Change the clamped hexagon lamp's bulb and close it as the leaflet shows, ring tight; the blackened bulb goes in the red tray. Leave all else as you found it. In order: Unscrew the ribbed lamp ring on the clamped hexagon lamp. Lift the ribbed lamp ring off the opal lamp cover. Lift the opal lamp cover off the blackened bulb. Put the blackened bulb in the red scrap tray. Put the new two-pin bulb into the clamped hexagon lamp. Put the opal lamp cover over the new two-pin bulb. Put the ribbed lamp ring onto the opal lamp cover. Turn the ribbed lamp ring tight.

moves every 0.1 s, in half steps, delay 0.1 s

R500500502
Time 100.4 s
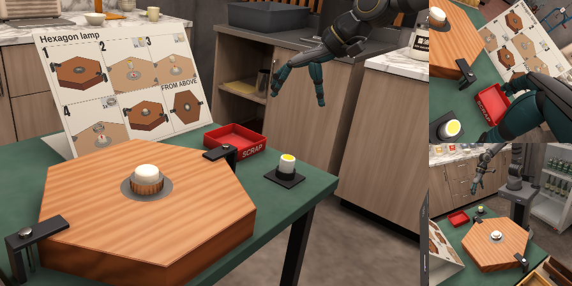C526 R547561435500600500410500544080t513490603i518589604m503590605e627486378

B502504496
B507514484
B515527469
B522539455
B527548445
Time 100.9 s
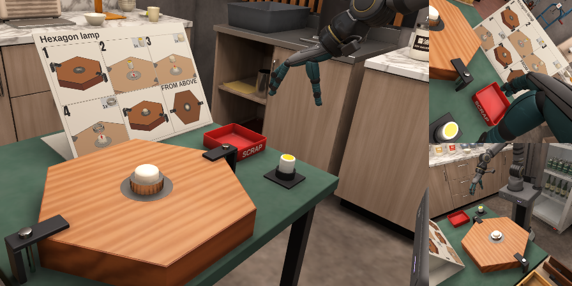C526 R545561436500600500413500550080t513490603i518589604m503590605e623486375

B529552440
B529552440
B527547445
B522539454
B515527468
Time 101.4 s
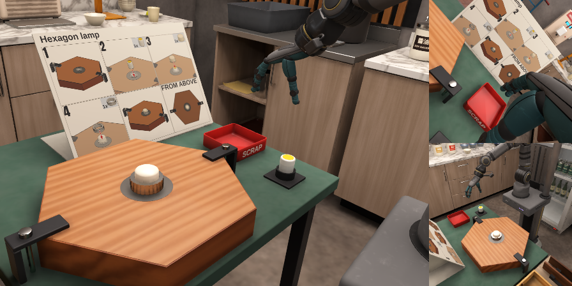C526 R535561438500600500425500566080t513490603i518589604m503590605e600486364

B507514484
hold
hold
hold
hold
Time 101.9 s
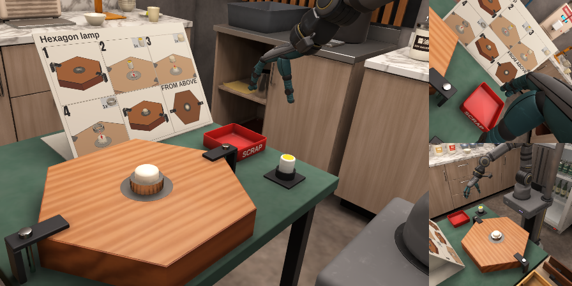C526 R534561440500600500428500569080t513490603i518589604m503590605e593486361

hold
hold
R483500487500514500500
R461500470500528500500
R436498449500538500500
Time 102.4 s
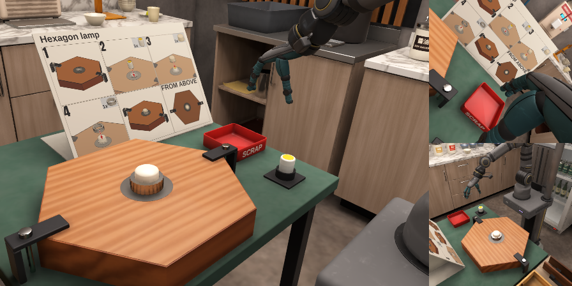C526 R532561438500600500431500572080t513490603i518589604m503590605e593486361

R421498435500540500500
R411498426500542500500
R407498424500542500500
R405498424500542502500
R405500426500542502500
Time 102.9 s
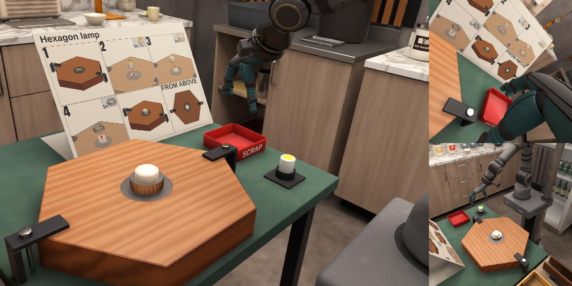C526 R514561423501600500456501590080t513490603i518589604m503590605e590486360

R405502424500542502500
R407502424500542500500
R407504424500542500500
R407506424500542500500
R407508424500540502500
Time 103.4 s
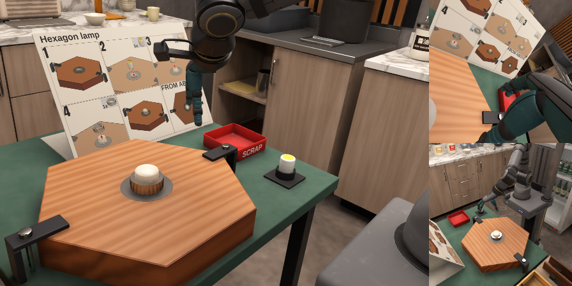C526 R493561406501600500487500599080t513490603i518589604m503590605e575489366

R411512426502540502500
R425516437500540500500
R442520454500538500500
R467516475500526500500
hold
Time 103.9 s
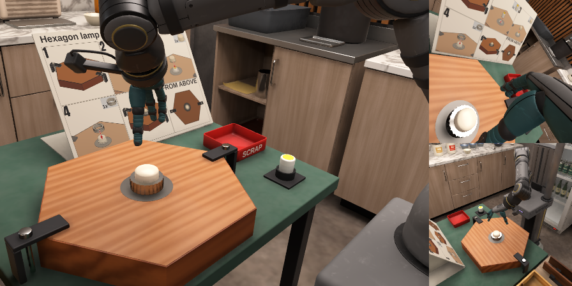C526 R476564391501600500518500598080t513490603i518589604m503590605e553501367

hold
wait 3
R502498502
R502496504
hold
hold
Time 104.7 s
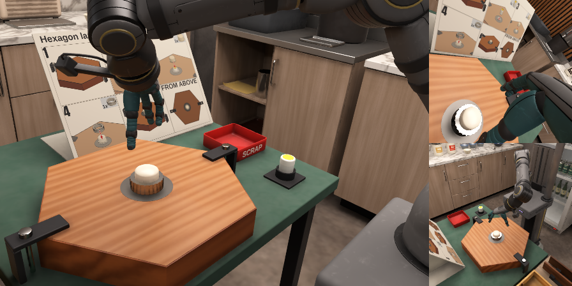C526 R475565391500600500520500598080t513490603i518589604m503590605e550503367

hold
R502522506500514500500t500502501i500498501m500497500
R504548510500526500500t500505501i500495501m500495500
R503576516500536500500m500495500
R503588516500538500500t500505500i500495500m500495500
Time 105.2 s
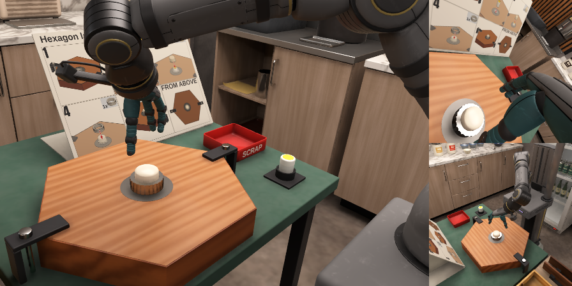C526 R476570392500600500529500596080t513493604i518585605m503586605e548505367

R503590514500538500500t500506501i500497501m500499500
R504582506500538500500t500516502i500491502m500495501
R502564504500538502500t500501500i500499500m500498500
R502544500500536502500t500499499m500498500
R502524502500528500500t500501499i500498499m500494500
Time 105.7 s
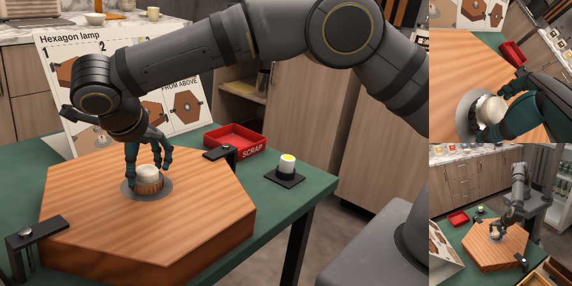C526 R476587394500600500556500583064t513503605i518578606m504581606e539516369

R502510500500518500500t500509499i500491499m500489499
Rt500510500i500490500m500489500
Rt500501500i500492500m500495500
Rt500505500i500497500m500499500
R500498502t501519498i500489499m500495499
Rt502533494i499481498m500490498
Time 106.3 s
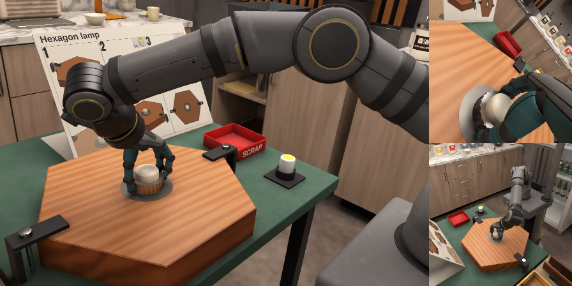C526 R476590394500600500565500576053t512506605i518572605m504572605e536521369

Rt503535492i499478497m500488498
R502498502500494500500t504536491i499476496m500487497
R502498502500458500500
R502498504500416500500m501487498e548428504
R502498504500384500500t503535491
R500498504500374500500t503533492i500478497m501488498
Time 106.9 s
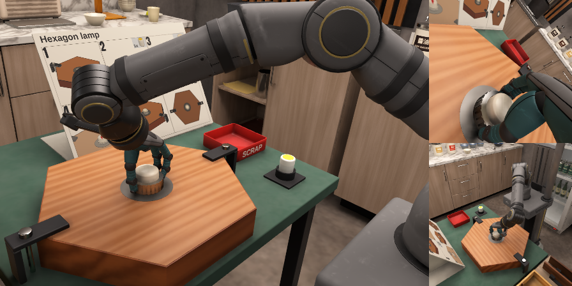C526 R476590394500600500547500588051t513508605i517572605m503571605e540515369

R500498504500372500500t503531493i500480497m501489498
R500498504500372500500t502529495i500483498m501491499
R500498502500372500500t502527495i499484498m501492499
R500498502498374500500t502526496i499485499
R500498502498378500500t502525496i499486499
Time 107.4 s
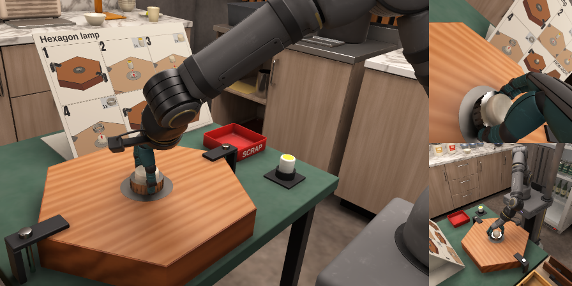C526 R476590394500600500453500588051t512507605i518571605m503571605e556499371

R502500502498384500500t502526496i500485499e549496570
R502504502498388500500t502528495i500482498
R500504502498388500500t502531493i500480497m501489498
R498502500498386500500t502534492i499478496m501488498
R498498502496380502500t502535491i499477496
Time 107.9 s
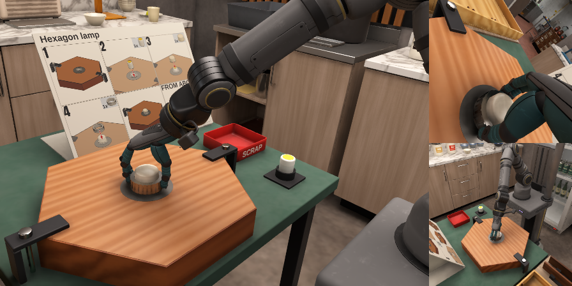C526 R476590393502600501402501518051t513508604i518572605m503572605e567499388

R498498504496376502500t503534492
R498498504494372502500t503533492i500480497
R500498502496372500500t502531494i500481498m500490499
R500498502496372500500t501528495i500483498m500491499
R500500500498372500500t500526496i499484499m500492499e393578466
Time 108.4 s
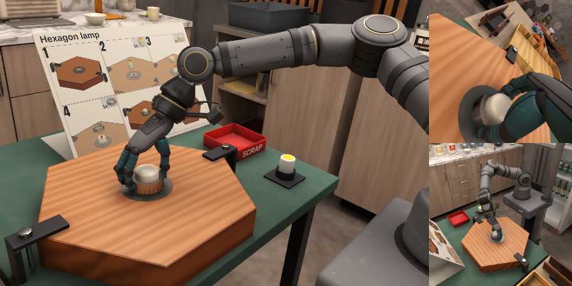C526 R476589394500600501428501431051t514507605i518571605m503571605e570532416

R500500500498370498500t499525496i499485499
R502498500498390498500t499514499i500491500m500496500
R502498500498428498500t499501500i500499500m500499500
R502500500498466498500t499499500i501500500m500501500
Rt499499500i500501500m500501500
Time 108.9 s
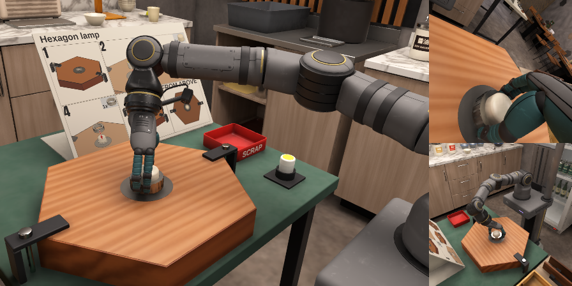C526 R476589394499600500506500400053t515507605i518573606m503572606e548543404

Rt500498500i500501500m500502500
Rt500498500i500502500m500503500
Rt499491500i500508500m500507500
Rt499493500
Rt499496500i500504500
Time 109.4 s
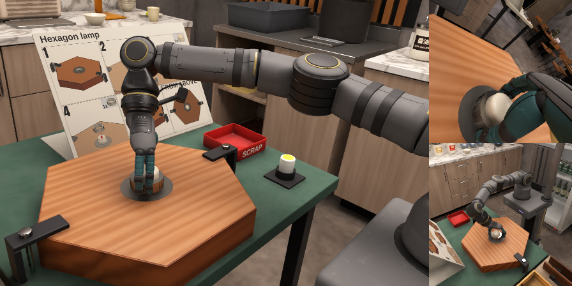C526 R476589394500600500511500401062t514502605i518577606m503576606e546544402

R500498500500518500500i500499500
R500498502500560500500t499501500
R502498502500600500500e605476578
R504498502500622500500
R504496500500628502500
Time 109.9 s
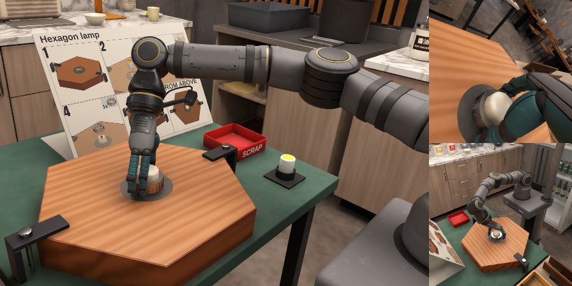C526 R476589394501600501481501402069t513498605i518580606m503580606e555541410

R502498500500628502500e597416522
R502498500498628502500
R502500498498628502500
R502502498500626502500
R504504498500620502500
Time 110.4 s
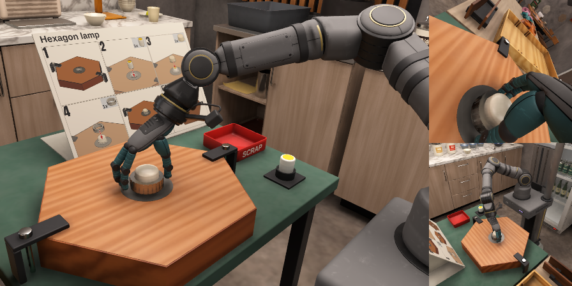C526 R476589394501600501408502461068t513498605i518580606m503580606e573521412

R502498502502614502500
R502492506502612502500m500499500e447422332
R500490508502614502500e453464372
R498490506502618504500e455494416
R498492504504624502500
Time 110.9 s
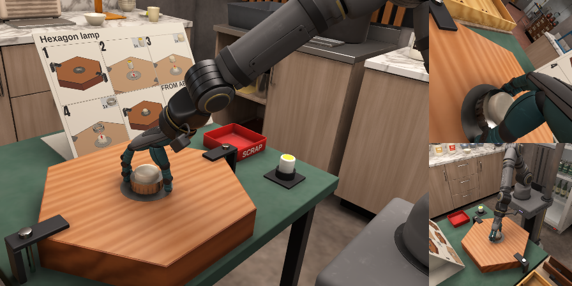C526 R476590393502600499411502546068t513499605i518580606m503580605e564497379

R498494502504628502500
R498496502504628500500
R500498500502628500500
R502500500502628498500
R502500498502628498500
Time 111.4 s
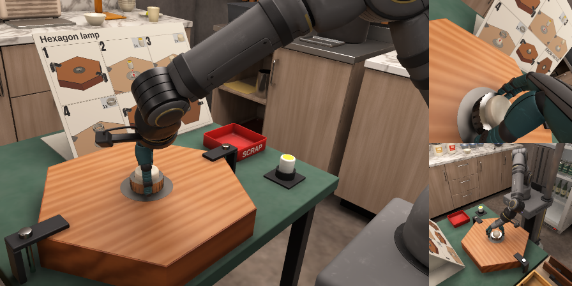C526 R476589394499600499487501599068t513499605i518580606m503579605e551503370

R502500498500626498500m500499500
R502498498500594498500t500506500i500494500m500493500
R504498500500554498500t500511500i500489500m500488500
R504498500500520500500i500490500
Rt500508500i500502500m500500499
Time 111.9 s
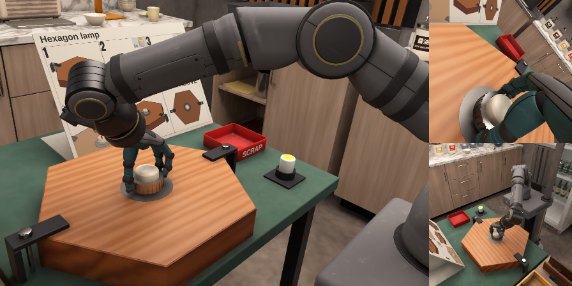C526 R476589394500600500563500578057t513504605i518574606m503573605e537520368

Rt501507500i499496500m500498499
Rt501521498i499487499m500493499
Rt502532494i499477497m500487498
R502498502500498500500i499479497
R500498502500466500500t503534492i499477496m501486497e518470505
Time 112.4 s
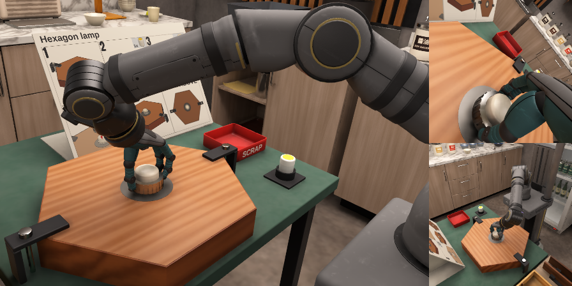C526 R476589394500600500565500576051t513507605i518571606m503571605e537520368

R500498502500424500500
R500496502500388500500
R500496502500374500500
R500496502500372500500
R502498502500374500500
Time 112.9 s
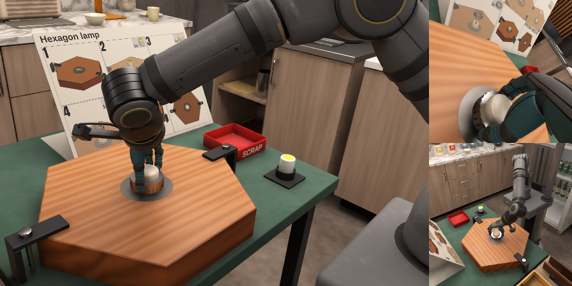C526 R476589394500600500503500600051t512507605i518571605m503570605e546508369

R500498502500374500500t503533493i500480497m501488498
R500498502498374500500t502531493i499481497m501489498e569462529
R500498502498378500500t501530494
R502500500498382500500t501528495i499482498
R502502500498388500500t501527496i500483498m500490499
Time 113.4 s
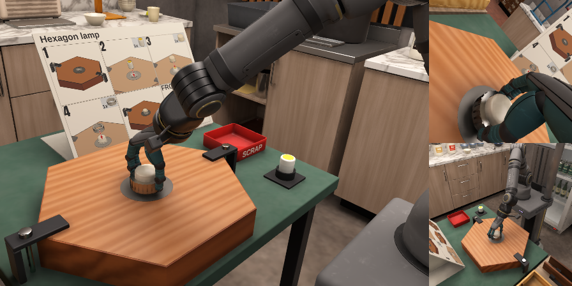C526 R476589394501600500420501560051t513507605i518571605m503570605e561497374

R502504500498390500500t501525496i500483498
R500502500496388500500t501524496e561596685
R500498502496384502500t502524496m501489498
R500496504494378502500t503527495i499481498m501488498
R500496504494374502500t504531494i499479497m501487498
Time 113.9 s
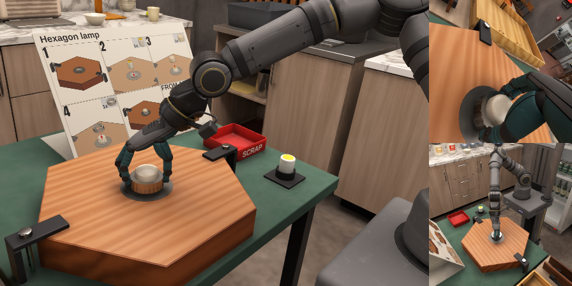C526 R476589393501600502403501476051t512507604i518571605m503571605e572509403

R500498502494372500500
R500498502496372498500t501531494
R502498502496372498500t500530494i500480497m501489498
R502498500496372498500
R502498500496384498500t499520498i500487499m501493499
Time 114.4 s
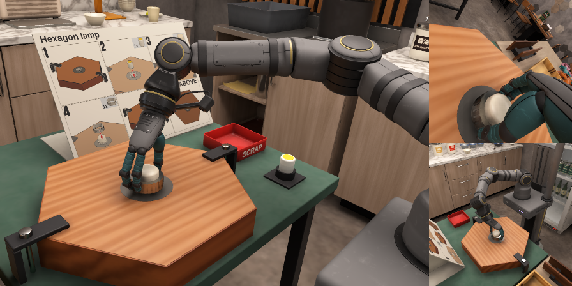C526 R476589394499600501466501406051t514507605i518571605m503570606e563538414

R504498500498420498500t500504500i499497500m500498500
R504498500498460498500t500499500i499501500m499500500
R504498502500486498500t500499500i499501500m499501500
Rt500499500i500502500m500502500
Rt500498500i500502500m500502500
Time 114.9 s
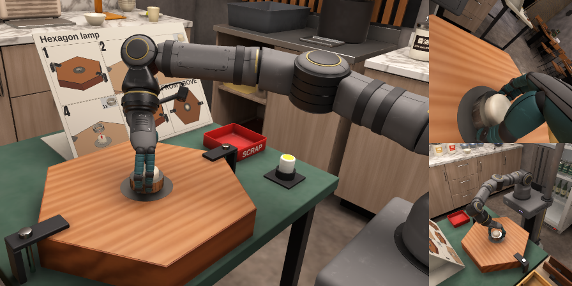C526 R476589394499600500511500401055t514505605i517574605m502572606e547543403

Rt499494500i500506500m501506500
Rt499493500i500508500m501508500
Rt499495500i500505500m501506500
Rt499499500i501500500
Ri500498500
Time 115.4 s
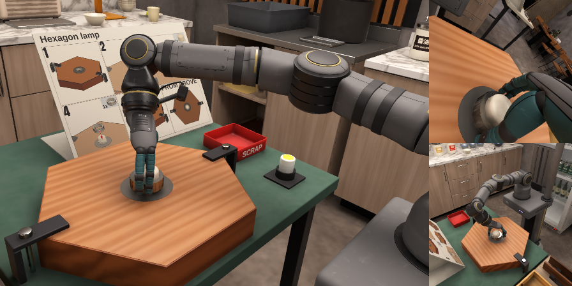C526 R476589394500600500511500401069t513498605i518580606m503580606e546543403

R500500498
hold
hold
hold
R502500502500544500500e548498544
R502500502500588500500
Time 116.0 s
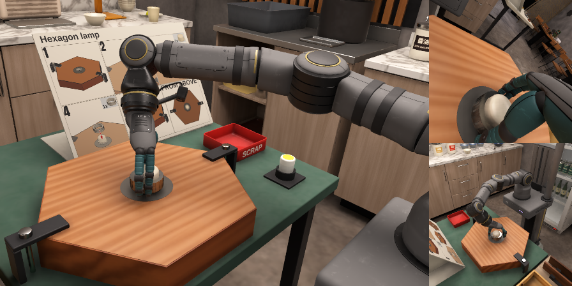C526 R476589393500600500510500401068t513499605i518579606m503580606e546543402

R504496504500620500500
R504496502500628502500
R502498500498628502500e607426532
R502498500498628502500
R502498498498628502500
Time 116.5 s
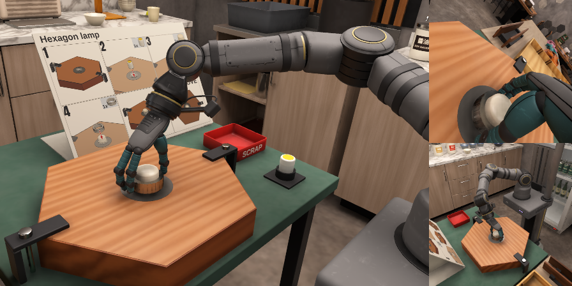C526 R476589394501600501429501430068t513499605i518580606m503580606e568534415

R502500498500628502500
R502502500500622502500
R502500502502614502500e453366330
R502494504502610502500
R500488504502610504500m500499500
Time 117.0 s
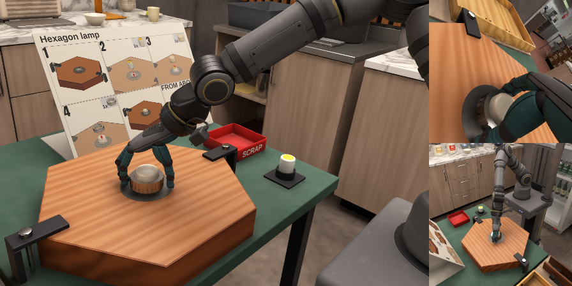C526 R477590393502600500401502515069t513499605i518580605m503580606e569503395

R498486504502614504500
R496488504504620504500
R498494504504624502500
R500498502504628500500
R500498502502628500500
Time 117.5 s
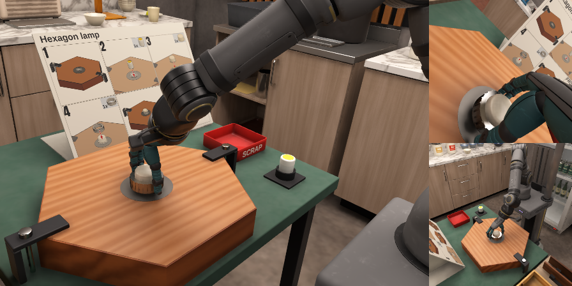C526 R476589394500600499450501587068t513499605i518580605m503580606e559497372

R500498500502628498500e422566491
R502498500502628498500
R502500500502628498500
R502500498500612498500t500503500i500496500m500496500
R502500498500574498500t500509500i500491500m500491500
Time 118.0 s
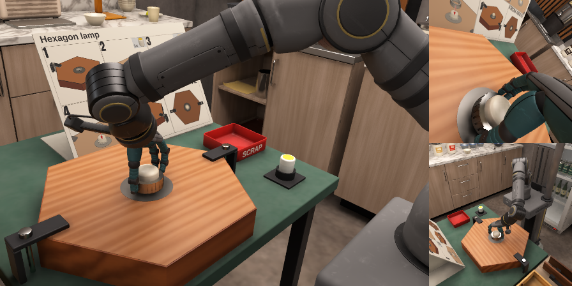C526 R476588394500600500545500589068t513499605i518579606m503579606e542512369

R504500500500536500500t500511500i500489500m500489500
R502500502500512500500t500510500i500496500m500495500
Rt500501500i500499500m500499499
Rt501514499i500491499m500495498
Rt502527496i499481498m500490498
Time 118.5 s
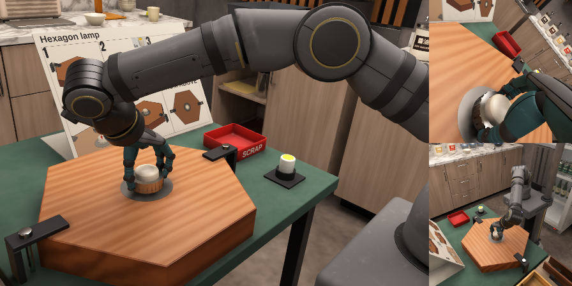C526 R476589394500600500565500576052t512507605i518572605m503572605e537520369

R502498502t503534493i499477497m500488498
R502498502500484500500
R502498502500444500500t503535492i499476496m501486498
R502498502500404500500
R502498502500380500500e572410505
R502498502500374500500
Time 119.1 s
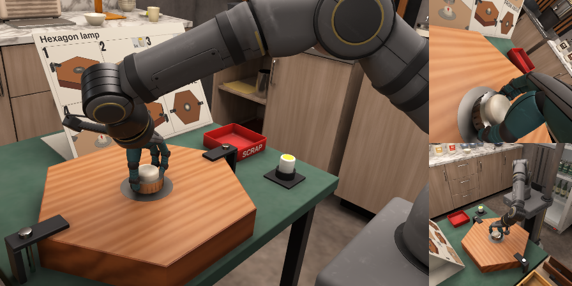C526 R476589394500600500533500594051t513507605i517571605m503570605e541513368

R500498502500372500500
R502498502500372500500
R502498502498372500500
R502498502498376500500
R502500500498382500500t502533492i500478496m501488497
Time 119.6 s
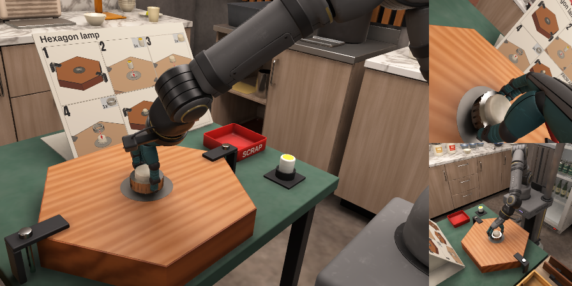C526 R476589394501600500439500579051t514507605i517571605m503570605e557498371

R502502500498386500500t501532493i500479497m501489498e547504580
R502504500498388500500t500529494i499480497
R502504500498390500500t500525496i499481498m501489498
R500502500496386500500t501523496i499482498
R500498502496380500500t502522496
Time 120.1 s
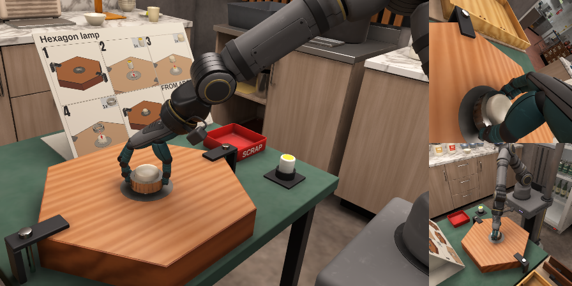C526 R476589393501600502400501504051t511508605i517572605m503572605e569500390

R500498504494374500500t504523496
R502498504494372500500t504526496i500481498
R502498502494372500500t503531494i500479497m500488498
R502500502496372500500
R502500502498372500500e390574457
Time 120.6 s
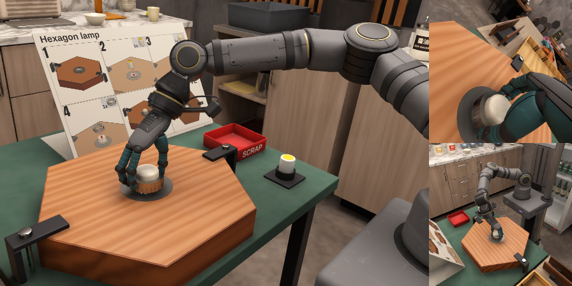C526 R476588394500600500440500420051t513507605i518571605m503570605e569532416

R502500500500374500500t502528495i499481497m501490498
R504500500500402500500t500513499i499491499m501495499
R504498500500440498500t500499500i500501500m500501500
Rt500499500
Rt500499500i501502500m500502500
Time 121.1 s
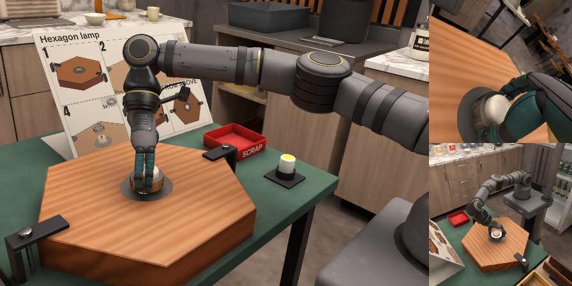C526 R476588394500600499510499400054t513505605i518573605m503572605e548543404

Rt500499500i500502500m500502500
Rt500497500i500504500m500504500
Rt500493500i500508500m500508500
Rt500494500i500505500m501506500
Rt500497500i500502500
R500500502500530502500
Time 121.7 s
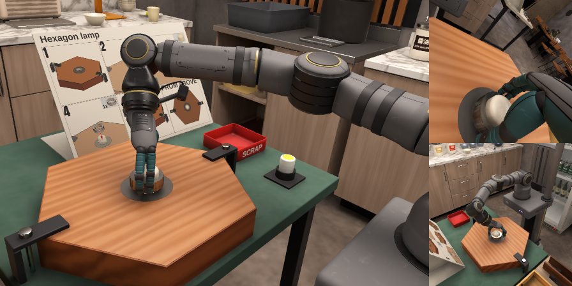C526 R476588394500600500511500401068t513499605i518580605m503579605e547543403

R500500502500574502500
R502498502500610500500e613470579
R504496500500624500500
R502496500500628502500
R502498500500628502500
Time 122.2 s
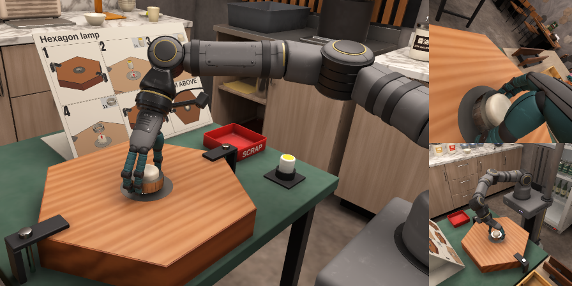C526 R476588394501600501458501409069t513498605i518580605m504580605e562538414

R502500500498628502500
R502502498498628502500
R502502500500624502500e487342375
R502500500500616502500
R502496502502610502500
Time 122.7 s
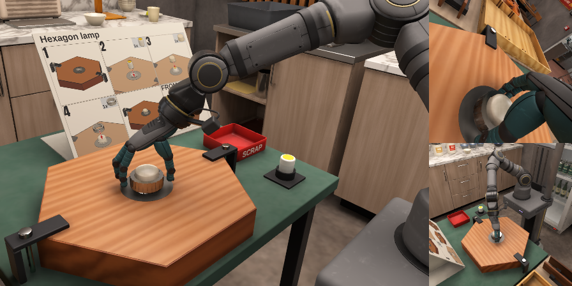C526 R476589393502600500401502484069t513498605i518580605m504580605e573510404

R500490504502610504500
R498484504502612504500
R496486506504618504500
R498492504504624502500
R498496502504628500500e437534471
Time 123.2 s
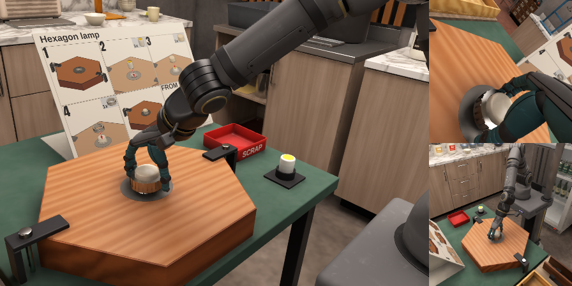C526 R477589394501600498423502564069t513498605i518580605m504580605e562496374

R500496500504628500500
R500498500502628500500
R502500500502628498500
R502500498502628498500
R502500498502620498500t500503500i500497500m500497500
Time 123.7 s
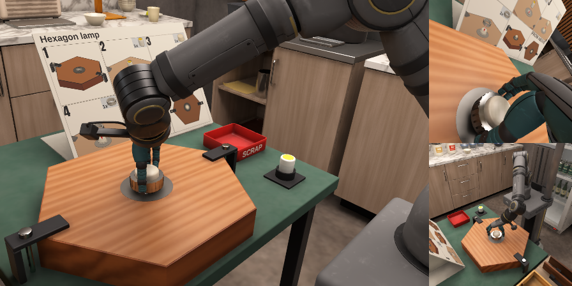C526 R476588394499600499511501599069t513498605i518580605m504580605e547506369

R500500498500586498500t500508500i500491500m500492500
R500500500500548500500t500512500i500488500m500488500
Rt500503500i500498500m500499500
Rt500512500i499493500m500498500
Rt502525497i499485499m500494499
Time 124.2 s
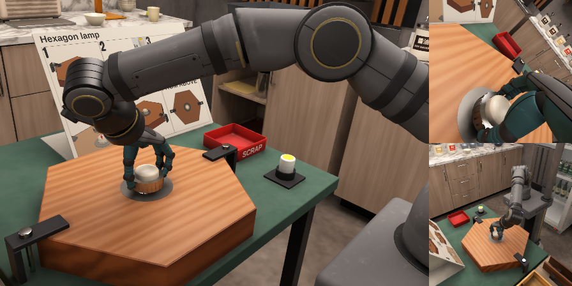C526 R476588394500600500565500576055t512505605i518573605m504572605e537520368

Rt503534493i499478497m500489498
Ri499478497
Rt503534492i499475496m500487498
hold
R502500502500476500500
R502500502500436500500e536444503
R502498502500398500500
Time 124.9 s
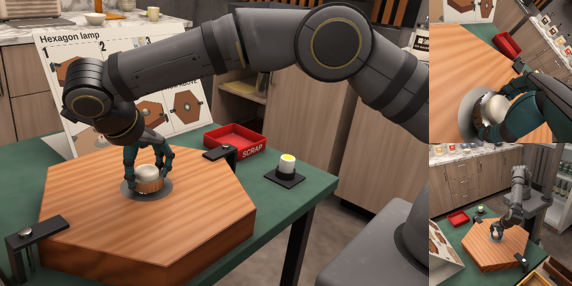C526 R476588394500600500563500578051t513508605i518571605m503571605e537519368

R502498502500378500500
R502498502500372500500
R500498502500372500500t503534492i500478496m501490498
R500500502500372500500
R502500502500372500500t502533492m501491498
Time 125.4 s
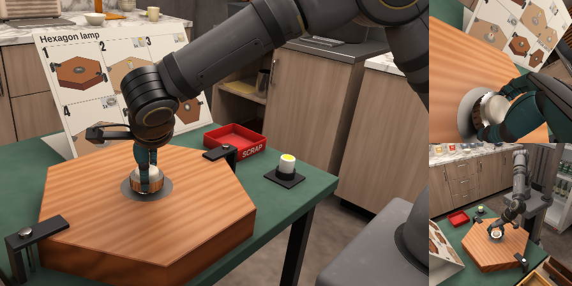C526 R476588394500600500480500598051t513507605i518571605m503571605e552502369

R502500502498376500500t502532493i499480497
R502500502498382498500t501530494
R502502502498386498500t501527495i499482498m500492499e546508592
R502504502498388500500t501525496
R500504502498388500500t501524496
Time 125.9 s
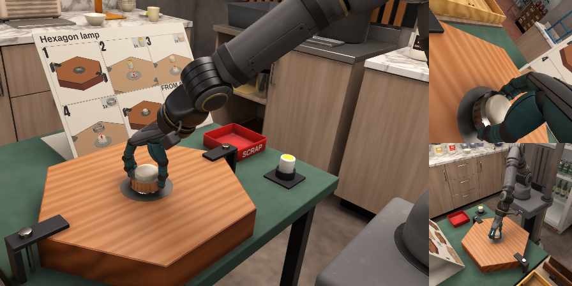C526 R476588393502600500409501542051t513508605i518572605m503572605e564496378

R500502502496384502500t501525496m501491499
R500498504496378502500t501526496i500480498
R500498506496374502500t502529494i500479497m501490498
R500498504496372500500t503532493i500478496m501489498
R500500504496372500500t503534492i499477496e431628521
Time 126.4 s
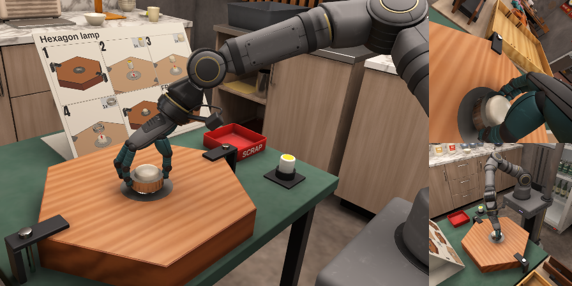C526 R476588393500600502411501455051t512507605i518571605m503571605e574521412

R500500502496372500500
R500500502496372500500
R500500502498376498500t500527495i499482498m500492499
R502500500498408498500t500510500i500493500m500497500
R502500500498448498500t499499500i500499500m501500500
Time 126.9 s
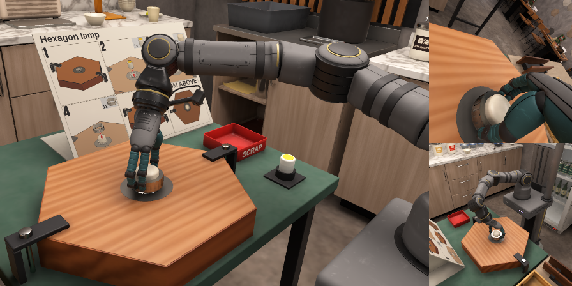C526 R476588394499600500488500401051t514508605i518572605m503571605e554541409

R502500500500480498500t499499500i500501500m500501500
Rt499499500i500502500m500502500
Rt499498500i500502500m500502500
Rt499495500i500504500m500505500
Rt499493500i500507500m500508500
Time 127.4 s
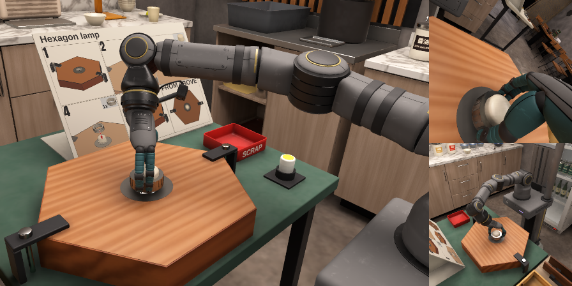C526 R476588394500600500511500401057t514504605i518574605m503573605e546543402

Rt499495500i500505500m500505500
R502498502500504500500i499502500
R500498502500540500500
R500498502500582500500t500501500e587480568
R502498502500614500500
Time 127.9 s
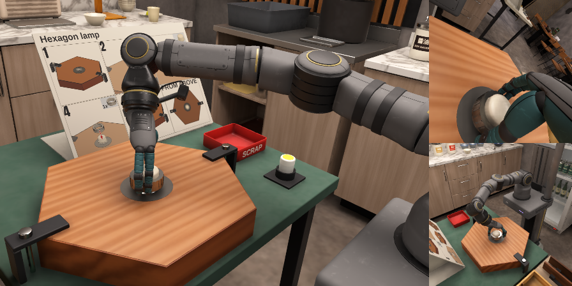C526 R476588394500600501505501400069t513498605i518580605m503580605e548542404

R504498500498626502500e621454565
R502498500498628502500
R502498500498628502500
R502500500500628502500
R504502498500628502500
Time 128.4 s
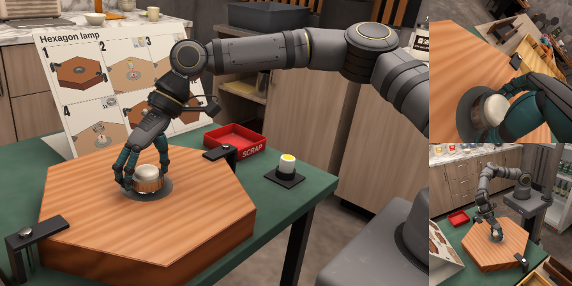C526 R476588394501600501424501436068t513499605i517580605m504580605e571530415

R504502500500622502500
R502500502500614502500
R500494504502610502500e447404326
R498488504502610504500
R498486504502614504500
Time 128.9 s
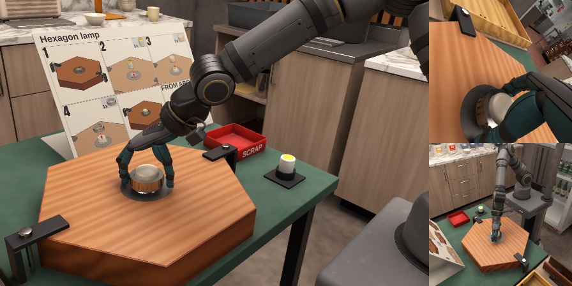C526 R477590393502600500402502521068t513499605i517580605m504580605e567499387

R498488504504620504500
R498492504504624502500
R498496502504628500500
R500498500502628500500e427552485
R500500500502628498500
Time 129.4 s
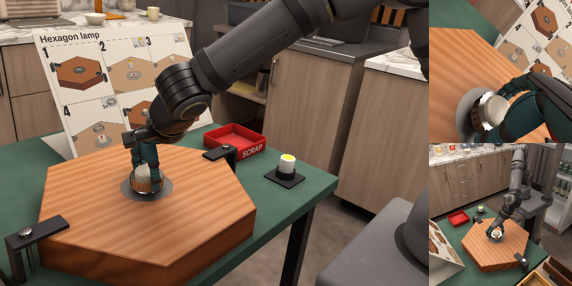C526 R476588394500600499457501590068t513499605i517580605m504580605e556499370

R502500500502628498500
R502500498502628498500
R502500498502616498500t500503500i500497500m500496500
R502500498500578498500t500508500i500491500m500491500
R502500500500540498500t500511500i500489500m500488500
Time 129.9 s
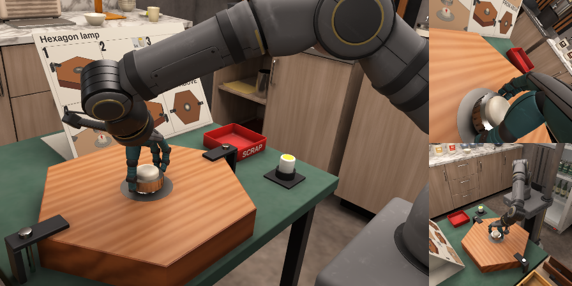C526 R476588394500600500551500586067t513500605i517579605m504579605e539515368

Rt500501500i501500500m500499500
Rt500509500i500496500m500499499
Rt502523498i500487500m500495499
Rt502534493i499479497m500489498
hold
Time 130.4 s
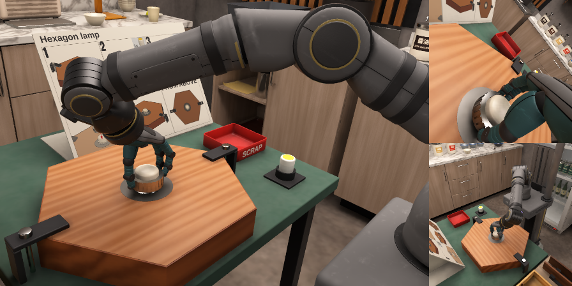C526 R476588394500600500565500576053t513507605i518573606m503573605e536521368

R502498502500488500500t502534492i499477496m500487498
R502498502500448502500
R502498502500408502500
R502498502500384500500e570410507
R502498502500378500500
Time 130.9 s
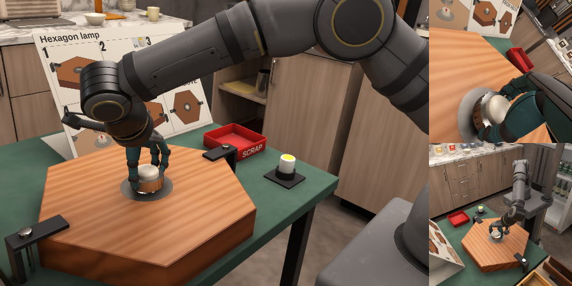C526 R476588394500600500535500594051t512508605i517572605m503571605e541513368

R502498502500376500500
R502498502500374500500
R502498504500374500500t502533492i500479497m501489498
R502498504498376500500
R502498502498380500500t501532493i500480497m501490498
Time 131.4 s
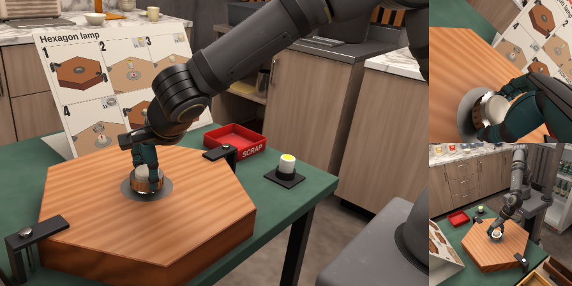C526 R476588394500600500443500582051t513507605i518571605m503571605e557498370

R502500502498384498500t501530494i499481498
R502502502498386500500t501527495i499482498m501491499e549524614
R500502502498390500500t501525496i499483498
R500500502498386502500t501524496e560608687
R500498502496382502500t501525496i499482498
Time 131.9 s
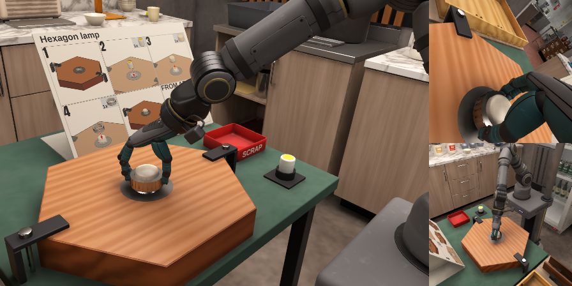C526 R476588393501600501400501508051t512508605i518572605m503572605e568499388

R500496504496378502500
R500496506496376500500t503528495i500482498m500489499
R500498504496374500500t503532493i500479497m500488498
R500498504496374498500t502533493
R500498502496374498500
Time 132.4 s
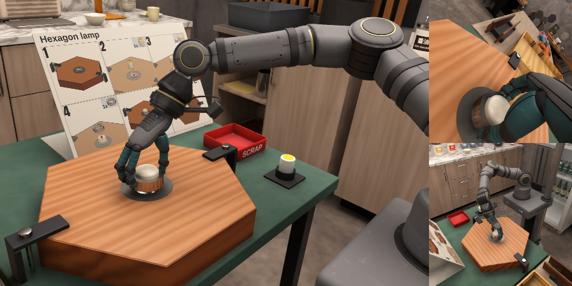C526 R476588394500600502435501424051t513507605i518571605m503571605e571530415

R500498502498374498500t501532493m501489498
R502494500498396498500
R502490500498428498500t501531493i499480497
R502488500498462498500
Rt501530494i499481498m500490498
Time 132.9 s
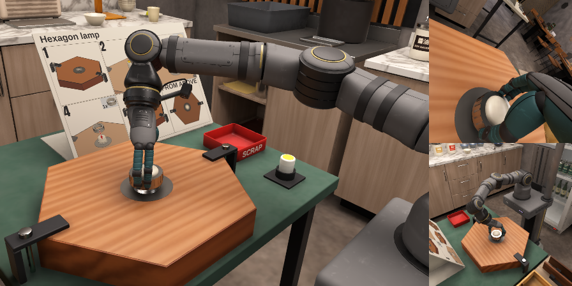C526 R476586394499600500507500400051t512507605i519571605m504571605e549541405

hold
Rt502528495i499482498
Rt503527495m500490498
R502498502i498483498
R502488502500510500500
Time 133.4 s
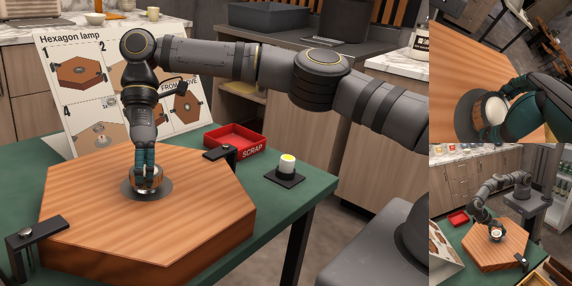C526 R476586394500600500511500401051t512507605i519572605m503571605e546542402

R502476502500522500500
R502460502500534500500e535482529
R502450500500538500500
R501450480500538500500
R500458454500538500500
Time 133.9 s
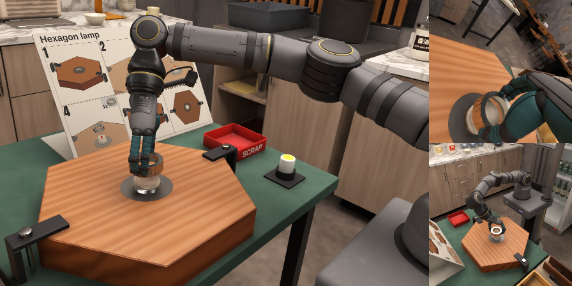C526 R476579394500600500491500400051t513507605i517572605m503571605e551539406

R497474426500538500500
R498488410498538502500
R498506404498538502500
R498522404498538502500
R497540422498538500500
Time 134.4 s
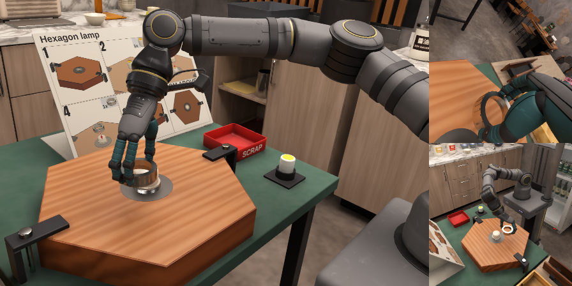C526 R475576376500600501462501407051t513507605i517572605m503571605e560531410

R498556446498538500500e514490505
R501558474500536500500e516494507
R502550492500534502500
R502536498500524502500
R500526500t501525496i500484499m501491499
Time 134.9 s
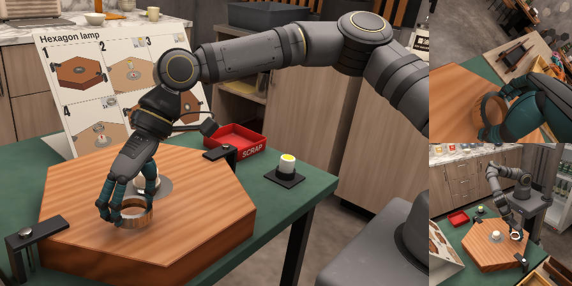C526 R475587367500600500438500421051t513507605i517572605m503571605e563528411

R500516502500504500500t500511500i500493500m500496500
R500506502t500499500i499500500m500501500
Rt500499500i499501500
Rt500499500i500502500m500502500
Rt500499500i500502500m500502500
Rt500497500i500504500m500504500
Rt500491500i500509500m500509500
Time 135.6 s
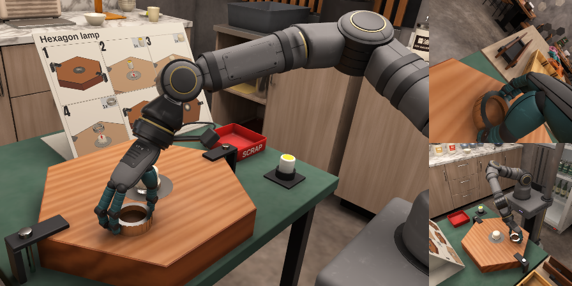C526 R475590367500600500436500423057t512505605i517574605m503574605e563527411

Rm500507500
R500496500500502500500t500501500i501498500m501499500
R500488500500512500500t500510501i500493501m501495500
R502478500500526500500t500500499i501500500m500499500
R502468502500534500500t500501500i500499500m500499500
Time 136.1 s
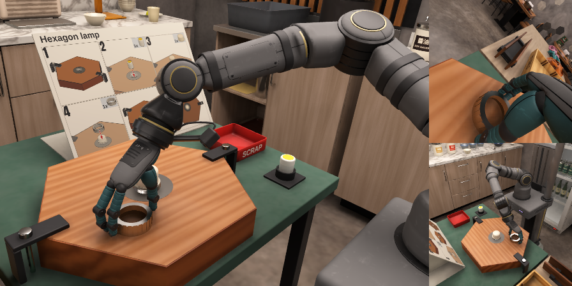C526 R475589367500600500434500425064t513501605i518578606m504578605e564527411

R502460504500538500500t501509500i500494500m500496500
R501450518500538500500t501500500i500501500m500499500
R502442538500538500500t500501500i500501500m500499500
R503450566500538500500t500496499i500501499m500502500
R504464586500538502500i500499499
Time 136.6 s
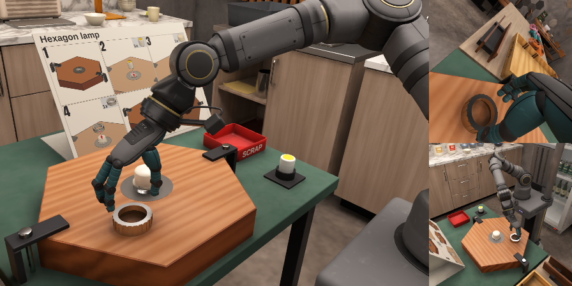C526 R475580370500600500416500446059t513504605i518578606m503576605e569514406

R504482598500538500500
R504494598500538500500
R503508582500536500500e516490497
R504516560500536500500e510486490
R503514534500526500500
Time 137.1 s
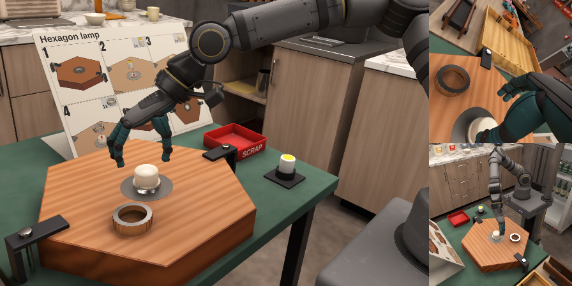C526 R476576389500600500404500473061t513502604i518577605m503577605e576509405

hold
hold
hold
R500516500t500503500i500497500m500498500
R500532500i500498500m500499500
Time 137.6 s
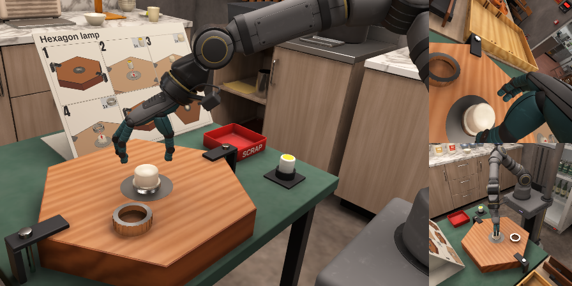C526 R476578394500600500401500484061t513502604i518577605m503577605e576508403

R500542500t500508500i500495500m500497499
R500540500t500505500i500495500m500496500
R500528500t500509500i500490500m500491500
Rt500512500i500488500m500488500
R500504500i500489500m500488500
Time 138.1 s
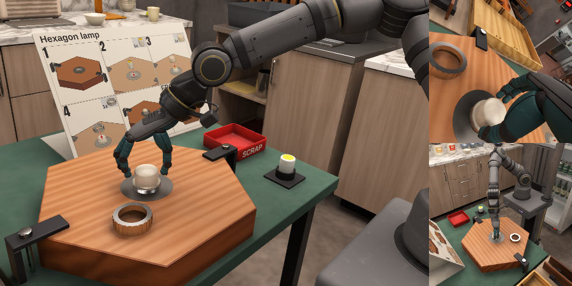C526 R476585393500600500401500484048t513510604i518569605m504571605e574509404

Rt500498500i500501500m500495500
Rt500501500i500498500m500501500
Rt500509498i500495499m500499499
R502500502t501516497i499490498m500497499
R502498502t501517497i499489498m500495499
R500488502500506500500t501517497i499488498m500494499
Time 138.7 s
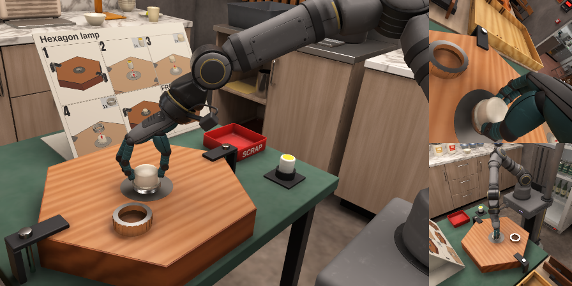C526 R476586393500600500401500484036t513515604i518564605m503564605e574509404

R500476500500512500500
R500464500500514500500
R496458498500516500500
R470458491500516500500
R439464477500516500500
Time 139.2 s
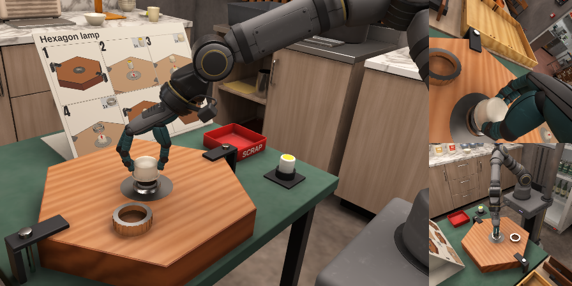C526 R476581393500600500400500491035t513515604i518563605m503563605e575505400

R409480466500516500500
R399498462500516500500
R403522464502516502500
R419542469502516502500
R449552480
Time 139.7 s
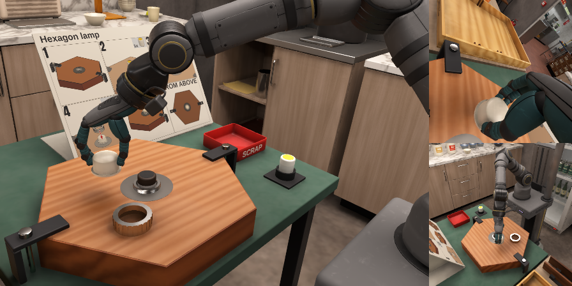C526 R458578387501600499400501504035t513515604i518563605m503563605e559508393

R476550491e468526495
R496540500
R502528502t501512498i500491499m501496499
R502514502t500504500i500497500m500498500
Rt500499500i500501500m500501500
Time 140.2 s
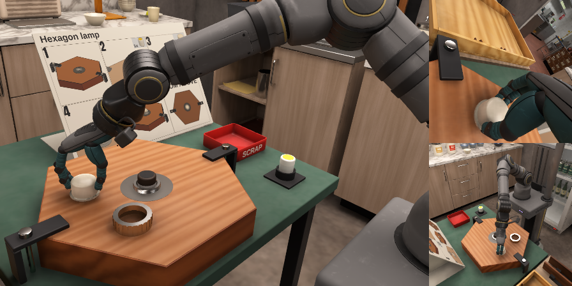C526 R451588384500600500400500508035t513515604i518563605m503563605e551513390

Rt500499500m500502500
Rt500499500i500502500m500502500
Rt500498500i500502500m500503500
Rt500495500i500506500m500505500
Rt500492500i500508500m500508500
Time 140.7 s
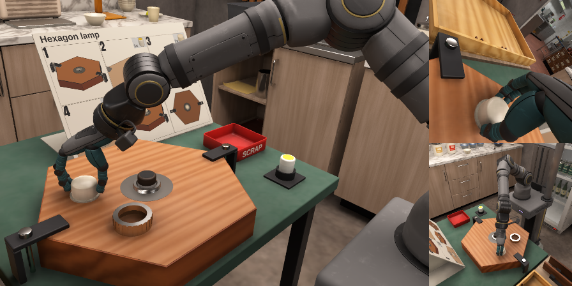C526 R451588384500600500400500508041t513512605i518566606m503566605e551513390

hold
R502494502500504500500t500499500i500500499m500501500
R502484502500516500500i500498500
R500470500500528500500
R500456500500536500500
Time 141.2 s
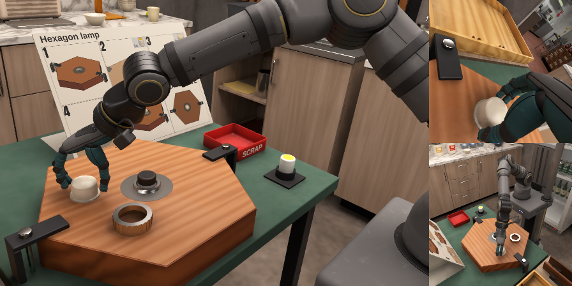C526 R452587384500600500401500514051t512507605i518571605m503571605e551513389

R510452504500538500500
R543458518500538500500
R577470529500538500500
R602484540500538500500
R608498542500538500500
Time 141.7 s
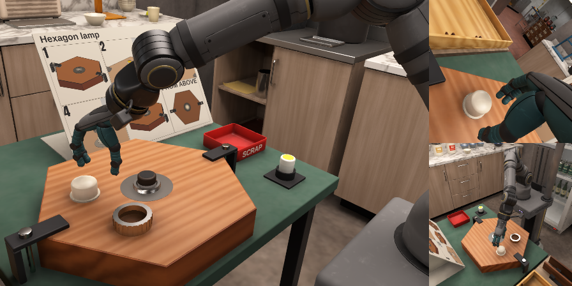C526 R460579387500600500409500542050t513508605i518571606m503571605e556503381

R595510538500538500500
R571516529500534500500
R539514518500522498500
hold
hold
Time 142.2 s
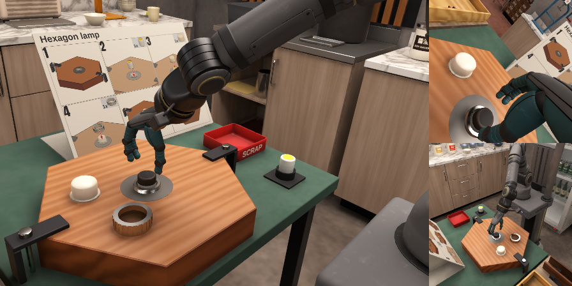C526 R476581393499600500422500562050t512508605i518571606m503571605e566494374

hold
R500514498m500499500
R500528498t500501500
R500536498t501507500i500496500m500497500
R500534500t500504500m500495500
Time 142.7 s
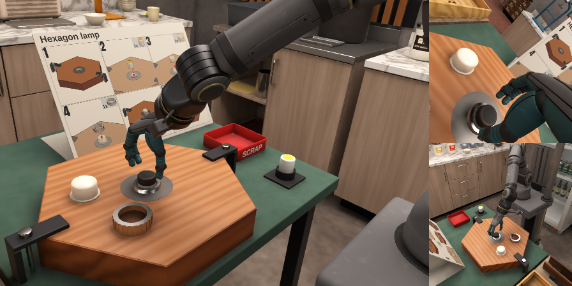C526 R476584393500600500422500562049t513508605i518571606m503570605e565495374

R500524502t500508500i500491500m500490500
R500514500t500511500i500488500m500488500
Rt500511500i500489500m500492500
Rt500504500m500494500
Rt500503499i500496499m500497499
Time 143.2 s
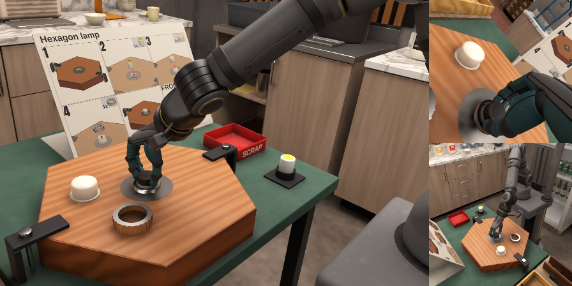C526 R476588393500600500422500562027t513519605i518558606m503559606e562496374

Rt501511497i499492497m501495498
Rt501519494i499489496m501494497
R502496502t501520494i499489496
R502482502i500488497m500493498
R500464502m500492498
R500446502
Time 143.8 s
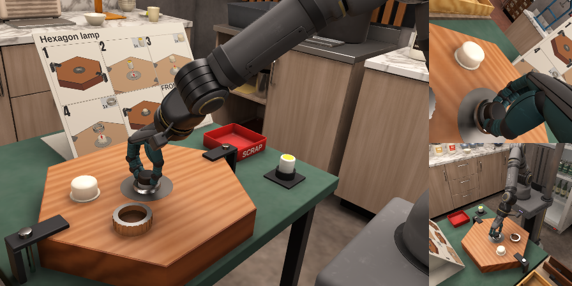C526 R476587393500600500422500562025t513520604i518557605m504558605e563496374

R504438506
R519442529
R536452558
R551468584
R558480598
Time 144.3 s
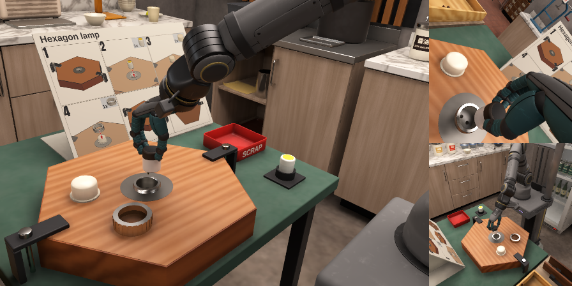C526 R478576397500600500422500562024t513520604i519556605m503558606e570492374

R562490603e541494522
R564494605
R566496605
R564498605
R564502605
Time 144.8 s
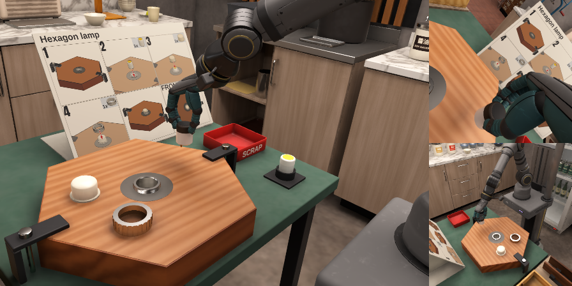C526 R492573420500600500422500562024t513520604i519556605m503558606e578491378

R564506605
R564510605
R564510603
R562516603
R564520601t502519495
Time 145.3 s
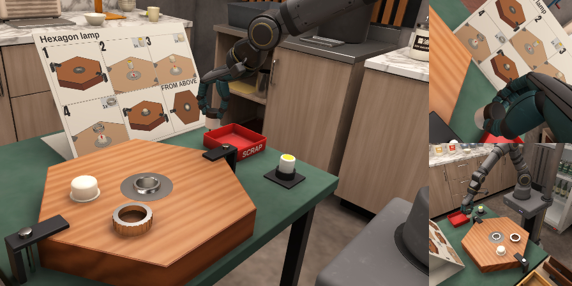C526 R506574443500600500422500562024t513520604i519556605m503558606e585493387

R562528599
R558536594e536544561
R545544574
R530546549
R515534525
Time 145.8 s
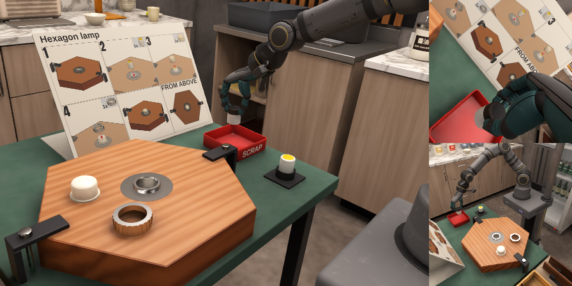C526 R519581464500600500422500562024t513520604i519556605m503558606e592502401

hold
hold
hold
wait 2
R498518496
R494536494
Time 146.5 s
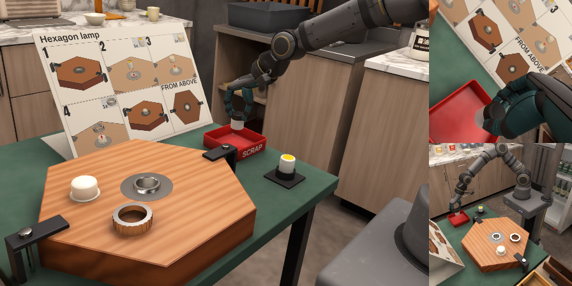C526 R520585467500600500422500562024t513520604i519556605m503558606e593504404

R494550494
R496548498
R500540500
R502528500t502515497i499491498m500494498
Rt501505499i500497499m500498499
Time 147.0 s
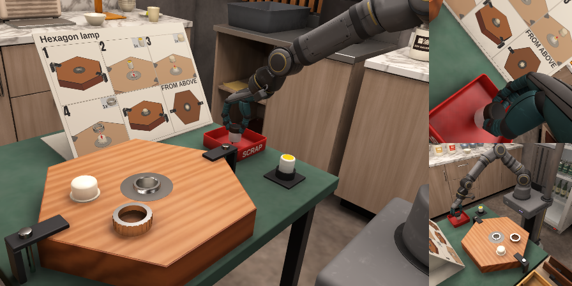C526 R520595466500600500422500562024t513520604i519556605m503558606e591507406

Rt500499500i500501500m500501500
Ri500501500m500502500
Rt500499500i500502500m500502500
Rt500498500i500502500m500502500
Rt500495500i500507500m500506500
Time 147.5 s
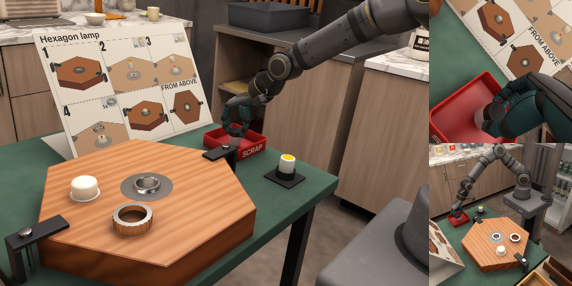C526 R520596466500600500422500562029t513518605i519559606m503560606e590508406

Rt500490500i500511500m500510500
Rt500493500i499509500
R500494500t499500500i499501500m500501500
R500482500t500497500i499503500m500503500
R500468500t500496500i500504500m500504500
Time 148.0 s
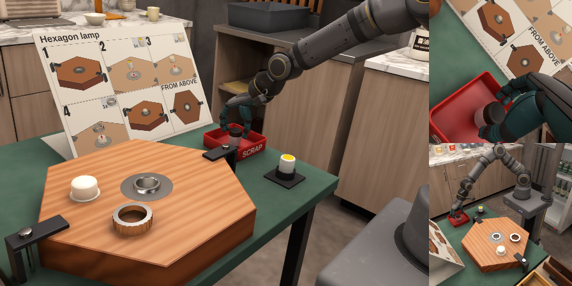C526 R520596466500600500422500562046t513510605i518569606m503569606e590508406

R500454500
R504446494
R525448473
R544454450
R563468429
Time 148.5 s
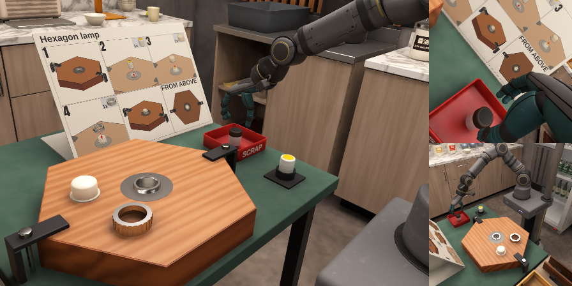C526 R521587465500600500422500562053t513506605i518572606m503573606e593503402

R573480419
R578492413
R580498411
R578506411
R573512417
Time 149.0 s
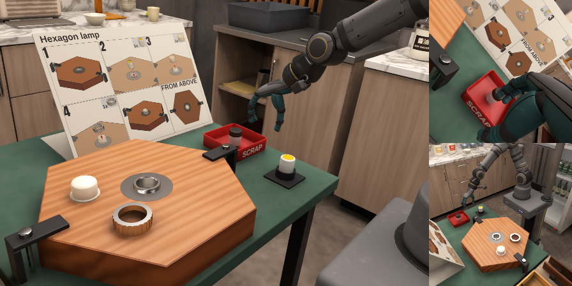C526 R537582447500600501422499562053t513506605i518572606m503573606e604493385

R561520432
R542522452
R521514475
R508506490
hold
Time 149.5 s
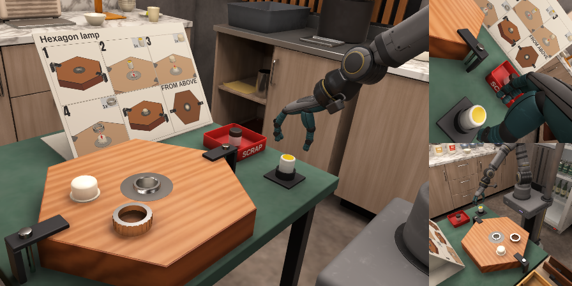C526 R549586434500600501422500562053t513506605i518572606m503573606e612490374

hold
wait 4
R498502502
hold
hold
hold
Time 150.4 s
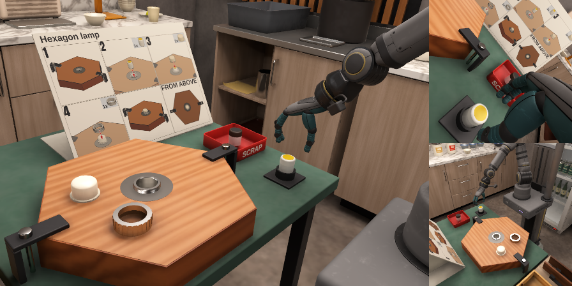C526 R549586433500600500422500562053t513506605i518572606m503573606e612491374

R494518498t500501500m500499500
R488536494t500504500i500497500m500496500
R488550494
R494548498t500506500i500494500m500494500
R498534500t500510500i500490500m500490500
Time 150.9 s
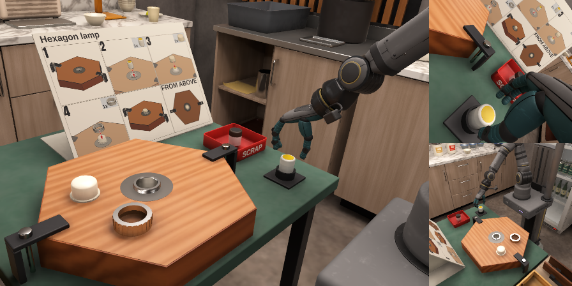C526 R548591433500600500422500562048t513509605i518570606m503570606e610491378

Rt500511500i500488500m500487500
Rt500511500i500489500m500494500
Rt500504500m500494500
R500500502t500502499i500497499m500497499
R500502502t500510497i499493497m501495498
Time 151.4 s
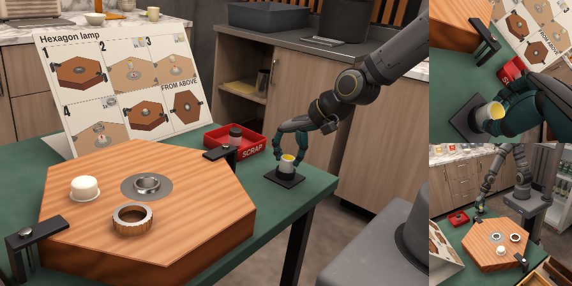C526 R547595432500600500422500562027t513519605i518558606m503559606e608492381

Rt501517495i499490496m501494497
Ri499491497
R500498500t501514497i500492499m500495499
R500484500
R500470500i500491498
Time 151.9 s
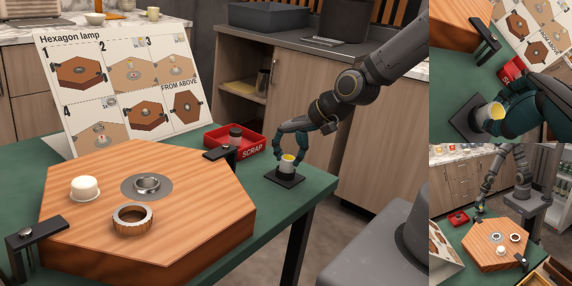C526 R547596433500600500422500562025t513519604i518557605m503557605e608492381

R500454502m500494498
R496446500
R476432491
R453424476t501515497
R426430461t501517496i499490497m501494498
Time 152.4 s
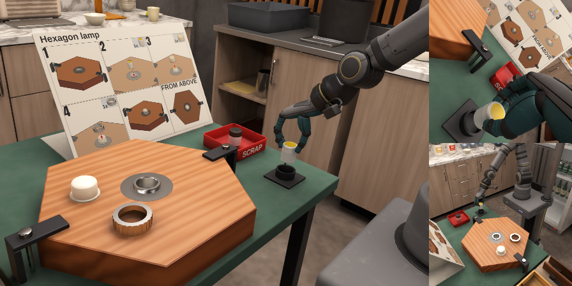C526 R546586432500600500422500562025t513519604i518557605m503557606e610490373

R406446448t502519495i499489497m501493498
R390462441t502519494i499488496e449488476
R386472439m500493497e446492488
R384478437e444494496
R384484437e436496493
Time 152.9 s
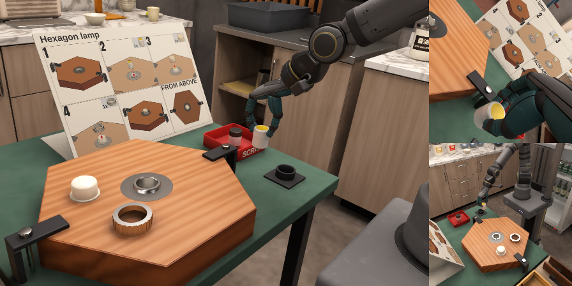C526 R526574421501600500422500562024t513520604i518556605m503557606e600486365

R384488437
R384492439
R384496439e406510454
R384498439e402518444
R384504439e402528438
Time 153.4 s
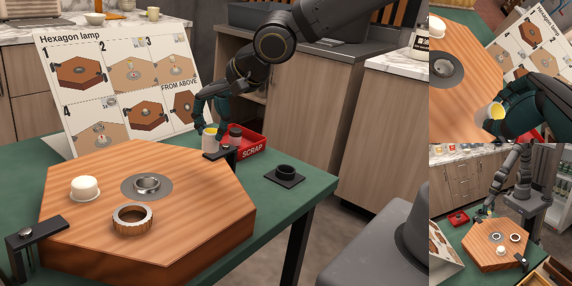C526 R501572407501600500422501562024t513520604i518556605m503557605e583487360

R390510441t501517495i499490497m501494498e408534444
R406520450t501519495i499488497m501493498e420538451
R430526461
R461520478
hold
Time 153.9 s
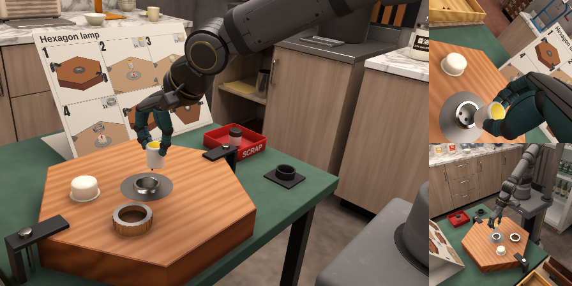C526 R478575394501600500422501562025t513520604i517557605m503557605e563494348

Rt501513497i500492498m500495498
hold
hold
hold
hold
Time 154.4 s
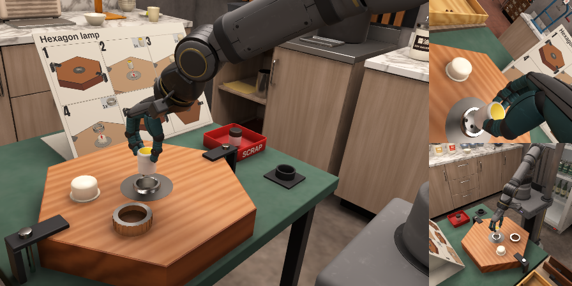C526 R476576393500600500422500562025t513519604i518557606m503557605e561495347

R500498504
hold
hold
R502498502
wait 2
R502516504
R500534504500502500500
R500544504
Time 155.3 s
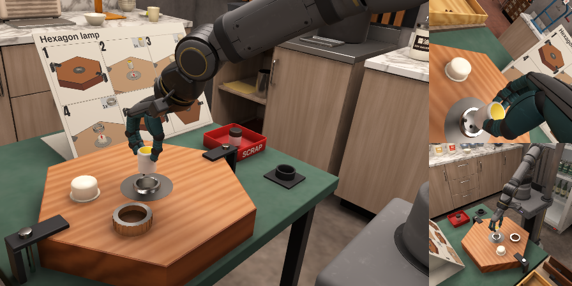C526 R476576393500600500422500562025t513519604i518557606m503557605e561495347

R500542502
R502536502
R502530502
R500526500
R500522502
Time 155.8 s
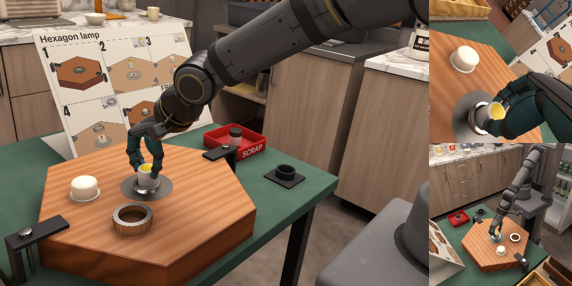C526 R476585394501600500422500563025t513519604i518557606m503557605e557498347

R502514502
R502506502
Rt502515496i499491497
Rt502517496i499490497m500494498
Rt502518495i499489497m500493498
Rt502519495i499488497
Rm501493498
Rt501515496i500491497m501495498
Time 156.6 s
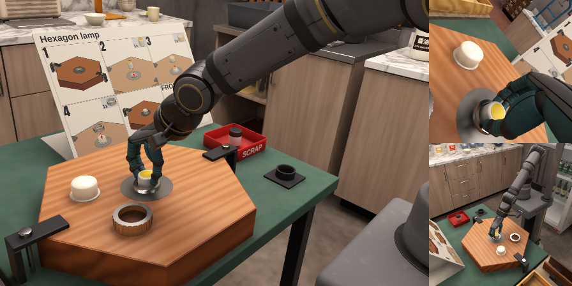C526 R476588394500600500422500563024t513519604i518557605m503557605e555499347

R502500502t500505499i500497499m500498499
R502498502t500499500i500501500m500501500
Rt500499500i500501500
Rt500498500i500502500m500502500
R500498502t500498500i500502500m500502500
R500496500t500498500i500502500m500502500
R500486502t500493500i500508500m500508500
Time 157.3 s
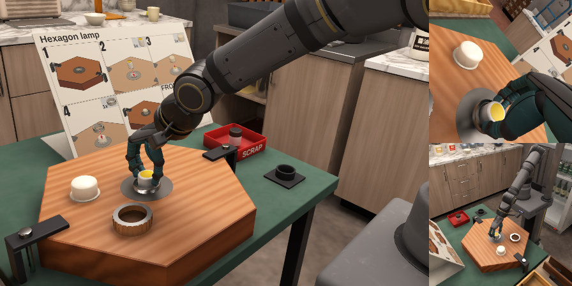C526 R476588394500600500422500563031t513516604i518560605m503560605e556499347

R502476500t500488500i500513500m500513500
R502466502t500487500i500515500m500515500
R498462502500498500500t500491500
R484462495500486500500m501505500
R466466489500474500500
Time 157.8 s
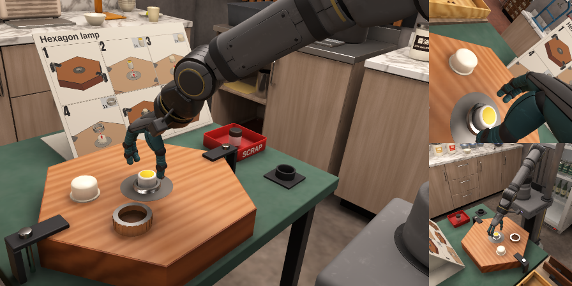C526 R476582394500600500422500562060t513503604i518576606m503576606e558497347

R449474482500466500500e487504523
R437482477498462502500e473514517
R431492475498462502500e463524513
R431496475500462502500e459528514
R435502475500462500500e459532516
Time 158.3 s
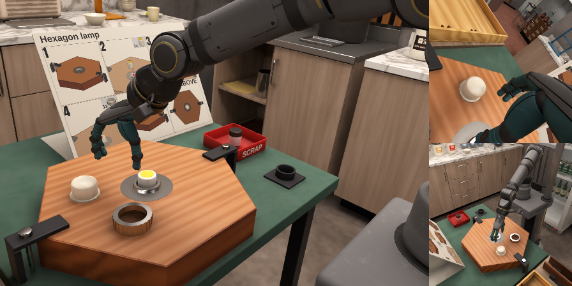C526 R463578389500600500408500540062t513502604i518577606m504576606e555499351

R441506478500462500500e459534514
R453510484500462502500e463532515
R466512489500464502500e472528511
R482510493498474502500e482518509
hold
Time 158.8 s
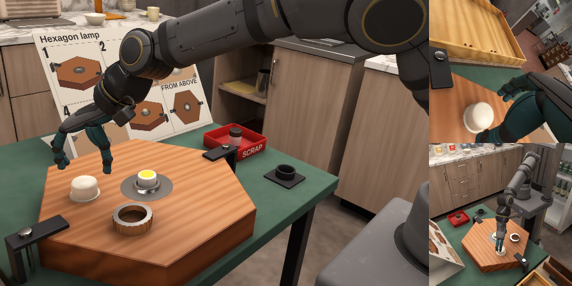C526 R452580384501600501401500512062t513502604i518577606m504576606e546506354

hold
R502498502
hold
R502500502t500503500i500498500m500497500
R502514502t500505500i500496500m500496500
R502530502t500502500i500499500m500500499e488514492
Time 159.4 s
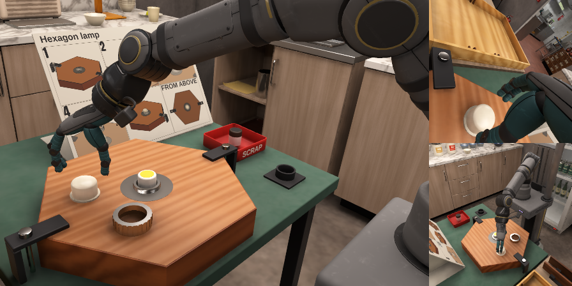C526 R452580384500600500400500509060t513503604i518576606m504575606e545507354

R502540502t500506500i500497500m500499499e485520487
R500540502t500502500i500498500m500498500e485520485
R500528502t500507500i500493500m500491500e488516490
Rt500511500i500489500m500488500e492510490
R502504500t500511500i500489500m500488500
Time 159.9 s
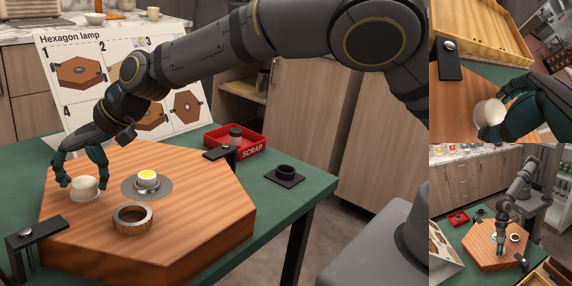C526 R451588384500600500400500509047t513510605i518569606m504569605e542510352

Rt500502500i500499500m500499500
Rt500507499i500497499m500499499
Rt501514497i499493498m500498498
Rt501516497i499491498m500495499
R502496502500498500500t501516497i499489498m500493499
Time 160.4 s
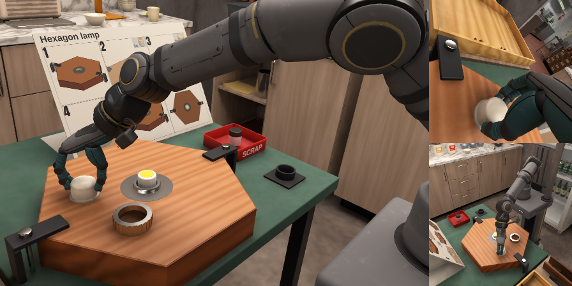C526 R452588384500600500400500509036t513516604i518564605m504564605e542511351

R502484502500494500500
R504468504500488500500e504496494
R518450509500486500500e512486488
R537442516500484500500e523476483
R563448525500484500500e535466487
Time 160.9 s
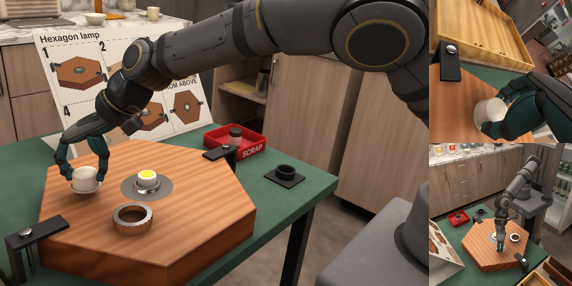C526 R453582385500600500400500502035t513516604i518564605m503563605e543510351

R583464531500484500500e538462490
R591484534500484500500e542460502
R591496534500484500500
R577510531500484500500
R557516524500484498500
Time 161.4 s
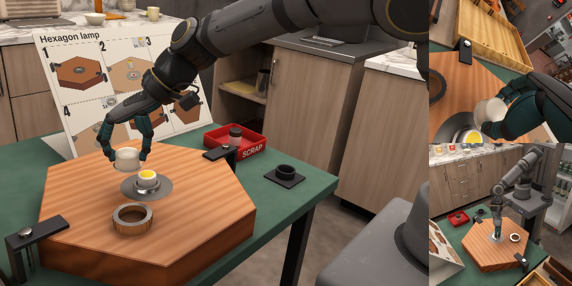C526 R471577391499600500401499490035t513516604i518564605m503563605e552501350

R531514513
hold
R504502502
hold
hold
Rt499516497
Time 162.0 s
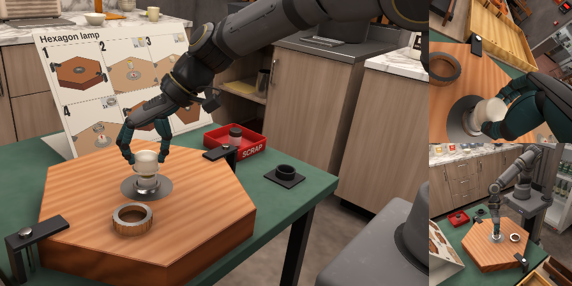C526 R476579393500600501401500484035t513516604i518564605m503563605e554499352

hold
R500506502
R502516502
R502526500e484512495
R502530500e482516491
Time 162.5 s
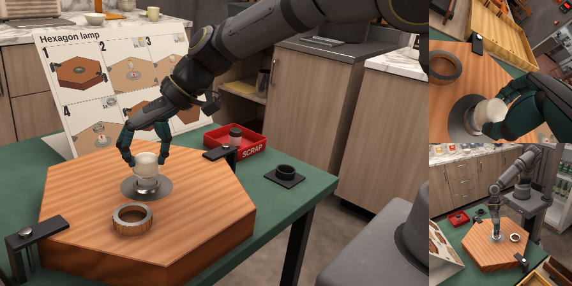C526 R476581393500600500401500484035t512516604i518563605m503564605e553500352

R500528500e482516491
R500524502e486512497
R502516502t502516497e492508500
R502508502
hold
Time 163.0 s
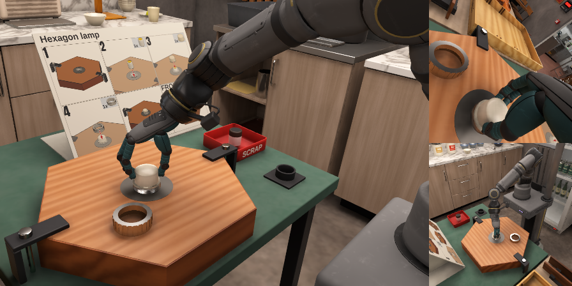C526 R476586393500600500401500484035t512516604i518563605m503564605e550502351

hold
Rt501512498i500493499m500495499
R500498502t500504500i500498500m500498500
Rt500499500i500501500m500501500
Rt500499500i500501500
R502498502t500499500i500502500m500502500
R502494500i499500500m500501500
R502486500t500497500i500503500m500504500
R500474502t500491500i500509500m500509500
R500464502t501486500i500514500m500514500
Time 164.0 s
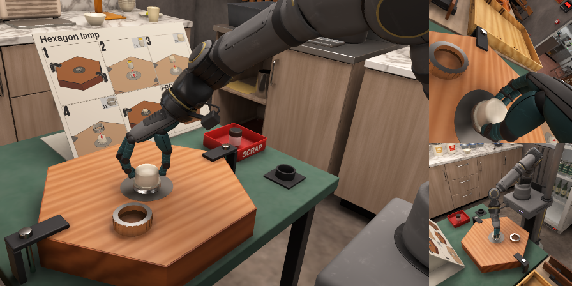C526 R476585393500600500401500484041t512513605i517566605m503566605e550502351

R500458498500496500500t501485500i500515500m500515500
R501462480500484500500
R500470460498470500500
R498482442498458500500
R497490430500454500500
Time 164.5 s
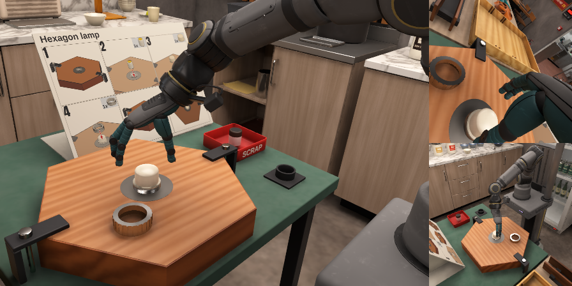C526 R476577390500600500403500476075t513495605i518584605m503584605e554500350

R497498424500454500500
R497506422500454500500e493508482
R497514428498454500500e485514481
R497518436498454500500e477522479
R498522454498456500500e471528485
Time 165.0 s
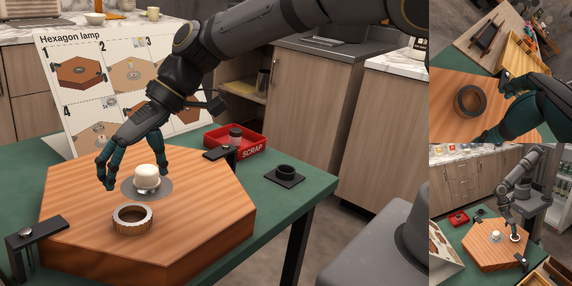C526 R476577374500600501417500444076t513495605i518584605m503584605e553500347

R499524470500458500500
R501518486500472500500
R500508496
R502502502498496500500
hold
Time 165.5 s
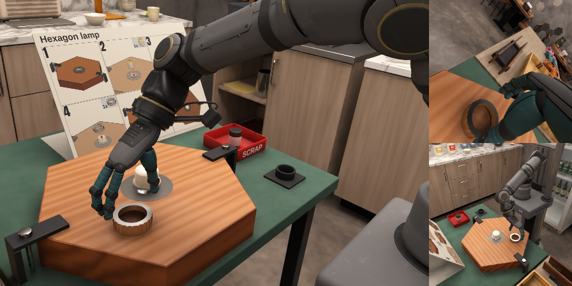C526 R475582366500600500435500424076t513495605i518584605m503584605e548505346

hold
R502512502t500502500i500497500m500497500
R506528504t500503501i500497501m500499500e490514492
R506538504t500514501i500491501m501495500e483522485
R504538504t500503500i500496500e483522485
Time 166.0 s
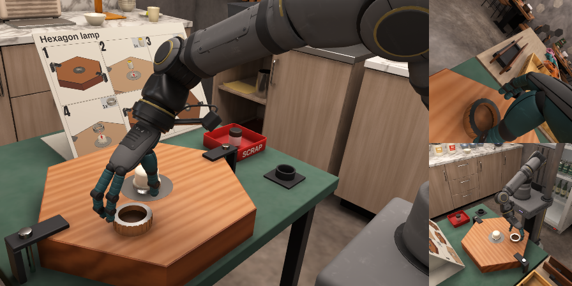C526 R475584367500600500436500424073t513497605i518582606m503582605e547506346

R500526502t500506499i500492499m500491500
R500514502t500504498i500492499m500488500
Rt500507499i500491500m500489500
R502500502t500496500i500501500m500495500
Rt500512500i500494500m500498499
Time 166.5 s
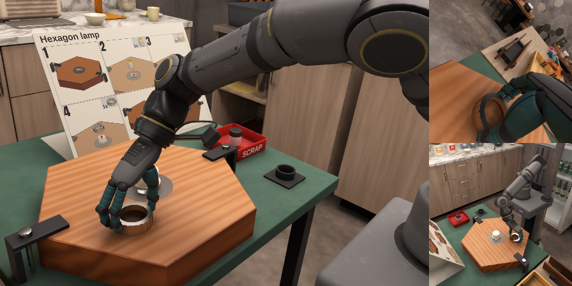C526 R476589367500600500435500424054t513504604i518571605m504571605e545509344

Rt501527497i500485498m500495498
Rt502537492i499478496m500491498
R500498502500498500500t503535493i499478496m500489498
R502488502500488500500t503535492i499476495m500487498
R502478502500474500500
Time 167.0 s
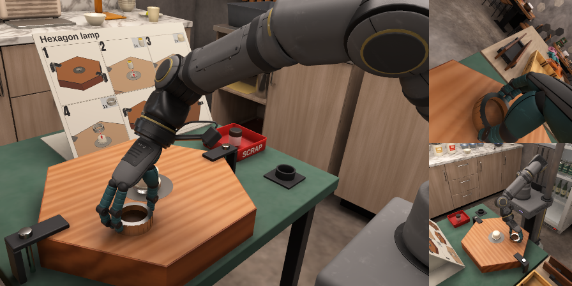C526 R476589367500600500436500424051t512507605i517571605m503571605e545509344

R502466502500466500500
R500460504500462500500
R499452514500462500500
R503448528500462500500
R504452550500462500500
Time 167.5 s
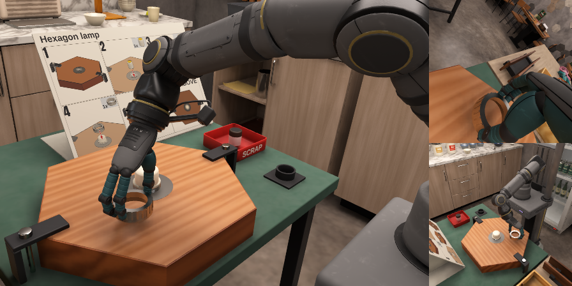C526 R476582368500600500456500410051t512507605i517570605m503570605e543510347

R503462568500462500500
R503476578500462500500
R503488582500462500500
R505498580500462500500
R503504576500462500500
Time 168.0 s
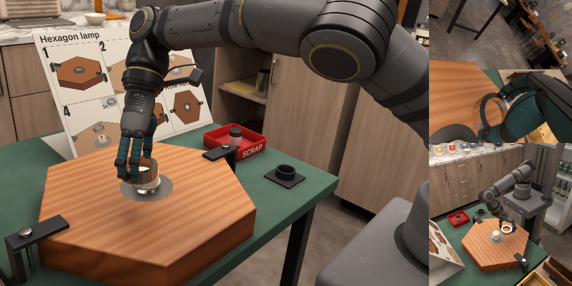C526 R476575381500600500484500401051t512507605i517570605m503570605e538517360

R504512560498462500500
R502516542498466500500
R503514522500476500500
R502506510
hold
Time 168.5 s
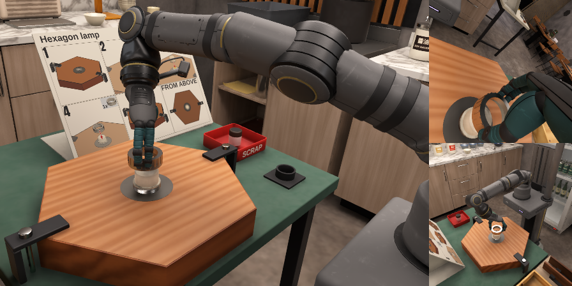C526 R476577394500600500511500401051t512507605i517570605m503570605e534529374

hold
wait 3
R502498498
hold
hold
hold
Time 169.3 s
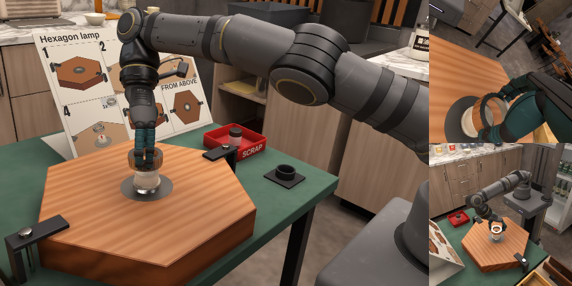C526 R476577393500600500512500401051t512507605i517570605m503570605e534529374

R502510502
R502524502
R502534502
R500534502
R500532502
R502530500
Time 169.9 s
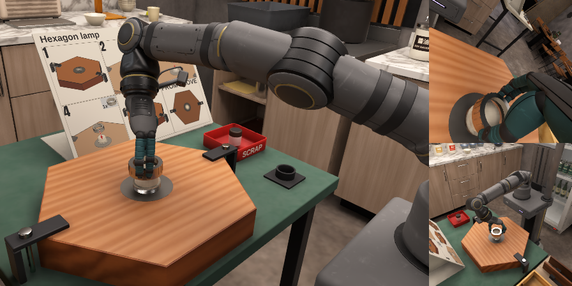C526 R476582394500600500512500401051t512507605i517570605m503570605e533531374

R502526500
R502520500
hold
R500504502
Rt502534492i499477496m501489498
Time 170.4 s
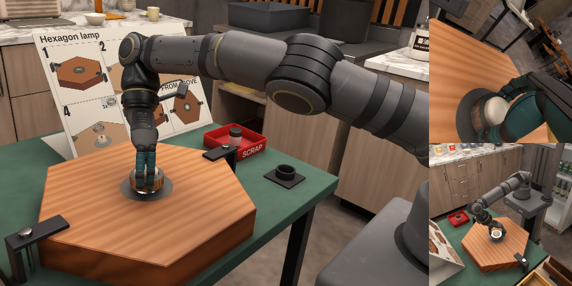C526 R477588394500600500512500401051t513506605i518570605m503570605e533532373

hold
hold
R500504500500544500500t502532493i499478496m501490498
R500502500500588500500t502531494i499479497e511438438
R500502500500620502500t501529495i499480497m501491499
R498502502500628500500t501528495i499481497m501492499
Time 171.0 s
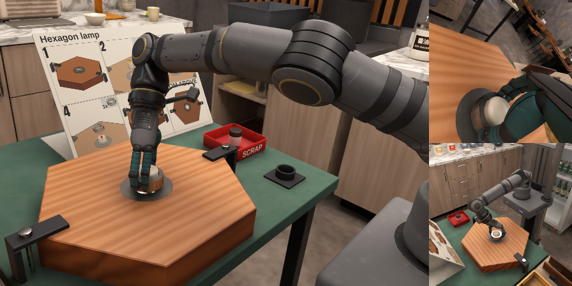C526 R476588393500600500481500402051t513506605i518570605m503570605e533527369

R500502502500630500500i499482497
R500502502500630500500
R500502502500630500500t502530495i499481497
R500502502500630500500
R502502502500630500500
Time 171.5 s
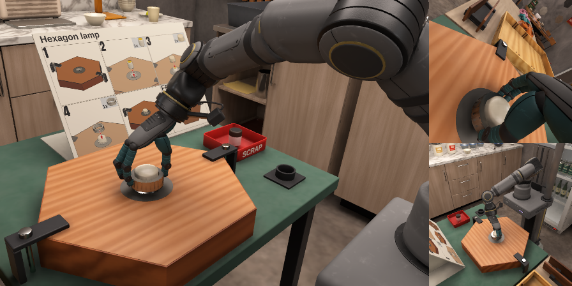C526 R476588393500600500408500462051t512506604i519570605m504570605e541512350

R502502502500630500500e540492408
R502502502500626498500t504531494i498480497m500491499
R502502502500622500500t504531494m500490499
R502502502502618500500t505532493i498478496m500489498
R500502500502618500500t504533493i499477496
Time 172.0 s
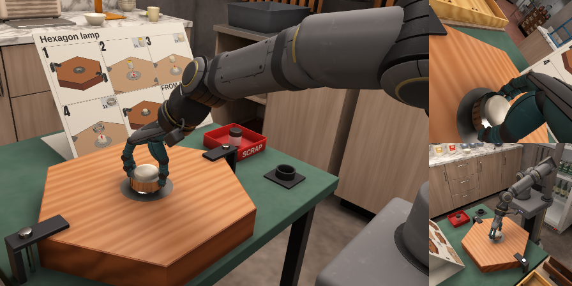C526 R476588394501600499416501554051t512507604i518571605m503571605e548513330

R500502500500620500500e477630437
R500502500500626500500e471596481
R502502500500628500500t503531493e463552523
R502502500502630498500e454518558
R502502500502630498500t504530494i498478496e444500590
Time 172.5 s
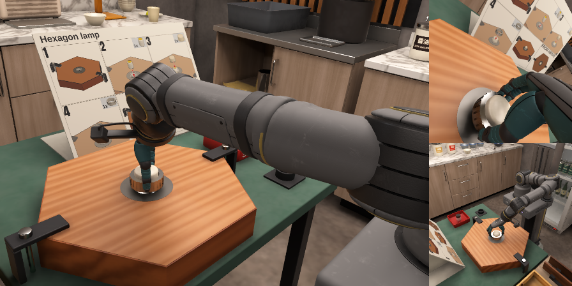C526 R476588394500600499493501600051t512507604i518571605m503571605e543535319

R500502500500630498500t503528496i498479497m501490499e441496620
R500500500500606500500t501513499i499490499m501495499
R500500500500566500500t499500500i501500500m500500501
R500500500500530500500t499499500i501501500m500501500
Rt500499500i500501500m500501500
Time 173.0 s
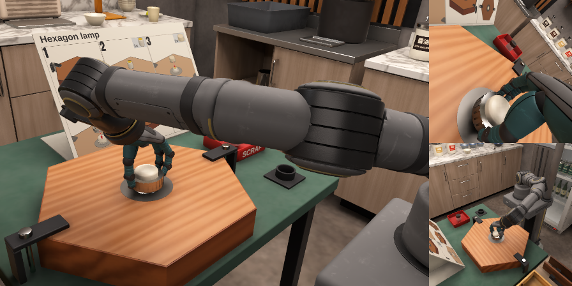C526 R476588394500600501565499576054t512506604i519573605m503572605e533536338

Rt500498499i500501500m500501499
Rt500497500i500502500m500503500
Rt500491500i499509500m500509500
Rt500493500i499509500
Rt501497500i499504500m500504500
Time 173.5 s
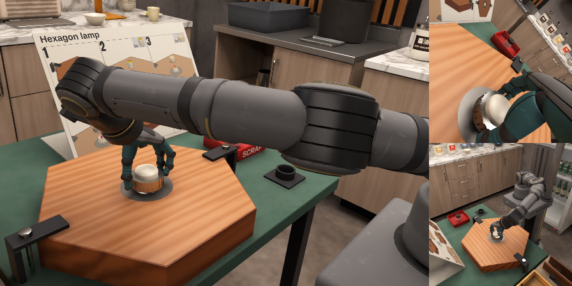C526 R476588394500600500566500575067t512499604i518580605m503579605e532537340

R502500502500472502500i500498500m500499500e513478471
R500500502500430502500i500497500
R502498500500392500500t500501500
R502498500500376500500
R504498500500372500500
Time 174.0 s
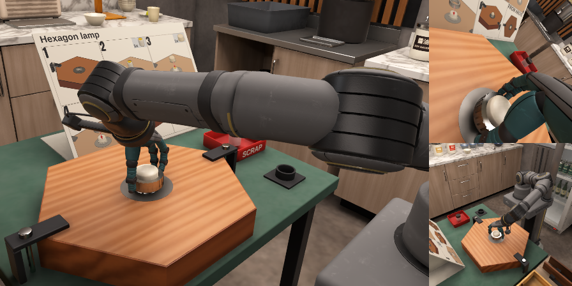C526 R476588394500600500529501596068t513499604i518580605m503580605e537531331

R504500502502370500500e566392501
R504502502502370500500
R504504502500372500500
R502500500500388502500
R500494500500412502500
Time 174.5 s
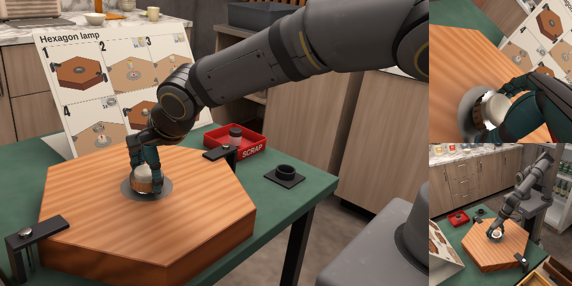C526 R477589394502600499436502577068t513499604i518580605m503580605e551507334

R498492500500432502500e534454601
R500494502500442502500e521476569
R500496502500446502500
R500498502500438502500
R500498502500424500500
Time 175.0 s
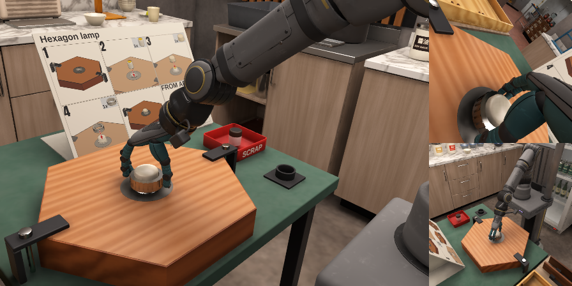C526 R476588394501600500407500536068t513499604i518580605m503580605e557496355

R498498504500412502500e475518523
R498496502498398502500e455534514
R498498502498386502500e434556509
R500498502500376502500e418578509
R502500504500372500500e411598512
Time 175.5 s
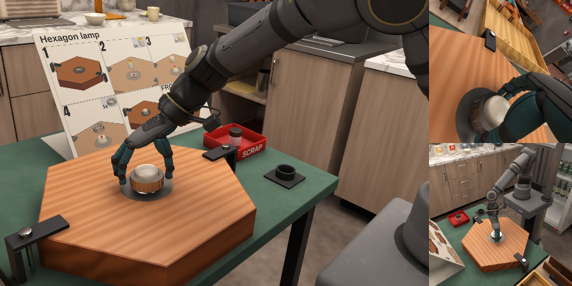C526 R476588394500600500407500464068t513499604i518580605m503580605e551501359

R502500502500370500500e415614521
R504500500500370498500e430614537
R504502498500370498500
R506502498500374496500t500504500i500498500m500498500
R506502502500408498500t500509500i500492500m500492500
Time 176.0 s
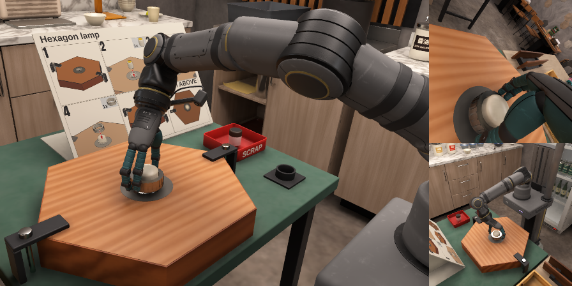C526 R475588394499600501480500402068t513499604i518580605m503580605e534524365

R506500502498448498500t500512500i500488500m500488500
R504500502t500505500i500497500m500499500
Rt500515499i500492500m500498499
Rt501528496i500484499m500494499
R502500500500500500500t502535492i499477497m500489498
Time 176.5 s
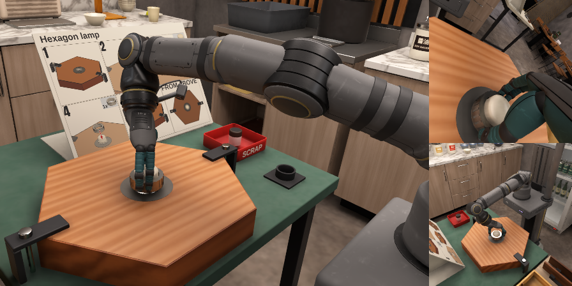C526 R476588394500600500512500401053t513507604i518573605m503573605e532534374

hold
R502498500500504500500t503535491i499475496m501488498
R500498500500540500500
R500498500500582500500t504535491
R500498500500614500500t504533491i499477496m500489498
R502500500500626500500t503531493i499479497m500490499
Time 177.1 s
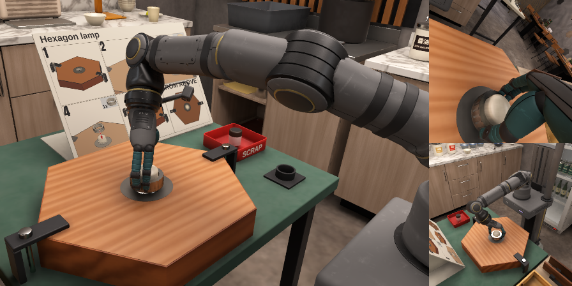C526 R476588394500600500491500400051t512509605i518572605m504571605e533529370

R502500500500628500500t502528494i499481498m500492499
R500498500500628500500t502526495i499483498m500493499
R500498500500628500500t502524496i499485498m500494499
R500500500500630500500t502523497i500486499
R500500500500630500500t502523497m500495500
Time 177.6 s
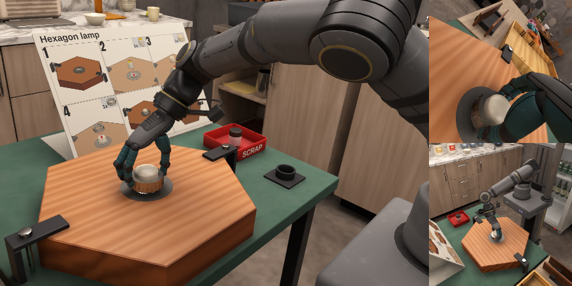C526 R476588394500600500413500451051t513507604i518572605m503571605e541513351

R500500500500628500500
R500500500500626500500t503527495i499484498m501494499
R500500500502622500500t504532493i499480497m501491498e511564386
R498500500502618500500t505534492i499477497m500489498
R496500500502616500500t505535491i499476496m500489498
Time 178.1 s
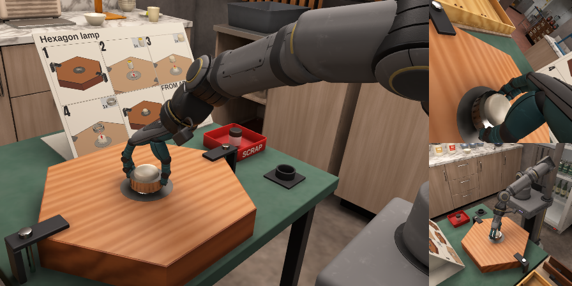C526 R477588394501600499411501545051t512508604i518572605m503572605e548513329

R496500500502618500500i498477496e480630439
R498500500502624498500t505533492m501490498e473598481
R498500500502628498500t506531493i499480497m501491498e465554521
R498502502502630498500t506527495i499482498m501492499e454516558
R498502502502630498500t505524496i499484498m500493499e446498588
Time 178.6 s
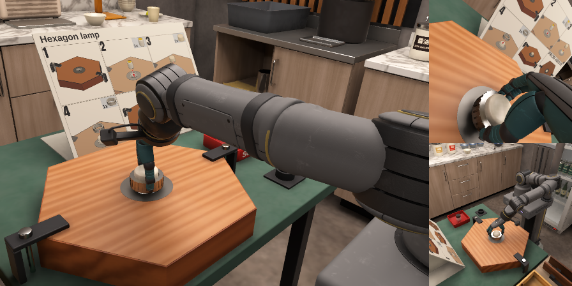C526 R477588394500600498482502598051t512508604i518572605m503572605e543536318

R498500502502630498500t504522497i499485499e441494616
R500498504502608498500t502512499i500492500m500497500e453500610
R500498504502568500500t499500500i500499500m501500500
R500498504500532500500t500499500i500501500m501501500
Rt500499500i500502500m500502500
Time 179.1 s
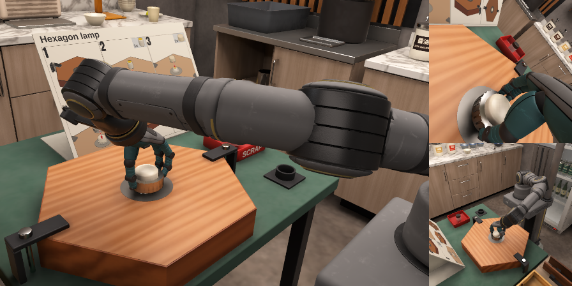C526 R476588394500600500563500578053t512507604i518573605m503572605e533535338

Rt501499500i500502500m500502500
Rt501498500i500502500m500503500
Rt501490499i500507500m500508500
Rt501491500m500507500
Rt501495500i500503500m500503500
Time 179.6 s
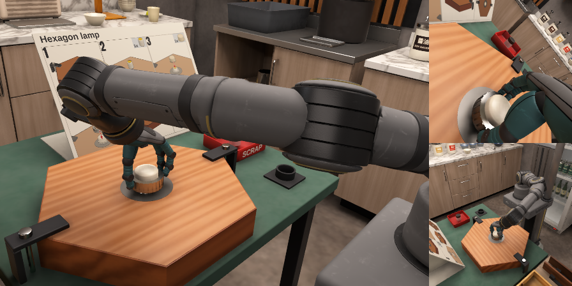C526 R476588394500600500566500575062t512503604i518577605m503577605e532536340

Ri500499500
R500500500500476500500t500502500e511482478
R500500502500434500500
R502498500500396500500
R504496500502378500500
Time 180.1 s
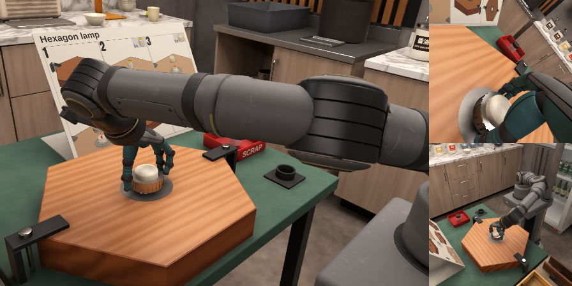C526 R476589394500600499555501584069t513499604i518580605m503580605e534533336

R504498502502372500500
R502500502502370500500
R502502502500370500500e564378549
R504502502500372502500
R502500502500386502500
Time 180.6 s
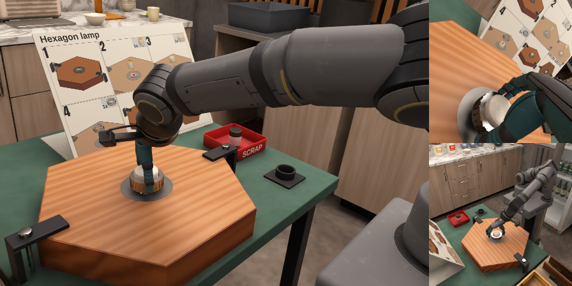C526 R476589394501600499463501593068t513499604i518580605m503580605e548513329

R500494502500410504500
R498492500500430502500e534454601
R500492500500442502500e521476569
R500494502500444502500e510490542
R500496502500438502500
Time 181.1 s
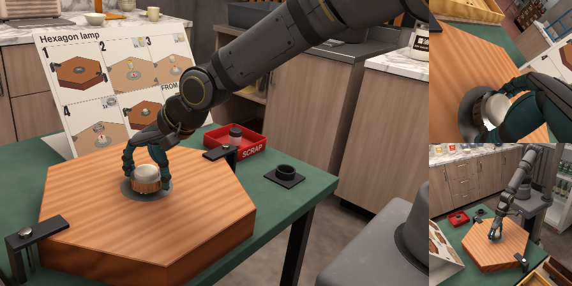C526 R476589394501600500412501548068t513499604i518580605m503580605e557497353

R500498504500426502500
R498498502500416502500e477516523
R498498504498400502500e455534514
R498498502500386500500e434554507
R500498504500376500500e420576509
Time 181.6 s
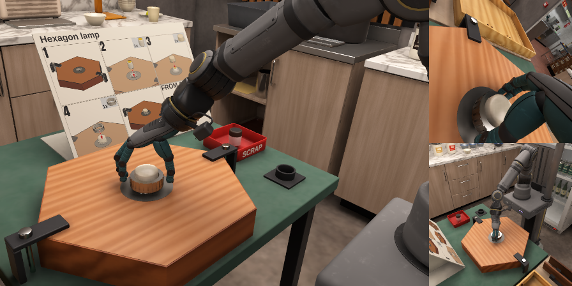C526 R476589394500600500400500492068t513499604i518580605m503580605e554499359

R502498502500372500500e413596512
R504500502500370500500e415612521
R504502500500370500500e429616535
R504502498500370498500
R504504500500372496500t500503500i500498500m500498500
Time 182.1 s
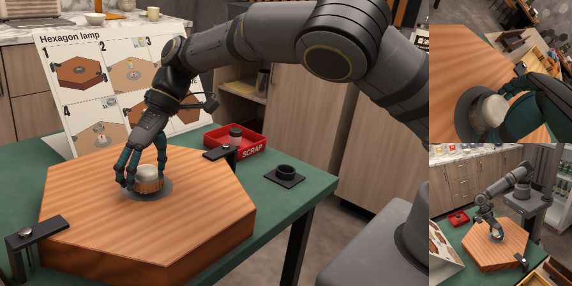C526 R476588394499600501450500413068t513499604i518580605m503580605e537519362

R506502500498404496500t500509500i500492500m500493500
R506502502498444498500t500512500i500488500m500488500
Rt500504500i500498500m500499500
Rt500513500i500493500m501498500
Rt501526497i500485499m501495499
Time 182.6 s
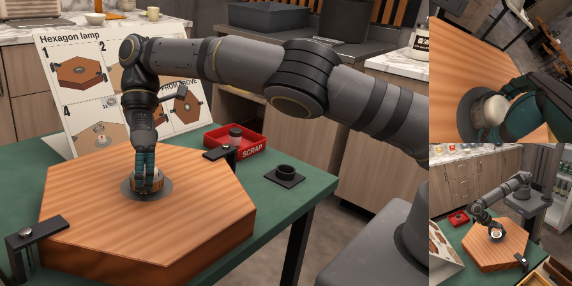C526 R476588394500600500512500401054t513506604i518573605m503572605e532534373

Rt502535492i499478497m500489498
Rt503534492i499478497
R500500500500502500500t503535491i499475496m500488498
R500500498500534500500
R500500498500578500500m501489498
R500498498500614500500t503533492i499476497
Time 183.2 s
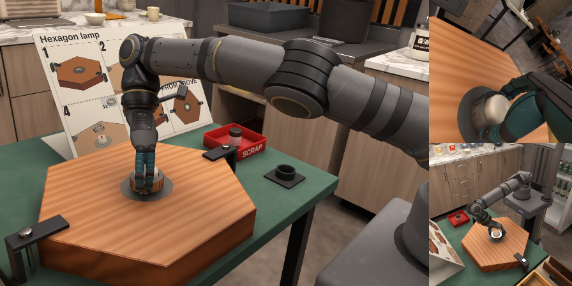C526 R476588394500600500508500400051t513509605i518572605m503572605e532533372

R500500500500626500500t502531493i499478497m500491499
R500500500500630500500t502530494i499480497m500492499
R500500500500630500500t502528494i499482497m500493499
R500500500500630500500t502527495i499483498
R500500500500630500500t502527495m500494499
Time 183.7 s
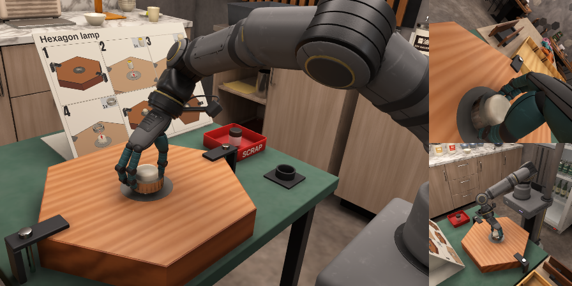C526 R476589394500600500426500433051t513507605i518571605m503571605e538516355

R500500500500630500500t502526495i500485498
R500500500500630500500t502526496
R500500502500628500500
R500500502502624500500t504528495i499483498e512558390
R500500502502620502500
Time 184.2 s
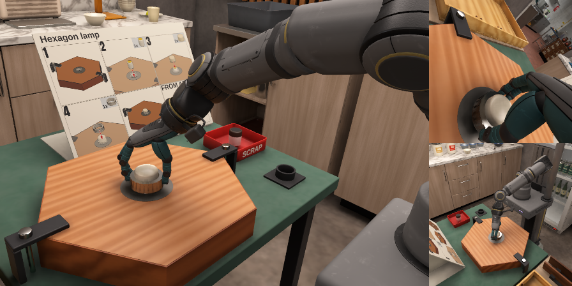C526 R476589394501600499403501525051t511507604i518571605m503571605e547511334

R500500500502618502500e490628402
R498500500502620500500t504529494i499481498m500492499e483630435
R498500500502624498500t504530494e475600477
R500500500502628498500e467556517
R500502502502630500500t506529495e456520552
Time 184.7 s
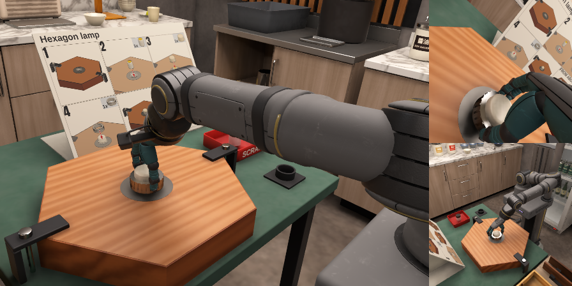C526 R476589394501600499461501592051t511508604i518572605m503572605e545534317

R502502502502630500500e447496584
R500502502502630500500e443490612
R500500504502612500500t502516498i499488499m500495499e449494616
R500498504502574500500t499501500i500499500m500499500
R502498504500536500500t499499500i500501500m500501500
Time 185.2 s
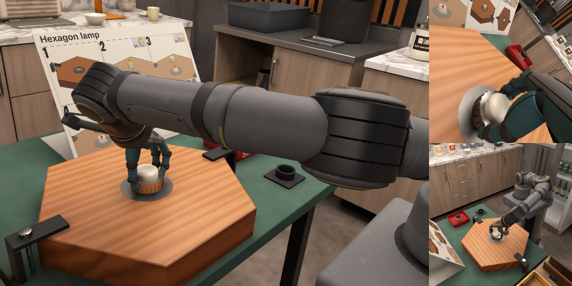C526 R476589393500600500553500584051t513509605i518573605m503572605e534535334

Rt499499500i500501500m500502500
Rt500499500i500502500m500502500
Rt500498500i500503500m500503500
Rt501491499i500507500m500507500
hold
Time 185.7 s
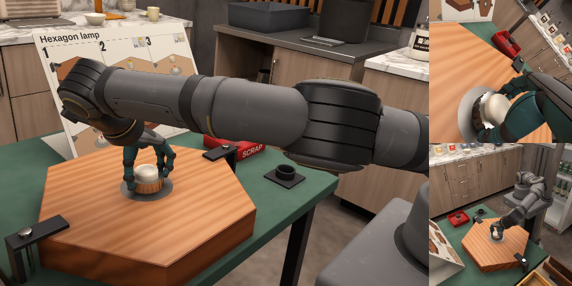C526 R476589394500600500566500575058t512505604i518576605m503575605e532536340

Rt501495500i500502500m501503500
R500500500500496500500i500499500
R500500500500462500500
R500498502500418500500t500501500m500499500
R502498500500386500500e561430416
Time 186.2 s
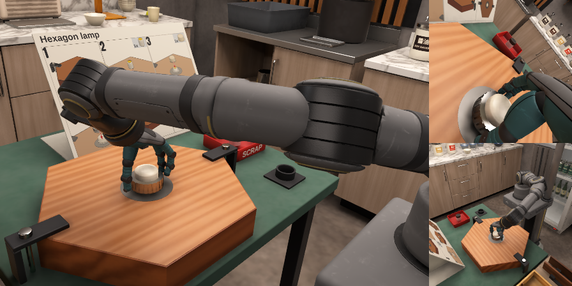C526 R476589394500600500562500579069t513498604i518580605m504580605e533535338

R502498500500374500500
R502500500500370500500
R502500502502370502500
R504502502500370502500
R504502500500374502500
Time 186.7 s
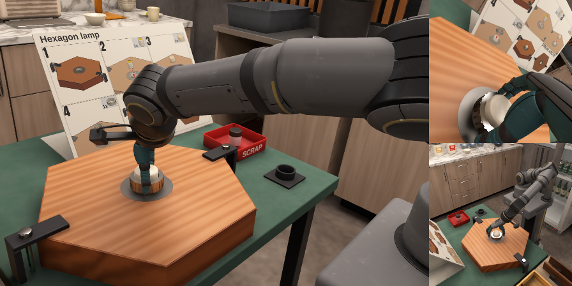C526 R476589394501600499474501597068t513499604i518580605m504580605e547517328

R500498500500394502500
R498492500502418502500
R498492500502438502500e528462589
R500494502500444502500e516480559
R500496502498444502500
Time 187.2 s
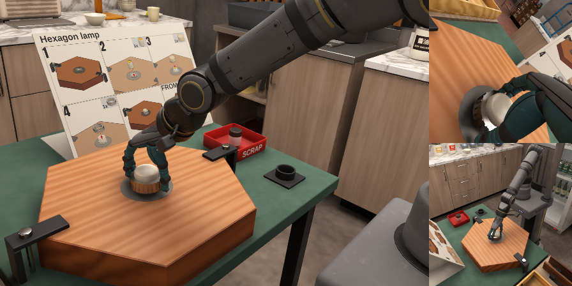C526 R476589394501600501415501552068t513499604i518580605m504580605e556498351

R500496502498432502500
R500496502500422502500e487510525
R498496504500410502500e469524517
R498498504500394502500e447542512
R498498504500380502500e427564511
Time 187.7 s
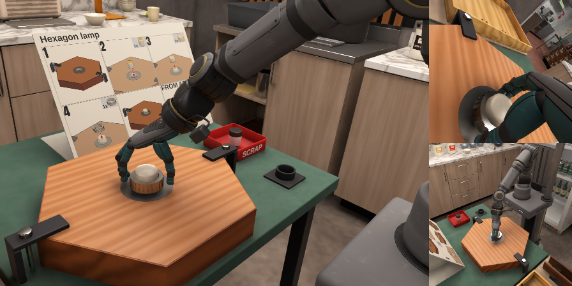C526 R476589394501600500400501502068t513499604i518580605m504580605e555498358

R500498502500374500500e415584511
R502498502500372500500e413604514
R504500500500370498500e419616525
R504502498498370498500
R504504498500370498500
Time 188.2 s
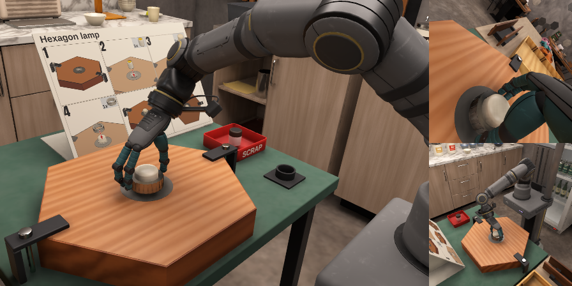C526 R476588394499600501440500420068t513499604i518580605m504580605e538516361

R504504500500382498500t500505500i500496500m500496500
R504502502500420498500t500511500i500490500m500490500
R504500502498460498500t500503500i500499500m500498500
Rt500512500i500493500m500496500
Rt501524497i499485499m500493499
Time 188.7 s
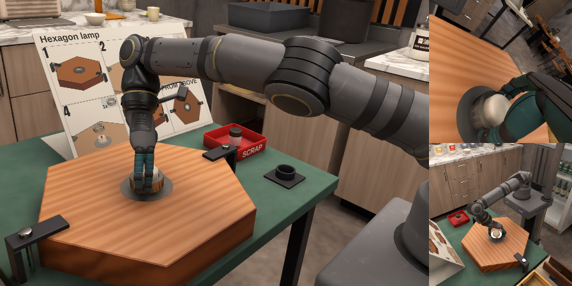C526 R476589394500600500511500401056t513505604i518574605m504573605e532533373

R500500500500500500500t502536492i499476497m500488498
Rt503534492
Rt503536491i499476496m500488498
R500498500500514500500
R500498500500552500500t503535491
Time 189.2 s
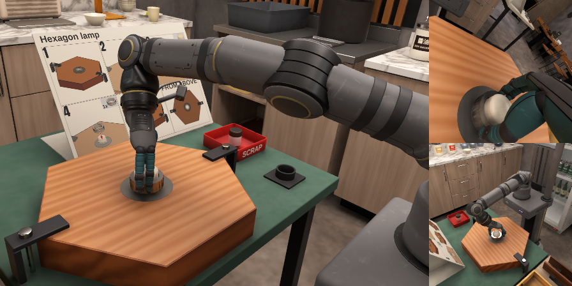C526 R476589394500600500512500401051t513508605i518572605m503571605e532534374

R500498500500594500500t502533492i500477497m501489499
R500500498500620502500t502531493i500479497m501490499
R500500498500628500500t501529494i499481498m500491499e528422411
R500500498500628500500t501527495i499483498m500492499
R500500500500630500500t501526496i499485499m500493499
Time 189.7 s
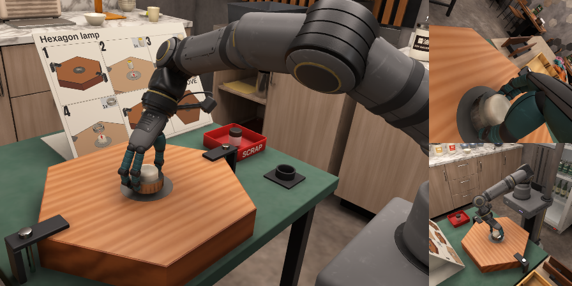C526 R476589394500600500442500419051t512507605i518571605m503571605e536520361

R500500500500630500500t502525496m500494499
R500500500500630500500t502525496i499486498
R500500500500630500500t503526496
R500500500500628500500t504530495i499483498m500493499
R500500500500624500500t505531494m500492499
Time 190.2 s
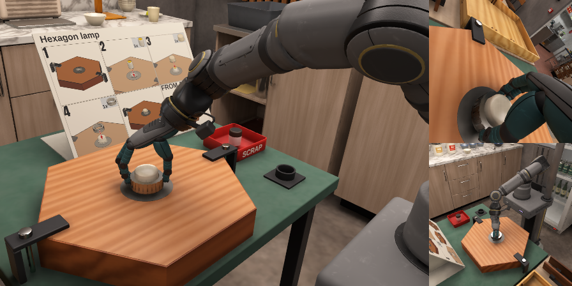C526 R476589394501600500400501504051t511507604i518571605m503571605e545511341

R500500500502620500500e509576388
R498500500502618500500i499482498
R498500500502618500500
R498500500502622500500e480620453
R498502500502626500500e472580495
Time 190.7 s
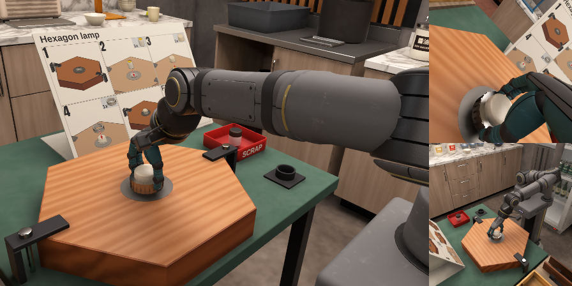C526 R476589394501600499442501582051t511508604i518572605m503571605e546526319

R498502500502630500500e463540533
R500502500502630500500e451506566
R500502502502630498500t506528494i499480497m501490498e444496596
R500500502502628498500t505524496i499483498m501491499e443492622
R500498502502598500500t501510500i499493500m500496500
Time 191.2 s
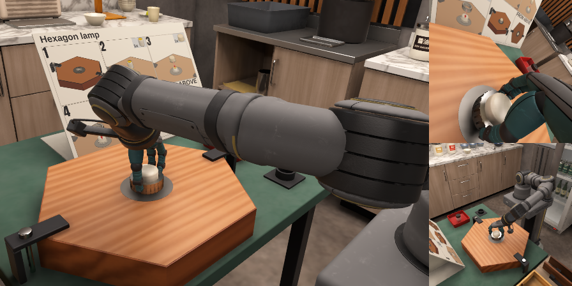C526 R476589393500600500536500593051t512509604i518573605m503572605e538536326

R500498504500558500500t498500500i500500501m499500500
Rt499499500i500501500m500501500
R500500502498508500500t500499500i500501500m500502500
Rt500498500i500502500m500502500
Rt500496500i500504500m500505500
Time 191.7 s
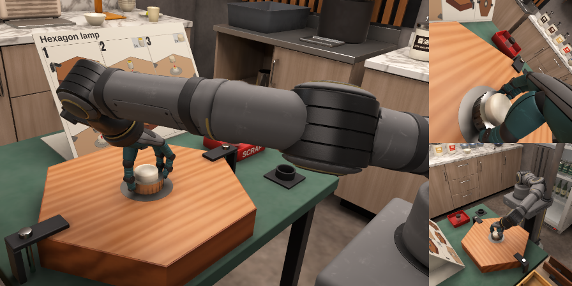C526 R476589394500600500566500575056t511506604i518575605m503574605e532536340

Rt501491500i500508500m500508500
Rt502493500i499505500m500505500
R502498502500496500500t502496500i499501500m500501500
R500498502500464500500t501500500e519474465
R500498502500422502500i500498500
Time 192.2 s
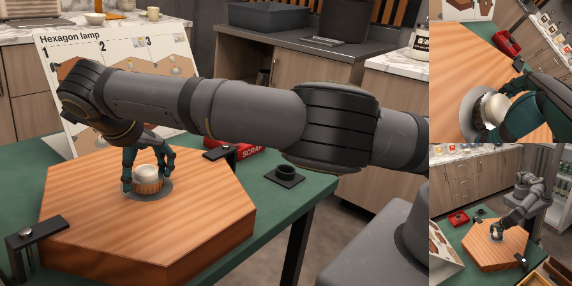C526 R476589394500600500565500576070t512498605i518581606m503580606e532536340

R502498500500388500500
R504498500502374500500
R504498502502370500500
R504500502502370500500
R504502502500372500500e561376565
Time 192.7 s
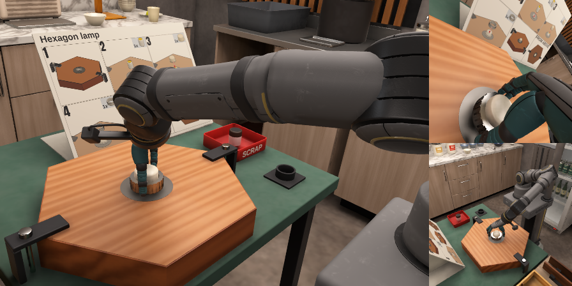C526 R476589394500600499485501599068t512499605i518579606m503580606e543522327

R504504502500374500500
R500498500500392502500
R498494502500416504500
R498492500500436504500e530462591
R500494502500444502500e518482559
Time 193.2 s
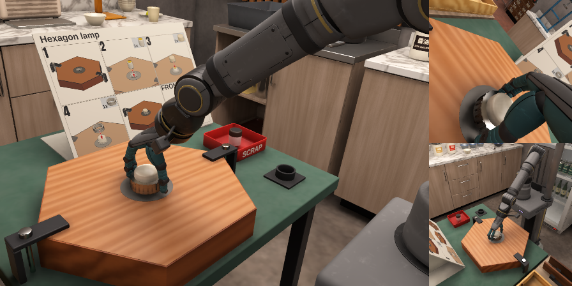C526 R476590394501600500417501556068t512499605i518579606m503580606e555499347

R500496502500444502500
R500498502498434500500
R500496504500422502500e487508525
R500496502500410502500e471520519
R498496502500396502500e451538512
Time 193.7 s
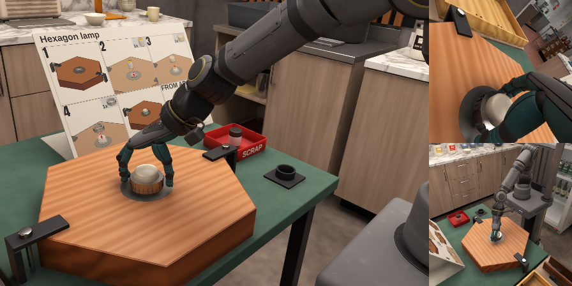C526 R476589394501600500400501510068t512499605i518579606m503580606e556497357

R498498504500384502500e430562509
R500500504500374500500e415584511
R502500502500370500500e411602514
R504500502500370498500e417616525
R504502500498370498500e436616543
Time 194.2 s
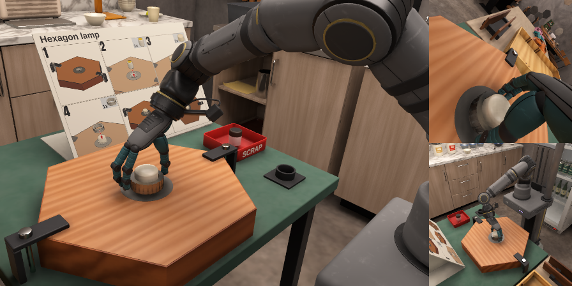C526 R476589394499600501431500428068t512499605i518579606m503580606e542511360

R504504498498370498500
R506504498498380498500t500503500i500498500m501497500
R506502502500416498500t500509500i500492500m501492500
R506500502500456498500t500511500i500489500m500488500
Rt500501500i500501500m500500499
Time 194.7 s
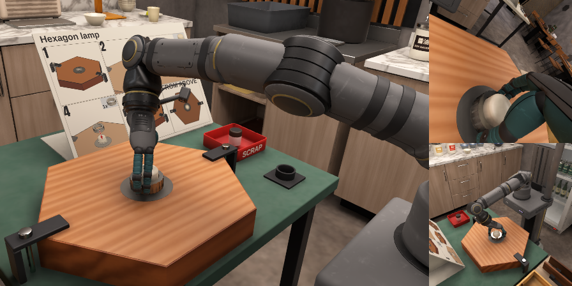C526 R476589394500600500509500400058t513504605i518574606m504575606e532532372

Rt500510500i500495500m500499499
Rt501524497i500486499m500495499
R500500502500500500500t503535493i499478497m500489498
Rt503533493m500490499
Rt503535491i499476496m500487498
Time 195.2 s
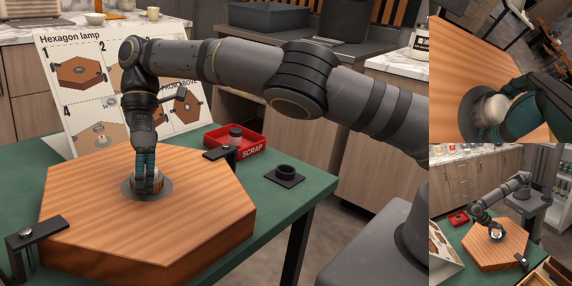C526 R476589394500600500512500401051t512508605i518572606m503572605e532534373

R502498500
hold
Rm501488498
R500498500500510500500t503533492i500478496m501489498
R500498500500550500500t502531493i500479497m501490498
R500498500500592500500t502529494i499481498
R502498500500620500500t502527495i499482498m500491499
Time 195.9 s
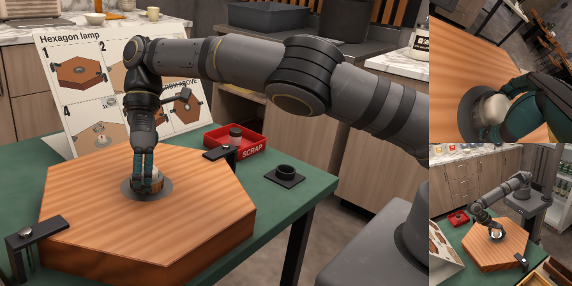C526 R476589394500600500496500400051t512508605i519572605m504571605e532532371

R502498500500630500500t502526495i498483498m500492499
R500498500500632500500t502526496i499484498
R500498500500632500500t502525496
R500498500500632500500t502526496
R500498500500632500500
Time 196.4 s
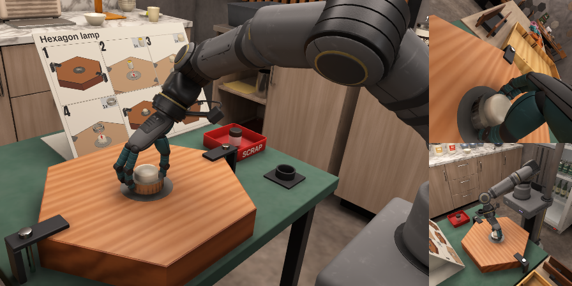C526 R476589394500600500414500449051t512507605i518571605m504570605e539515353

R500498500500632500500t503530495i499483498m500492499
R500500500500630500500t504531494i499482498m500491499
R500500500502624500500t505532493i499481497
R500500500502618500500m500490498
R498498500502616500500t505532493i498479497
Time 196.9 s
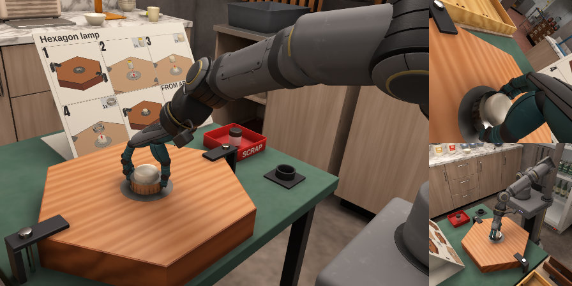C526 R477589394501600499410501544051t511508604i518572605m503571605e547512332

R498498500502614500500t505530493i498480497
R498500500502618500500t504529494e478620451
R498500500502624498500t504528495i500481498e470582495
R498500500502620498500t504527495m501491499e463544529
R500500502502606498500t504526495i500482498e460516548
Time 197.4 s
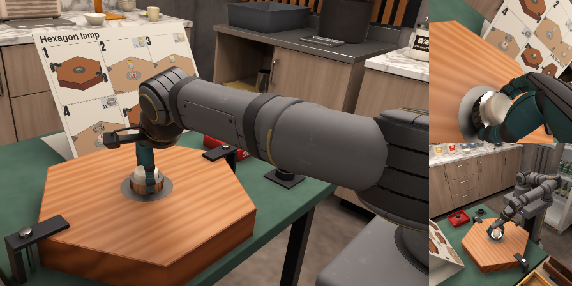C526 R476589394500600499479501598051t512508605i518572605m503571605e544534317

R500500502502592498500e462498560
R500500502502584500500t504525496e461488570
R500500502500582500500e461490580
R500498502500582500500e462498589
R500498502500568500500
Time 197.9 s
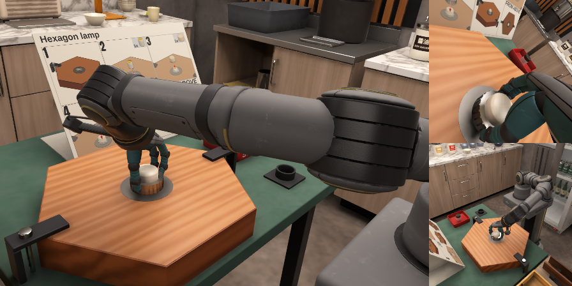C526 R476589394500600500546500589051t509508604i519572605m504572605e536535330

R500498502500540500500t509525496i497483498m500490498
hold
R502498500498506500500t515525496
hold
Rt516526496
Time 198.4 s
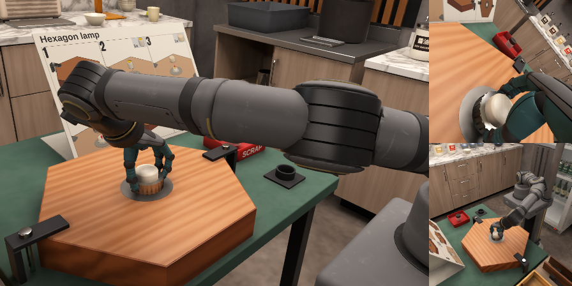C526 R476589394500600500565500576051t506508604i520572605m504572605e532536339

hold
R502498502500510500500t516527495i496482498m499489498e497498514
R502498502500524500500e491498536
R502498502500530500500t516529495i497481498
Rt516531493i497480497
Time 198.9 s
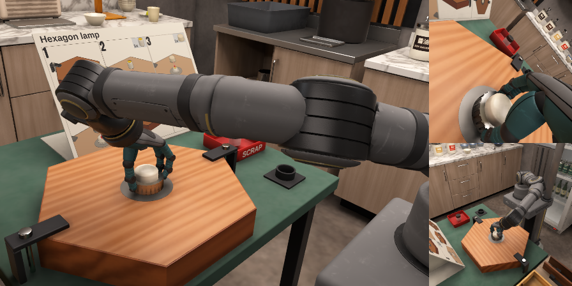C526 R476589394500600500570500571051t508508604i518572605m504572605e532536341

Rt516532493i497478497m500488498
Rt508531493i497479497
Rt505531493
hold
Rt503516498i499489499m501494499
R502498500500500500500t501500500i501500500m500499500
Rt501499500i500501500m500501500
Rt501499500i499502500m500502500
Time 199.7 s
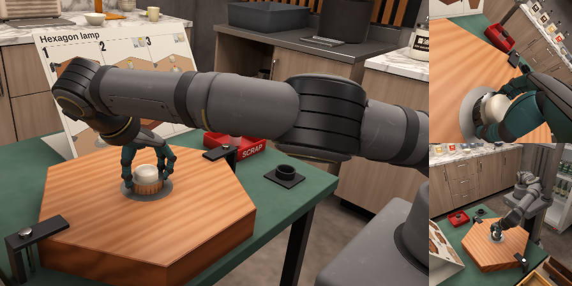C526 R476589394500600500574500567053t516507605i519572605m503572605e531536345

Rt501499500i499502500m500502500
Rt500498500i499502500m500503500
R502490500t499491500i500508500m500508500
R502474500t497487500i500510500m501512500
R502456502t497486498i500509499m501512500
R502444502i500507499
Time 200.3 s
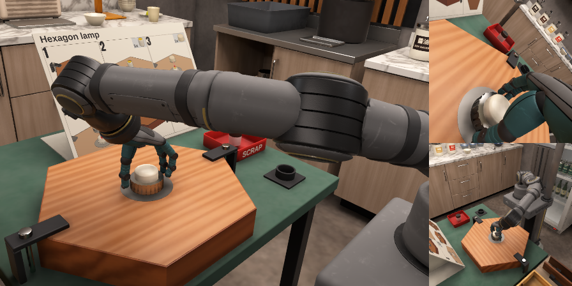C526 R476588394500600500574500567072t516497605i518582606m503582605e531535345

R504432502500490500500t498497499m500504500
R508416498500476500500
R518402495500462500500
R532396491500456500500e554418444
R553404486500454500500
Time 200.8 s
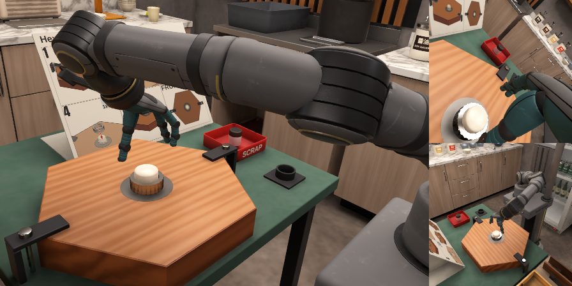C526 R477572393500600500566500575080t513489603i518589604m503590606e535527341

R573420479500454500500
R581446475500454498500
R577470479500454498500
R557490486500462498500
R530498493500478498500
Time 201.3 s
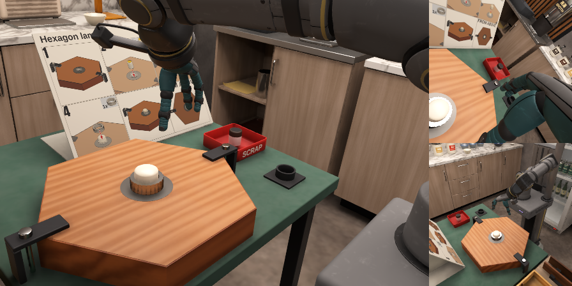C526 R491556389499600500535500594080t512489603i518589604m503590606e555508327

hold
hold
R500500502500500500500
hold
hold
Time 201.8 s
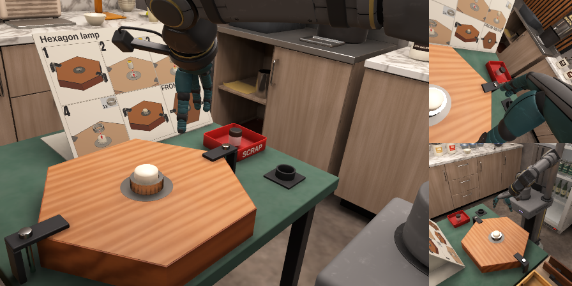C526 R495555388500600500525500597080t513489603i518589604m503590606e560505325

hold
hold
hold
hold
hold
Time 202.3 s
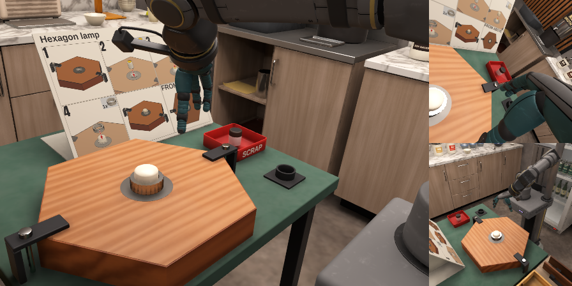C526 R495555388500600500525500597080t513489603i518589604m503590606e560505325

done
